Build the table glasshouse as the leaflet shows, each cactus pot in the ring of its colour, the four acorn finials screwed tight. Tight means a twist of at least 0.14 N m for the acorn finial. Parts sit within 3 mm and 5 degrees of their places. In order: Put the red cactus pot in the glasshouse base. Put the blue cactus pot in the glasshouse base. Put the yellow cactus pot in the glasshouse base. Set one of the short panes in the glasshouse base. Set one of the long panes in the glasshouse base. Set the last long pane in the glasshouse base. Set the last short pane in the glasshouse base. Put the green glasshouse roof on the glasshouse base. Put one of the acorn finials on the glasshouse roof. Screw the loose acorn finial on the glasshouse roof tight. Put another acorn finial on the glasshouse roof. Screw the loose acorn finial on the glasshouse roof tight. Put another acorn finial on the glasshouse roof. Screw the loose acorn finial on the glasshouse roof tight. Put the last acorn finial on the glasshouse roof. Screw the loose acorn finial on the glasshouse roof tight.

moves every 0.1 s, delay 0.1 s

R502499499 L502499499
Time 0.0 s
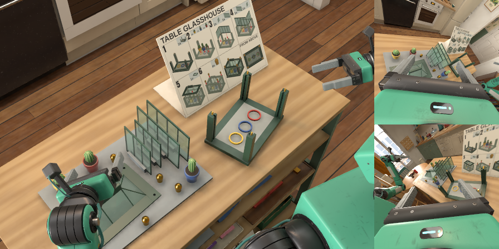C551 R591714467404528491502535594110e675785462 L448710391503543590592463515110e466767301

R502497499 L502497499
R501493500e499494500 L501492500e500493500
R501487500e500488499 L501486500e500486500
R502481499e500482499 L502480499e500481500
R502476499e499477502 L502476499e498477500
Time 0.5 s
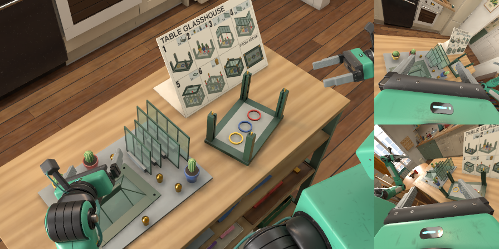C551 R591708467404528491502535594110e675780462 L448704391503543590592463515110e466761301

R502474499e499476504 L502474499e498475500
R501477500e499479502 L502477500e499478500
R501479500e500480500 L501478500e500479500
R502478499e500479500 L501477499e499478500
R502478499e500479500 L502477499e499478500
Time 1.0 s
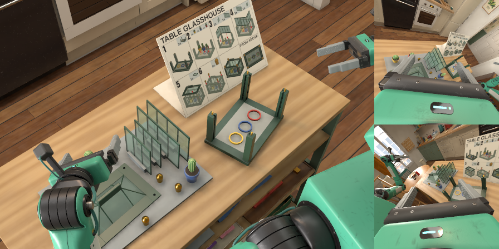C551 R591695467404528491501535594110e675767463 L448691391503543590592463515110e465749301

R502479499e500480500 L502478499e500479500
R501480500e500481499 L502479500e500480500
R501480500e500481499 L502480500e500480500
R502479499e499481499 L502479499e500480500
R502479499e500481499 L501479499e500480500
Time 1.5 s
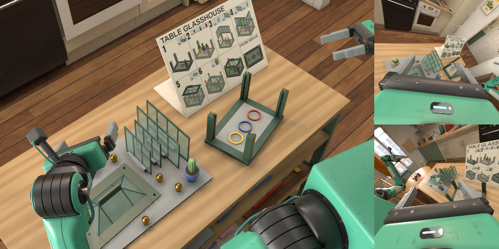C551 R591684467404528491502535594110e675756463 L448680391503543590592463515110e465738301

R502479499e500480499 L501478499e500479500
R502480500e500481498 L502479499e500480499
R502484500e501484496 L502483499e502483500
R502489499e501489495 L502489500e503489500
hold
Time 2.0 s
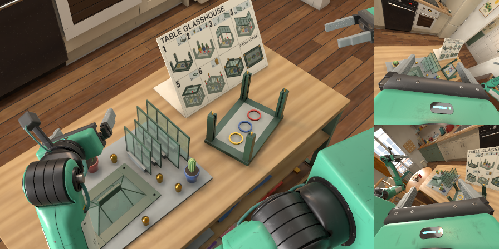C551 R592675467404528491502535594110e675747462 L448671391503543590592463515110e466728301

hold
R501499500
hold
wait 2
L502499500
L501500503
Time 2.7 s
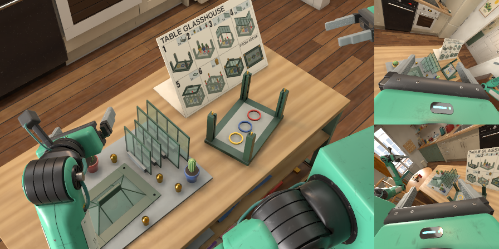C551 R591675467404528491502535594110e675747462 L448671391503543590592463515110e466728301

L499502507499499499500e497498504
L498504511498499497500e495496507
L498505516498498497500e495496507
L498507519497498497500e494495508
L498510522496498497500e494496508
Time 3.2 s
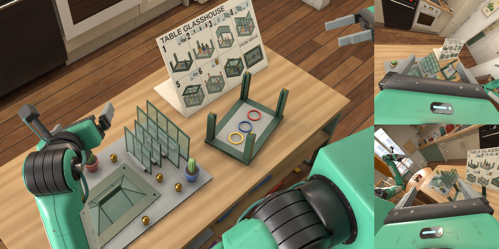C551 R591675467404528491502535594110e675747462 L447674397503546589590460518110e464727304

L497512525496497496500e493495510
L497514527496496496500e493495512
L497516529495496496500e492494513
L497518531494495497500e492492514
L497520532493495497500e491490514
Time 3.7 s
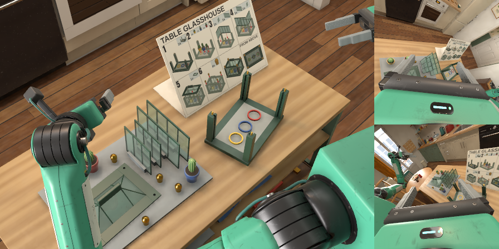C551 R591675467404528491502535594110e675746462 L445682413502554584585455527110e460724311

L498522532493494497500e491490514
L498525532493493498500e492491514
L497527531493493500500e492490514
L497528529492493501500e492490513
L496529526492493501500e492488513
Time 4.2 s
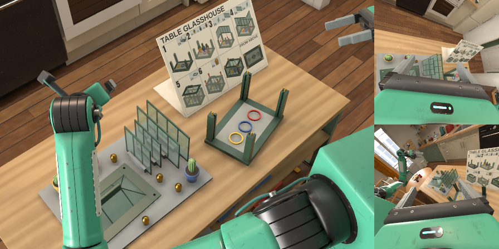C551 R591675467404528491502535594110e675747462 L443697431494566575580458543110e456718318

L495530523493492502500e493488511
L495531520493492503500e493487510
L493531517493492504500e493487511
L491531514493492505500e494487510
L491530511494493506500e495488509
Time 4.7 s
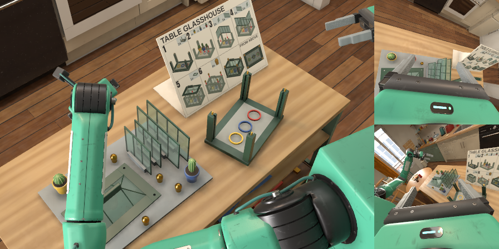C551 R592675467404528491502535594110e675746462 L440714443480575563574470560110e452710324

L490528507494493506500e495488508
L489527504494493506500e495488507
L488525501495494506500e496489506
L488523499496495506500e497490504
L488520498496495506500e497491504
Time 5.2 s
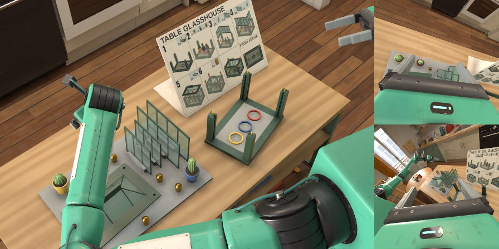C551 R592675467404528491502535594110e675746462 L433730446464578551569485571110e450704326

L488518496497495506500e498493504
L489516495497496506500e498493503
L490513495497497505500e498493503
L492510495498497504500e498494503
L494508495498498503500e499496502
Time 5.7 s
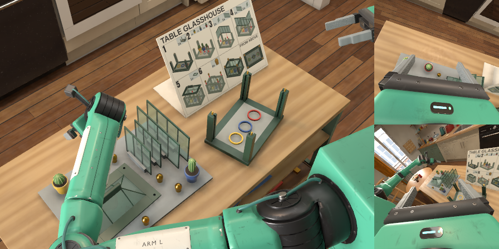C551 R592675467404528491502535594110e675747462 L426740445453577543564496577110e449699327

L496506496499499503500e500499502
L498504497499499502500e500500503
L499501498e499498503
Le499499503
hold
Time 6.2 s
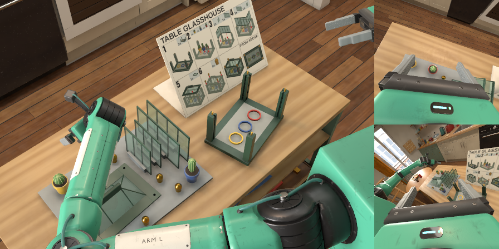C551 R591675467404528491502535594110e675747462 L424743443449576541563500578110e448698327

hold
hold
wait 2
L503498499
hold
hold
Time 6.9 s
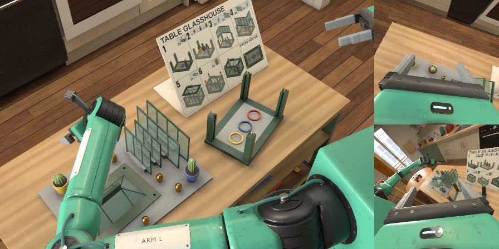C551 R591675467404528491502535594110e675747462 L425743443449576541563500578110e448698327

L501500499500500501467
L501509499501502501500
L501521500501504500465
L500534500500503500500
L500541500500502500500
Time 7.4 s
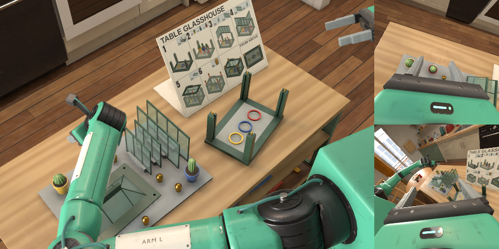C551 R592675467404528491501535594110e675747462 L424749443450575543565500576065e449700326

L501536500
L501524499
L502512499
hold
hold
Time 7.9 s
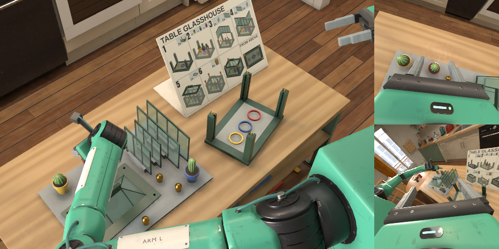C551 R591675467404528491502535594110e675747462 L424764443451575544566500575065e450704327

hold
L501507499
L502518499
L502527499
L502532499500500499500
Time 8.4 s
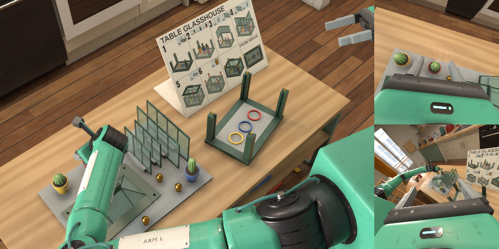C551 R592675467404528491502535594110e675747462 L425771443451575544566500575065e451707328

L502531499
L502526499e503509508
L501519499
L501512499
L502506499
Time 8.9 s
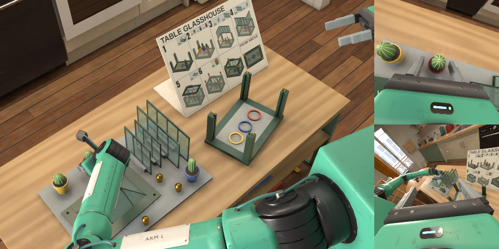C551 R592675467404528491502535594110e675746462 L425785443452576544566499575065e452712330

hold
hold
L501498500500500500460
L501498500500500500460
L501499499500500500460
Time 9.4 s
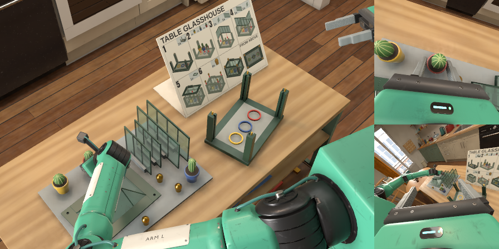C551 R592675467404528491502535594110e675746462 L425785443452576544566499575047e452712330

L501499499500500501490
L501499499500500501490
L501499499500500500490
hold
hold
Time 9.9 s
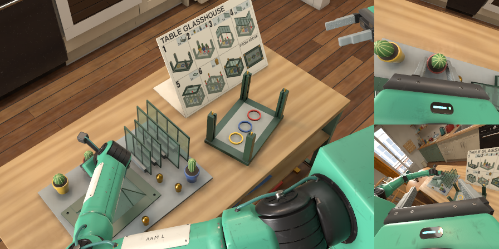C551 R592675467404528491502535594110e675746462 L425785443452576544566499575046e452712330

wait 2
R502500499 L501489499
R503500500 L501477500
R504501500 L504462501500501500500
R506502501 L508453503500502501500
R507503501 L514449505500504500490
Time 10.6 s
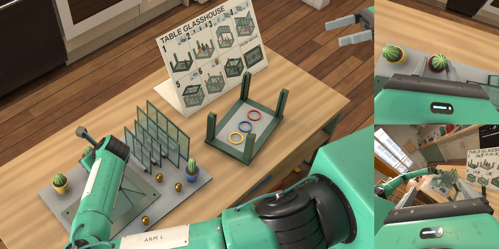C551 R592675467404528491501535594110e676747461 L426774443452576544567499574048e451707328

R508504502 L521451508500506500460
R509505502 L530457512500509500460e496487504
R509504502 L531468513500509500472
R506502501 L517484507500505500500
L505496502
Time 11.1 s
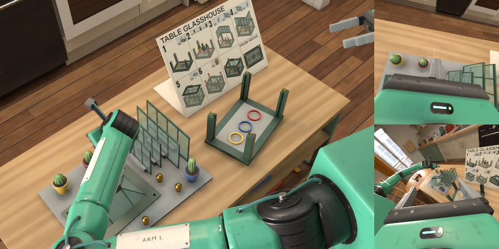C551 R596678468404528491501535594110e679749458 L438752449458575550576500565000e449701328

hold
L498500498500499500522
L491505494500497500500
L483511490500494500540
L473517487500492500537
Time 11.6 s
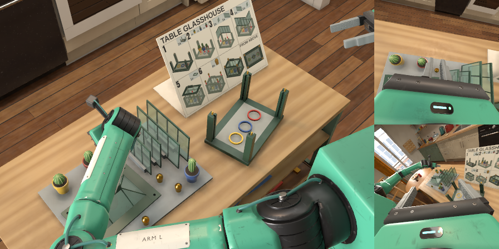C551 R596678468404528491501535594110e679749458 L435754447456576549574500567032e449702327

L470521486500491499521
L479521490500493499500
L492517495
L499508498
hold
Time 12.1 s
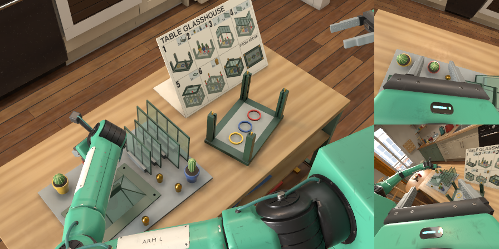C551 R596678468404528491502535594110e679749458 L424764443452576543566499575064e450704327

hold
hold
L501508500
L502518500
L502526500
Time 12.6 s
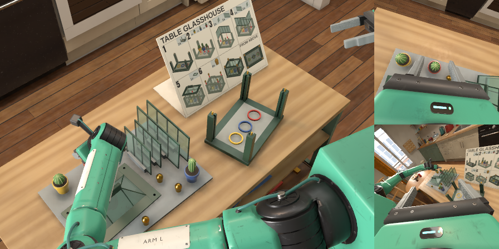C551 R596678468404528491502535594110e679749458 L425769443452576543566499575064e450706327

L501530500500499501500
L501530499e503511509
L502525499
L501518499
L501513499
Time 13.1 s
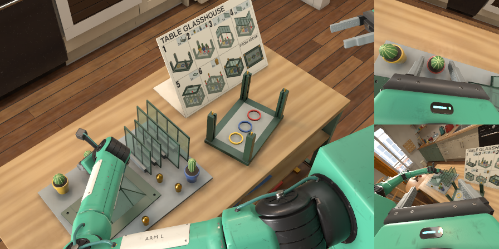C551 R596678468404528491502535594110e679749458 L425784443451576543566499575064e452712330

L501505500
L501501499
hold
L501499499500500500460
L501498499500500500460
L501498499500500500460
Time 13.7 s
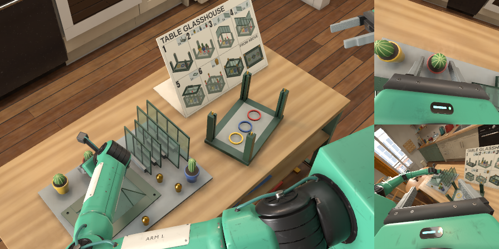C551 R596678468404528491501535594110e679749458 L425786443451576543566499575049e452712331

L501498500500500500490
L501498500500500500490
L501498499500500500490
hold
hold
hold
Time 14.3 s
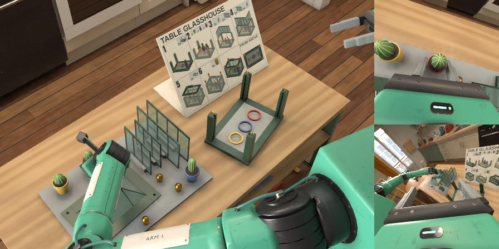C551 R596678468404528491501535594110e679749458 L425785443452576543566499575046e452712331

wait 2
R502500499 L501489500
R503500500 L502477500
R504501500 L504464500500501500500
R505502500 L508454502500502500500
R507502501 L514449505500504500500
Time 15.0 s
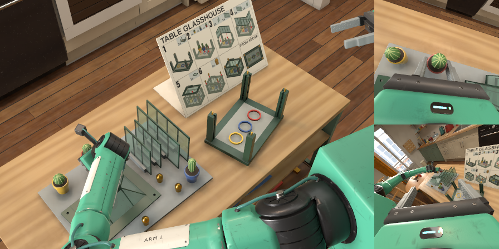C551 R597679468404528491502535594110e680750457 L426772443452576543567499575046e451707328

R508503502 L521450509500506500500
R509504502 L529456513500509500500e496488505
R509505502 L537463517500511500500e497492510
R510506503 L544472519500513500500e498496512
R511506503 L549480520500514500500
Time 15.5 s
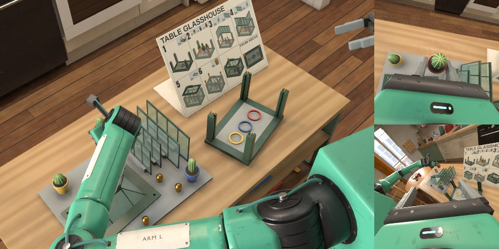C551 R601681470404528491502535594110e683752454 L443750451461576551579499561046e449701330

R512507503 L552488521500515500500
R513507503 L552493522501516500500
R513507504 L552496522501516500500
R513508504 L552497521500516500500
R514509504 L553498521500516500500e504507529
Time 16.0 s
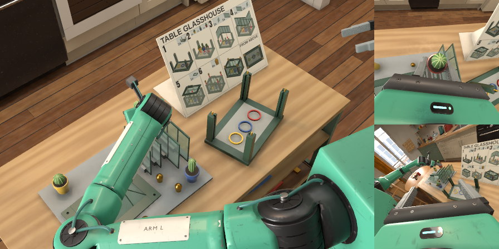C551 R607686472404528491501535594110e687755449 L471746462477576561594499535046e450706341

R515509504 L553498521500516500500e504506529
R515509504 L554498521500516500500e506508531
R515509504 L553498520500516500500e508509532
R514509504 L552497520500516500500e509508533
R514509504 L553497520500516499500e510507534
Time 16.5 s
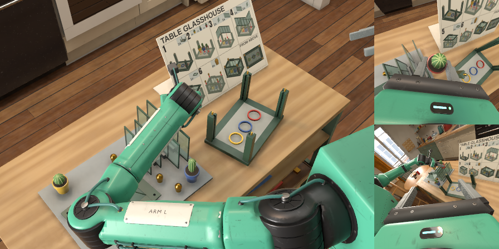C551 R615691475404528491501535594110e691757442 L500746473496576565600500506046e454710358

R514509504 L553498520501516499500e512506535
R514508504 L553498520501515500500e513504536
R514508504 L552497520500515500500e515504537
R513508504 L552498519500516500500
R512508503 L552501519500516500500
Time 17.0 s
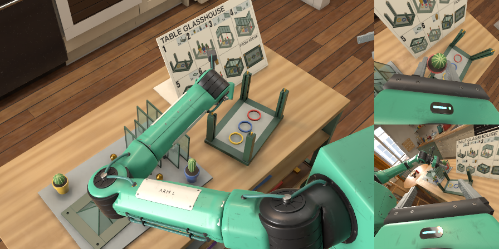C551 R623696478404528491501535594110e694760437 L530745484516576563597499476046e462712377

R512507502e500504493 L551506518500515499500
R511507502 L549514517501515499500
R510506502 L545523515501514500500
R509505502 L537533513500511500500
R508505502 L529541510500509500500e521517515
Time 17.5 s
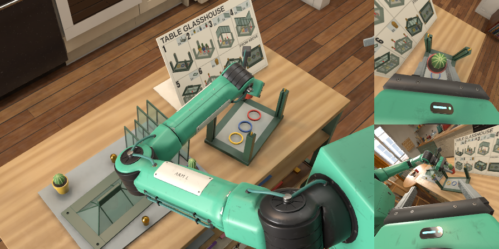C551 R629700480404528491501535594110e695761433 L556756493532576556587499451046e475719393

R506504501 L519545506501506500500e517518507
R505503500 L511546502501503500500e514520501
R504502499 L504537499500502499500
R503501499 L500525498
R502501499 L499513498500500500500
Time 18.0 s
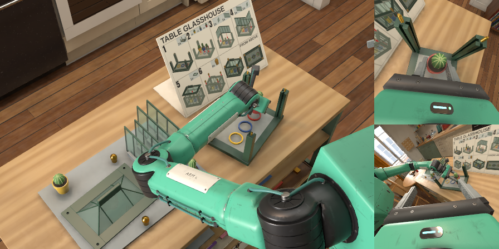C551 R632702481404528491501535594110e696762431 L562777495537576554584498445046e481727394

R501500499
hold
R500499499
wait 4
R499498497 L499499498
R499498496 L498499498
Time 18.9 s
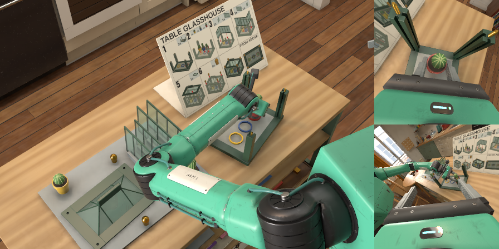C551 R632702481404528491501535594110e697762431 L562778495536576554584499445046e482728394

hold
hold
hold
L500504499
L500509500
L499509500
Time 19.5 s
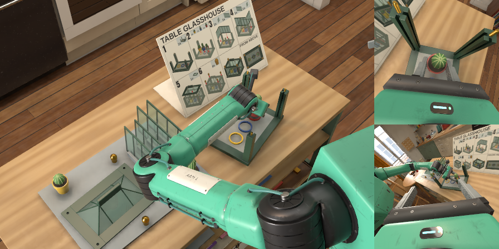C551 R632702481404528491501535594110e697762431 L562779495536576554584499445046e482729393

L499506499
L500503498
hold
hold
L499500499500500500511
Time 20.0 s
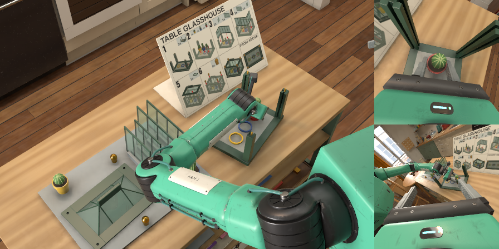C551 R632702481404528491501535594110e697762431 L562782496536576554584499446046e483730393

hold
hold
hold
L500497499
L500489498
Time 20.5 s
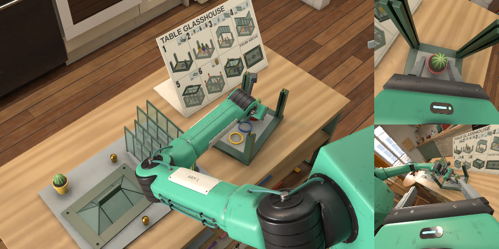C551 R632702481404528491501535594110e697762431 L561782496536576554584499445057e483730393

L500479498
L498468497
L497461495500499500500
L493455490499498500500e485478500
L487452484499498500500
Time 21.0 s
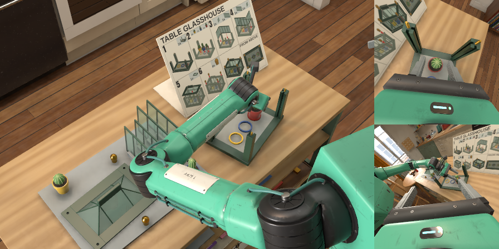C551 R632702481404528491501535594110e697762431 L560765494535576555585499447057e478722394

L480457476499497501500
L473466468498495501503
L468477462497494501500
L466487459497493501500
L464495457497493501500e475491458
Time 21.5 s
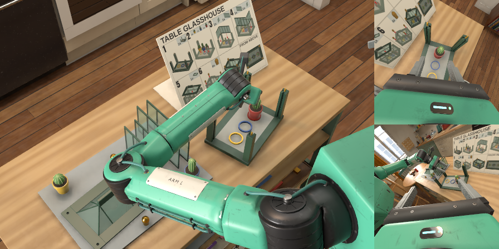C551 R632702481404528491501535594110e697762431 L545749477528579555590499456060e464714380

L464500456497493501500e476489455
L464502456497493501500
L464503457497493501503
L463503457497493501500
L464503457497493501500
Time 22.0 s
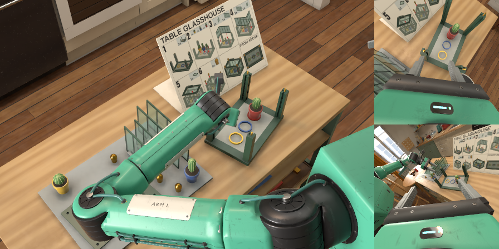C551 R632702481404528491501535594110e697762431 L524749454519582554595499468063e452708353

L465504457497493501500
R500499499 L466507458497493501500e493482450
L471519465498494501500
L478530473498496500500
L488530484499498500500
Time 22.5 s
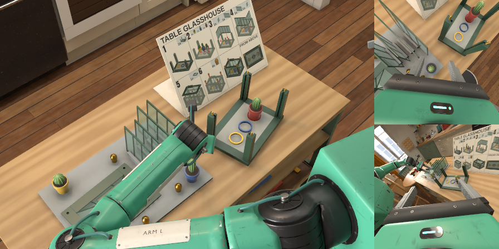C551 R632702480404528491501534594110e697762431 L507758435512584552598499479063e449702328

L495523494
L499512498
hold
L501499499
hold
hold
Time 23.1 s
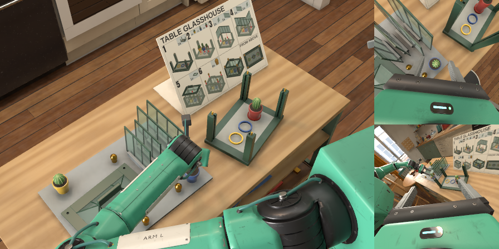C551 R632702480404528491501535594110e697762431 L505764433512584552598499480063e450703326

hold
L501499500
hold
L501500500
hold
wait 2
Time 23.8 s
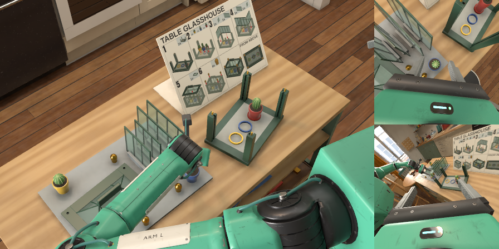C551 R632702481404528491501535594110e697762431 L506764434512584552598499480063e450703327

L501507499
L501517499
L501527499
L501531499
L501530498500499500500e503511505
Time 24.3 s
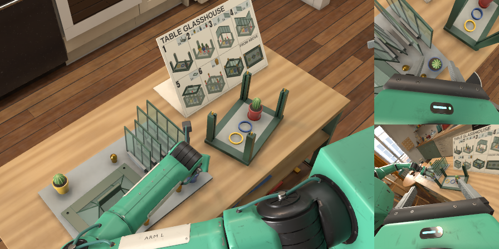C551 R632702481404528491501535594110e697762431 L506775434512584552598499480063e451708327

L500526498
L500518499
L501513499
L501506499
hold
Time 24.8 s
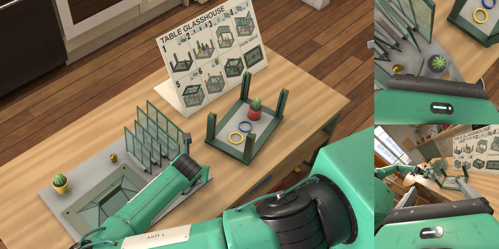C551 R632702480404528491501535594110e697762431 L506785434512584552598499481063e452712329

L500499499
L500499499500500500460
L500499499500500500460
L500499499500500500460
L500499499500500501490
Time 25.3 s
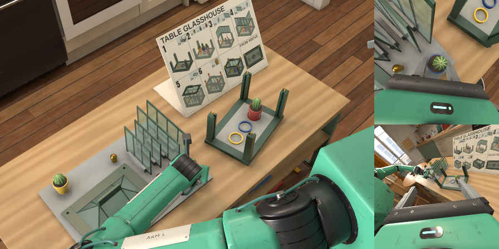C551 R632702481404528491501535594110e697762431 L506785433512584552598498481047e452712328

L500499499500500501490
L501499499500500500490
hold
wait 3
L500489499
L500477499
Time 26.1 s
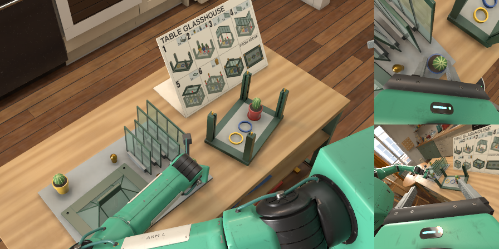C551 R632702481404528491501535594110e697762431 L506783433511585552598499481047e452711328

L501463499
L502453500
L505447504500501500500e494481505
L510449510500502500500e495485515
L520459521500505500500
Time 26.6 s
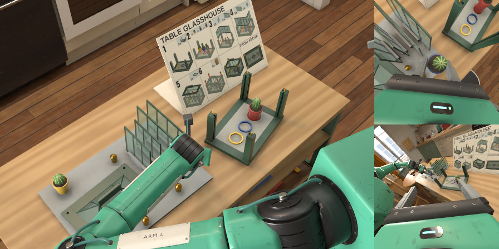C551 R632702480404528491501534594110e697762431 L508759435512585552598499479047e449702330

L529470531500508500500
L534483537500510500500
L536492540500510500500
L538495540501510500500e512510557
L538495540501510500500
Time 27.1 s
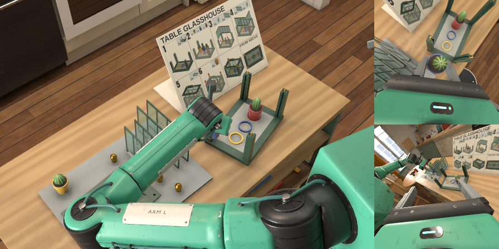C551 R632702481405528491501535594110e697762431 L526751455521585549593499462047e453708358

L537495539501511500500
L537497539500511500500
L536501539500510500500
L534507537501509500500
L528522530501508499500e523511531
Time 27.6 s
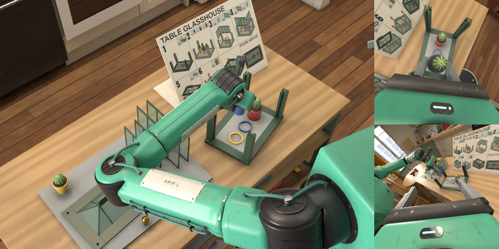C551 R632702481404528491501535594110e697762431 L547751477530585544583499445047e466712385

L520537521501506499500e520516519
L510547509
L502548501
L498538498
L498526498
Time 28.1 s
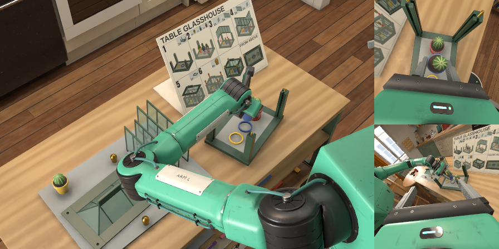C551 R632702481404528491501535594110e697762431 L553773483533584543580499440047e473722389

L499514498
hold
hold
L500499498
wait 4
L499498498
hold
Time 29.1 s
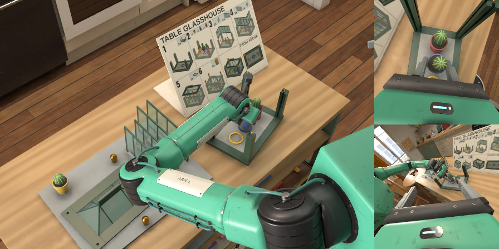C551 R632702481404528491501535594110e697762431 L553777483533584543580499440047e474724388

hold
hold
L499505498
L499510498
L500511498
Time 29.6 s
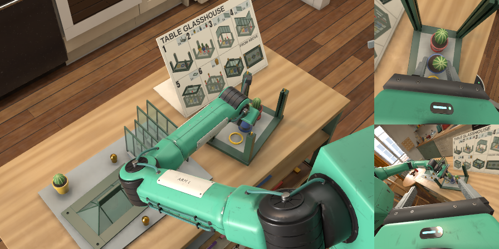C551 R632702481404528491501535594110e697762431 L552780482533584543580499440047e474725387

L500509499500501501500
hold
L500500498500500500500
hold
hold
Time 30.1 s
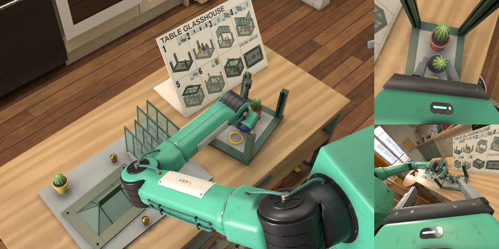C551 R632702481404528491501535594110e697762431 L552782482533584543580499440047e475726387

L500500499500500500510
hold
hold
hold
L499497499
L499489498
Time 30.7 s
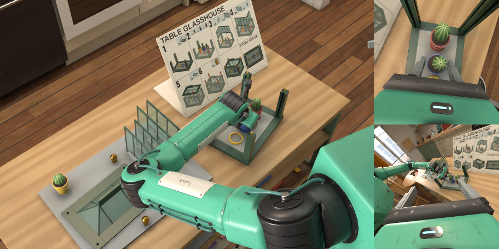C551 R632702481404528491501535594110e697762431 L552782482533585542580499440057e475726387

L500480498
L499470498
L496462498500499500500
L489456495499498500500e488477501
L483453492498496500500e484473497
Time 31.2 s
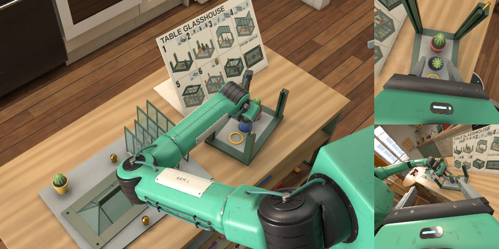C551 R632702481404528491501535594110e697762431 L551768482532585543581499441057e470718388

L473458487497494500500
L464467483497492500500
L456478481496490500500
L452488479495489500503
L451496478496489500500
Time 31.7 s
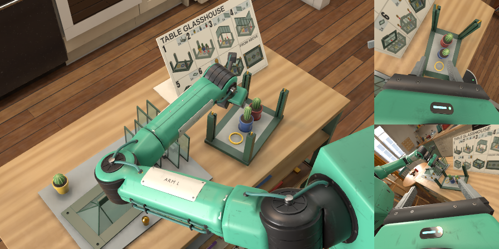C551 R632702481404528491501535594110e697762431 L532750475525587541589496454057e460708376

L451502477496489500500
L451504478495489500500
L450504478495489501500
L451504478495489501500e489489470
L451504478496489500500
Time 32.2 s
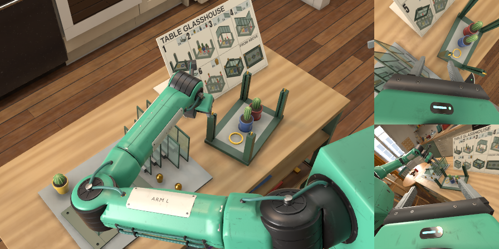C551 R632702481404528491501535594110e697762431 L505752464516591538596494474060e452703358

L451504478496489500500
L451504477495489500500
L450504477495488500500
L451503478496488501500
L452503478496489501500
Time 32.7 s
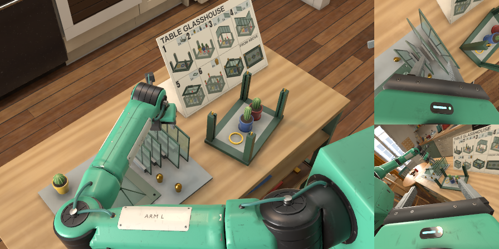C551 R632702480404528491501534594110e697762431 L477754452509594533600492496060e448699342

L452504478495489500503
L451504478495489500500e499493485
L452504478496489501500e499493487
L452504477496489501500e499493489
L452504477495488500500
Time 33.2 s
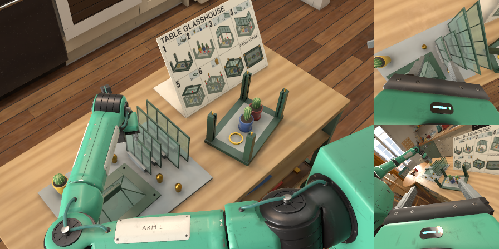C551 R632702480404528491501535594110e696762431 L450757442502596526598494517063e448695333

L451502478495488500500
L452503478496489501500
L453503477496489501500
L452503477495489501500
L454503478496489501500
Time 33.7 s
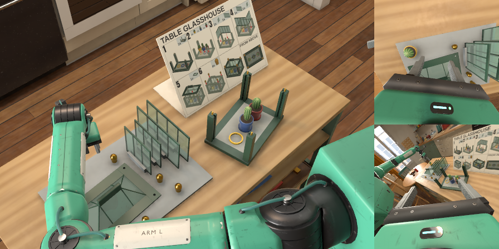C551 R632702480404528491501534594110e697762431 L422760430497598517592496539063e448694330

L458505480496490501500
L471509485497493501500
L486512493499496501500
L496508497
hold
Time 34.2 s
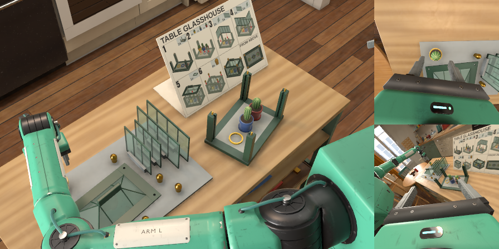C551 R632702480405528491501534594110e697762431 L405765423494599512586499551063e448696332

hold
hold
hold
L502499500
L502498501
hold
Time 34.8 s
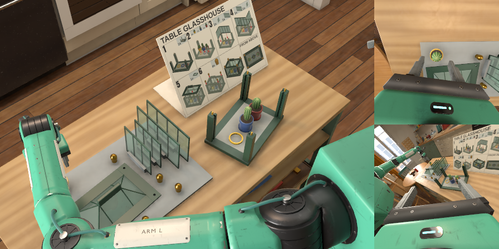C551 R632702480405528491501535594110e697762431 L405765423494599512586499551063e448696332

hold
hold
L502508499
L502518498
L502527498
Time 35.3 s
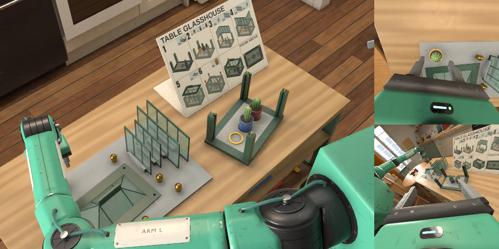C551 R632702480404528491501534594110e697762431 L406769423494599512586499551063e448697332

L502531499499500500500
L502530499
L501525499500500500500
L500518499
L501512499
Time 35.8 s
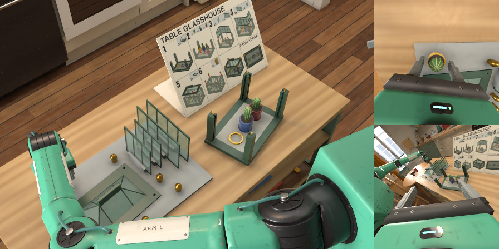C551 R632702480405528491501535594110e697762431 L406784423494599511586499551063e449703336

L501506500
hold
hold
L502498499500500500460
L501498499500500500460
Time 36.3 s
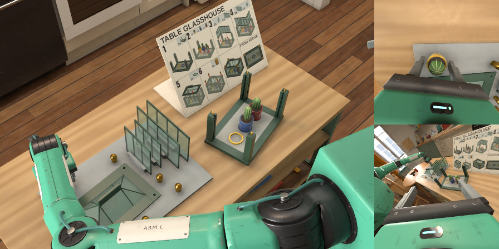C551 R632702480405528491501534594110e697762431 L406786423494599511586499551050e449703336

L501499499500500500460
L501499500500500500490
L501499500500500500490
L501499500500500500490
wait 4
L501489499
L502477499e497489497
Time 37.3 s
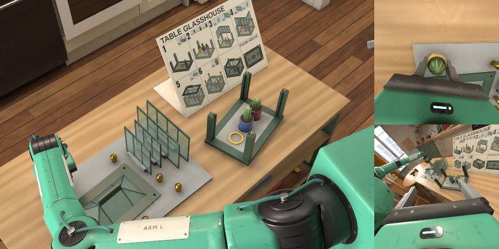C551 R632702480405528491501535594110e697762431 L406785423494599511586499551046e449703336

L505462501
L511453503
L520451506500501500500
L529455509500503500500
L538464513499503499500
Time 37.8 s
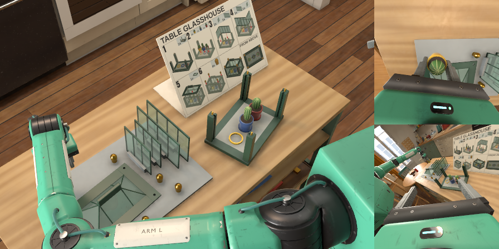C551 R632702480404528491501534594110e697762431 L414762426494599511587500549046e447694331

L544472516499503499500
L549481518500504500500
L551487518500504500500
L552490518500504499500
L552490519500505499500e500501517
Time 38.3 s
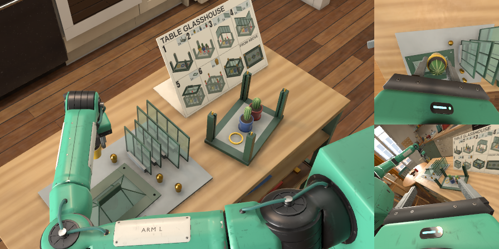C551 R632702480404528491501535594110e697762431 L440752434495599511590500543046e447694334

L552490518500505500500e500500520
L552490518500504500500e501502524
L552490518500504500500e502504527
L552490518500504500500e503504530
L551490518500504499500e504504532
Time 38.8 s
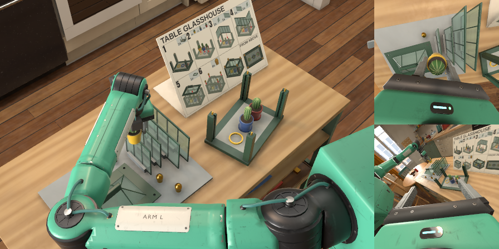C551 R632702480404528491501535594110e696762431 L469747444496599511594500535046e448695347

L552489518500504499500e505502534
L552490518500504500500
L551490518500504500500
L552490517500504500500
L552490518500504500500
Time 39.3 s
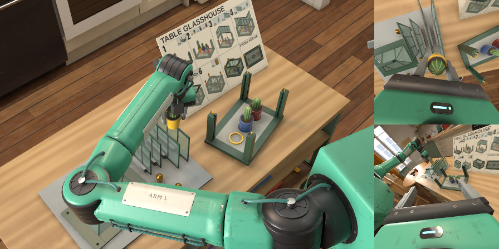C551 R632702481404528491501535594110e697762431 L497742454497599511596500528046e453696366

L551493518500504499500
L551497518501505499500
L551503517501505500500
L550510517500504500500
L546521516500503500500
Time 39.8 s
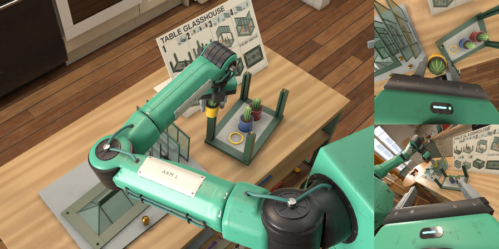C551 R632702481404528491501535594110e697762431 L525743463498599511598500520046e464699388

L540531514501503500500
L531540510501503500500
L523545506
L515548504500501499500
L509547502e511520502
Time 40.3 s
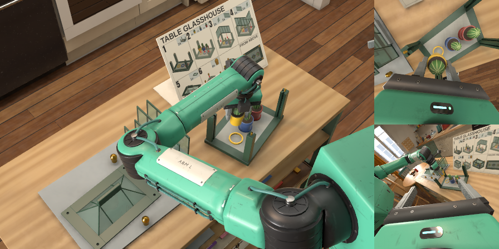C551 R632702481404528491501535594110e697762431 L542765469498599511599500516046e475711397

L504538500
L500525499
L499513498
L499504498
hold
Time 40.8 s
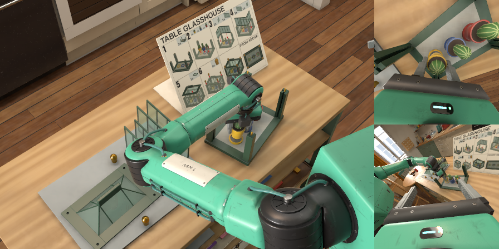C551 R632702481404528491501535594110e697762431 L543778469499599512599499516046e477716397

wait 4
L498499498
hold
hold
hold
L500504498
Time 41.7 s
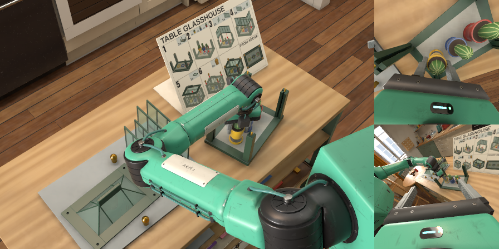C551 R632702481404528491501535594110e697762431 L542778469499599512599499516046e477716396

L500510497
L500511497
L500509498501501501500
hold
L500501498500500500500
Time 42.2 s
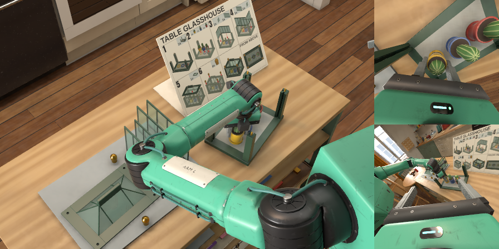C551 R632702481404528491501535594110e697762431 L542783469498599513599500515046e477719396

hold
hold
L500500498500500500511
hold
hold
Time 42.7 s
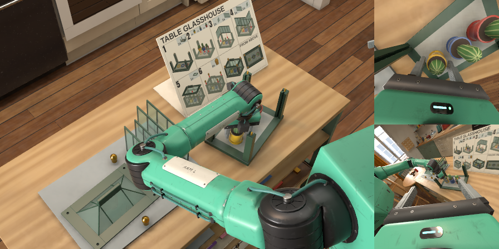C551 R632702481404528491501535594110e697762431 L543783468498599513599500515057e477719396

hold
L499494499
L499484499
L499474498
L498466498
L494459498501499501497
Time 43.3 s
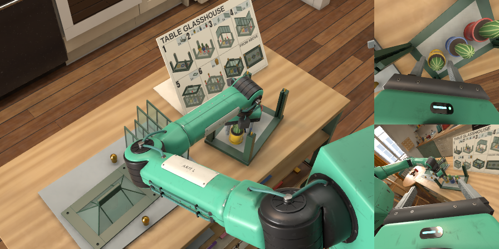C551 R632702481404528491501535594110e697762431 L542775468498599513599500515057e475714396

L489453496502498501497
L481453493503496502496
L471458491505494503500
L462466489506493503496
L455476487507492503500
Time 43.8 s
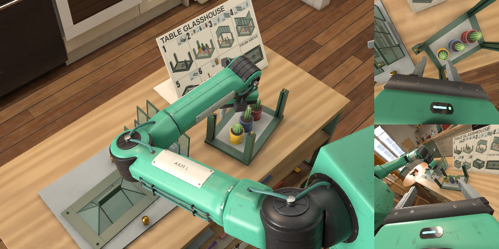C551 R632702481404528491501535594110e697762431 L532752466493598519597502523048e466703389

L451486486508490504496
L449494485509490505500
L449499485509490505495e480495458
L448503485509490504500e483497457
L448505485509489504496e486498458
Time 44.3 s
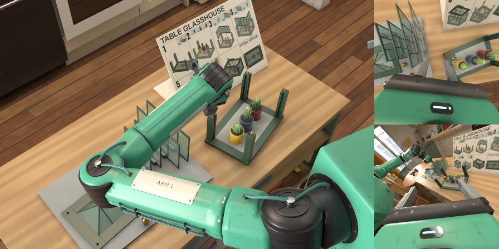C551 R632702481404528491501535594110e697762431 L504747459482593532591504540039e454700367

L449505485509489505500e489498460
L449504485509490505496e491498460
L449505484509490504500e494498462
L449505485509490504496e496498465
L451505485508491505500e497498467
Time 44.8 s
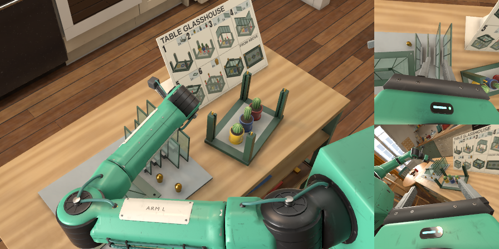C551 R632702480404528491501535594110e697762431 L476750452468585542581501558027e449699345

L461508488507492504500e499499477
L478512493504495502500e500502488
L491510497502498501500
L498505498
hold
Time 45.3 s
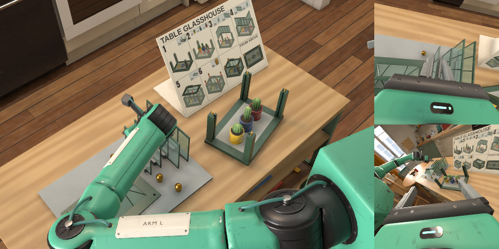C551 R632702481404528491501535594110e697762431 L461755449460579546575499566027e448699337

L501499499
hold
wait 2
L502499500
hold
hold
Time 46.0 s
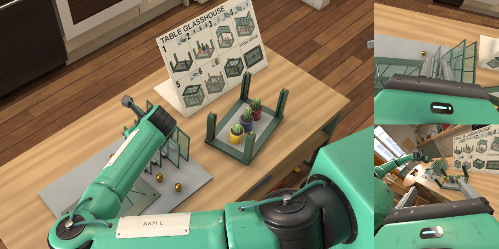C551 R632702480404528491501535594110e697762431 L461756449460579546575499566027e448699337

hold
L500507500
L500516500
L501520500
L501521499
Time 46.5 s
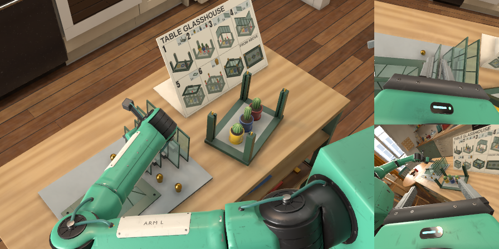C551 R632702481404528491501535594110e697762431 L461762449460579546575499566027e449702338

L500517499
L500512499
L501505499
L501501499
hold
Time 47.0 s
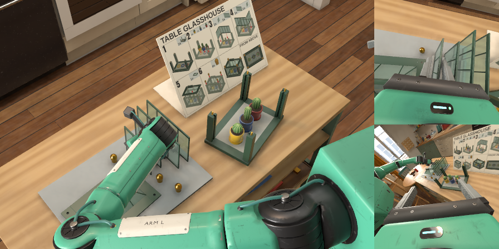C551 R632702480404528491501535594110e697762431 L461767449460579546575499566027e449704338

L501499499500500500473
hold
hold
hold
hold
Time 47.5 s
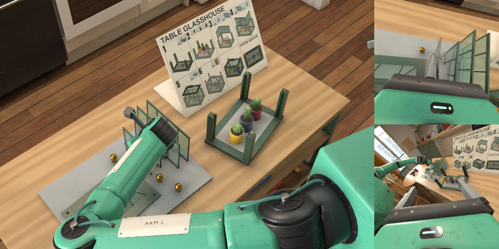C551 R632702480404528491501535594110e697762431 L461767449460579546575499566003e449704338

hold
L500490499
L501480500
L501472500
L501466499
L500458498e497484500
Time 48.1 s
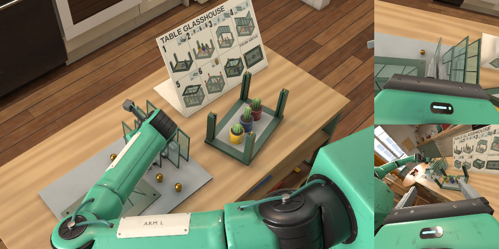C551 R632702481404528491501535594110e697762431 L461757449460579546575499566003e449701338

L502451499e496480501
L510450501500499500500
L520454503500498500500
L533465505500497500500
L544477507500496500500
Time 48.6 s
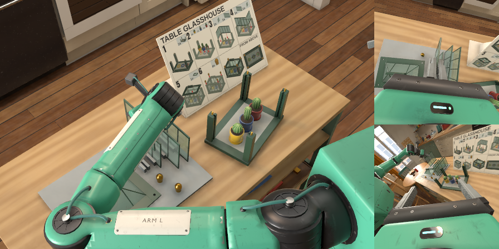C551 R632702480404528491501534594110e697762431 L469733450459579545573499568003e448693343

L549486509500495501500
L551492509500495501500e509505549
L552495509500495500500e513504552
L552495509500495500500e516504553
L552496508500496500500e518492553
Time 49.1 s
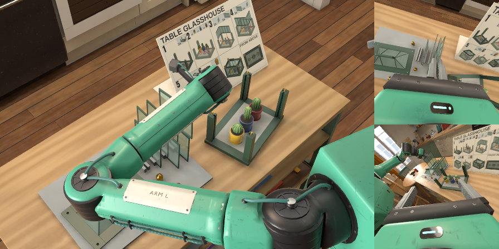C551 R632702481404528491501535594110e697762431 L497728455454579541567500575003e454696370

L552495508500496500500e519476553
L551495508500495499500e523467553
L551495509500495499500e529464553
Re499498500 L550495508500496500500e532461549
L546497507500496500500e533461543
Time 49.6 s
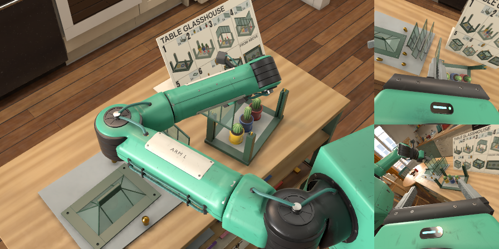C551 R632702481404528491501535594110e696761431 L525726459450579537560500580003e468679398

L530504504e524471527
L514510501500499499500e512483512
L503508498e505489504
L500503498e503492502
Le502494501
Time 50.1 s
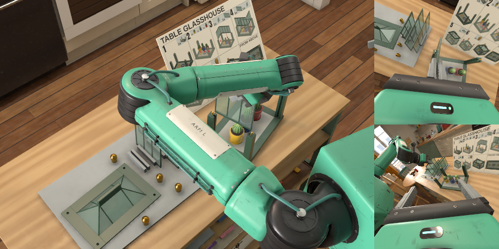C551 R632702481404528491501534594110e696762431 L534729460450579535558500582003e476668406

L500499499
hold
hold
hold
hold
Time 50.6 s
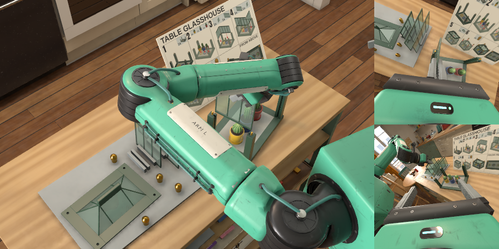C551 R632702481404528491501535594110e697762431 L534729461450579535558500582003e476667406

L499499497
hold
L499499497
L499499498
hold
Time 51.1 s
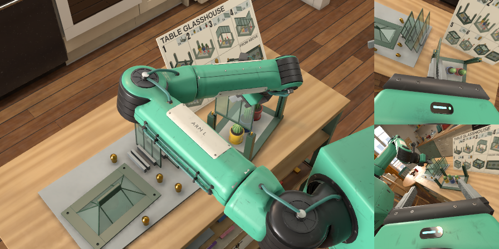C551 R632702481404528491501535594110e697762431 L533729460450579535558500582003e476667406

hold
L499504499
L499509499
L499510499
L499509499
L499510498
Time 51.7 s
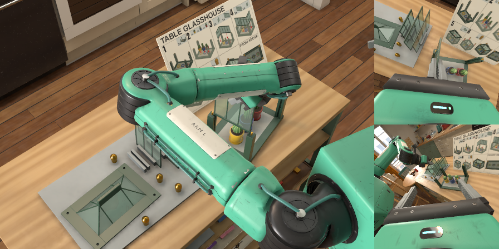C551 R632702481404528491501535594110e697762431 L533733460450579535558500582003e476670406

L500513498
L500521498
L500529498
L499533499
L499533499e505519504
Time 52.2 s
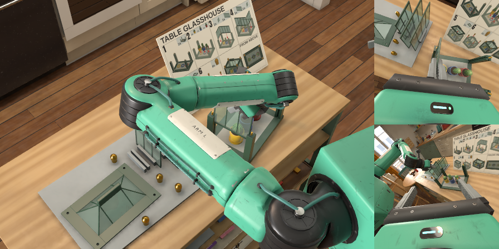C551 R632702481404528491501535594110e697762431 L533745460450579535558500582003e477678407

L500533498e505517504
L500531498
L500524498
L500518498
L500512499
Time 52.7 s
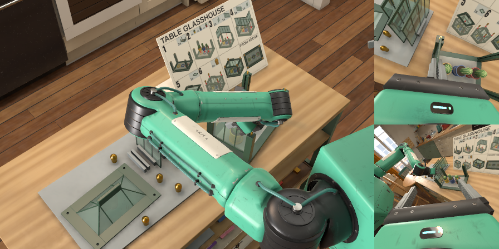C551 R632702481404528491501535594110e696762431 L533761460450579535558500582003e479687409

L500508498
L499504498
hold
hold
hold
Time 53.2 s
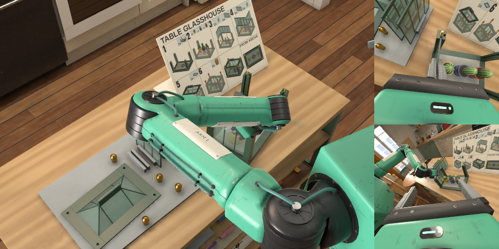C551 R632702481404528491501535594110e696762431 L533765460450579535558500582003e479688408

L500500499500500500517
hold
hold
hold
L499494498
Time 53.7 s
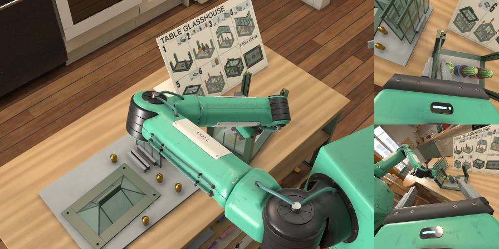C551 R632702481404528491501535594110e696762431 L533765460450579535558500582020e479689409

L500484498
L496473499
L489465500500501500500e490475492
L476468502499503499500
L460479504499506499500
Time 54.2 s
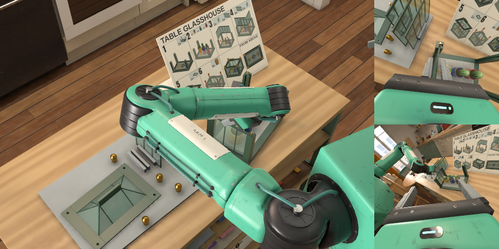C551 R632702481404528491501535594110e697762432 L528752461451580536560500580020e474679404

L449488505499507498503
L445493506499507498500e470489458
Re499499499 L446495506499507498500e475490460
L446496506499507499500e478493460
L448501506498507499500e482499464
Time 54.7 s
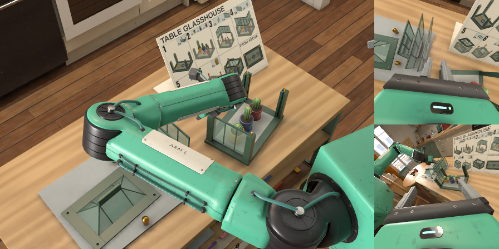C551 R632703480404528491501535594110e696762431 L499748465459582540570500572023e458673382

L451506507499507499500e486501470
L463514504499505499503
L480519500
L494516499
L500508499
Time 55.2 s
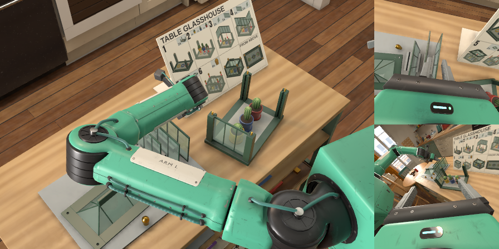C551 R632702480404528491501535594110e696762431 L483755468463584541575501566026e454676373

hold
L501499499
hold
hold
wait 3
L501498500
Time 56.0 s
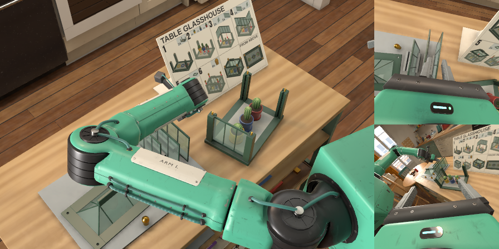C551 R632702481404528491501535594110e696762431 L483756468463583541575500566026e454677373

hold
hold
hold
L500508498
L500516498
L501521499
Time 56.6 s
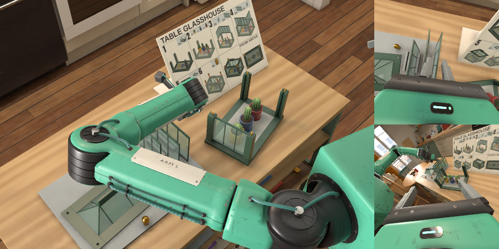C551 R632702481404528491501535594110e696762431 L483758468463583541575501567026e454679374

L501521500501501500500e502509505
L501518499
L500512498
L500505498
hold
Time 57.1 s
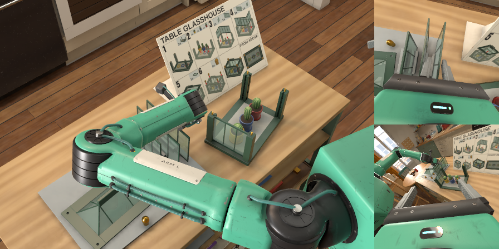C551 R632702481404528491501535594110e696762431 L484768468463583542575500566026e455683375

hold
L501499499500500500474
hold
hold
L500500499
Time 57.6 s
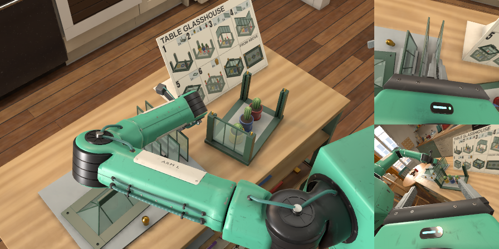C551 R632702481404528491501535594110e696762431 L484768468463583542575500566003e455683375

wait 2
L500491499
L501481499
L501472499
Re499501501 L502466499500501500500e499482496
L507458502500505500500e499478496
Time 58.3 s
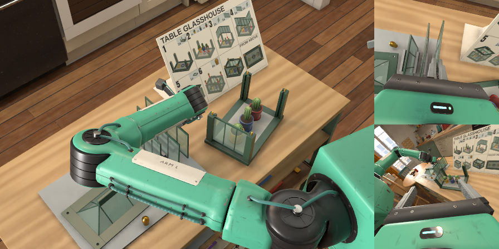C551 R632702481404528491501535594110e696762431 L484759468464583542575500566003e454677373

L512453506500509500500e500476497
L518456509500513500500e501480499
L523463512500516500500e503481503
L526471513500518500500
L526477513501518500500
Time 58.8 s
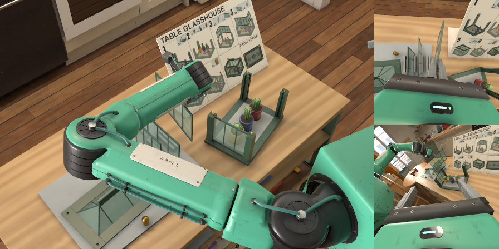C551 R632702480404528491501535594110e696762431 L493737473474583549588500547003e454666373

L525483512501518500500
L525487511500518500500
L525488511500518500500
L526490511500518500500e505495510
L526491511500518500500e505495510
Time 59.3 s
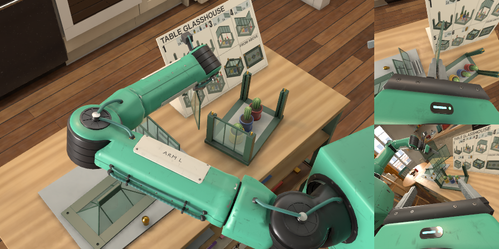C551 R632702481404528491501535594110e696762431 L507730480492583555599500514003e457663377

L525491511501518500500e505497510
L525492511501518500500e506499512
L526492511500518500500e507499514
L525492510500518499500e507499513
L525491510500518499500
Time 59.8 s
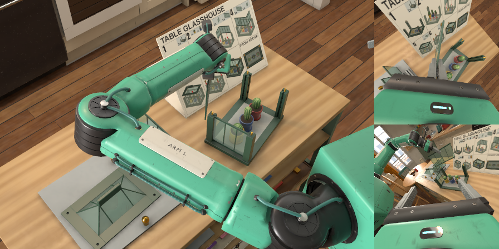C551 R632702481404528491501535594110e696762431 L521726486511583554598500480003e460662383

L525492510500518500500
L525494509500518500500
L524500509500517500500
L522507508501516500500
L515513505501511500500
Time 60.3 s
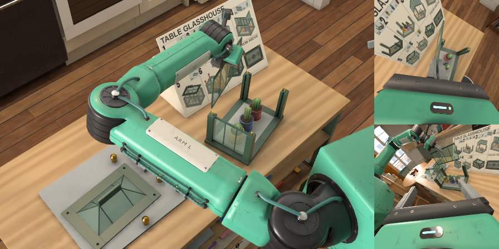C551 R632702481404528491501535594110e696762431 L535724492529584547586499449003e465665392

L507515501500505500500
L502510499
L500504498
hold
hold
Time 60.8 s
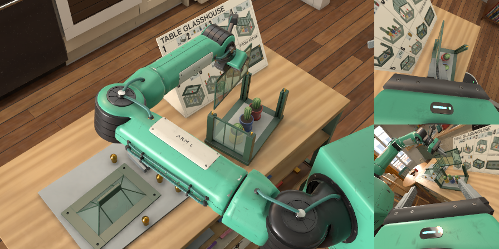C551 R632702481404528491501535594110e696762431 L538730493532583545582499442003e465669393

hold
L499503498
L499508498501500499500
L499510498
L499509498
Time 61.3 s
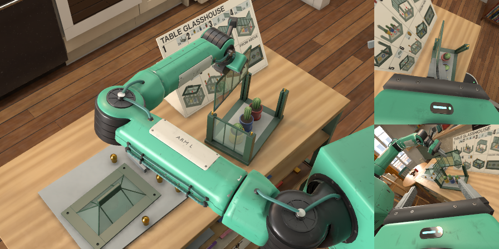C551 R632702481404528491501535594110e696762431 L538733493533583545582499442003e465671393

L500510499
L501514499e503505505
L500521498
L500528498
L500533498
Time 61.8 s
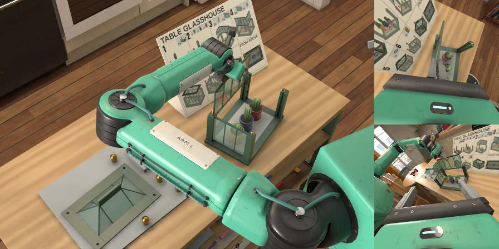C551 R632702481404528491501535594110e696762431 L538744493533583545582499442003e466675394

L500533499
L500532498
L500530498
L500524498e504510505
L500517498e504506505
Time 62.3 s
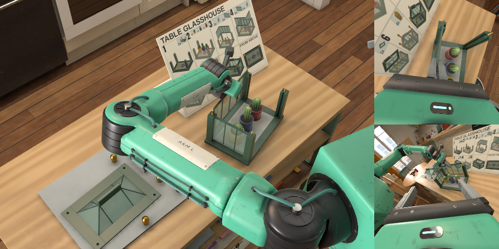C551 R632702481404528491501535594110e696762431 L538761493533583545582499442003e467684396

L500510499e502507502
L500507498
L500503498
hold
hold
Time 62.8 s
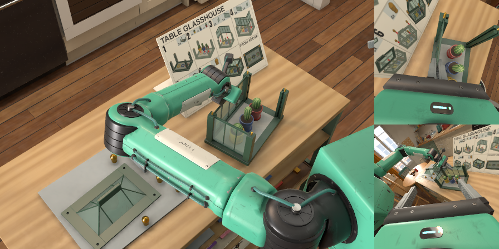C551 R632702481404528491501535594110e696762431 L538765493533583545582499442003e468686397

L500500499500500500517
hold
hold
L500499498
L500494498
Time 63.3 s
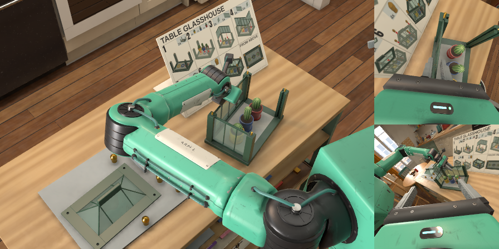C551 R632702481404528491501535594110e696762431 L538765493533583545582499442020e468686397

L500485498
L497475497500498500500
L493468495501496500500
L486470492501491500500
L477479488501486500500
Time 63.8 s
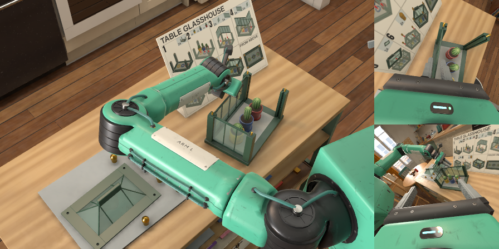C551 R632702481404528491501535594110e696762431 L535753491529583548586500448020e464679393

L472489486501483500500e488490481
L470496485501482500500
L471500484501482500500
L471501484501481500500
L471501485501481500503
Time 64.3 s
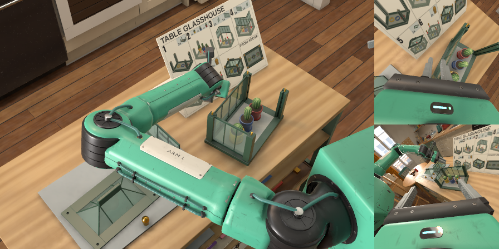C551 R632702481404528491501535594110e696762432 L519750484511582557598500480020e458678382

L471500484501482500500e492503484
L471500484501482501500
L471500484501482501500
L472501483501482500500
L471500484502482500500
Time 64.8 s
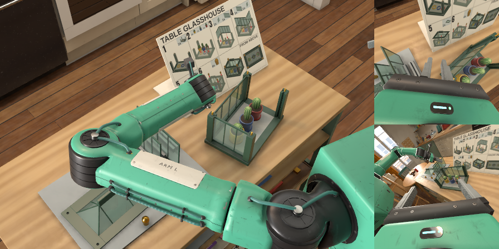C551 R632702481404528491501535594110e696762431 L503751476491581559599501515023e453681372

L471500483502482501500e496501488
L471500483501482501500
L472500483501482500500
L471501482501482500500
L472500483501482500500
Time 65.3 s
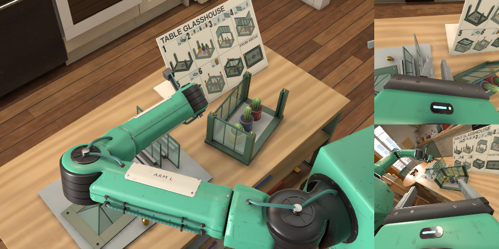C551 R632702481404528491501535594110e696762431 L486752468471579554588500547023e450682364

L472500484501482500500
L478505486500486501503e499502496
L486511490500491501500e500503500
L493510495500495500500
L498505498500498500500
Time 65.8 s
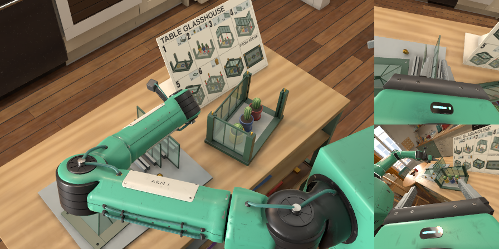C551 R632702481404528491501535594110e696762431 L476755462459579547575500566026e450684361

hold
hold
hold
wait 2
L500507499
L500515499
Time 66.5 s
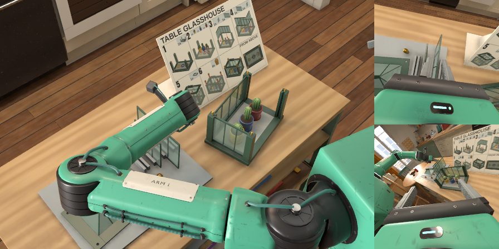C551 R632702481404528491501535594110e696762431 L476756462459578547575500566026e450685361

L500520499
L501521499
L501518499
L501513499
L500506499e501499504
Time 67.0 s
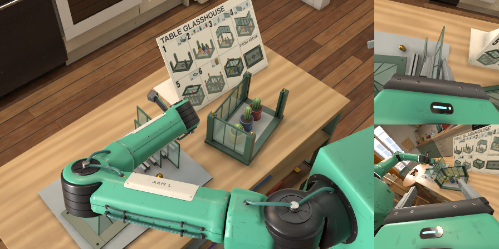C551 R632702481404528491501535594110e696762431 L476766462459578547575500566026e451691363

Le501497504
hold
L501499499500500500473
hold
hold
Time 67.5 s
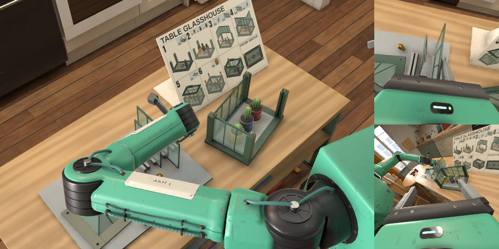C551 R632702481404528491501535594110e696762431 L476768462459578547575500566016e451690363

hold
hold
hold
L500489499
L501479499
L501470499
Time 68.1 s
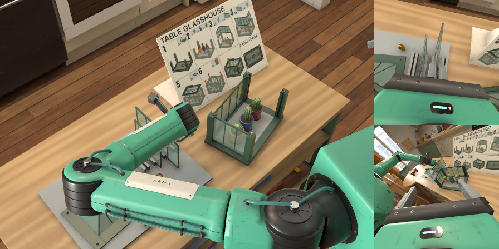C551 R632702481404528491501535594110e696762431 L476765462459578547575500566004e450688362

L503463499500501500500
L506455500500503500500e498481496
L511449501500505500500e498476497
L520449503500508500500e500477500
L528452505501511500500e501480503
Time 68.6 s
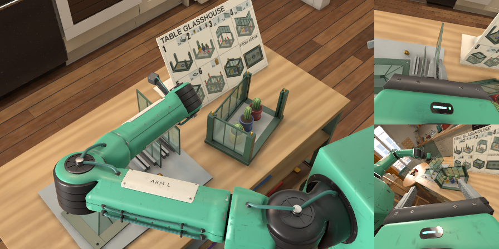C551 R632702481404528491501535594110e696762431 L480742463462579549579500561004e449677360

L536459506501515500500e503483507
L542468506500518500500e503485509
L544478507500519500500e505491514
L545484507500519500500e504493514
L545492506500519500500e505495516
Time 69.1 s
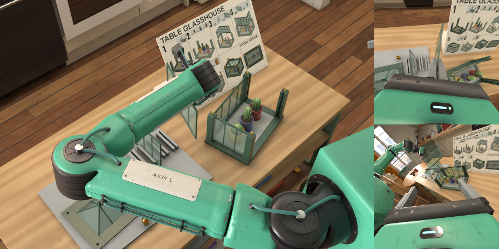C551 R632702481404528491501534594110e696762431 L501725466479578558594500534004e451670365

L545495506500519500500
L545498506500519500500
L545500506501519499500
L545501505501519499500e509499521
L545501505500519500500
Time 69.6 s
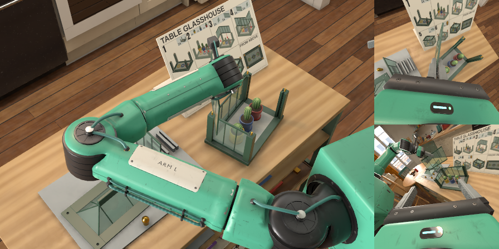C551 R632702481404528491501535594110e696762431 L526724469501578562600500498004e455669375

L545501505500519500500
L545502504500519500500
L545501504500519500500e512499524
L545501504500519499500e516498526
L544501504500519499500e516499525
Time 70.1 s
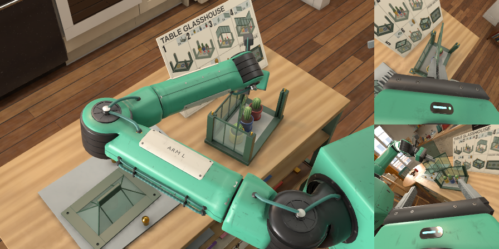C551 R632702481404528491501535594110e696762431 L551725472523579557593500463004e462669389

L540503503500517500500
L528507501501512500500
L515512500501507500500
L506509499
L501503498
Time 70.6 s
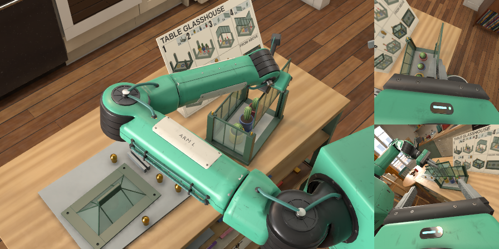C551 R632702481404528491501535594110e696762431 L567729473536578551582500442004e468672397

L499499498500500500500
hold
hold
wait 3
L499499498
hold
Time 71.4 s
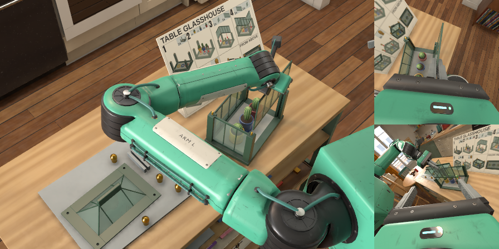C551 R632702481404528491501535594110e696762431 L566730473536578551582500442004e468672397

hold
hold
L500504498
L500509498
L500510499
L500508499500500499500
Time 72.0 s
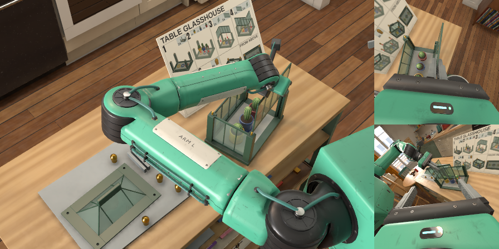C551 R632702481404528491501535594110e696762431 L567733473536578550582500442004e468674397

L500509498
L500513498e500506501
L500522498
L500529498
L500533498
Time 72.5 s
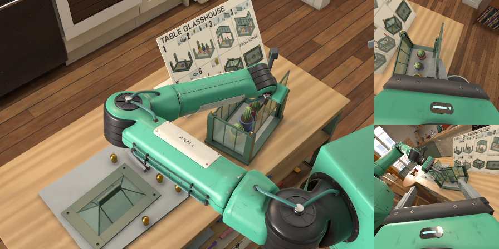C551 R632702481404528491501535594110e696761430 L567744473537578550582499442004e468681398

L499533499e503521502
L499533498e504521502
L500530498e503520501
L500524498
L500517498
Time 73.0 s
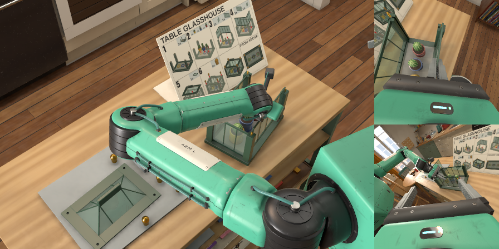C551 R632702481404528491501535594110e696762431 L567761473537578550582499442004e470692398

L500511498
L500508498
L500504499
hold
hold
L500500499500500500516
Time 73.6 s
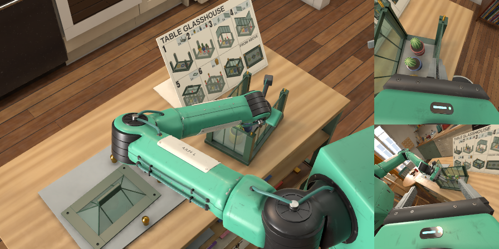C551 R632702481404528491501535594110e696762431 L567765473537578551582499442004e470695398

hold
hold
hold
L499494498
L499484498
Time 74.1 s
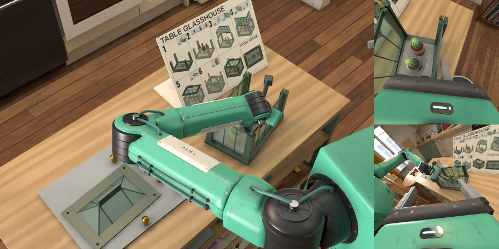C551 R632702481404528491501535594110e696762431 L567765473537578550582499442020e470695398

L496474498500499500500e496481499
L490466496500496500500e493477495
L478468494499491500500e488480487
L463479492497486500500e484487479
L454489491497483499503e483493474
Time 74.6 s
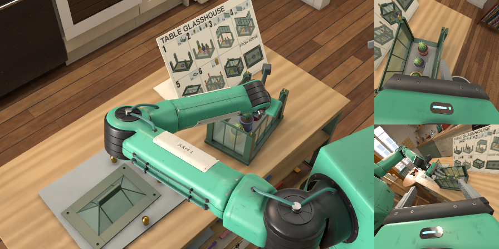C551 R632702481404528491501535594110e696762431 L560751472531579553587498451020e464685392

L452496490497481499500e483498472
L451498489497481500500e485498473
L452498489497481500500e487498474
L452498490497481500500e488499474
L453498489497482500500e490496476
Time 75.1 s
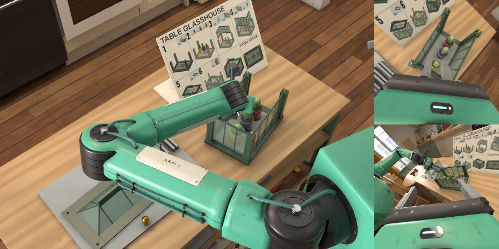C551 R632702481404528491501535594110e696762431 L533749468513582556599496484023e455684376

L453499489497482500500
L453498489497481500500
L452498489497481500500
L452498488497481500500e494495480
L453498488497482500503e495493482
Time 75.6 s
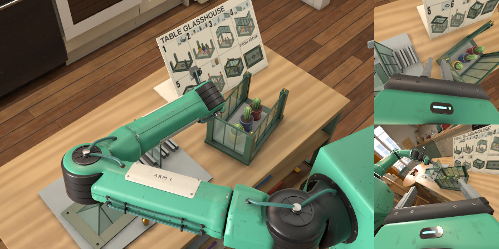C551 R632702481404528491501535594110e696762431 L507748463494585552598495520023e450682363

L453497488497482501500
L453497488497481501500
L454498488497481500500
L455503488496482500500e498498490
L457509489497483500500e499501493
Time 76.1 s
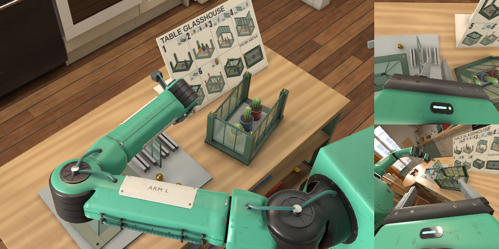C551 R632702481404528491501534594110e696762431 L481748457477588541585498553026e448681354

L467515491498487500500e500505497
L483519494499493500500e501507502
L495515498500497501500
L500507499
L501500499500500500500
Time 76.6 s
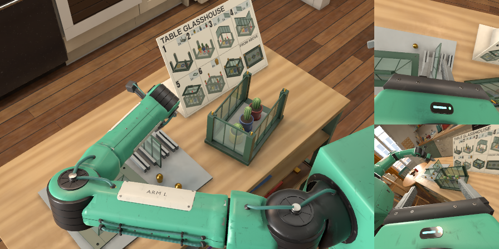C551 R632702481404528491501535594110e696762431 L469756455470589534575500566026e448683353

hold
hold
hold
hold
L502499500
hold
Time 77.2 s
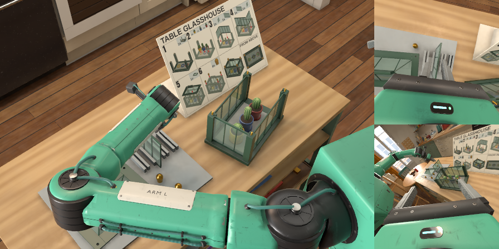C551 R632702481404528491501535594110e696762431 L469756455470589534575500566026e448683353

hold
hold
L500507499
L500516499
L501521499
L501521499
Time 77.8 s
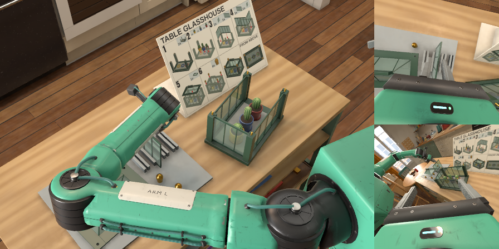C551 R632702480404528491501535594110e696762431 L469761455470589534575500566026e448686354

L500517499
L501512499
L501506499
hold
hold
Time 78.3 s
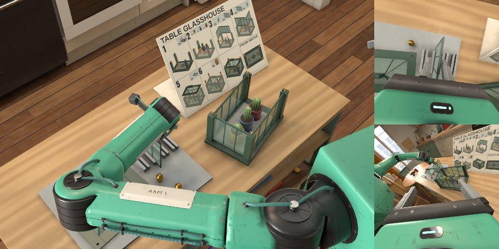C551 R632702481404528491501535594110e696762431 L469768455470589534575500566026e449689355

L500499499500500500474
hold
hold
hold
hold
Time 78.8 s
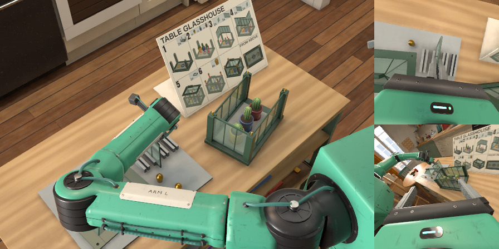C551 R632702481404528491501535594110e696762431 L469768455470589534575500566003e449689355

hold
L501490499
L501480499e499490500
L501472499e499486500
L502467500
L504458502
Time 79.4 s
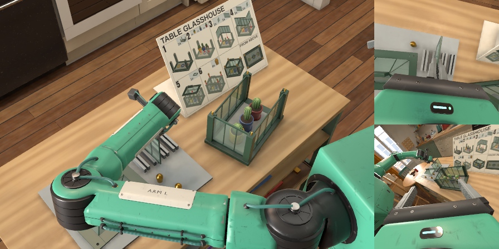C551 R632702481404528491501535594110e696762431 L469759455470589534575500566003e448684354

L508452503500499500500
L514450507
L520453510500499500500e504480518
L528458514500498500500
L534464518500497500500
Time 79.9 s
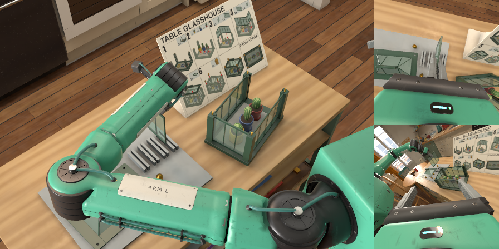C551 R632702480404528491501535594110e696762431 L476734459470589534574500567003e449674360

L539473521500497500500
L542481522500497500500
L544488523500497500500e519491546
L545494523500497500500e522492546
L546498524501497500500
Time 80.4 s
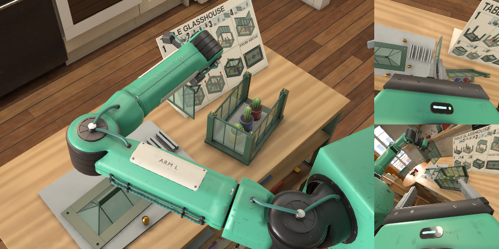C551 R632702481404528491501535594110e696762431 L499723471468589531570500572003e459669383

L546500524501497500500
L546501524500497500500
L546501524500497500500
L546501523500497500500
L546501523501497500500e538498538
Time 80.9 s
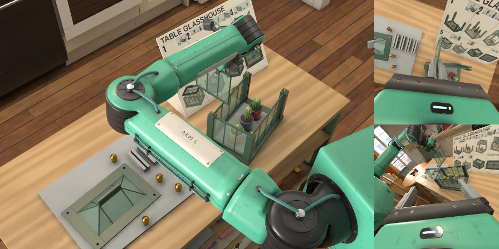C551 R632702481404528491501535594110e696762432 L524724484466589529565500576003e477670406

L545501523501497500500e539500535
L545500523501497500500e541503533
L545501523500497500500e544504531
L545501523500497500500e546502528
L544501522e546503525
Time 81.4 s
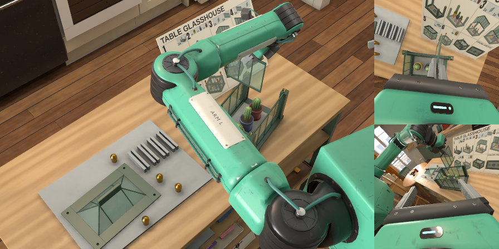C551 R632702481404528491501535594110e696762431 L550725497464589527560501580003e501670424

L540502520501498500500
L527507513
L513511506501499500500
L503508501
L499503499
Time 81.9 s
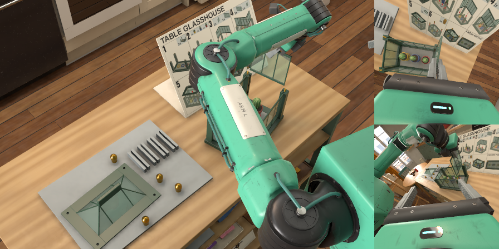C551 R632702481404528491501535594110e696762431 L566729505462589526558500582003e515673430

hold
hold
hold
hold
hold
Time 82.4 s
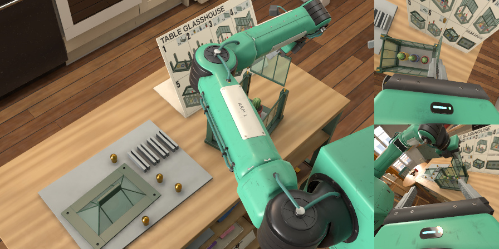C551 R632702481404528491501535594110e696762431 L566730505463589526558500582003e515673430

L498499497
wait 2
L499498498
hold
L499499498
L499504498
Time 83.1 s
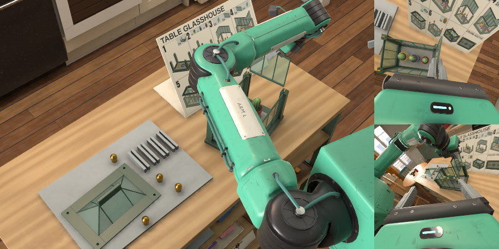C551 R632702481404528491501535594110e696762431 L565730505463589526558500582003e514673430

L500509499
L500510499
L500509498
L500509498
L499512498
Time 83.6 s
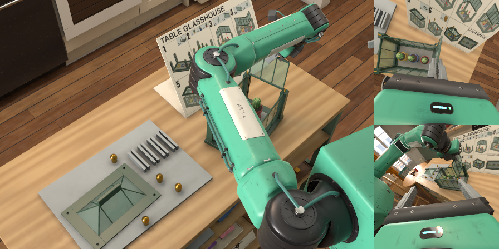C551 R632702481404528491501535594110e696762431 L565735505463589526558500582003e514676430

L500521498
L500529499
L500533499
L500533498
L500533497
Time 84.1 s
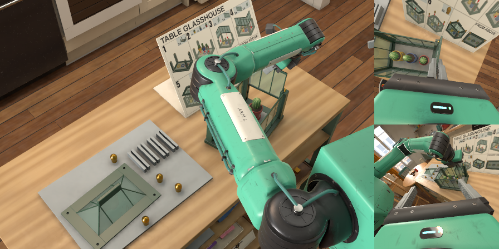C551 R632702481404528491501535594110e696762431 L565749505463589526558500582003e515685430

L500531498
L500525498
L499517499
L499511499
L500508498
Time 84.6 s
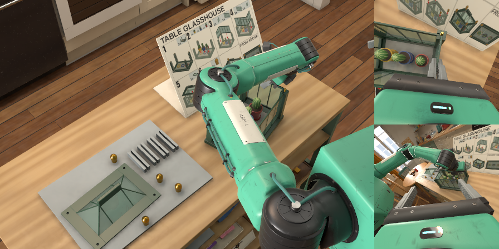C551 R632702481404528491501535594110e696762431 L565763505463589526558500582003e517692430

L500504498
hold
hold
L499500498500500500517
hold
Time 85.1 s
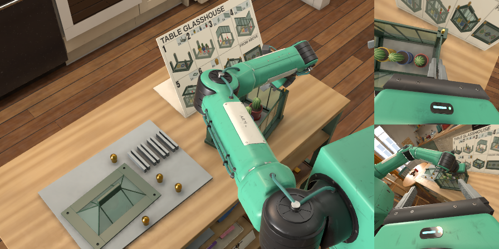C551 R632702481404528491501535594110e696762431 L566765505463589526558500581016e517693430

hold
hold
L500493499
L500483499
L498472497500501500500
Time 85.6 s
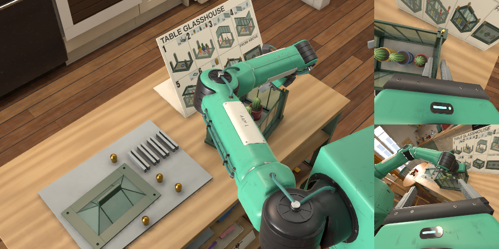C551 R632702481404528491501535594110e696762431 L566762505463589526558500582020e517691430

L494463494500502500500
L485462487499506500500
L473470477499511500500
L463482469498515499503
L458493466497517499500
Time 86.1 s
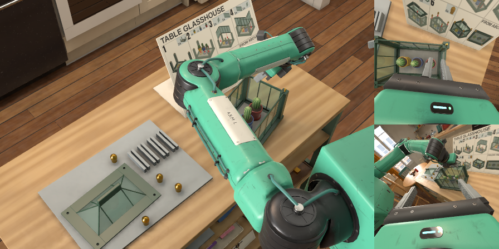C551 R632702481404528491501535594110e696762431 L555746496467589531570501571023e498680423

L457501465497517500500
L457504464498517500500e449495461
L458504464498518500503e452495456
L458503464497518500500e455497453
L457503464497517499500e459497450
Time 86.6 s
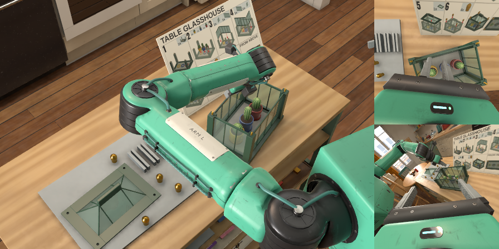C551 R632702481404528491501535594110e696762431 L531748478479591536590504544026e471678401

L457503464497517499500e463497448
Re500501502 L457503463498517500503e467497445
L458503464498518500500
L458503464497518500500
L458502464497517499500
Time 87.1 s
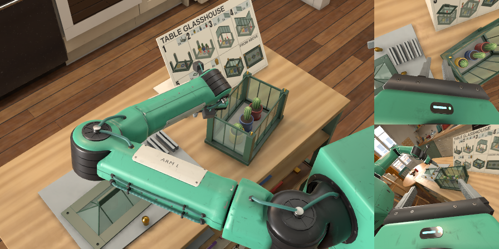C551 R632702481404528491501535594110e696762431 L507750459492593537599504512029e452676370

L458503463497517499503e485499442
L458503464498517500500e489498443
L459503464498518500500e493500445
L459503464497518500500e496501448
L458503464498518500503e500502452
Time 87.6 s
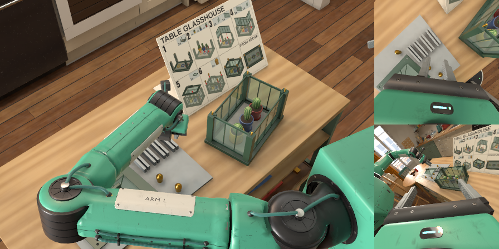C551 R632702480404528491501535594110e696762431 L484752440505594533598503478032e446676338

L458503463498518500500e503502457
L459503463497518500500
L459502465497518500500
L458504464498518500504
L459506464498518500500
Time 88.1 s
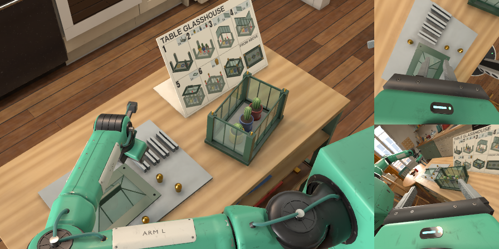C551 R632702481404528491501535594110e696762431 L459754421516595526585501447039e448678316

L463513467498516500500
L469526472498513500500
L479532481498509500500
L491528491499505501500
L498517497
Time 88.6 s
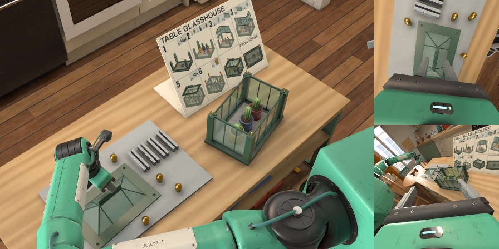C551 R632702480405528491501535594110e696762431 L445767409521596520572498430039e449681312

L501506499
hold
hold
hold
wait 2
L502499501
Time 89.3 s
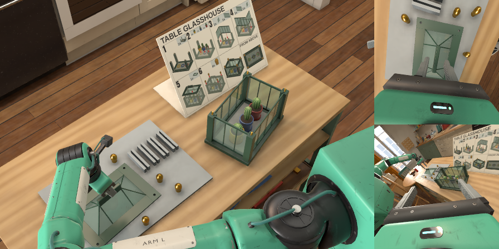C551 R632702480405528491501535594110e696762431 L445769409520596520572499430039e449681312

hold
L502499500
hold
hold
L501506499
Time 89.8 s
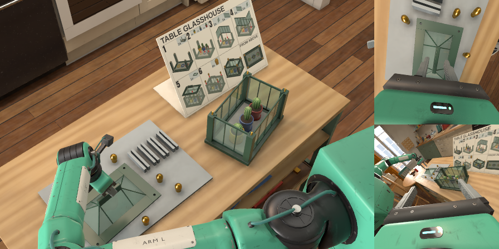C551 R632702480404528491501534594110e696762431 L445769410520596520572499430039e449681313

L500513499e498500507
L500517499e498500508
L501516499
L501514499
L501510499
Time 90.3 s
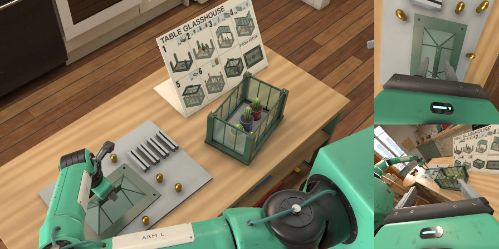C551 R632702480404528491501535594110e696762431 L445777410520596520572499430039e448682316

L501505499
hold
hold
L501499500500500500461
hold
hold
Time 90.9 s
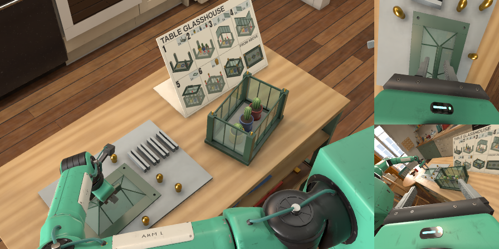C551 R632702480404528491501534594110e696762431 L445779410520596520572499430018e448683317

hold
hold
hold
L501489499
L501478500
L503464501
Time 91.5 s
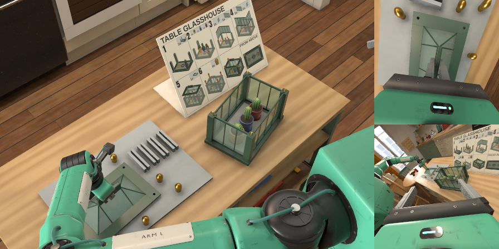C551 R632702481405528491501535594110e696762431 L445775410520596519572499430012e448682315

L506453502
L510448506
L515449510
L521453514500499500500
L527457519e498490511
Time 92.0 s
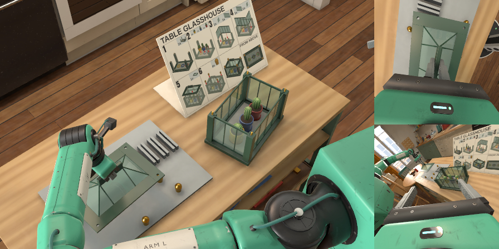C551 R632702480405528491501534594110e696762431 L451750414520596519572499431012e449678311

L533465523500499500500e496490519
L538472526500498500500e495491524
L541480528e495491530
L542486529501499499500
L544491530501498499500
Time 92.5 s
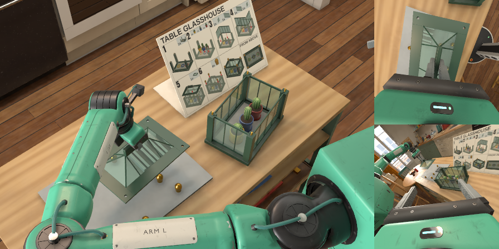C551 R632702481405528491501535594110e696762432 L471737428519596520574499433012e447673324

L544494530500498500500
L544497529500498500500
L545498530e501494545
L544498530501499500500e504491547
L543497530501498500500
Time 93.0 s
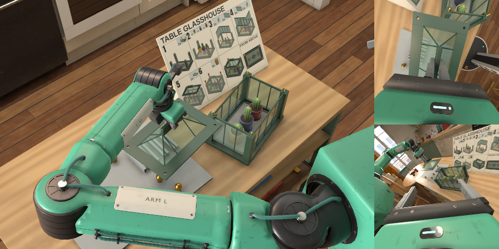C551 R632702481404528491501534594110e696762431 L496736444519596520577499436012e447669348

L543497529
L543498529500499500500
L543498529500498500500e515495550
L544497530501498500500e518494549
L543497529501498500500e521495548
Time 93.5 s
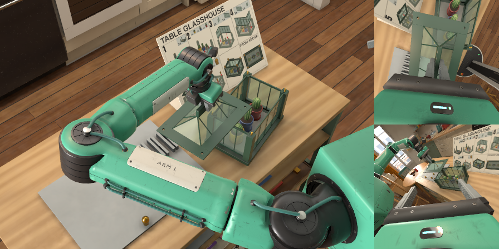C551 R632702481404528491501535594110e696762431 L520736461518596521579499439012e455667375

L543498529e523496546
L543497529500499500500
L543498529500498500500
L542498528501498500500
L538499526
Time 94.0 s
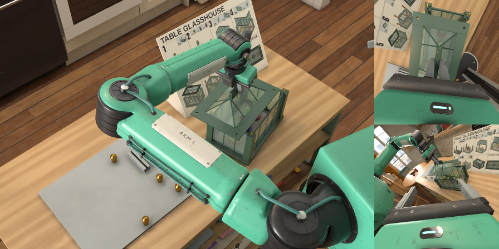C551 R632702481404528491501535594110e696762431 L544736477516596521581499441012e470665399

L525505517501499500500
L512510507
L503507501
L500502499
hold
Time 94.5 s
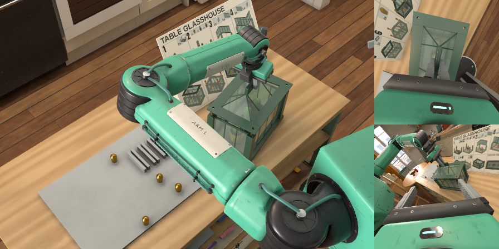C551 R632702481404528491501535594110e696762431 L552739482516596522582499442012e476668406

hold
hold
hold
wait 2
L498498497
L498498496
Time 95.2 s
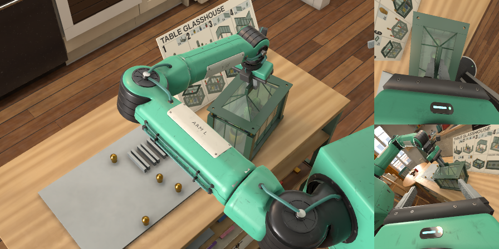C551 R632702481404528491501535594110e696762431 L552740482516596522582500442012e476668406

hold
L499498498
hold
hold
L499502498
L499505498
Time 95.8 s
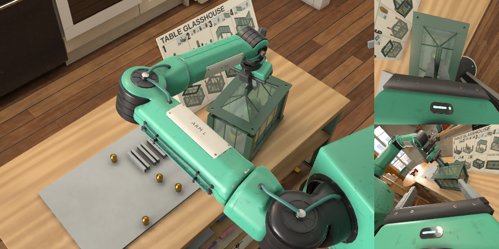C551 R632702481404528491501535594110e696762431 L551740482516596522582500442012e476668405

L500505498
L500503499
L500503499e502499502
L500502498e501499501
L500500498
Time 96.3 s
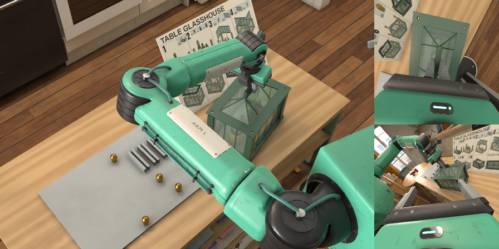C551 R632702481404528491501535594110e696762431 L551743482516596522582500442012e476669406

L499499498
hold
hold
L499500498
L499502498
L500502498
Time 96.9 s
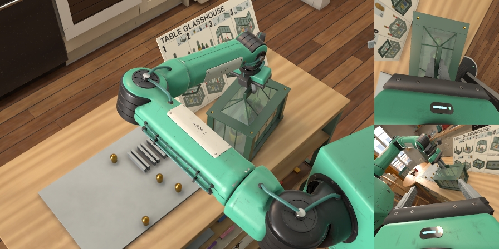C551 R632702481404528491501535594110e696762431 L551744482516596522582499442012e476669406

L500501498
L500500498
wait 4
L500499499
hold
hold
hold
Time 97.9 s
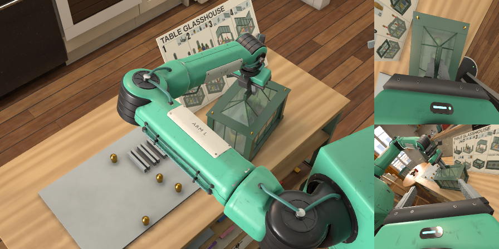C551 R632702481404528491501535594110e696762431 L551745482516596522582499442012e476670406

L500500498500500500518
hold
hold
hold
L499494499
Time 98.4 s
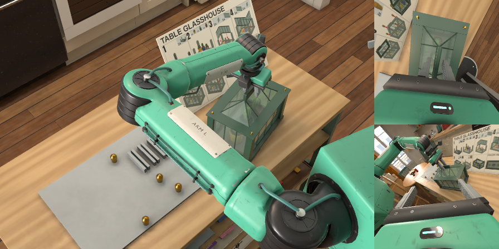C551 R632702481404528491501535594110e696762431 L551745482516596522582499442030e476670406

L499485498
L495476494499496499500
L489471486497489498500
L480479476495485498503
L471496466494484499500
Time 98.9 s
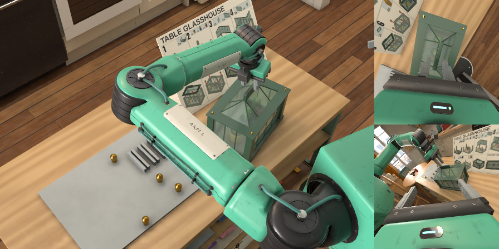C551 R632702481404528491501535594110e696762431 L546735476515597520589496454033e472664400

L465509461493483499500e477499470
L465513460494483499500e478499468
L466515460494483500500
L466515460493483501500
L466514461493484501503
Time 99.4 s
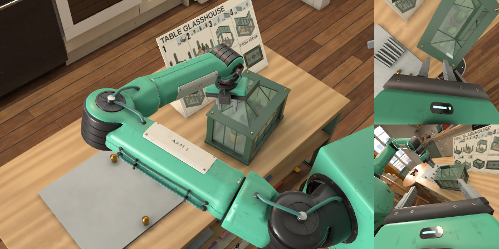C551 R632702481404528491501535594110e696762431 L527742456510599513599492486033e459665382

L466514460494484501500
L466514460494483501500e485504464
L465514460494483502500e487503464
L467516462495483502500e489506465
L468521463495483502500e491510467
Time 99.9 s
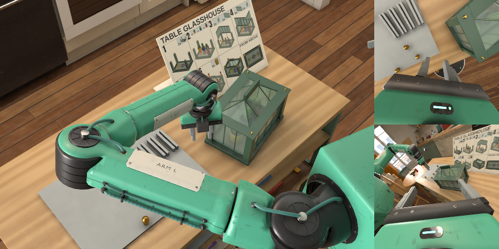C551 R632702480404528491501535594110e696762431 L508750435505600505598495519036e450667361

L471528466495483502503e493514472
L476535471496483502500e495514480
L482540478498482502500
L488544485499482501500
L493540491499485501500
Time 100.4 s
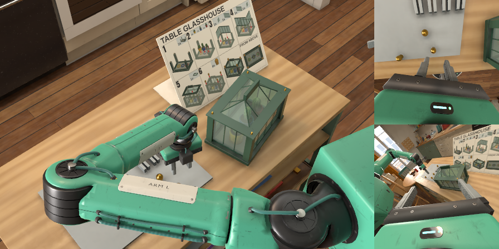C551 R632702480404528491501535594110e696761431 L495770422501600500586499550039e447676351

L497528496499488501500
L500516498500492500500
L501506499
hold
hold
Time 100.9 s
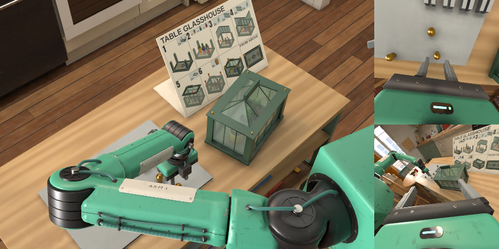C551 R632702480404528491501534594110e696761431 L495779421501600499580500560039e448681352

hold
L500499499
L500500499
L501507499
L501514499e502504510
L501518500
L501519500
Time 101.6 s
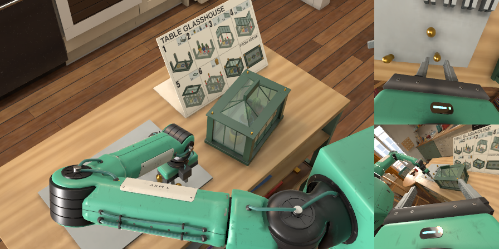C551 R632702480404528491501535594110e696762432 L495784421501600499580500560039e448682354

L501516499
L500512499
L500506499
hold
hold
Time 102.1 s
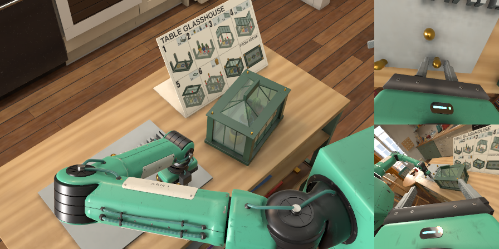C551 R632702480404528491501534594110e696762432 L495790421501600499580500560039e449685356

L501499499500500500461
hold
hold
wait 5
L501499500
hold
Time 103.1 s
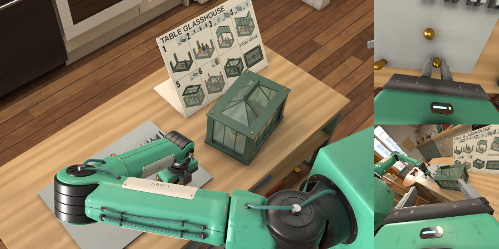C551 R632702480404528491501535594110e696762432 L495790421501600499580500560021e449685356

hold
hold
L501487499500495500500
L502474500500490500500
L504460502500489500500
L506450504500489500500e498479495
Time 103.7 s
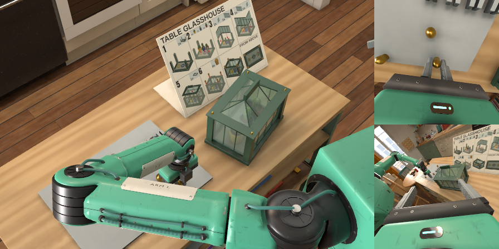C551 R632702481404528491501535594110e696762432 L495783421501600499574500568021e448682353

L510446508500488500500e501476502
L515448512500488500500e502478508
L521452518499489500500
L526456522499489500500
L531462527500489500500
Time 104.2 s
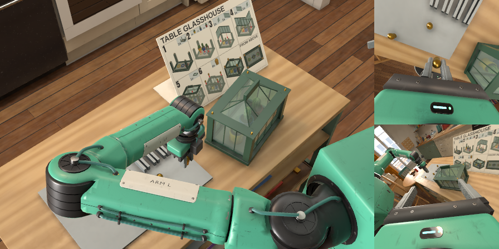C551 R632702480404528491501534594110e696762432 L503755428501600499557500582021e450670359

L535468529500489500500
L538474531500489500500e518484547
L540479533500488500500e522485549
L540484535500488500500e525490549
L541487535501489500500e527495547
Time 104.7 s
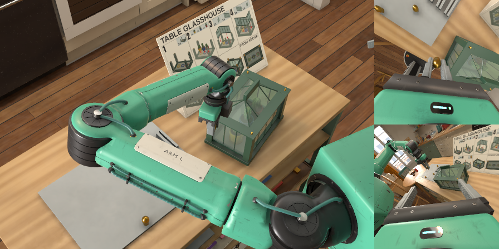C551 R632702481404528491501535594110e696762431 L524741445500600499537501593021e461662384

L541488535501489499500e530494545
L541488535501489499500
L541487535501489500500
L541488534500489500500
L541487535500488500500
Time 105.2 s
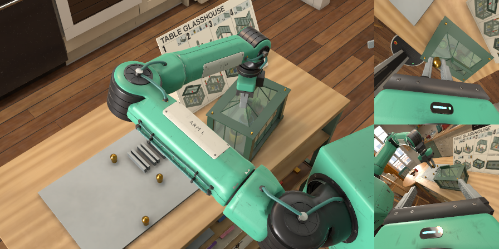C551 R632702481404528491501535594110e696762431 L547734465500600499517501599021e479659407

L540488535501488500500
L540489535501489500500
L540492534501489500500
L539502533501489500500
L536515531501489500500
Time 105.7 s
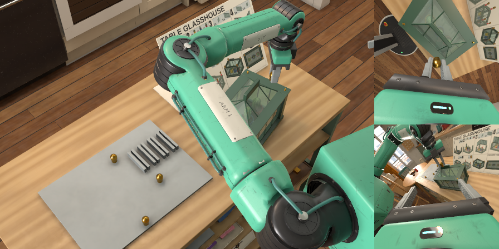C551 R632702481404528491501535594110e696762431 L570730484500600499495501600021e504660424

L527530523501489500500
L517540515501489500500
L507537506501491500500
L501526501501494500500
L499513498
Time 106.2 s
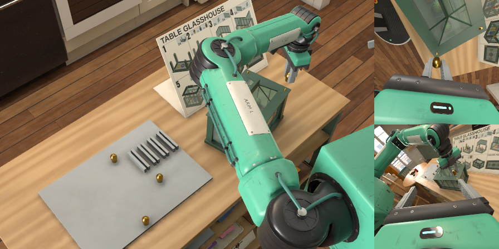C551 R632702481404528491501535594110e696762431 L582747494500600499476501597021e516670430

L499504498500499500500
L499500498
hold
hold
L499499499
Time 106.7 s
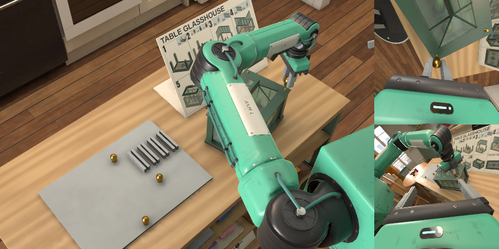C551 R632702481404528491501535594110e696762431 L582749494500600499474501597021e516671430

L499500499
L500504498501500499500
L500508498
L499509498
L499507499
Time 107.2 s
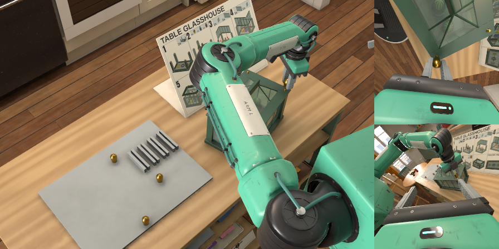C551 R632702481404528491501535594110e696762431 L581752494501600500474500597021e516673430

L500506498
L500504498
L500502498
hold
hold
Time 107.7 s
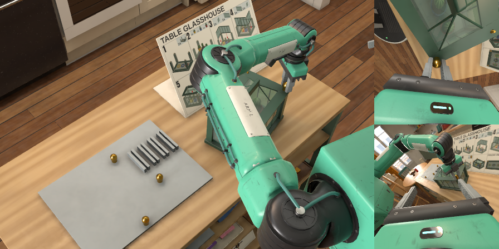C551 R632702481404528491501535594110e696762431 L581754494500600500474500597021e516674431

L500501499500523499500
L500501499501546500500
L500501499501554500500
L499501499501555500500
L500501500501555500500
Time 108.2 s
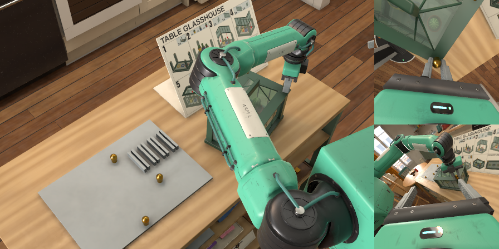C551 R632702480404528491501535594110e696762431 L581754494501600500547500588021e515676430

L500501500501555500500
L500501501502555500500
L500501501502555500500
L500501501502555499500
L501501501501555499500
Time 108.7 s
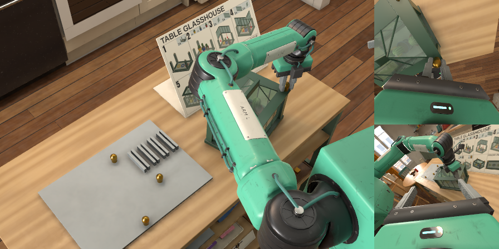C551 R632702480404528491501534594110e696762431 L581754493501600500600499505021e515678430

L501501501501555500500
L501501501501555499500
L502501501501556499500
L502501501502555499500
L502501501502555499500
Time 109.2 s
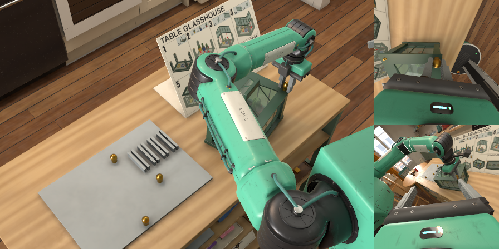C551 R632702480404528491501535594110e696762431 L581754493500600500555499417021e514680430

L503501500501555499500
L503501500501555500500
L503501500501556500500
L503501499501556499500
L503501499501555499500
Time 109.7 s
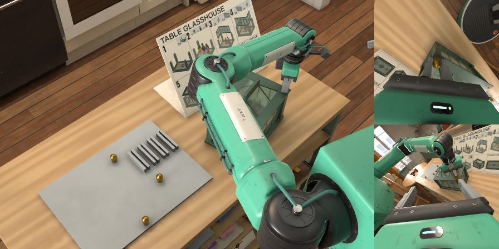C551 R632702481404528491501535594110e696762431 L581754494500600500456500410021e514681430

L503501499501555500500
L503501498501555499500
L503501498501555499500
L502501498501555500500
L502501498501555499500
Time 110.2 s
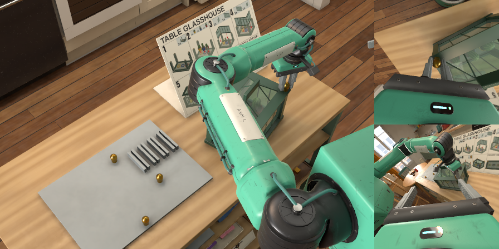C551 R632702481404528491501535594110e696762431 L581754494500600500400500491021e514682430

L502501498501552499511
L501501498501533500500
hold
hold
L499499498500496499500
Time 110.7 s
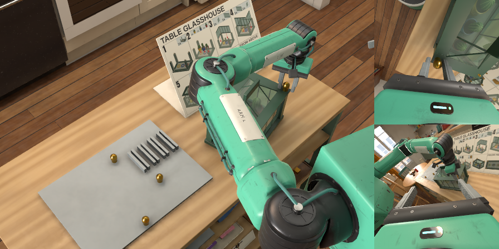C551 R632702481404528491501535594110e696762431 L582755494501600500408500540032e514683430

L499499498500477499500
L500499498499457500500e502497500
L500498499499448500500
L500499499499446500500
L499499498500445500500
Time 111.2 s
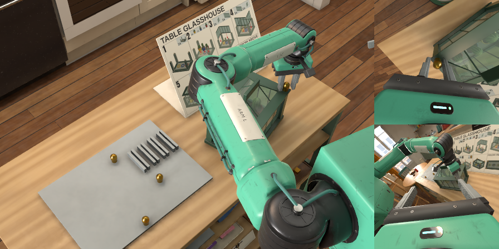C551 R632702481404528491501535594110e696762431 L582755494501600500406501467032e514682430

L499499498500445500500
L499499498500446499500
L500499499500446499500
L500499499500445500500
L500499499499446500500
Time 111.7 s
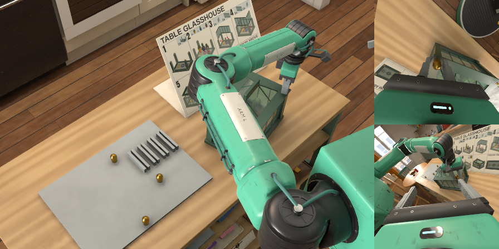C551 R632702481404528491501535594110e696762431 L581755494501600500481500402032e514681430

L500499498500446499500
L500499498500446499500e503496502
L499499498500446500500
L499498498499446500500
L500499498499446499500
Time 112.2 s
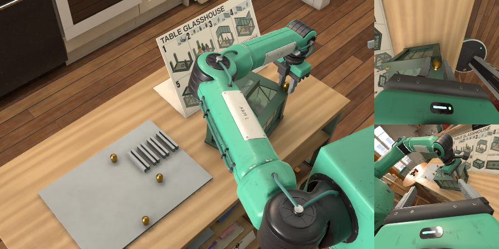C551 R632702481404528491501535594110e696762431 L581755494501600500574499433032e515679430

L500499499500445500500
L499499499500445500500
L500499498500446500500
L500499498500446500500
L500499498500446499500
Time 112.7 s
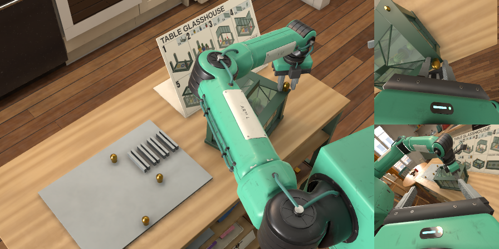C551 R632702481404528491501535594110e696762431 L582755494501600500595499530032e515678430

L499499499499446499500
L499499499499446500500
L500498499499446500500
L500498498500446500500
L500499498500446500500
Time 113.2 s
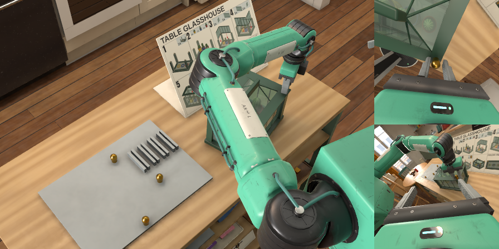C551 R632702481404528491501535594110e696762431 L581755494501600500523500597032e515676430

L500499498499449499500
L499499499500469499500
L499499499500489500500
hold
L500499498500500500468
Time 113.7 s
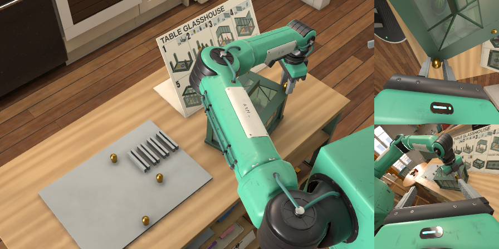C551 R632702481404528491501535594110e696762431 L581755494501600500474500597032e516675430

hold
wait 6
L498499498
hold
hold
hold
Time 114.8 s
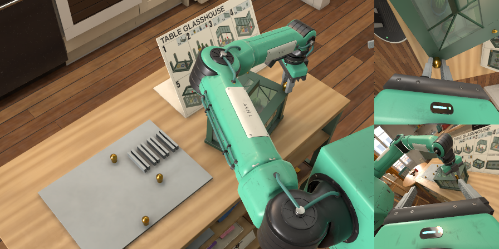C551 R632702481404528491501535594110e696762431 L582755494501600500474500597021e515675430

L498499498500523500500
L498499498501546500500
L498499498501554501500e501501500
L498499499501555501500
L498499499501555500500
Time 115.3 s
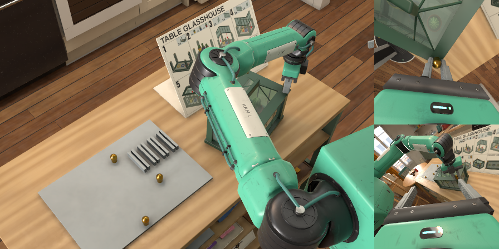C551 R632702481404528491501535594110e696761431 L582755493501600499547500588021e515676430

L498499500502555500500
L498499500502555500500
L498499501502555500500
L499499501502555500500
L499499501502555500500
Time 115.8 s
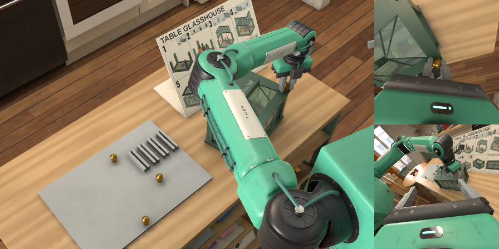C551 R632702480404528491501535594110e696762431 L581755493501600499600500504021e515678430

L500499501501555500500
L500499501501555500500
L501499501501555499500
L501499501501555499500
L502499500501555499500
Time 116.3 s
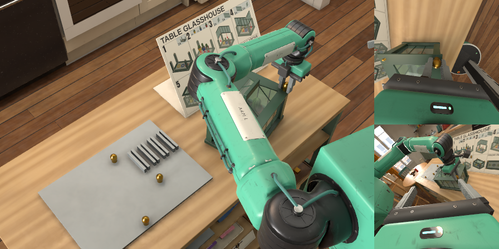C551 R632702481404528491501535594110e696762431 L580755493500600499555499416021e514680430

L502499500502555499500
L502499500502555499500
L502499499501555500500
L502499499501555500500
L502499498501555499500
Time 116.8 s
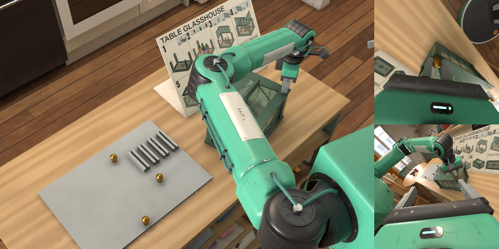C551 R632702481404528491501535594110e696762431 L580755494500600500457500410021e514681430

L502499498501555499500
L502499497501555500500
L502499497501555500500
L502499497501555499500
L501499496500555500500
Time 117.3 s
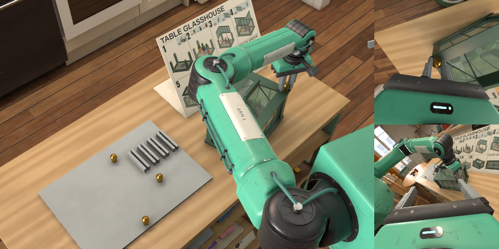C551 R632702481404528491501535594110e696762431 L581755494501600500400501491021e514682430

L500499496500552500511
L500499496500532500500
L500499497500512500500
hold
L499500499500496500500
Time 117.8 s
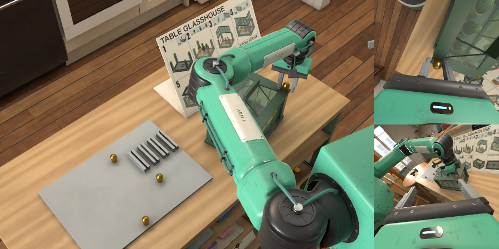C551 R632702480404528491501535594110e696762431 L581755494501600500408501540032e514683430

L499499499500477500500
L500499499500457499500
L500499498500447499500
L499499498500446500500e502497501
L499498499500446500500
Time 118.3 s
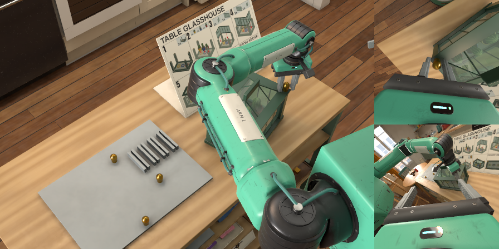C551 R632702481404528491501535594110e696762431 L581755494501600500406501467032e514682430

L500499499499445499500
L500499498499445499500
L500499498500446500500
L499499498500446500500
L499499499500446500500
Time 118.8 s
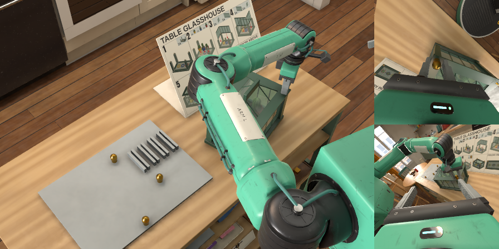C551 R632702481404528491501535594110e696762431 L581755494501600500481500402032e514681430

L499499499500446499500
L500499498500446499500
L500498498499446500500e502496500
L500498499499446500500
L500499499500445500500
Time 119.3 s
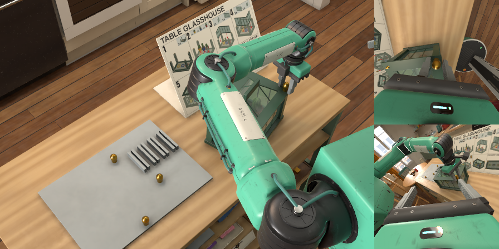C551 R632702481404528491501535594110e696762432 L581755494501600500574499433032e514680430

L500499498500445500500
L499499498500446499500
L499499498500446499500
L499499499499446500500
L500499499499446500500
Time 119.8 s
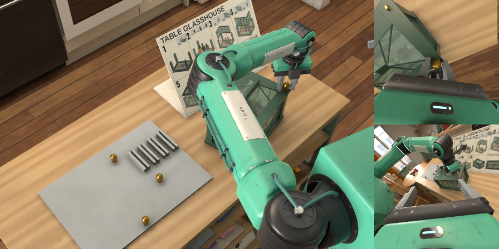C551 R632702481404528491501535594110e696762432 L581755494501600500595499530032e514678430

L500499499500446500500
L500499498500445500500
L500498498499446499500e502495500
L500499498499446499500
L499499498500446500500
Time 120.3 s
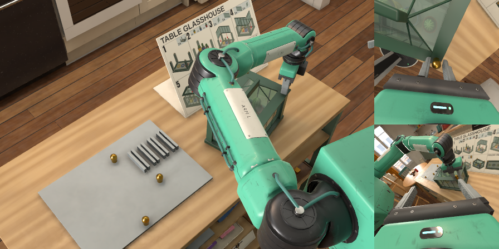C551 R632702481404528491501535594110e696762431 L581755494501600500523500597032e515676430

L500499498500449500500
L500498499500469500500
L499499499500490500500
hold
L499499498500500500468
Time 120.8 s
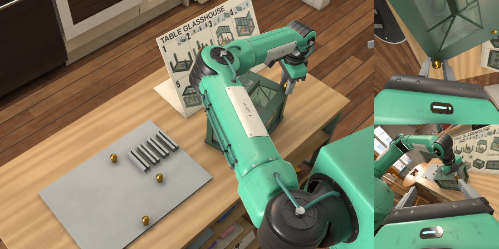C551 R632702481404528491501535594110e696762431 L581755494501600500475500597032e515675430

hold
hold
hold
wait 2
L500499499500523500500
L500499499500546500500
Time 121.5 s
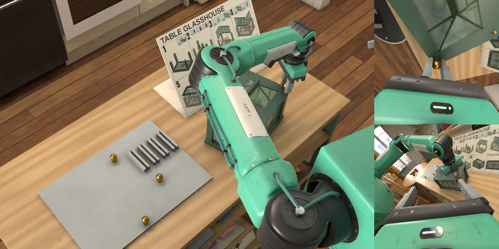C551 R632702481404528491501535594110e696762431 L581755494501600500479500598021e515675430

L500499499501553500500
L500499499501554500500
L500499499501555500500
L500499499501555500500
L500499499501554500500
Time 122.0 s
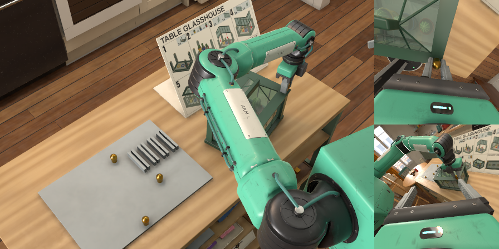C551 R632702481404528491501535594110e696762431 L581755494501600499572500569021e515678430

L500499499502554500500
L500499499502555500500
L500499499501554500500
L500499499501554500500
L500499499501555500500
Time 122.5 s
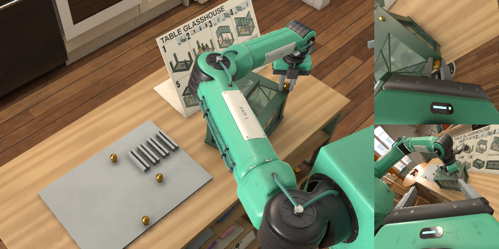C551 R632702481404528491501535594110e696762431 L581755494501600500596499473021e514680430

L500499499501554500500
L500499499501554500500
L500499499501555500500
L500499499501555500500
L500499499501554500500
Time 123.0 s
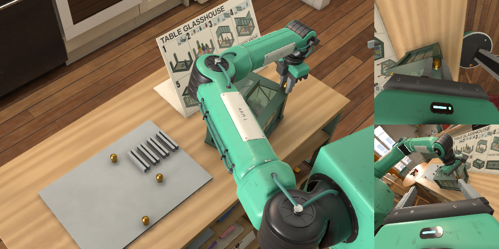C551 R632702481404528491501535594110e696762431 L581755494500600500526499403021e514681430

L500499499501554500500
L500499499501554499500
L500499499501554499500
L500499499501555500500
L500499499502555500500
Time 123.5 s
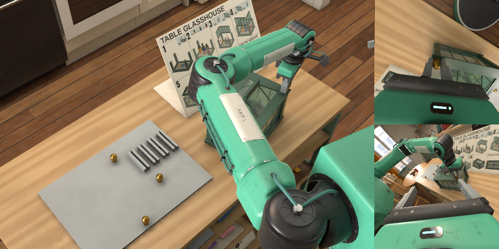C551 R632702481404528491501535594110e696762431 L581755494501600499431500428021e514682430

L500499499502554500500
L500499498501554500500
L500499498501555500500
L500499498501551500511
L500499498500531500500
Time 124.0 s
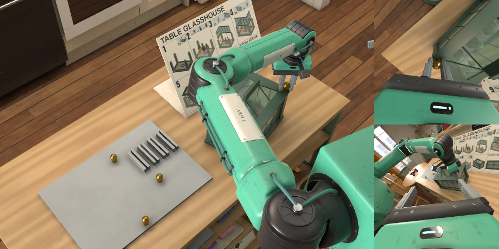C551 R632702481404528491501535594110e696762431 L581755494501600500403501523021e514683430

L500499498500511500500
hold
L499499499501496500500
L499499499500477500500
L499499499500458499500e503497502
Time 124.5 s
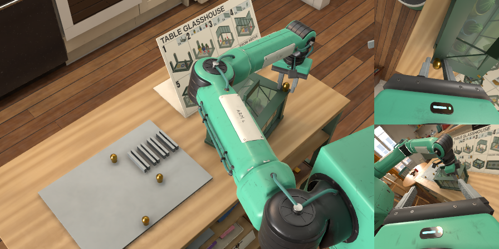C551 R632702481404528491501535594110e696762431 L581755494501600500406501534032e514683430

L500499499500449499500
L499499498499447500500
L499499498499447500500
L500499499500447500500
L500499498500448499500
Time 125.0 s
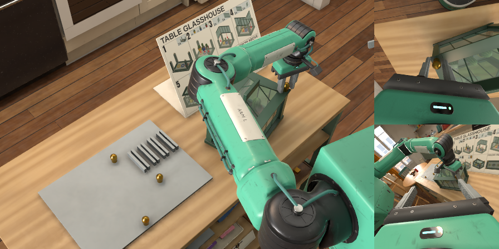C551 R632702481404528491501535594110e696762431 L581755494501600500419500442032e514681430

L500499498500448499500
L499498499500448500500
L499498499500447500500
L500499498500447500500
L500499498499448499500
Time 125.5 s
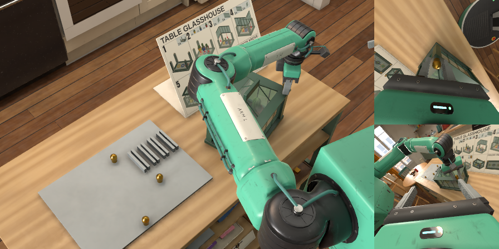C551 R632702481404528491501535594110e696762431 L581755494501600500505500400032e514681430

L500499499499448499500
L499499499500447500500
L499499498500447500500
L500499498500448500500
L500499498500448500500e503496501
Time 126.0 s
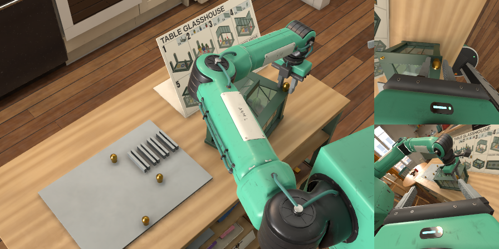C551 R632702481404528491501535594110e696762431 L581755494501600500587499451032e514680430

L499499498499447500500
L499499499499447499500
L500499499500447499500
L500499498500448500500
L500499498499451500500
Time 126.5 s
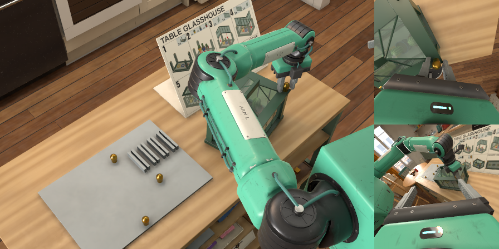C551 R632702481404528491501535594110e696762431 L581755494501600500588499547032e514678430

L500499498500470500500
L499498499500490500500
hold
L499499498500500500468
hold
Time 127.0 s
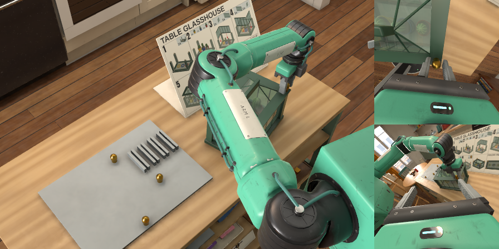C551 R632702481404528491501535594110e696762431 L581755494501600500565499576031e515678430

hold
L500499499
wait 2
L500499499501522500500
L500499499501544500500
L500499499501552500500
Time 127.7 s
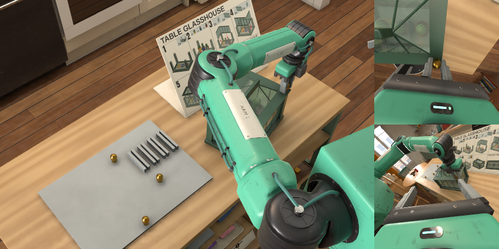C551 R632702481404528491501535594110e696762431 L581755494501600500581499559021e515679430

L500499499501552500500
L500499499501551500500
L500499499501551500500
L500499499502552500500
L500499499502552500500
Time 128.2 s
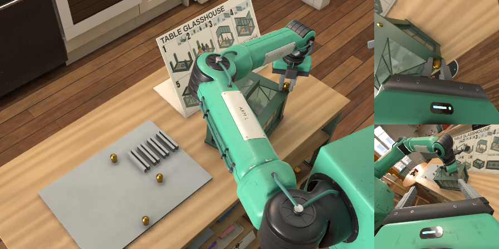C551 R632702481404528491501535594110e696762431 L581755494501600499594499465021e514680430

L500499499501552500500
L500499499501552500500
L500499499501552500500
L500499499501551500500
L500499499501552500500
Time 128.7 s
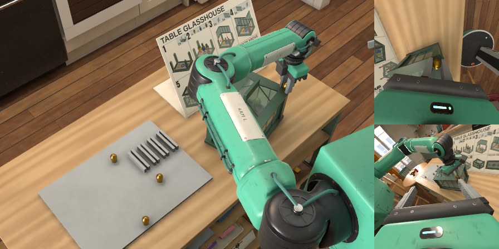C551 R632702481404528491501535594110e696762431 L581755494501600500522499403021e514681430

L500499499501552500500
L500499499501552500500
L500499499502552500500
L500499499502552500500
L500499499501551500500
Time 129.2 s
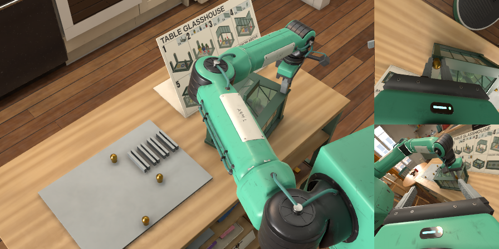C551 R632702481404528491501535594110e696762431 L581755494501600500431500428021e514682430

L500499498501552500500
L500499498501552500500
L500499499501549500500
L500499499500543500500
L500499499500533500500
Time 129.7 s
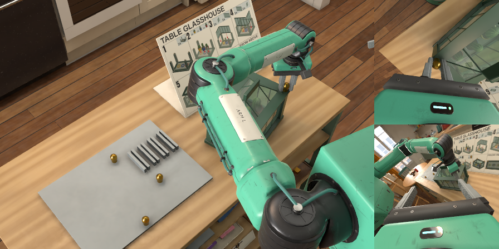C551 R632702481404528491501535594110e696762431 L581755494501600500401501512021e514683430

L500499498501522500500
L500499498501512500500
hold
hold
hold
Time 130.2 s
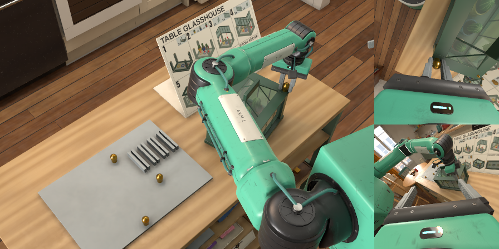C551 R632702481404528491501535594110e696762431 L581755494501600500408500539021e514683430

L500499498500501499511
hold
L500499499500500500500
hold
L499499498500490500500
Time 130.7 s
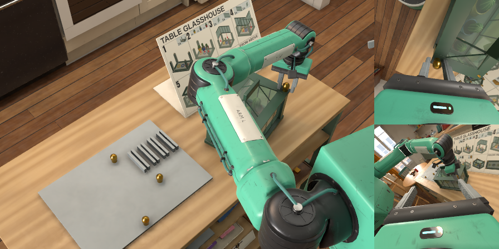C551 R632702481404528491501535594110e696762431 L581755494501600500408501540032e514683430

L499499498500473500500
L499498499500461500500e504497502
L499498499499458499500
L500499498499457499500
L500500498500457500500
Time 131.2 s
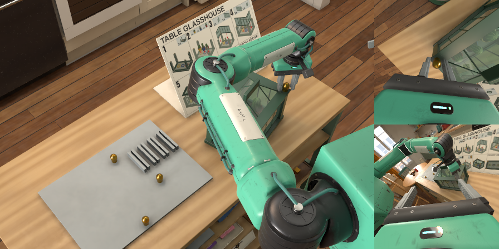C551 R632702481404528491501535594110e696762431 L581755494501600500404501473032e514682430

L499499498500457500500
L499499498500457499500
L499497498500465500500
L498492498500478500500
L498488498500487500500
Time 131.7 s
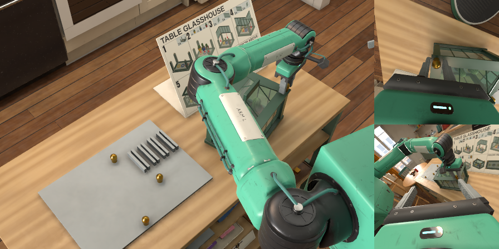C551 R632702481404528491501535594110e696762431 L581754494501600500441501419032e513681430

L497488498500490500500
L496480497500489501500
L493466495500485500500
L486459489500482500500
L475463482500481500500
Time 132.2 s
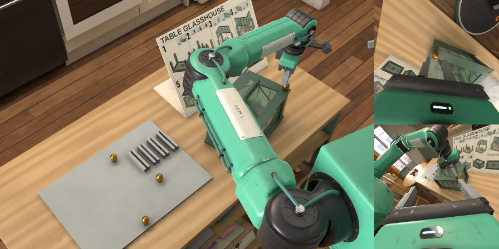C551 R632702481404528491501535594110e696761431 L577740492500600500465500406032e508673428

L465473476500481500500e466479481
L458487471499482500500
L456497469499482500503
L456502469499481500500
L456503469499481500500
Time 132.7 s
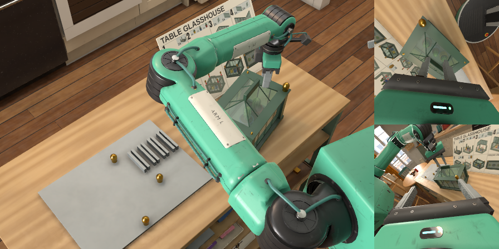C551 R632702481404528491501535594110e696762432 L555734478500600500500500400035e486666414

L456504468499481500500
L455504468500481500500
L455503469500481500500
L455503469499482500500e470498462
L455503469499482500500
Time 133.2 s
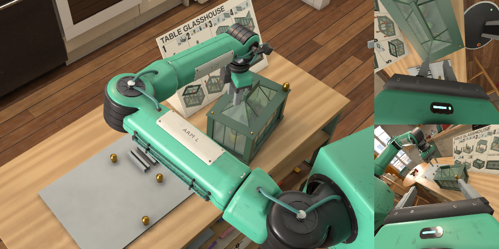C551 R632702481404528491501535594110e696762431 L530736462500600500535500407035e467666394

L456503469500481500500
L456504468499481500500
L455505469499482500503
L456507470500481500500e481503455
L457511470500481500500
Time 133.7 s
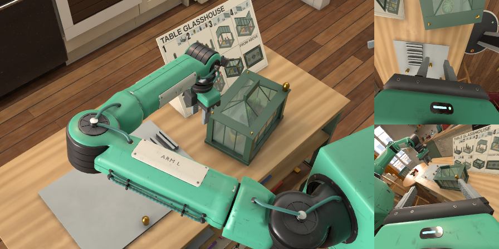C551 R632702481404528491501535594110e696762431 L505739446501600500566499425038e453668370

L459516471499481501500
L462524473499481501500
L466531476500482500500
L471538480500482500500
L477544484500481501500e497515486
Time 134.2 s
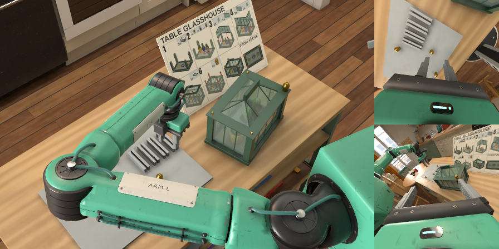C551 R632702480404528491501535594110e696762431 L485754433501600499588499453038e447675351

L484547488500481501500e499515496
L491547492500481500500e500516501
L495541496500483500500
L498529498500488501500
L500518498500492500500
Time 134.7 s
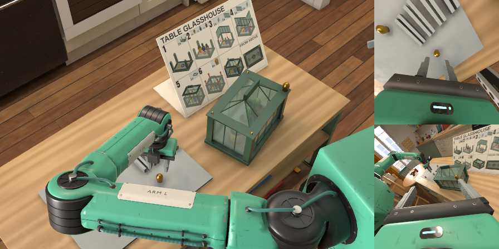C551 R632702481405528491501535594110e696762432 L480777430501600498599499484038e447683351

hold
hold
hold
hold
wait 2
L502499500
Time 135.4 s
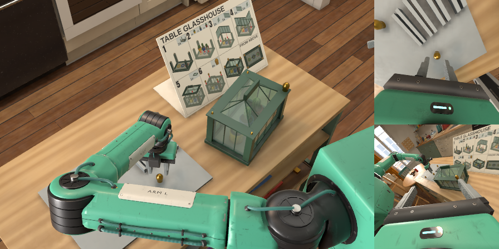C551 R632702481404528491501535594110e696762432 L480779429501600499599499487038e448684351

hold
hold
hold
L500507499
L500515498
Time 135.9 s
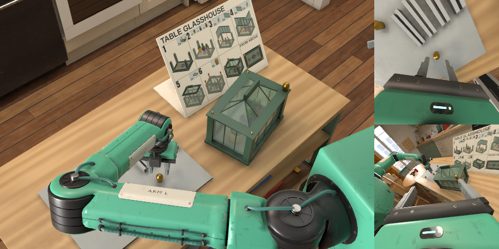C551 R632702480404528491501535594110e696762432 L480780430501600499599499487038e448685352

L501519498
L501519499501500501500
L501517499
L500512499
hold
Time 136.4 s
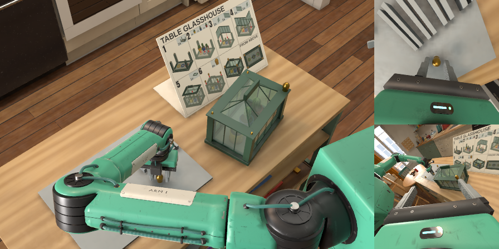C551 R632702481404528491501535594110e696762432 L480790429500600499599499487038e448689354

hold
L501499500500500500462
hold
hold
hold
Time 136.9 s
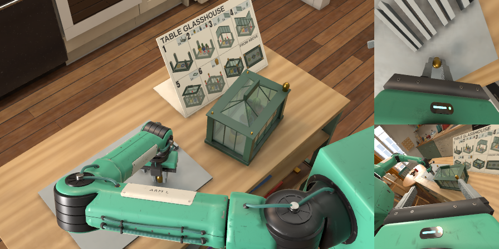C551 R632702481404528491501535594110e696762432 L480790430501600499599499487021e448689354

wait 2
L500488499500492500500
L501475500500484500500e498488495
L504461502500481500500
L506452505500481500500
L509449509500481500500
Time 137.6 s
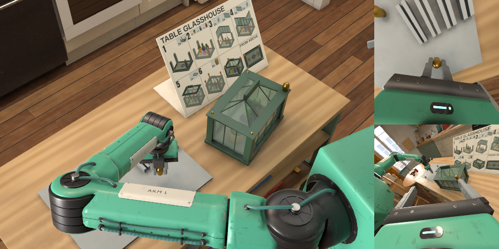C551 R632702480404528491501535594110e696762431 L481775431501600500599499513021e448683351

L514450515500481500500
Re500499501 L519455522499482500500e504483523
L524460528499482500500e506483531
L528468533500481500500e510487540
L531476536500481500500e512491542
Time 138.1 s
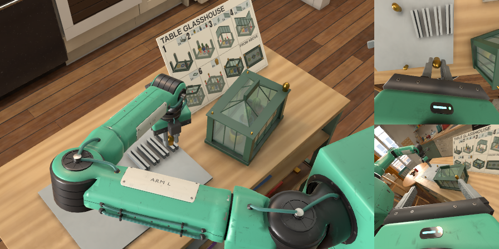C551 R632702481404528491501535594110e696762431 L492752444500600499588500548021e450675363

L533483538500481500500e516494547
L535489540500481500500e520497549
L535493542501482500500e523498549
L535496541501482500500
L535497540501481500500
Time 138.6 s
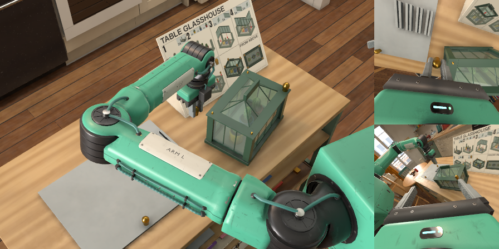C551 R632702481404528491501535594110e696762431 L512747466501600499566501575021e462673389

L535498540501481500500
L535498541501481500500
L534498541501481500500
L534497541500482500500
L534497540501482500500
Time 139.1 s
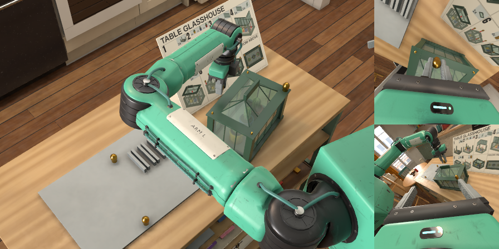C551 R632702481404528491501535594110e696762431 L531746489501600499535501594021e481675411

L534497540501481500500
L533497540501481500500
L532498539501481500500
L529500536501482501500
L520505525501486501500
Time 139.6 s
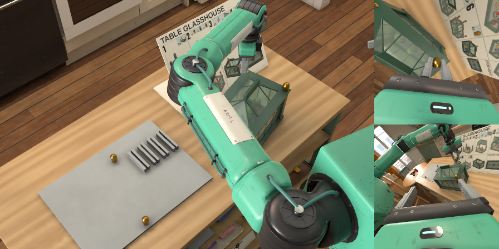C551 R632702481404528491501535594110e696762431 L550746511500600499499501600021e508677428

L510510512501487500500
L501508503501480500500
L499502499501471500500
L499499499500466500500
L499499499500468500500
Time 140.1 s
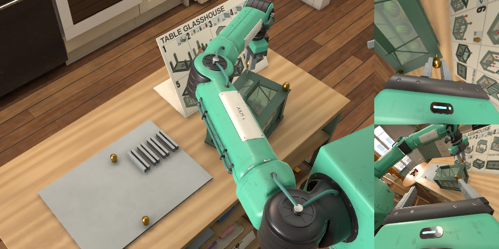C551 R632702481404528491501534594110e696762431 L553749514500600500456500590021e514680430

L500499498500480500500
L499499498
hold
hold
L500499498
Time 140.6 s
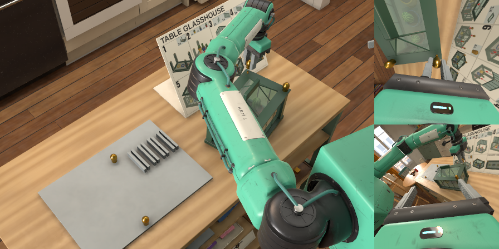C551 R632702481404528491501535594110e696762431 L553749515500600500441500581021e514680430

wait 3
L499498497
L498498497
hold
hold
L500499498
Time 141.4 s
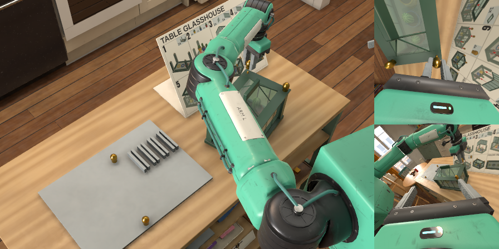C551 R632702481404528491501535594110e696762431 L553749514500600500441500581021e513679430

hold
L500502498
L499506498
L499509498
L500508499
L500506499501501499500
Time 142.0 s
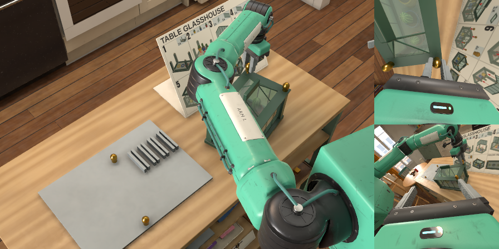C551 R632702481404528491501535594110e696762431 L553753514500600500441500581021e514682430

L500505498
L499504498500500500500
L500501498
hold
hold
L500501498500523500500
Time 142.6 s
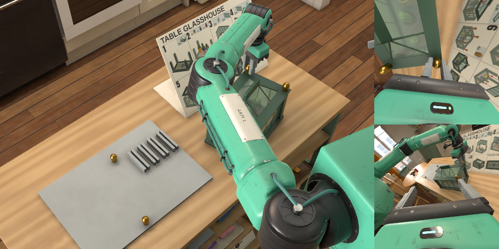C551 R632702481404528491501535594110e696762431 L553754514501600500441500581021e514682430

L500501498500546500500
L500501498500554500500
L500501498501555500500
L500501499501555500500
L499501499501555501500
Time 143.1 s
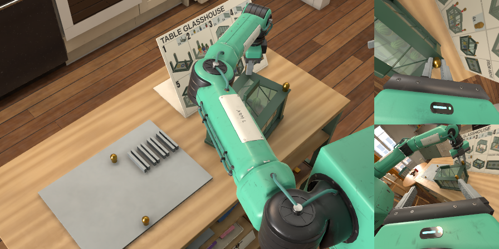C551 R632702481404528491501535594110e696762431 L553754514501600500522500598021e514684430

L500501499501555500500
L500501500501555500500
L500501500501555500500
L500501500501555500500
L500501500501555500500
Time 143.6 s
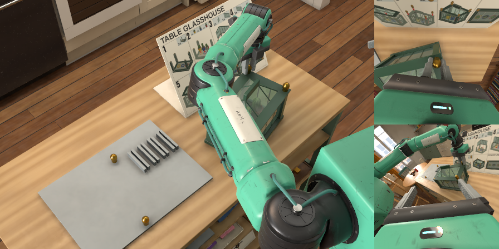C551 R632702480404528491501534594110e696762431 L553754514500600499595500531021e514684430

L500501500501555500500
L501501500502555500500
L501501500501555499500
L501501500501555499500
L502501500501555500500
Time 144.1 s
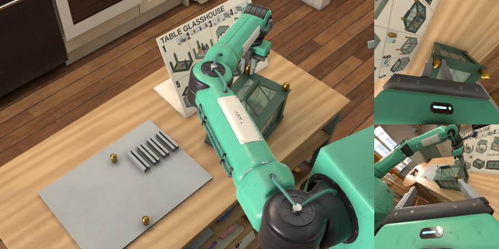C551 R632702480404528491501535594110e696762431 L552754514500600500575500434021e513685430

L502501500501555500500
L502501500501555500500
L502501499501555500500
L502501499501555499500
L502501499501555500500
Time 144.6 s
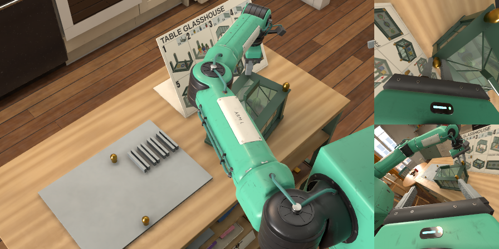C551 R632702481404528491501535594110e696762431 L552754514500600500482500402021e513685430

L502501499501555500500
L502501498500556500500
L502501498500555500500
L502501498500555499500
L502501498500551500511
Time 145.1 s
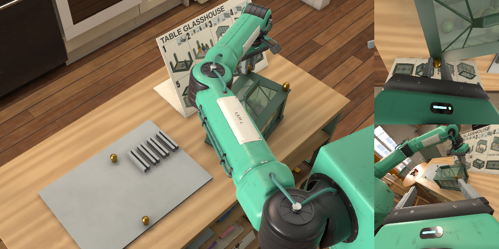C551 R632702481404528491501535594110e696762431 L552754514500600500406500465021e514686430

L501501498501532500500
L501501498500512499500
L499499498
L500498498500496500500
L499498498500477500500
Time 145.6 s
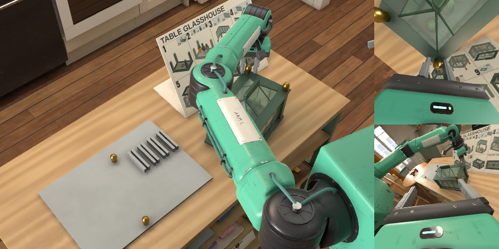C551 R632702481404528491501535594110e696762431 L553755514501600500400501503032e514686430

L500499498500457500500
L499499498500447500500
L500499498500446500500
L499499499500446500500
L500499498500446500500
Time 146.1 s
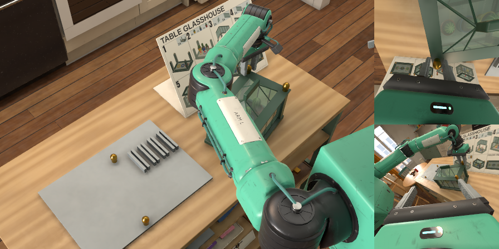C551 R632702481404528491501535594110e696762431 L553755514500600500432500427032e514686430

L500498498500445500500e504497502
L499498498500445499500
L499499498500446499500
L499500498500446500500
L500499498500446500500
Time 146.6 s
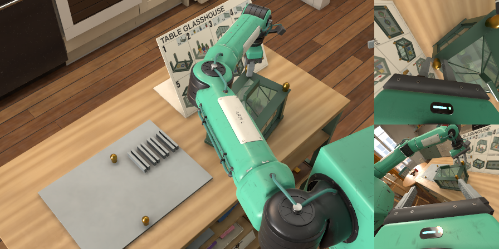C551 R632702481404528491501535594110e697762431 L553755514501600500528500404032e513685430

L500498498500445500500
L500499498500446500500
L500499499500446500500
L500499499500446499500
L499499498500446499500
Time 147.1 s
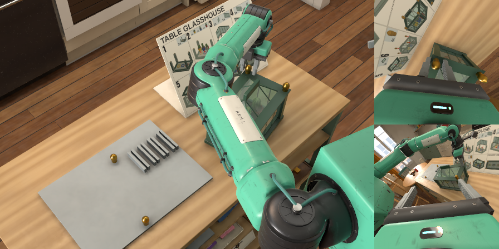C551 R632702481404528491501535594110e696762431 L553755514500600500597500475032e514684430

L499499498500446500500
L500498498500445500500
L500498498500446500500
L499499498500446500500
L499499499500445500500
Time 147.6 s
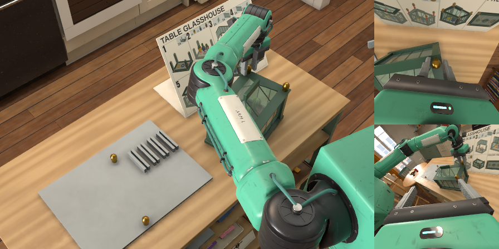C551 R632702481404528491501535594110e696762431 L553755514500600500571499571032e513684430

L499499499499446499500
L500499498499446499500
L500499498500446500500
L500498498500445500500
L500499498500449500500
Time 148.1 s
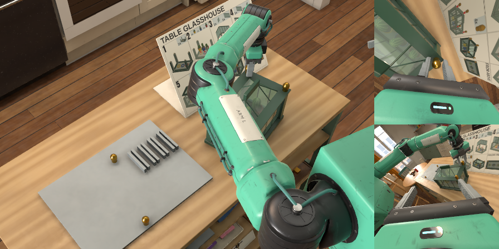C551 R632702481404528491501535594110e696762431 L553755514501600500476500597032e514683430

L499499498500469500500
L499499498500490500500
hold
L500499498500500500468
hold
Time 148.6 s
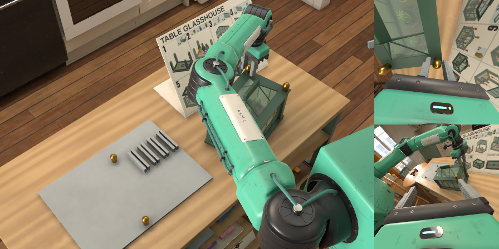C551 R632702481404528491501535594110e696762431 L553755514500600500441500581031e514683430

hold
hold
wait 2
L500499498500523500500
L500499498500546500500
L500499498500554500500
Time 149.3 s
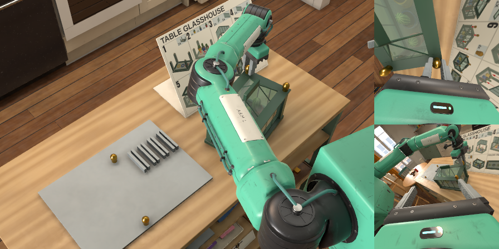C551 R632702481404528491501535594110e697762431 L553755514500600500462500592021e514683430

L500499498500554500500
L500499499501554500500
L499499499501554500500
L499499499501554500500
L500499500501554500500
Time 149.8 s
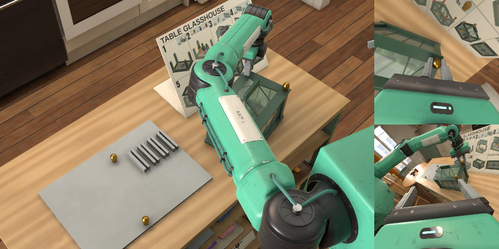C551 R632702481404528491501535594110e697762431 L553755514501600500559500581021e514684430

L500499500501555500500
L500499500501555500500
L500499500501554500500
L500499500501554500500
L501499500501554500500
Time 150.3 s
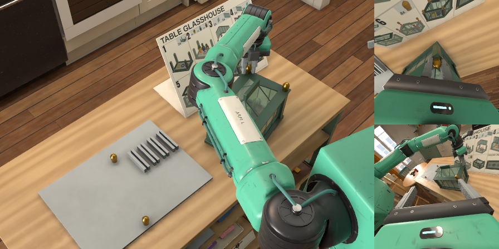C551 R632702481404528491501535594110e696762431 L553755514500600499600500490021e514685430

L501499500501554499500
L501499500501555499500
L502499500501555499500
L502499500501554499500
L502499500501554499500
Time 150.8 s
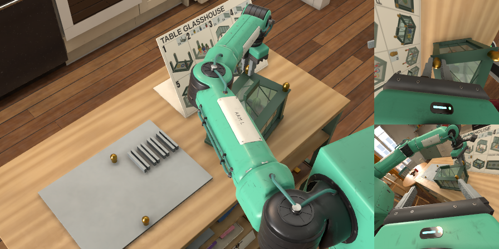C551 R632702481404528491501535594110e696762431 L552755514500600499542499409021e514686430

L502499500501555499500
L502499499501555499500
L502499499501554499500
L502499499501554499500
L502499498501555499500
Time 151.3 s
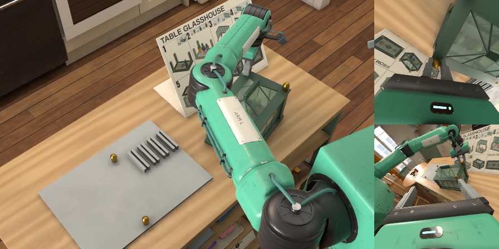C551 R632702481404528491501535594110e697762431 L552755514500600500444500417021e514686430

L502499498501555500500
L502499498501554500500
L502499498501550500511
L502499498500532500500
L500499498
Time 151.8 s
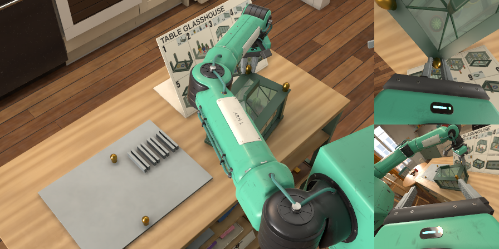C551 R632702481404528491501535594110e697762431 L553755514500600500400500499032e514686430

hold
L498499498501496499500
L499499498500477499500
L500499498500456500500
L501499499500448500500
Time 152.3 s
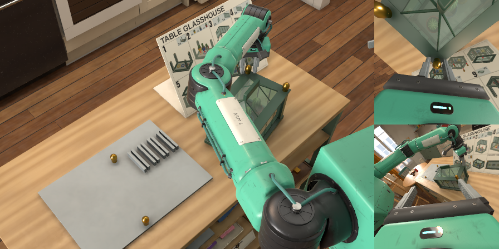C551 R632702481404528491501535594110e697762431 L553755514501600500402501479032e513687429

L500498499500446500500e505497502
L499498498500445500500
L499499498500446499500
L499500498500446499500
L499499498500446500500
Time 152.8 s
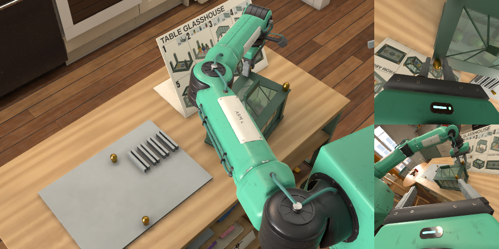C551 R632702481404528491501535594110e696762431 L553755514501600500467500406032e513685430

L500498498500446500500
L500498498500445500500
L500499498500445499500
L500499498500446499500
L499499498500446500500
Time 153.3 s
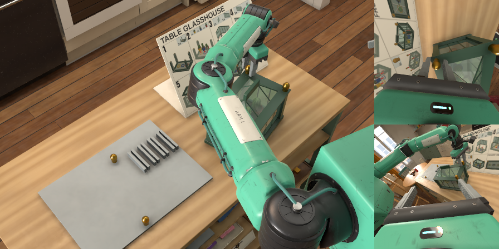C551 R632702481404528491501535594110e696762431 L553755514501600500565500424032e513685430

L499499498500446500500
L500499498500446500500
L500499499500446499500
L500499499500446499500
L499499498499445500500
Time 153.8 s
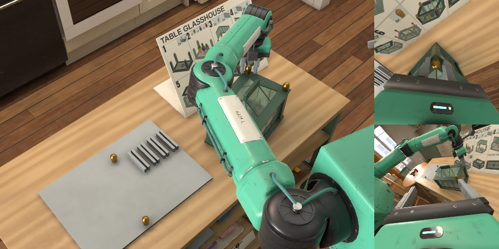C551 R632702481404528491501535594110e696762431 L553755514501600501599499516032e513685430

L499499498499446500500
L500499498500446500500
L500499498500445500500e503496500
L499498498500446500500
L499498498500446500500
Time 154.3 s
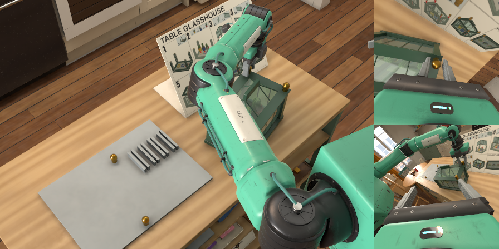C551 R632702481404528491501535594110e696762431 L553755514500600500536500593032e514683430

L500499498500446499500
L500499499500445499500
L499498499500449500500
L499498498500469500500
L500499498500490500500
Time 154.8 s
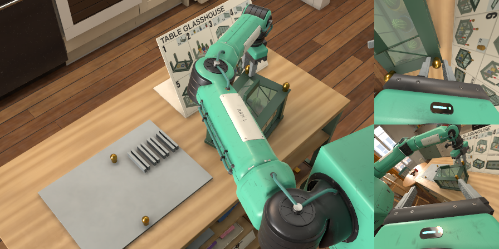C551 R632702481404528491501535594110e696762431 L553755514500600501444500583032e514682430

hold
L500499498500500500468
hold
L499499498
hold
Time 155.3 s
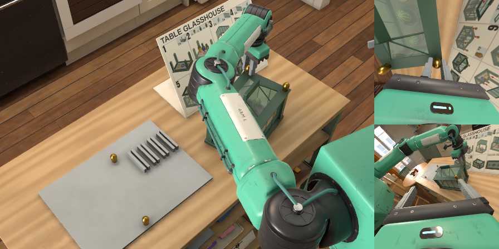C551 R632702481404528491501535594110e696762431 L553755514500600500441500581021e514682430

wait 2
L499499498500523500500
L499499498500546500500
L499499498500554500500
L499499498500554500500
L499499499500554500500
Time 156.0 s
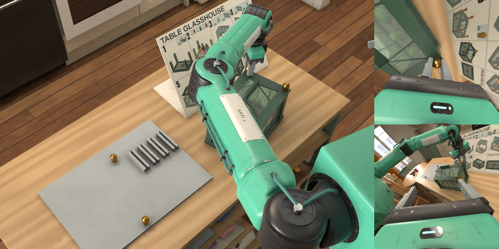C551 R632702481404528491501535594110e696762431 L553755514501600500502500600021e514683430

L499499499501554500500
L499499500501554500500
L499499500501554500500
L499499500501555500500
L500499501501554500500
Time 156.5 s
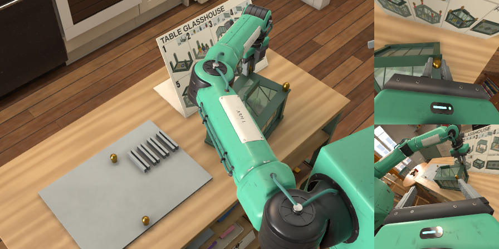C551 R632702480404528491501535594110e696762431 L553755514501600499587500550021e514684430

L500499501502554500500
L500499501502555500500
L501499501501555500500
L501499501501554500500
L502499501501554500500
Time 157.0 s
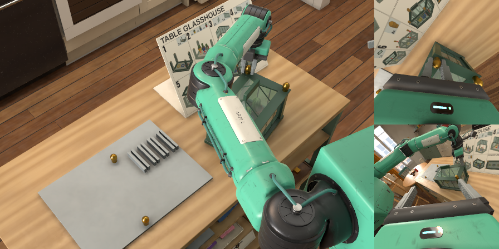C551 R632702480404528491501535594110e696762431 L552755514500600499587500451021e514685430

L502499501501554500500
L502499500501555499500
L503499500501555499500
L503499500501555500500
L503499499501554500500
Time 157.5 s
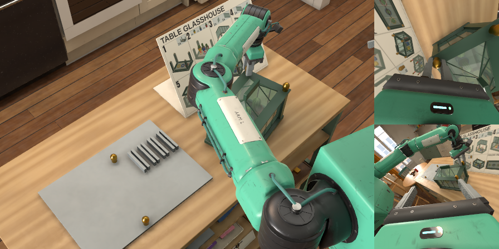C551 R632702481404528491501535594110e696762431 L552755514500600499502499400021e514685430

L503499499501555499500
L503499499501555499500
L503499498501555499500
L503499498501554499500
L503499497501554500500
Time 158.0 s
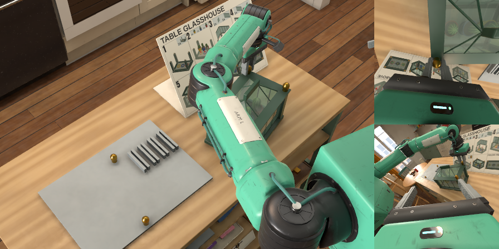C551 R632702481404528491501535594110e696762431 L552755515500600500415500447021e514686430

L502499497500551500511
L502499497500532499500
hold
hold
L499499499500496500500
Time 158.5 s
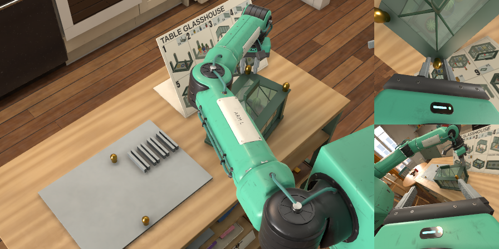C551 R632702480404528491501535594110e696762431 L553755514501600500400501504032e513686429

L500499499500478500500
L500499498500458500500
L500499498500449500500
L499499498500447500500
L499499498500447500500
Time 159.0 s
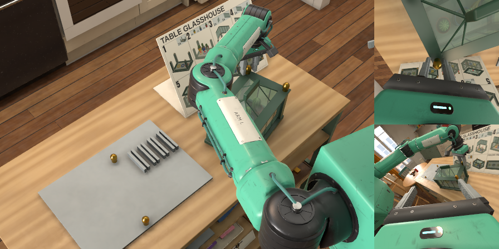C551 R632702481404528491501535594110e696762431 L553755514501600500417501444032e513686429

L499498498500447500500
L500498498500447499500
L500499498500448499500
L500499498500448500500
L500499498500447500500
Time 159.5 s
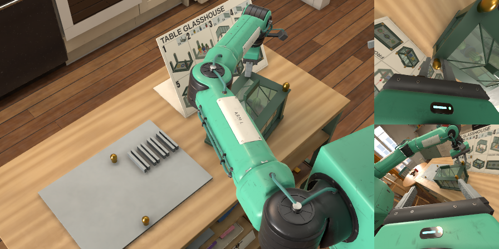C551 R632702481404528491501535594110e696762431 L553755514501600500503500400032e513686430

L500499499500447499500
L499499499500447499500e504498502
L499499498500448500500
L500498498500447500500
L500499498500447499500
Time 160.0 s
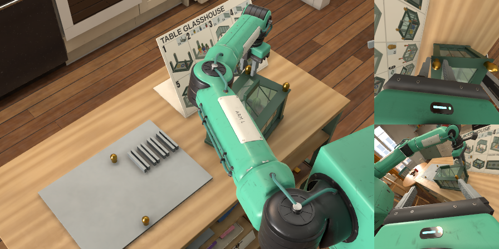C551 R632702481404528491501535594110e696762431 L553755514500600500586500449032e514685430

L499499498500448500500
L499499498499448500500
L500499498500447500500
L500499498500447500500
L499498499500447500500
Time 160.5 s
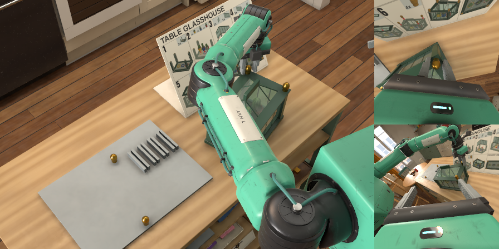C551 R632702481404528491501535594110e696762431 L553756514500600500589500545032e514684430

L499498499500448500500
L500499498500451499500
L500499498500470499500
L499499498500489500500
hold
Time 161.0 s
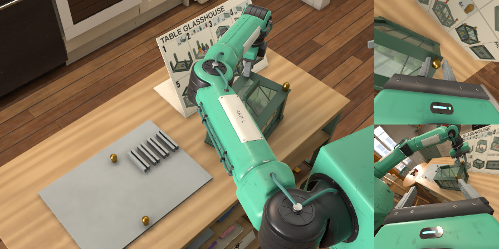C551 R632702481404528491501535594110e696762431 L553755514501600500533499595032e514684430

L500499498500501500468
L500499498500501500500
hold
hold
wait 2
L500499499501522500500
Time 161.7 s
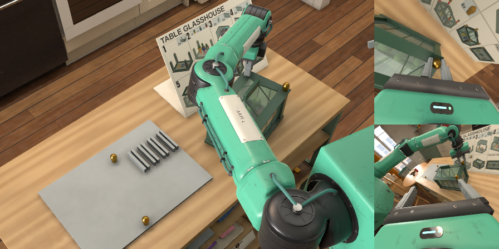C551 R632702481404528491501535594110e696762431 L553755514501600500532500595021e514684430

L500499499501544500500
L500499499501551500500
L500499500501552500500
L500499500501553500500
L500499500501552500500
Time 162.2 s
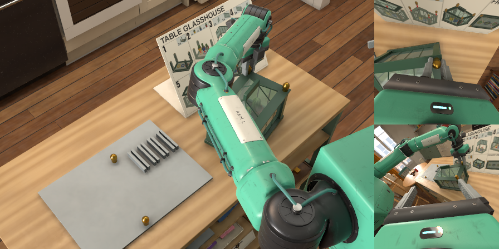C551 R632702480404528491501535594110e696762431 L553755514501600499591500541021e514685430

L500499500501552500500
L501499500501553500500
L501499500501553500500
L501499500501552500500
L501499500501552499500
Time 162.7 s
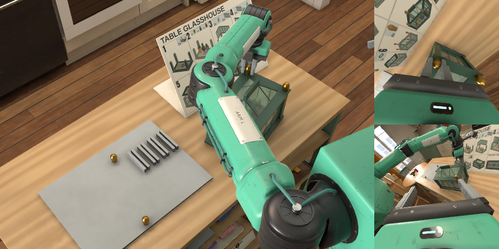C551 R632702481404528491501535594110e696762431 L552755514500600499585500447021e514685430

L502499500501553499500
L502499500501553499500
L502499500501553499500
L502499499501552499500
L502499499501553499500
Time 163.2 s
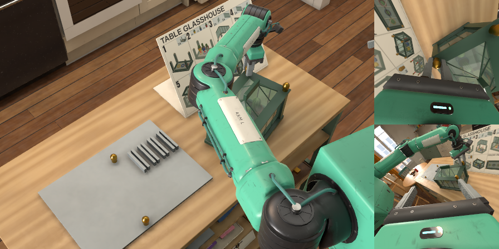C551 R632702481404528491501535594110e696762431 L552755514500600499502499400021e514686430

L502499499501553499500
L502498499501553499500
L502498499501553499500
L502498498501552500500
L501498499501549500500
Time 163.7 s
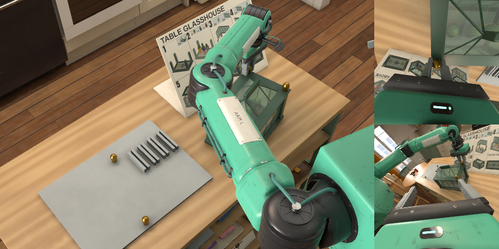C551 R632702481404528491501535594110e696762431 L553755514500600500418500443021e513686430

L501499499500544500500
L501499499500534500500
L501499499501523500500
L501499498501512499500
L501499498500505499500
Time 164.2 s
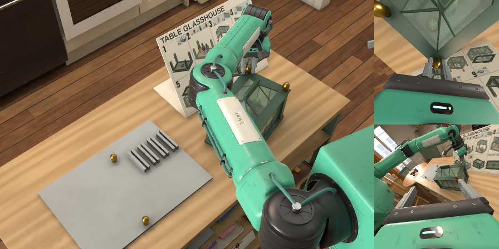C551 R632702481404528491501535594110e696762431 L553755514500600500400500501021e513686429

hold
hold
L501499498500501500511
hold
hold
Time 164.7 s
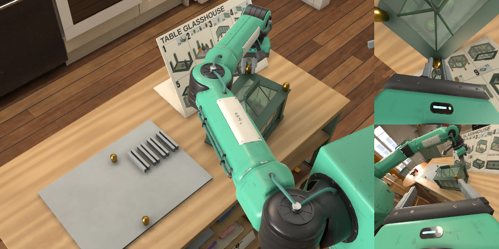C551 R632702481404528491501535594110e696762431 L553755514500600500400500503032e514686430

hold
L499498498501496500500
L499498498500478500500
L499499499500459500500
L500499499500451499500
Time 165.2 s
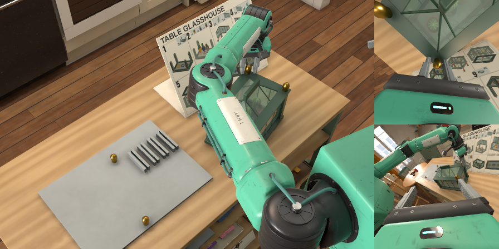C551 R632702481404528491501535594110e696762431 L553755514500600500402500481032e514686430

L500499498500449499500
L499499498500449500500
L499499498500449500500
L500498498500449500500
L500499498500449500500
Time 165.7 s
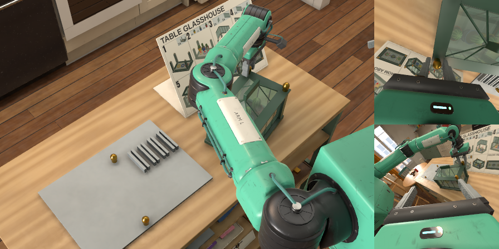C551 R632702481404528491501535594110e696762431 L553755514500600500460500408032e513686430

L500499498500449499500e504499503
L499498498500452499500
L498493498500466500500
L498490497499482500500
L498488496499489500500
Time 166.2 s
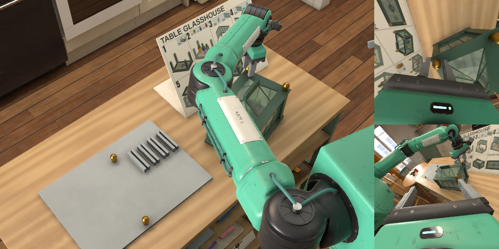C551 R632702481404528491501535594110e696762431 L553754514500600500538500408032e513684430

L496486495500490500500
L487479490500487500500
L476476483500483500500
L464488476500481500500
L457504472500481500500
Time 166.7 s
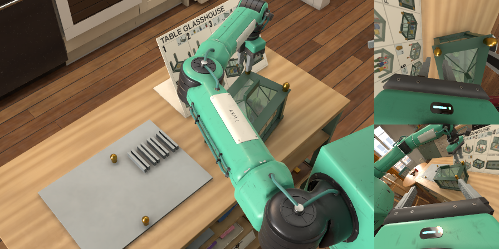C551 R632702481404528491501535594110e696762431 L545745509500600500561500421032e500678424

L454513470499482500500
L455514470499482500503
L455513470500481500500
L455513470500481500500e467501471
L454513469500481500500
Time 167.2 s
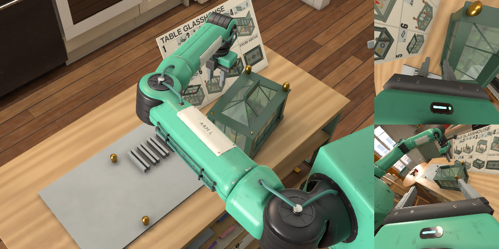C551 R632702481404528491501535594110e696761431 L520752494500600499585499447035e478680409

L454513470500481500500
L453514470499481500500
L455513471499482500500
L455513470500482500500
L454513470500481500500
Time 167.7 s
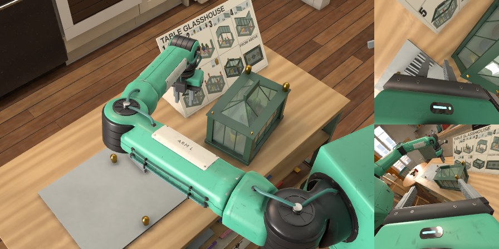C551 R632702481404528491501535594110e696761430 L494760479501600499598499481035e463682391

L454513470500481500500
L455514470500481500503
L455514470500481500500
L455513471500482500500e489503475
L454513471500482500500
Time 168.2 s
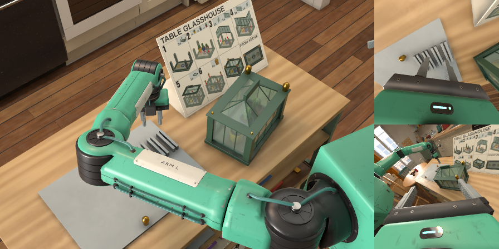C551 R632702481404528491501535594110e696761431 L469768464501600499598499517038e454685373

L455513471500481501500
L456513471500481501500
L460513474500482500500
L473515482500485500500
L487516490500490500500
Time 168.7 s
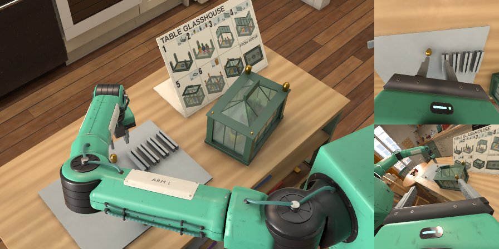C551 R632702480404528491501534594110e696761430 L445776450501600500587499550038e450688362

L496509497500495501500
L500502499
L501499499
L501499499500500500500
L501500499
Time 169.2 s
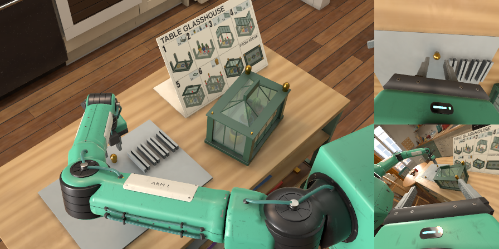C551 R632702480404528491501535594110e696761430 L443779449501600499583500556038e450689362

L501506499
L501514499
L501518500
L501518500
L501515499
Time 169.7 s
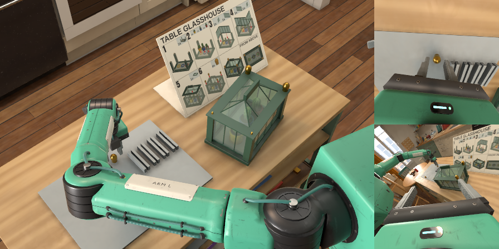C551 R632702481404528491501535594110e696761430 L443787449501600499583500556038e451693364

L501511499
L501506499
hold
hold
L501498499500500500462
hold
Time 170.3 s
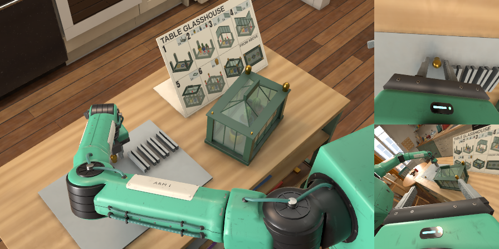C551 R632702480404528491501534594110e696761430 L443790449501600499583500556038e452695364

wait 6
L501499500
hold
L501499500
hold
hold
L502488500500495500500
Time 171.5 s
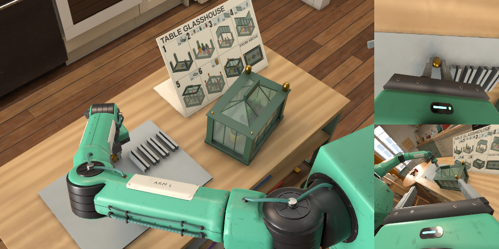C551 R632702480404528491501535594110e696761430 L443790449501600499583500556021e452695364

L505477500500490500500e497487498
L514468500500489500500
L526465499500489500500
L538469500500488500500
L546478500500488500500
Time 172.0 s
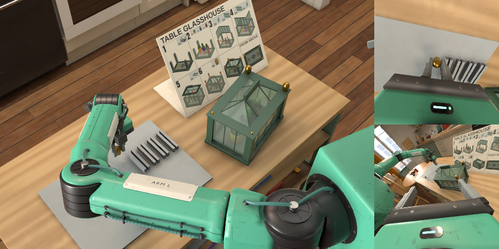C551 R632702480404528491501534594110e696762431 L451776449501600500571500570021e450687361

L549483500500489500500
L550483501499489499500
L550483501499489499500e503492513
L551484500500489500500
L551484500500489500500
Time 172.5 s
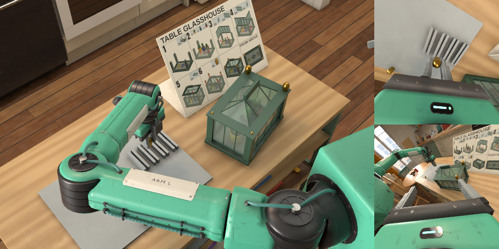C551 R632702481404528491501535594110e696762431 L478767449500600499555500584021e451683364

L550484501500488499500
L550483501500488499500
L550484500500489500500e508494523
L550484500500489500500e510494526
L550484501500488500500e511495527
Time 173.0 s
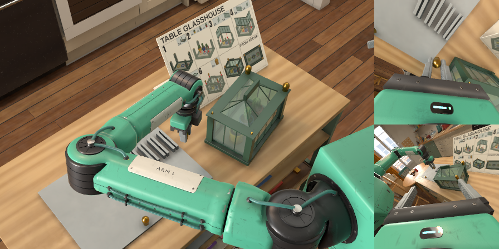C551 R632702481404528491501535594110e696762431 L505759449500600500535500594021e454680375

L550483501500488499500e513494529
L550483501500489499500
L550484500500489500500
L550485500500489500500
L548484501500489500500
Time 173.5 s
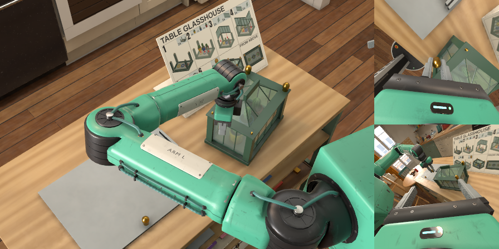C551 R632702481404528491501535594110e696762431 L533750449500600500514500599021e463677391

L544487500500489499500
L531497499500491499500e515498520
L516506499500493500500
L506507499
hold
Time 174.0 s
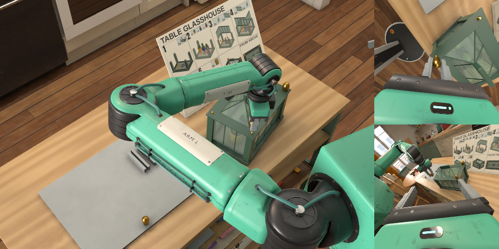C551 R632702481404528491501535594110e696761431 L550748449500600499497501600021e471677401

hold
hold
hold
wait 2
L498500498
hold
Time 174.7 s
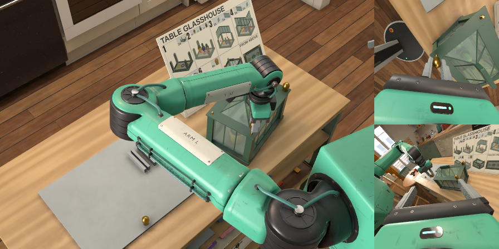C551 R632702481404528491501535594110e696762431 L550749449500600500497500600021e471677401

hold
hold
L500504499
L501509498
L500509498
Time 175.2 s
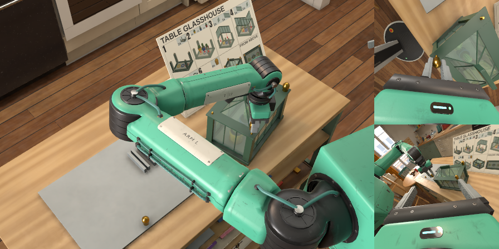C551 R632702481404528491501535594110e696762431 L550751449500600500497500600021e471678401

L500507499
L500506499
L500505498
hold
L500501499
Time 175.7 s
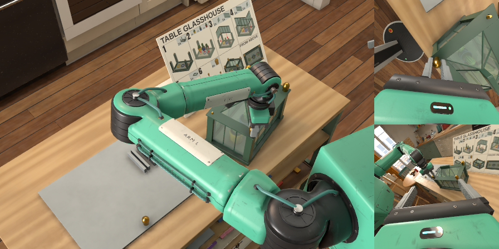C551 R632702481404528491501535594110e696761431 L550754449500600500497500600021e471680401

hold
hold
L500501499500523499500
L500501499500546499500
L500501499501554500500
L500501500501555500500e501495502
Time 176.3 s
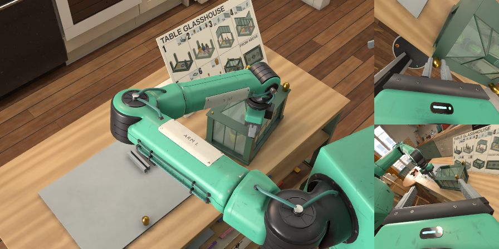C551 R632702480404528491501535594110e696762431 L550754448500600499549500587021e471680401

L500501500501555500500
L501501501501555500500
L501501501501555500500
L501501501501555499500
L502501501501555499500e501496501
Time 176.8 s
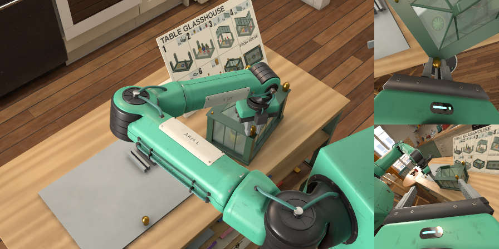C551 R632702480404528491501534594110e696762431 L549754448500600499600500502021e471678402

L502501501501555499500
L502501501501556499500
L503501501501556499500
L503501501501555499500
L504501501501555499500e502497502
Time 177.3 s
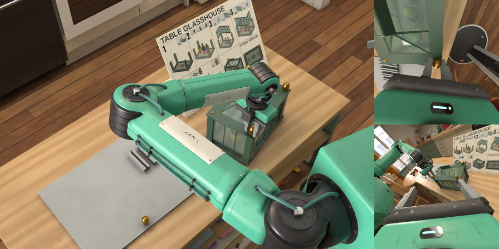C551 R632702480404528491501535594110e696762431 L549754448500600499553499415021e472676402

L504501500501555499500
L504501500501555499500
L504500500501556499500
L504500499501556499500
L504500499501555499500e501498501
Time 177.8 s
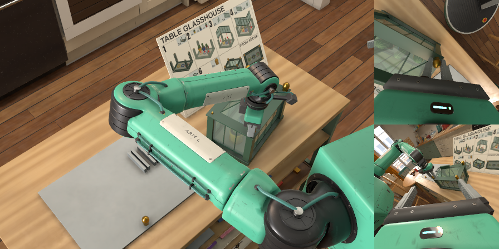C551 R632702481404528491501535594110e696762431 L549754449500600499454500411021e472675402

L504500499500555500500e503498503
L504501498501555500500e502499502
L504500498501556499500e501498501
L504500498500556499500
L503500498500555499500
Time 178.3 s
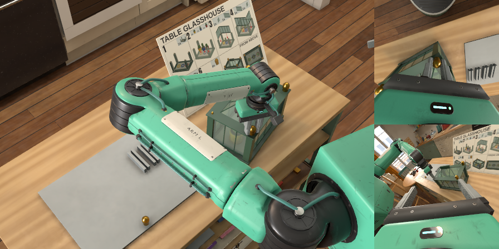C551 R632702481404528491501535594110e696761431 L549754449500600500400500494021e472673403

L503500497500555499500
L502501497500552500511
L502501498500533500500
L501500498
hold
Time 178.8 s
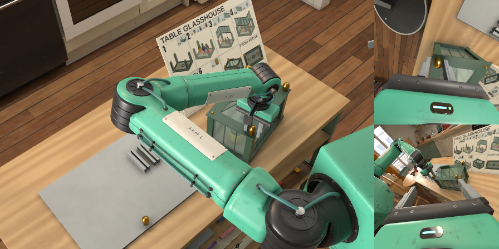C551 R632702481404528491501535594110e696762431 L550755449500600500420500560032e473673403

L499499499500496499500
L499499499500477499500e499499499
L499499499500457500500
L500499498500448500500
L500500498500446500500
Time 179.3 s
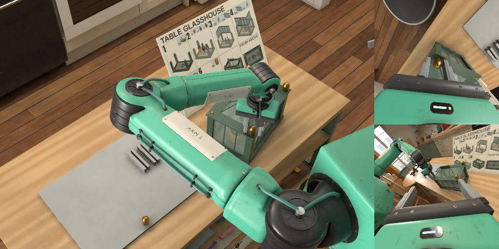C551 R632702481404528491501535594110e696761431 L550755449501600500401501510032e472673403

L500500499499445500500e499500500
L500499499499445499500
L500499499500446500500
L499500498500446500500
L499499498500446500500e499501499
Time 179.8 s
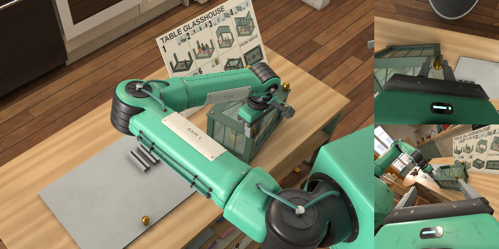C551 R632702481404528491501535594110e696761431 L550755449501600499440500420032e472675402

L499499498500445500500
L500499499500445500500
L500499499500446500500
L500499499500446500500e501502501
L500500499500446500500
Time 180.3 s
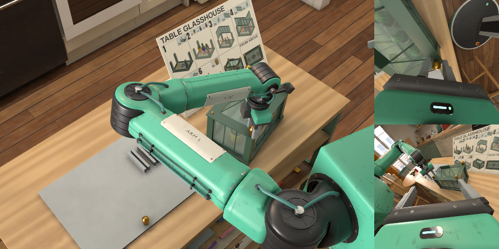C551 R632702481404528491501535594110e696762431 L550755449500600499539499408032e472676402

L500500498500446500500
L499499498500446499500e498503498
Re499501501 L499499499500445499500
L499499499500445500500
L500500498499446500500e500502500
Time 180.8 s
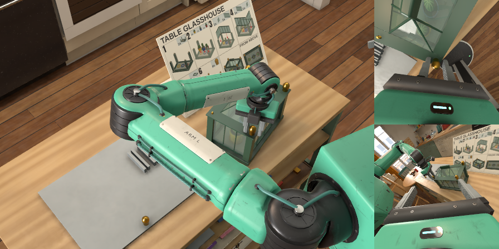C551 R632702481404528491501535594110e696762431 L550755449501600499599499487032e471678402

L500499499500446500500
L500499499500446500500
L500499498500446500500
L500499498499446500500e501503501
L500500499499445500500
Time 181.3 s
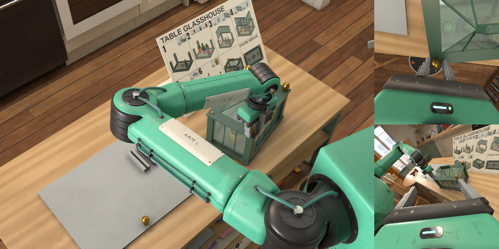C551 R632702481404528491501535594110e696762431 L550755449501600500563500578032e471679401

L499500499500445500500
L499500498500450500500
L500499498500469500500
L500499499500489500500
hold
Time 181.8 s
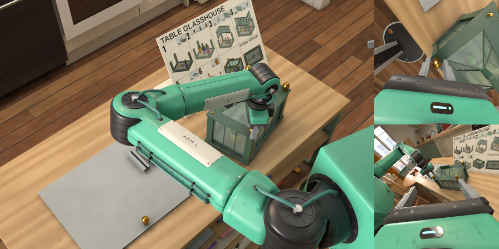C551 R632702481404528491501535594110e696762431 L550755449501600500498500600032e471681401

L500499499500500500468
hold
hold
hold
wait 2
L499499499500523500500e502495502
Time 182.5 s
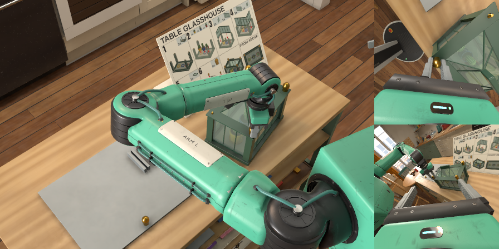C551 R632702481404528491501535594110e696762431 L550755449501600499498501600021e471681401

L499499499500546500500
L499499499501554500500
L500499500501555500500
L500499501501555500500e501496502
L500499501501555500500
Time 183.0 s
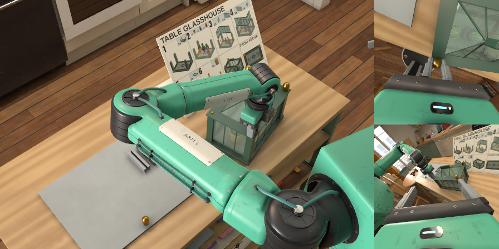C551 R632702480404528491501535594110e696762431 L550755448501600499574500567021e471679402

L500499501501555500500
L501499502501555499500e501494501
L501499502501555499500
L502499502501555499500
L503499502501555499500
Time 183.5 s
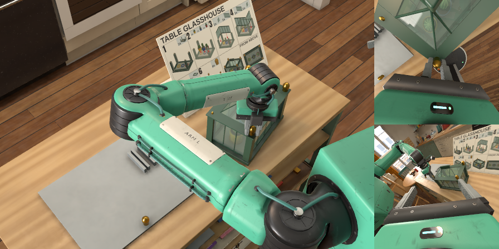C551 R632702480404528491501534594110e696762431 L549755448500600499596500471021e472677402

L503499502501555499500
L504499502501555499500e502497502
L504499501501555499500e501497501
L505499501501555498500e501497501
L505499500501555498500
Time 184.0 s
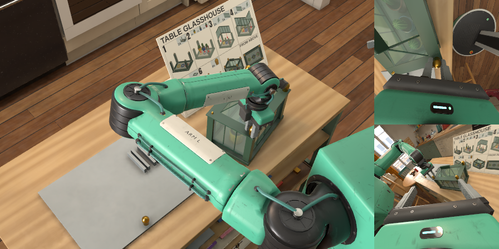C551 R632702480405528491501534594110e696762431 L549755448499600499524499403021e472675402

L505499500501555499500
L505499499501555499500
L505499499500555499500
L505499498500556499500
L505499498500556499500e502498502
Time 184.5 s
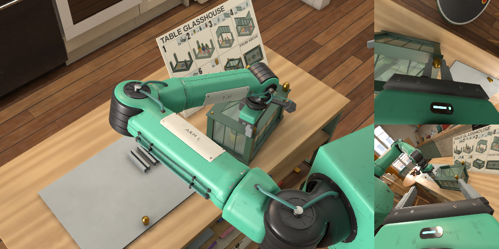C551 R632702481404528491501535594110e696762431 L549755449500600499429500430021e472674402

L504499498500555499500e502495502
L504499497500555499500
L503499497500555499500
L503499497500555499500
L502499497500551499511
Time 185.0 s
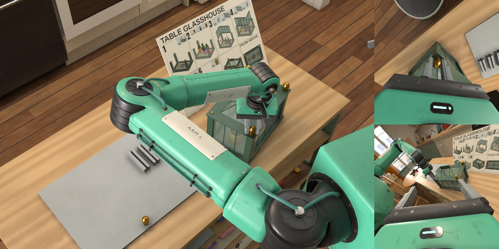C551 R632702481404528491501535594110e696762431 L549755449500600499403500525021e473673403

L502499497500532499500
L501499498500512500500
L500500499500502500500
L499500499500496500500
L499499498500477500500e499499499
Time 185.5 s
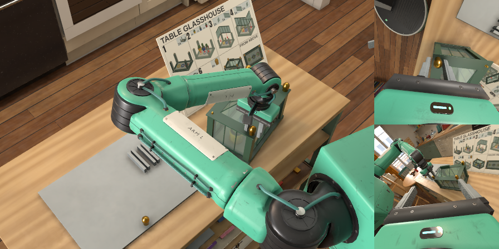C551 R632702481404528491501535594110e696762431 L550755449500600499420501560032e473673403

L499499498500456500500
L500499499500447500500
L500499499500446500500e498501499
L500500498500446499500
L499500498500446500500
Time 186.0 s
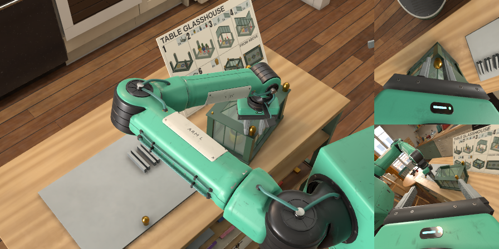C551 R632702481404528491501535594110e696761431 L550755449501600499402500479032e472674403

L499499499500446500500e500502500
L500499499500446500500
L500499499500445500500
L500499498500445500500e500502500
L499499498500446499500
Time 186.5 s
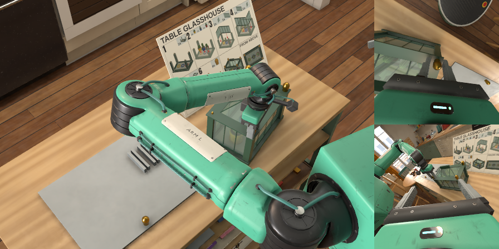C551 R632702481404528491501535594110e696762431 L550755449500600499468500405032e472675403

L500499499500446499500
L499500499500446500500e500502500
L500500498500445500500
L500499498500446500500
L500499499499446500500
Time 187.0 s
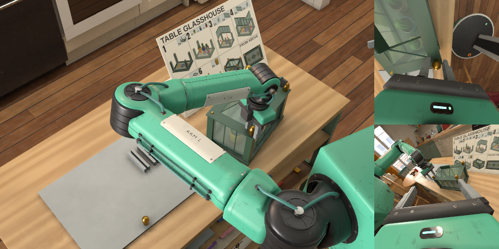C551 R632702481404528491501535594110e696762431 L550755449501600500565499424032e472677402

L499499499500446500500e500502500
L499499499500446500500
L500499498500446500500
L500500498500445500500e500503500
L500499499500446500500
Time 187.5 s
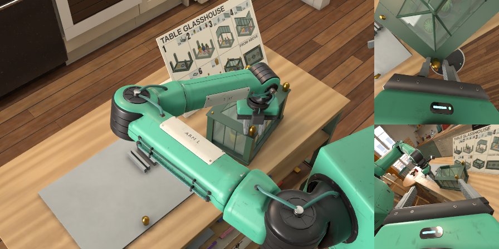C551 R632702481404528491501535594110e696762431 L550755449501600500599499517032e471678402

L500499499500446500500
L499499499500446500500e500503500
L499500498499445500500
L500500498499445500500
L500500499500450500500
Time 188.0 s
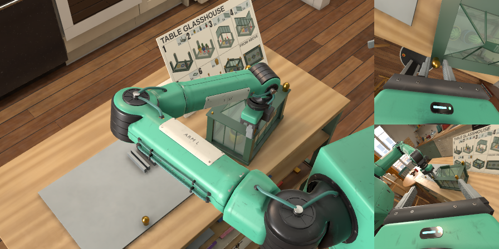C551 R632702481404528491501535594110e696762431 L550755449500600499535501594032e471680402

L500499499500469500500e501500501
L500499498500489500500
hold
L500499499500500500468
L499499499
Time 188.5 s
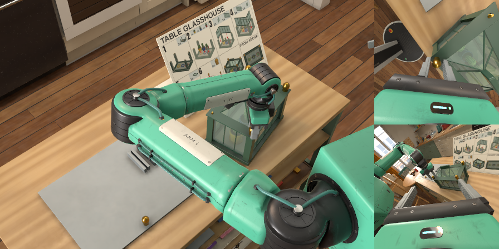C551 R632702481404528491501535594110e696762431 L550755449500600499497501600032e471680402

hold
hold
hold
hold
L499499499501523500500
L499499499501546500500
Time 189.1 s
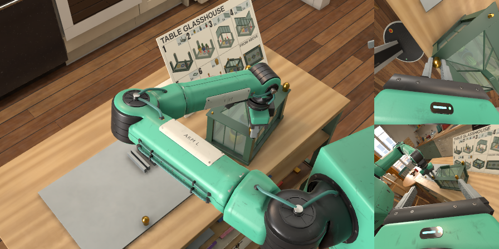C551 R632702481404528491501535594110e696762431 L550755449500600499511501599021e471680402

L499499500501554500500
L499499500501555499500e501495501
L500499501501555499500
L500499501501555500500
L500499502501555500500
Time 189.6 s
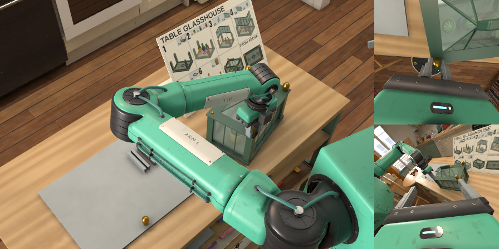C551 R632702480404528491501534594110e696762431 L550755448500600499591500542021e472678402

L501499502501555499500
L501499502502555499500e500496500
L502499502502555499500
L503499502501555499500
L503499502501555499500
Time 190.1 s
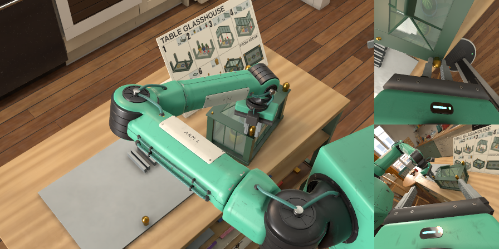C551 R632702480405528491501534594110e696761431 L549755448500600499582499443021e472677402

L504499502501555499500
L504499501501555499500e501496501
L505499501501555499500e502496502
L505499500501556499500e501498501
L505499500501556499500e502499502
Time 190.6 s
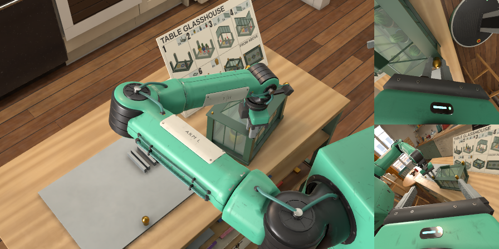C551 R632702481405528491501534594110e696762432 L549755449500600499493499400021e472675402

L505499499501555499500e502498502
L505499499501555499500
L505499498500555499500
L505499498500555499500
L504499498500555499500
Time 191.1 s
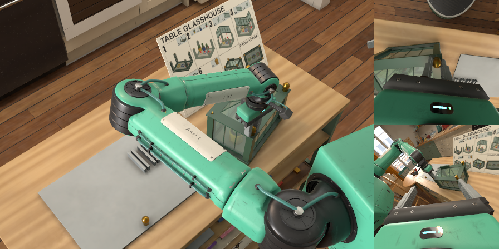C551 R632702481404528491501535594110e696762431 L549755449500600499411500455021e472674403

L504499497500555499500e501498501
L503499497500555500500e502497502
L503499497500555500500
L502499497500551499511
L502499497500532499500
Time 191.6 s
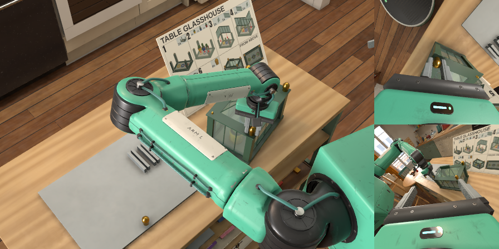C551 R632702481404528491501535594110e696762431 L550755449501600499414501552022e473673403

L501499497501512500500
hold
L499500499500496500500
L499500499499477500500e502499502
L500499499500458500500
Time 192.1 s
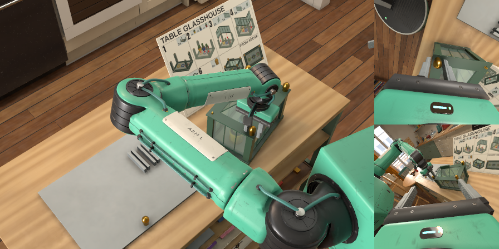C551 R632702481404528491501535594110e696762431 L550755449500600499412501548032e473673403

L500499499500449500500
L500499498500448499500
L499499498500447499500e498502498
L499499499500447500500
L500499499500448500500
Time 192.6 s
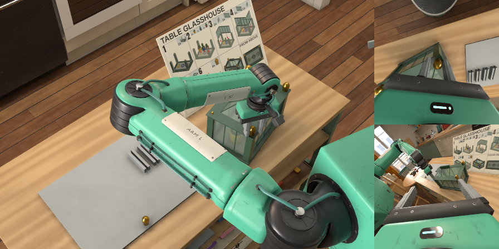C551 R632702481404528491501535594110e696762431 L550755449501600500411500454032e472674403

L500500499500447500500
L500500498499447500500e501501501
L500499498500448499500
L500499499500448500500
L499499499500447500500
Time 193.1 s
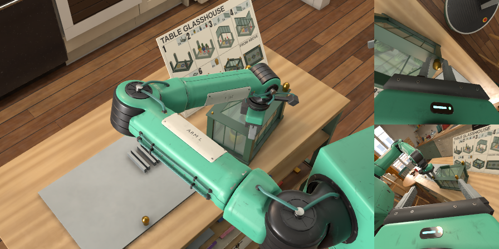C551 R632702481404528491501535594110e696762432 L550755449501600499491499400032e472675402

L499499499500447500500e500503500
L499499498500448500500
L500499498500448500500
L500499498500448500500e500502500
L500500499500447500500
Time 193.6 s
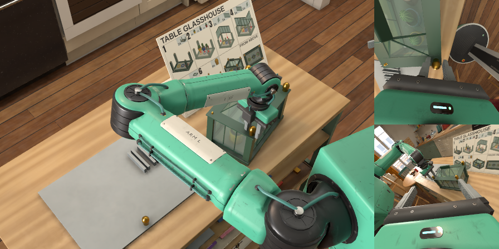C551 R632702481404528491501535594110e696762432 L550755449500600499579499439032e472677402

L500500499500447500500
L500499499500448499500e499502499
L499499498500448500500
L499499498500447500500
L500500499500451500500
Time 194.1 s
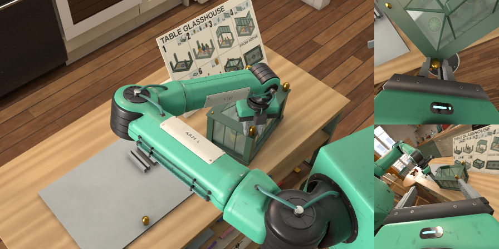C551 R632702481404528491501535594110e696762431 L550755449501600500594499534032e471678402

L500499499500470500500
L500499499500489500500
hold
L500500498500501500468
L500500498500501500500
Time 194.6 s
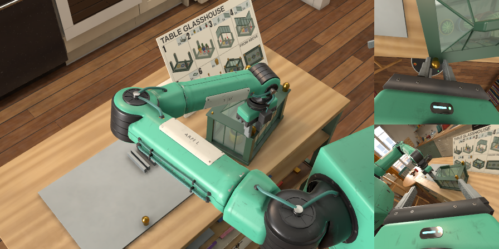C551 R632702481404528491501535594110e696762431 L550755449501600500582500558026e471679402

hold
hold
hold
hold
L501499500500522500500e501497502
L502499500500544500500
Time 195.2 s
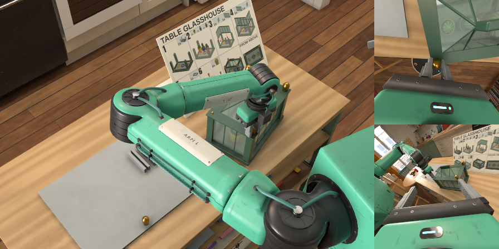C551 R632702480404528491501535594110e696762431 L549755448500600499588500547021e471679402

L502499500501552500500
L502499500501552499500
L502499500501553499500e500495500
L502499500501553499500
L503499500501552499500
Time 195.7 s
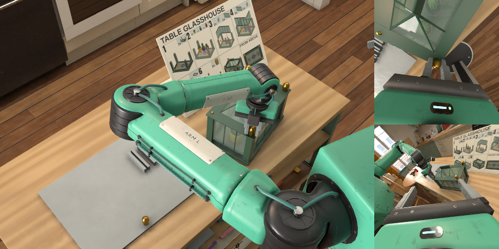C551 R632702481404528491501535594110e696762431 L549755448500600499588499453021e472677402

L503499500501552499500
L503499500501553499500
L503499500501553499500e501496501
L503499500501553499500
L503499500501553499500
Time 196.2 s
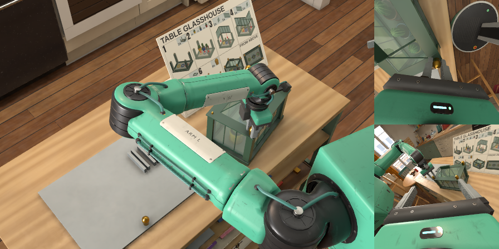C551 R632702480404528491501534594110e696762431 L549755449500600499510499400021e472675402

L503499500501553499500
L503499499501553499500
L503498499501553499500e503498502
L503498499501552499500
L503498499501552499500
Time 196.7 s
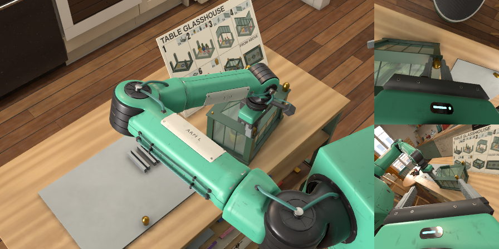C551 R632702481404528491501535594110e696762432 L549755449500600499422500437021e472674402

L503498499501553499500e501496501
L503498499501553499500
L503498499501553500500
L502498499501550500500
L502499500500544500500
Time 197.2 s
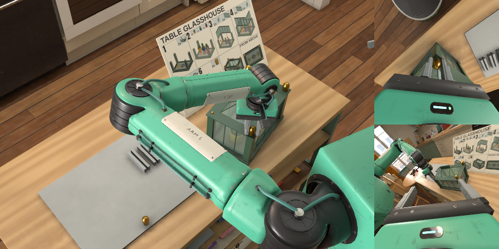C551 R632702480404528491501535594110e696762431 L549755449500600500404500527021e472673403

L503499500500534500500
L502499499500524499500
L502499498501513499500
hold
L501499498500502500500
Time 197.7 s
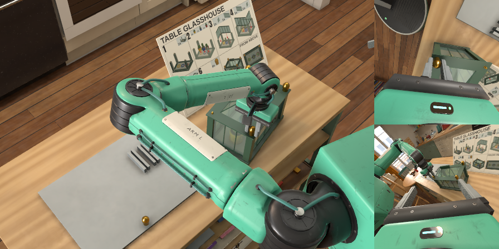C551 R632702481404528491501535594110e696762431 L550755449501600500420501559021e472673403

hold
hold
L501499498500509500500
L501499498500517500500e501497501
L501499498500513499500
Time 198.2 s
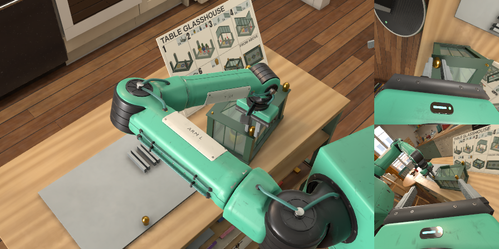C551 R632702481404528491501535594110e696762431 L550755449500600500427501569021e473673403

hold
L501499498500502500500
hold
L501499498500501500511
hold
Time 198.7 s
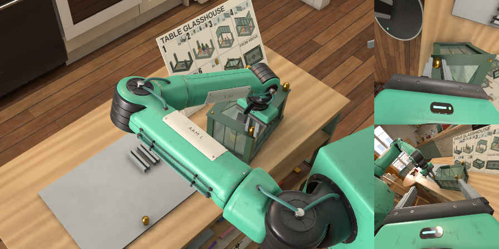C551 R632702481404528491501535594110e696762432 L550755449500600499430501572027e473672403

hold
hold
L499499499500497500500
L499499499500479500500
L500499499500460500500
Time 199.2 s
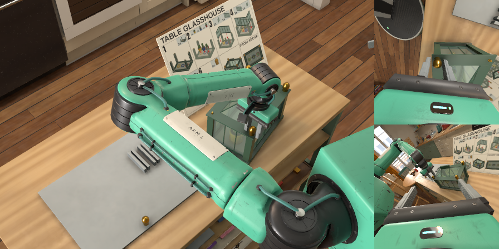C551 R632702481404528491501535594110e696762432 L550755449500600499422501562032e473673403

L500499498500452500500
L499499498500451500500e500501500
L499499499500451499500
L500499499500451499500
L500500498500451500500
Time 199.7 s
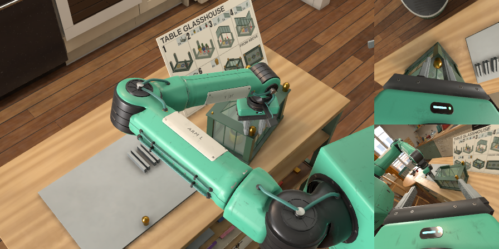C551 R632702481404528491501535594110e696762431 L550755449501600499403501475032e472674403

L499500498500450500500e500500500
L499499499500450500500
L500499499500451500500
L500500498500451500500
L500499498500450500500
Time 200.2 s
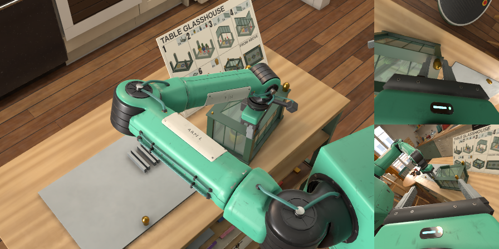C551 R632702481404528491501535594110e696762431 L550755449500600500464500407032e472675403

L500499499500450499500e499501499
L499498499500453499500
L498494499500467500500
L498490498499483500500
L497488498499489500500
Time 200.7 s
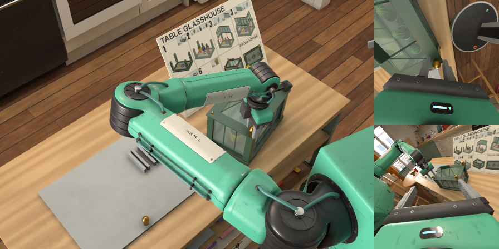C551 R632702481404528491501535594110e696762432 L550753449501600499532499405032e472674402

L495487497500489501500
L488480490500487501500
L478476483500484500500
L467487474500481500500
L460504468500481500503e472500457
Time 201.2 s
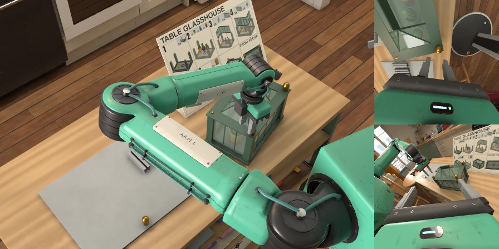C551 R632702481404528491501535594110e696762431 L540745443500600499557499418032e464670391

L456512466500481500500e473502452
L456513467500481500500
L457512467499481500500
L458512467499482500500
L458513466500482500500
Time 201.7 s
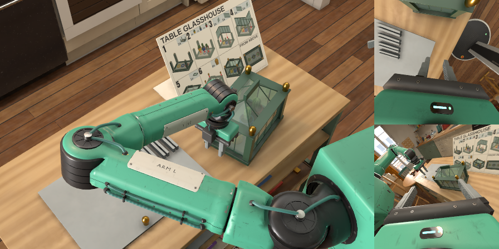C551 R632702481404528491501535594110e696762432 L516751425501600499583498444035e450673363

L457513467500481501500e489507445
L457512467500481501500e494505447
L458512467500481500503e497505445
L458513467500481500500
L458513467499481501500
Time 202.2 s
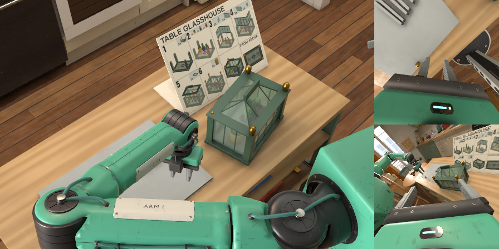C551 R632702480404528491501535594110e696762431 L492759408501600500597499477035e446677331

L458515468499482501500
L460518469500482500500
L467527474500481500500
L476535481500481501500
L488532490500485501500
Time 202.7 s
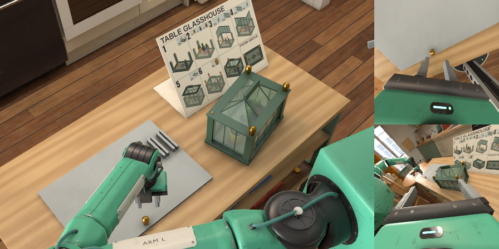C551 R632702480404528491501534594110e696762431 L472772394501600499599499513038e449681311

L496524497500490501500
L500512499500495500500
hold
hold
hold
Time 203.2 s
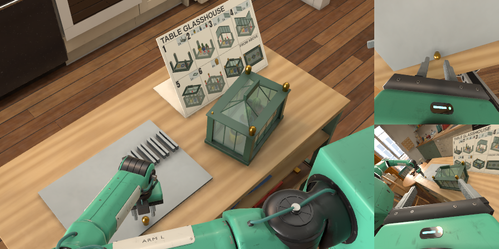C551 R632702480404528491501534594110e696762431 L471779393501600499597499522038e449682312

hold
hold
L501499501
L502499501
hold
hold
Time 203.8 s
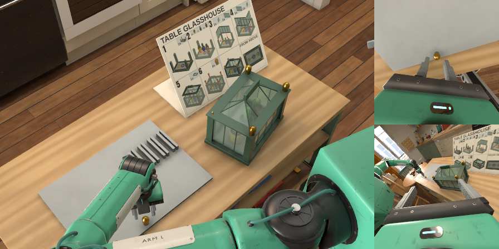C551 R632702480404528491501535594110e696762431 L471779394501600499598499522038e449683313

hold
L501507499
L501515498e498501510
L501519498e497500512
L501519499e498504510
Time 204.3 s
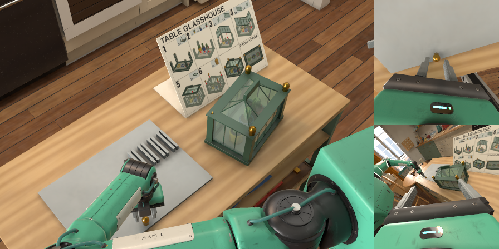C551 R632702480404528491501534594110e696762431 L471785393502600499598499522038e448683316

L501516500e498504510
L501511499e499503509
L500505499500500501500
L501501499
hold
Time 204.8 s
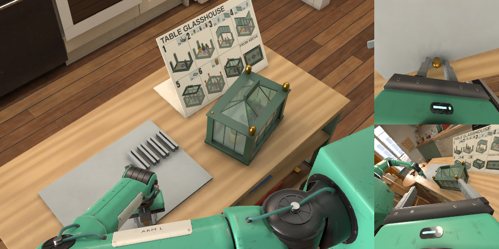C551 R632702480404528491501534594110e696762431 L471790393501600499598499522038e448684319

L501499500500500500462
hold
L501499499
hold
hold
hold
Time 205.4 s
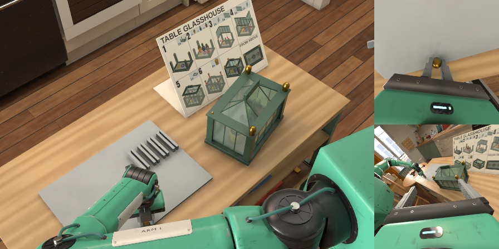C551 R632702480404528491501535594110e696762431 L472790393501600499598499522021e448684319

L502488501500492500500
L504477505500484500500
L512473518500481500500
L521473531500481500500
L525475540500481500500
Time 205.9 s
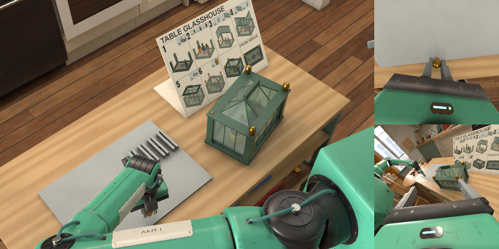C551 R632702480404528491501534594110e696762431 L477780401501600499588499547021e447683323

L527477543500481500500e496497547
L528477542500482500500e498496548
L528477541500482500500e501496549
L527478541500481500500e503494549
L527478542501481500500
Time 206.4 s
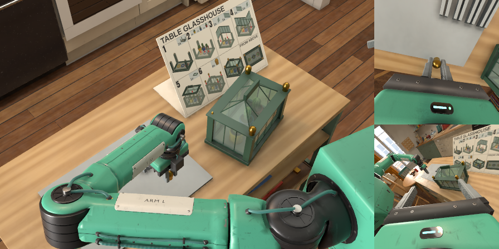C551 R632702480404528491501534594110e696762431 L492768424501600499566500575021e447681348

L527478542501481500500
L528478542500481500500
L528478542500481500500
L527478542501482500500
L527478542501482500500e519491546
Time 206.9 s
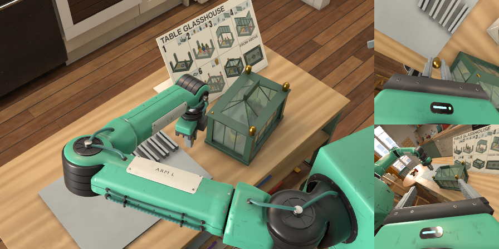C551 R632702481404528491501535594110e696762431 L507756447501600499535500594021e454678373

L527477541500481500500
L526478540500481500500
L524481538501482500500
L517493527501485500500
L510504514501486500500
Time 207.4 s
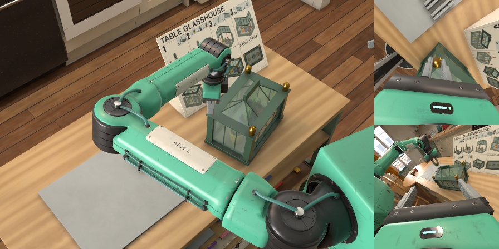C551 R632702481404528491501535594110e696762432 L521747468501600500502500600021e465675394

L504505505501473500500
L500501500500460500500
L499499498500471500500
L500500498500490500500
hold
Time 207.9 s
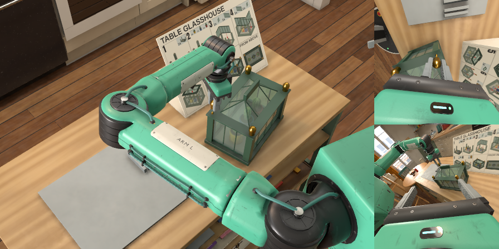C551 R632702481404528491501535594110e696762432 L522749470500600500459500591021e466676395

hold
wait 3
L498499497
hold
hold
hold
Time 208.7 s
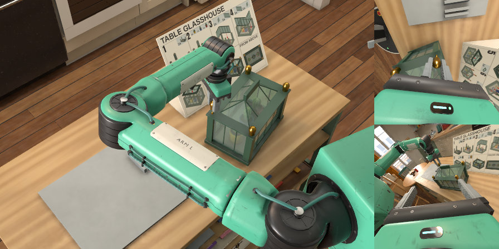C551 R632702481404528491501535594110e696762432 L521749469500600500459500591021e466676395

L500504499e502501503
L500509499e502502503
L500509499500501500500
L500507498
L500505498
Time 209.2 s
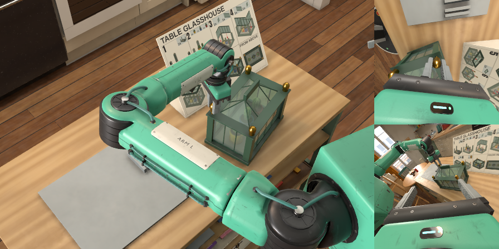C551 R632702481404528491501535594110e696762431 L521753469500600500460500592021e466677396

L500505498
hold
hold
hold
L500500499500523500500
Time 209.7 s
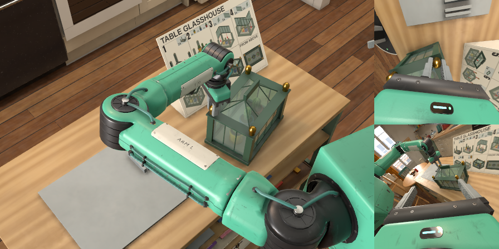C551 R632702481404528491501535594110e696762431 L521754469500600500460500592021e466678396

L500500499500546500500
L500500499501553500500
L500500499501554500500
L500500500500555500500e501500502
L500500500501555500500
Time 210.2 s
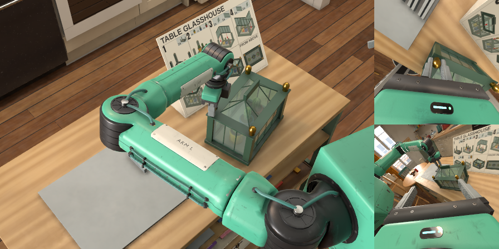C551 R632702480404528491501534594110e696762431 L521754469500600499552500586021e466678396

L500500500501554500500
L500500500501554500500
L501500501501555500500e500500501
L501500501501555500500
L501500501501554500500
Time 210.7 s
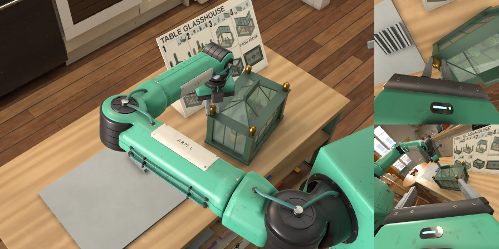C551 R632702480404528491501534594110e696762431 L521754469500600499600500499021e466678396

L501500501501554500500
L502500501501554499500e500501501
L502500501501555499500
L502500501501555500500
L503500501501554500500
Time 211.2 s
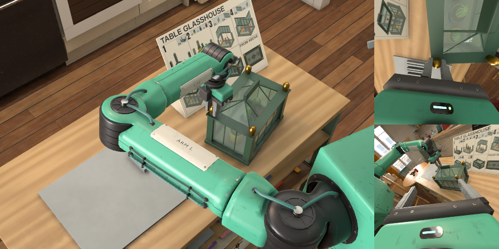C551 R632702480404528491501535594110e696762431 L521754469500600499550499414021e466678396

L503500500501554499500e500500502
L503500500501555499500
L503500500501555500500
L503500500501554500500
L503500499501554499500
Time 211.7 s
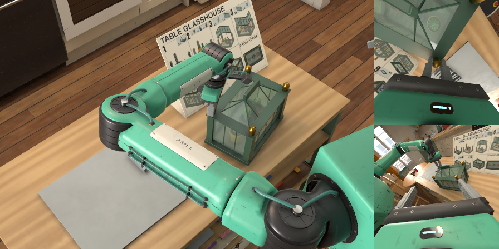C551 R632702481404528491501535594110e696762431 L521755469500600500452500412021e466678396

L503500499500555499500e500501502
L503500499500555500500
L503500499501554500500
L502500499501554500500
L502500498500551500511e500500502
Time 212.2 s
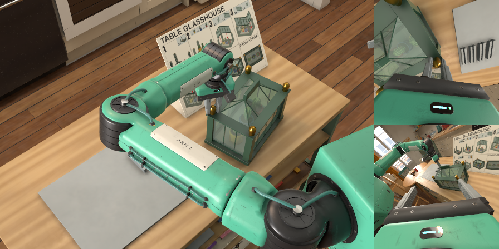C551 R632702481404528491501535594110e696762431 L521755469500600500400500497021e466679395

L502500498500532500500
L501500499
hold
L499499499500496500500
L499499499500477500500
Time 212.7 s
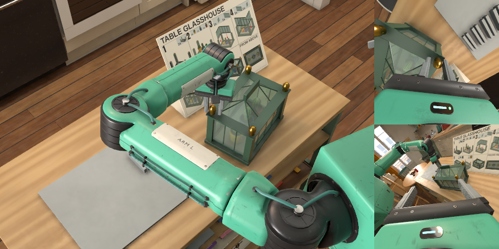C551 R632702481404528491501535594110e696762431 L521755469500600500403500523032e467678396

L500499499500457500500
L500499498500447499500e500500501
L500499498500446499500
L500499499500445500500
L500500499500446500500
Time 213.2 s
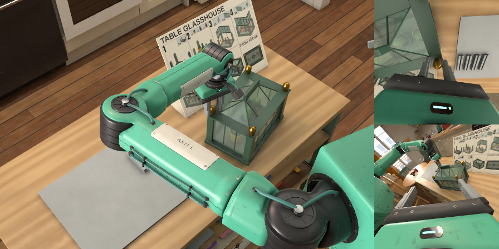C551 R632702481404528491501535594110e696762431 L521755469501600500424500434032e466678396

L500500499500446500500e500500501
L499499498500445500500
L500498498500446500500
L500499499500446500500e500501501
L500500499500446500500
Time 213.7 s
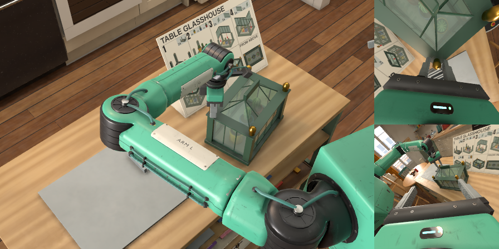C551 R632702481404528491501535594110e696762431 L521755469500600500517500402032e466678396

L500499499500446500500e500500501
L500499499500446499500
L500499498500446499500
L499499498500445500500e500500501
L499499499500445500500
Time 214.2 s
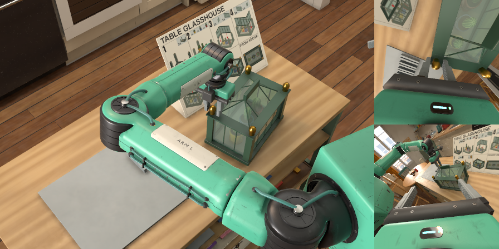C551 R632702481404528491501535594110e696762431 L521755469501600500594499465032e466679395

L500499499500446500500
L500500498500446500500e501500502
L500500498500446500500
L500499499500446500500
L500499499500446500500e501500502
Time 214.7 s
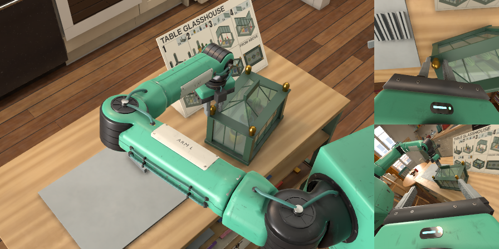C551 R632702481404528491501535594110e696762431 L521755469500600500578500562032e466679395

L500499499500445500500
L500499499500445499500
L500499499500446499500e500500502
L500499498499446500500
L500499498499450500500
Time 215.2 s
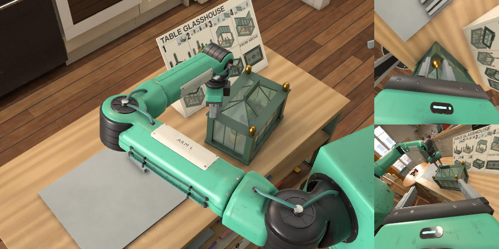C551 R632702481404528491501535594110e696762431 L521755469500600500486500599032e466678396

L500499499500469500500
L499499499500489500500
hold
L500500498500500500468
hold
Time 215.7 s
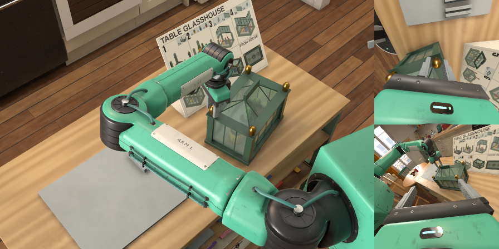C551 R632702481404528491501535594110e696762431 L521755469500600500459501591030e466679396

L500499499
hold
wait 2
L500499499501523500500
L500499499501546500500e500499501
L500499499501554500500
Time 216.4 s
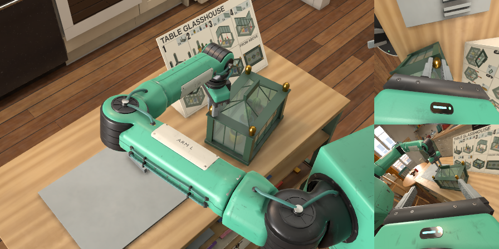C551 R632702481404528491501535594110e696762431 L521755469501600500482501598021e466678396

L500499499501554500500
L500499500501554500500
L500499500501554500500
L500499501501555500500e500499501
L500499501501555500500
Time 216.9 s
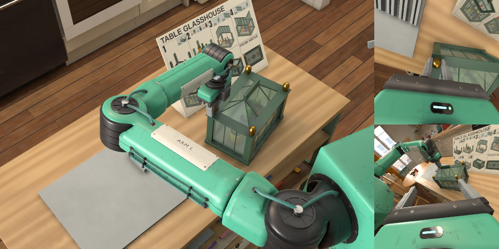C551 R632702480404528491501534594110e696762431 L521755469500600499575500566021e466678396

L500499501501554500500
L501499501501554500500
L501499501501554499500
L501499501501555499500e500499501
L502499501501555499500
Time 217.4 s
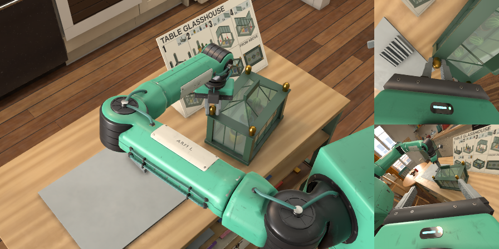C551 R632702480404528491501535594110e696762431 L521755468500600499595500469021e466678396

L502499501501555499500
L503499501501554499500
L503499501501554499500
L503499501501554499500e500500502
L503499500501554499500
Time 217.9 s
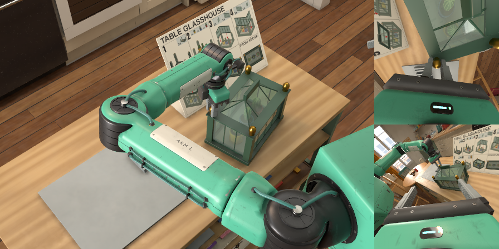C551 R632702480404528491501535594110e696762431 L520755469500600499522499402021e466678395

L503499500501555500500
L503499500501555500500
L503499499501555500500
L503499499501555500500e500500502
L503499499500554499500
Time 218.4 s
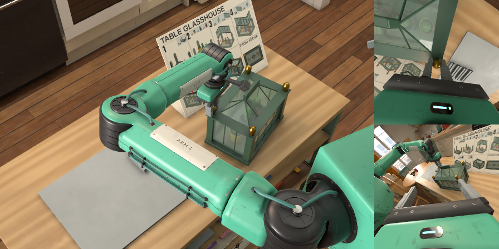C551 R632702481404528491501535594110e696762431 L521755469500600500427500432021e466678396

L503499498500554499500
L503499498500555500500e501500502
L502499498501551500511
L502499498500531500500
L501499498500511500500
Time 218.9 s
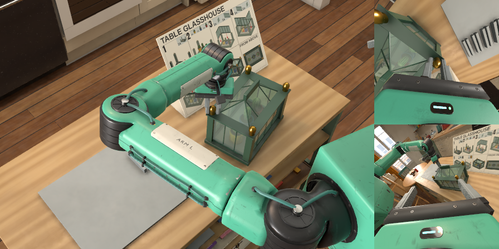C551 R632702481404528491501535594110e696762431 L521755469500600500402500521032e466678396

hold
L499500499500496500500
L500499499500477500500
L500499499500456500500e500500501
L500499498500447500500
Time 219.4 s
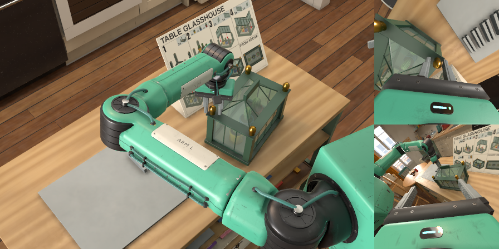C551 R632702481404528491501535594110e696762431 L521755469500600500400500501032e467678396

L500499498500446499500
L500499499500446499500e500500501
L499500499500445500500
L500499499500445500500
L500499498500446500500
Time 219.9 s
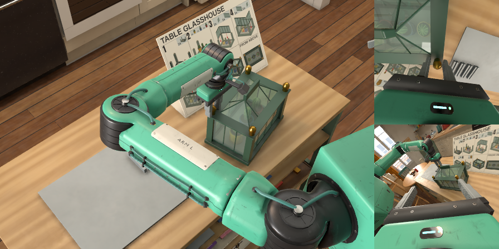C551 R632702481404528491501535594110e696762431 L521755469500600500448500415032e466679396

L500499498500446500500e500500501
L500499499500446500500
L500499499500446499500
L500499499500445499500e500500501
L500500498500445500500
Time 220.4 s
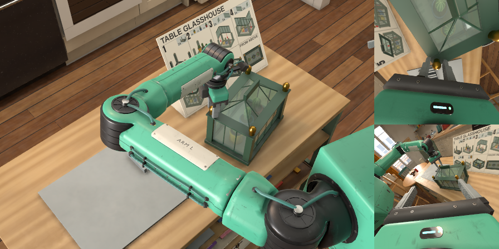C551 R632702481404528491501535594110e696762431 L521755469501600500547499412032e466679396

L500499499500446500500
L500499499500446500500
L499499499500446500500e500499502
L500499498500446500500
L500499498500446500500
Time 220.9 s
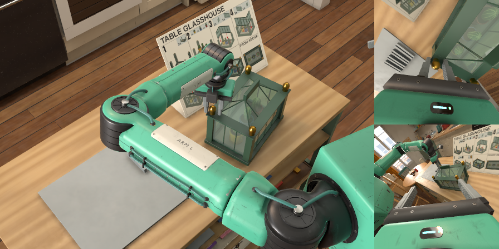C551 R632702481404528491501535594110e696762431 L521755469501600500600499495032e466678396

L500499499500445500500
L500499499500445500500e500500502
L500500499500446499500
L500499498500446499500
L499499498499446500500e500499502
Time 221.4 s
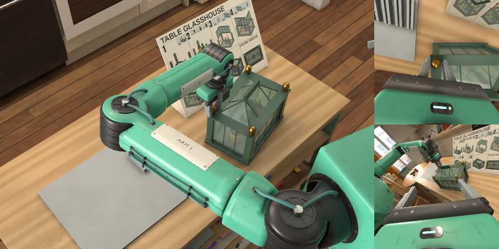C551 R632702481404528491501535594110e696762431 L521755469501600500556499583032e466679395

L500499499499446500500
L500499499500446500500
L500499499500449500500
L500499498500468500500e500500502
L500500498500489500500
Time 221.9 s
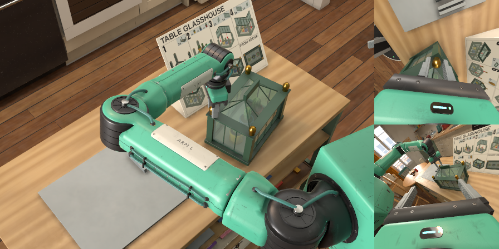C551 R632702481404528491501535594110e696762431 L521755469501600500463500593032e466679396

hold
L500499499500500500468
hold
hold
hold
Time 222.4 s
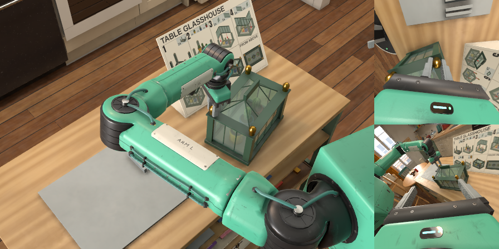C551 R632702481404528491501535594110e696762431 L521755469500600500459500591021e466678396

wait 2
L500499499500523500500
L500499499500546500500
L500499499500554500500e500500501
L499499499501555500500
L499499500501555500500
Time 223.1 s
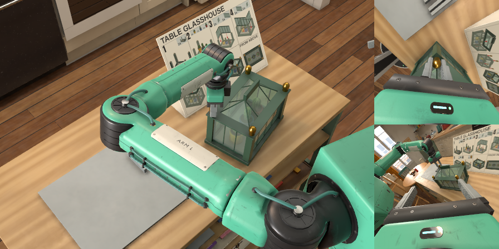C551 R632702480404528491501535594110e696762431 L521755469501600500523500597021e466679396

L499499500501554500500e500500502
L500499501501554500500
L500499501501555500500
L500499501501554500500
L501499501501555500500e500500501
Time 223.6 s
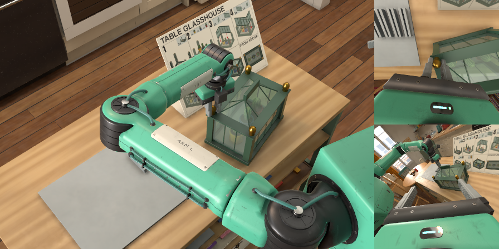C551 R632702480404528491501534594110e696762431 L521755468500600499595500530021e466679395

L501499502501554500500
L501499502501554500500
L502499502501554500500e501500502
L502499502501555499500
L503499501501555499500
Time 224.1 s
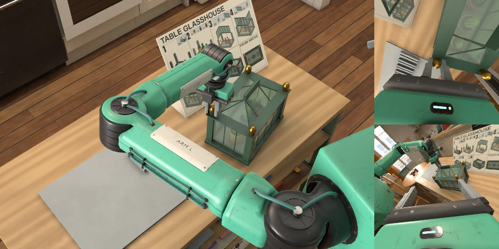C551 R632702480404528491501534594110e696762431 L520755469500600499575499434021e466678396

L503499501501555499500e500500502
L503499501501555499500
L504499500501554500500
L504499500501554500500
L504499500501555499500
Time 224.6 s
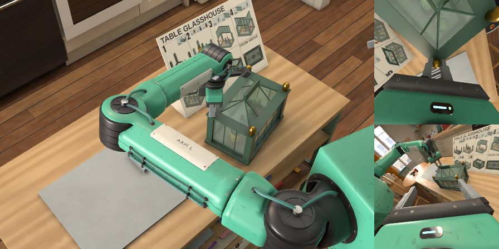C551 R632702481404528491501535594110e696762431 L520755469500600500481499402021e466678396

L504499499500555499500e500500502
L504499499500555499500e502498502
L503499499500554500500
L503499498500554500500
L503499498500555500500
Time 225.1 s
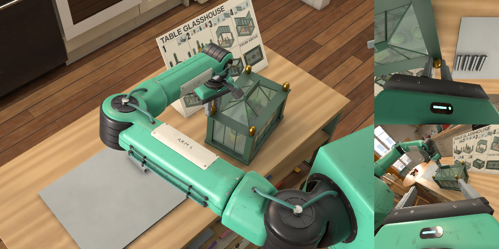C551 R632702481404528491501535594110e696762431 L521755469500600500406500466021e467678396

L502499498500551500511
L502499498500531500500
L502499498500511500500
hold
L499500499500496500500
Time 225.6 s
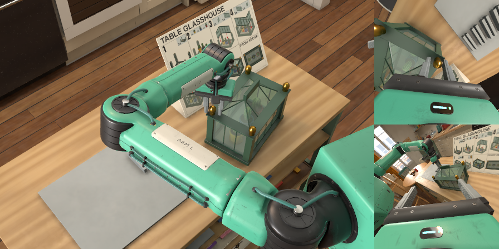C551 R632702480404528491501535594110e696762431 L522755469500600500403500525032e467679396

L499499499500478499500
L500499498500458499500e499499500
L500499498500449500500
L500499499500448500500
L500499499500448500500
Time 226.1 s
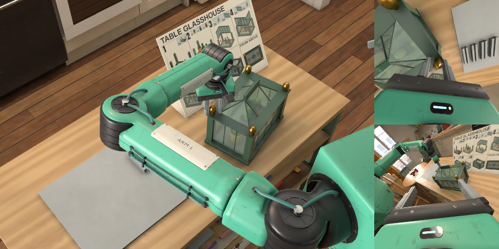C551 R632702481404528491501535594110e696762431 L521755469501600500407500463032e466679396

L499499499500447500500e500500501
L500499499500447500500
L500499498500447500500
L500499498500448500500e500500501
L500500499500448499500
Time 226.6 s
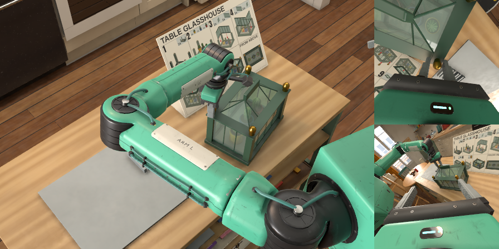C551 R632702481404528491501535594110e696762431 L521755469500600500481500402032e466678396

L500499499500447499500
L499499498500447500500e500500501
L499499498500447500500
L500499499500448500500
L500499499500448500500e501500502
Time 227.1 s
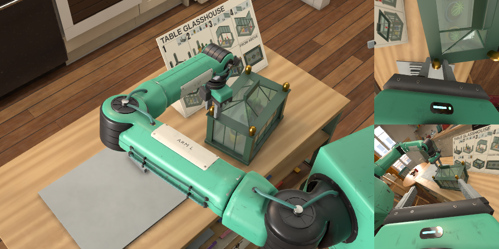C551 R632702481404528491501535594110e696762431 L521755469501600500573499432032e466679395

L500500499500448500500
L500499499500447500500
L500499499500447500500e500500502
L500499498500447500500
L500499498500447500500
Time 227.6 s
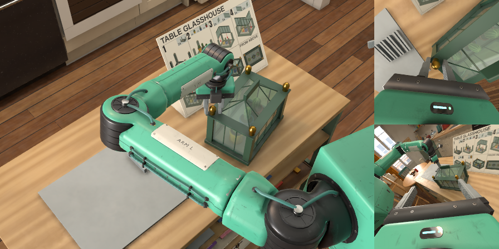C551 R632702481404528491501535594110e696762431 L521755469500600500597500525032e466678396

L500499499500447499500e500501501
L500500499500452499500
L500499499500470500500
hold
hold
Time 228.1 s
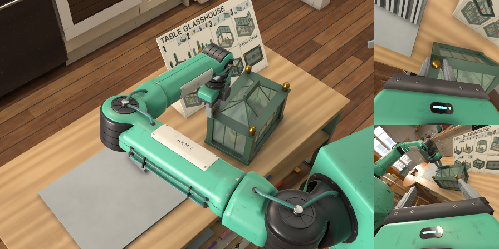C551 R632702481404528491501535594110e696762431 L521755469501600500552500585032e466679396

L500499498500500500468
hold
hold
hold
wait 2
L500499500500522500500
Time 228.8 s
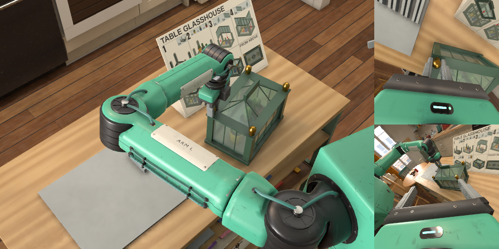C551 R632702480404528491501535594110e696762431 L521755469500600500552500585021e466679395

L500499500500544500500
L500499500501552500500e500500502
L501499501501553500500
L501499501501553500500
L501499501501552500500
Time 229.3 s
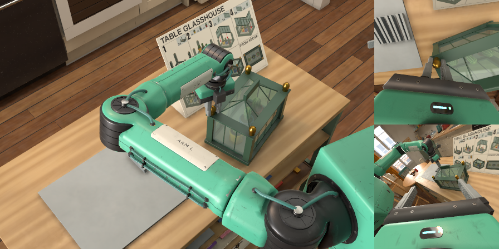C551 R632702480404528491501534594110e696762431 L521755469500600499598500521021e466679395

L501499501501553500500e501499502
L502499501501553500500
L502499501501553500500
L502499501501552500500
L502499501501553500500
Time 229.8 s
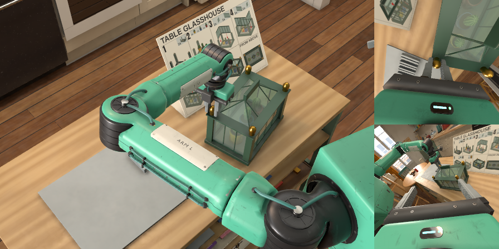C551 R632702480404528491501535594110e696762431 L521755469500600499571499430021e466679396

L503499501501553499500e500500502
L503499500501553499500
L503499500501553500500
L503499500501553500500
L503499500501553499500
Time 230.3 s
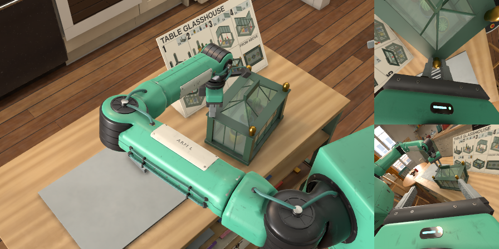C551 R632702481404528491501535594110e696762431 L521755469500600499481499402021e466679396

L503499499501553499500e500500502
L503499499501553500500
L503499499500553500500
L502499500500553500500
L501499500501550499500
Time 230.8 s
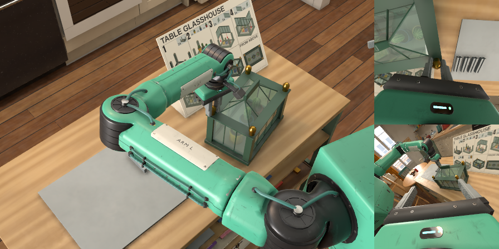C551 R632702480404528491501534594110e696762431 L521755469500600499408500461021e466679396

L502499500501544500500e500499501
L502499499500534500500
L502499499500524500500
L502499499500513500500
hold
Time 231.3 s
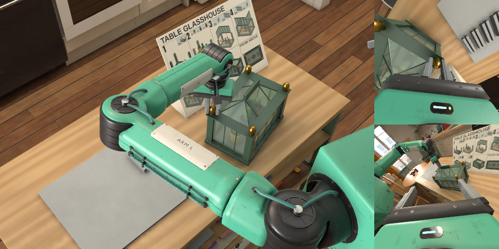C551 R632702481404528491501535594110e696762431 L521755469500600500403500522021e466678396

hold
L502499499500501499511
hold
L501499499
hold
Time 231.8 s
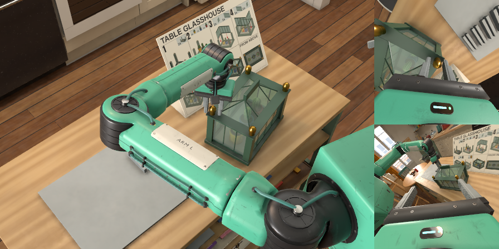C551 R632702481404528491501535594110e696762431 L521755469501600499403501524032e467679396

L499498499
L498490499500500501500
L498481499500499501514
L499471497501498500500
L500465496503496500523
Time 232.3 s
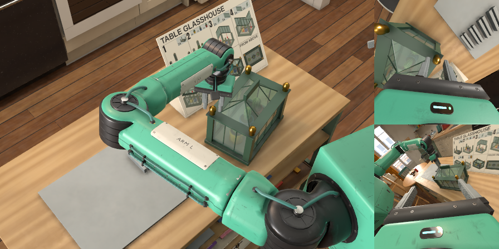C551 R632702481404528491501535594110e696762431 L521748469500600500403500523046e466675395

L501464493505492500500
L502468490507488500507e492481485
L502474489509486500500
L502479489509486499506
L502481490509485499500
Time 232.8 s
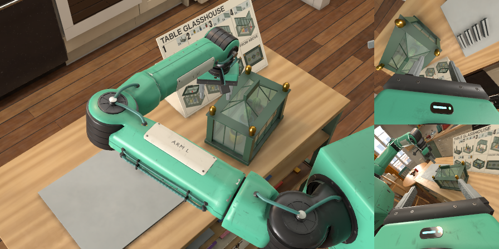C551 R632702481404528491501535594110e696762431 L522732465499599514400499501071e461666386

L501482490509485500506
L501482489508487500500
L501483490507488499503
L501487492506490499500
L501492494504494500500
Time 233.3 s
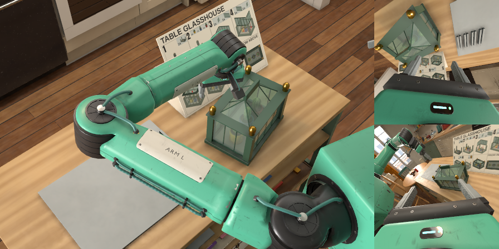C551 R632702480404528491501535594110e696762431 L522723460495596527403502477080e458663380

L501496497502497500500
hold
L500499499
hold
hold
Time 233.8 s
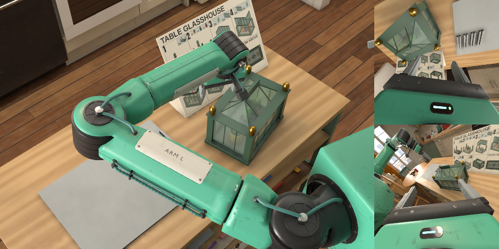C551 R632702481404528491501535594110e696762431 L522723460494596529403502474080e458662379

hold
hold
hold
hold
hold
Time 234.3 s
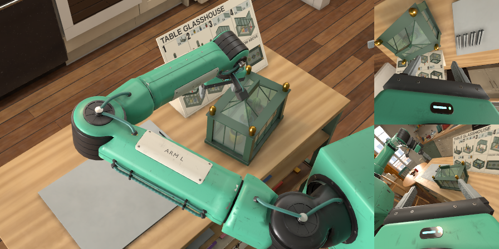C551 R632702481404528491501535594110e696762431 L522723460494596529403502474080e458662379

done
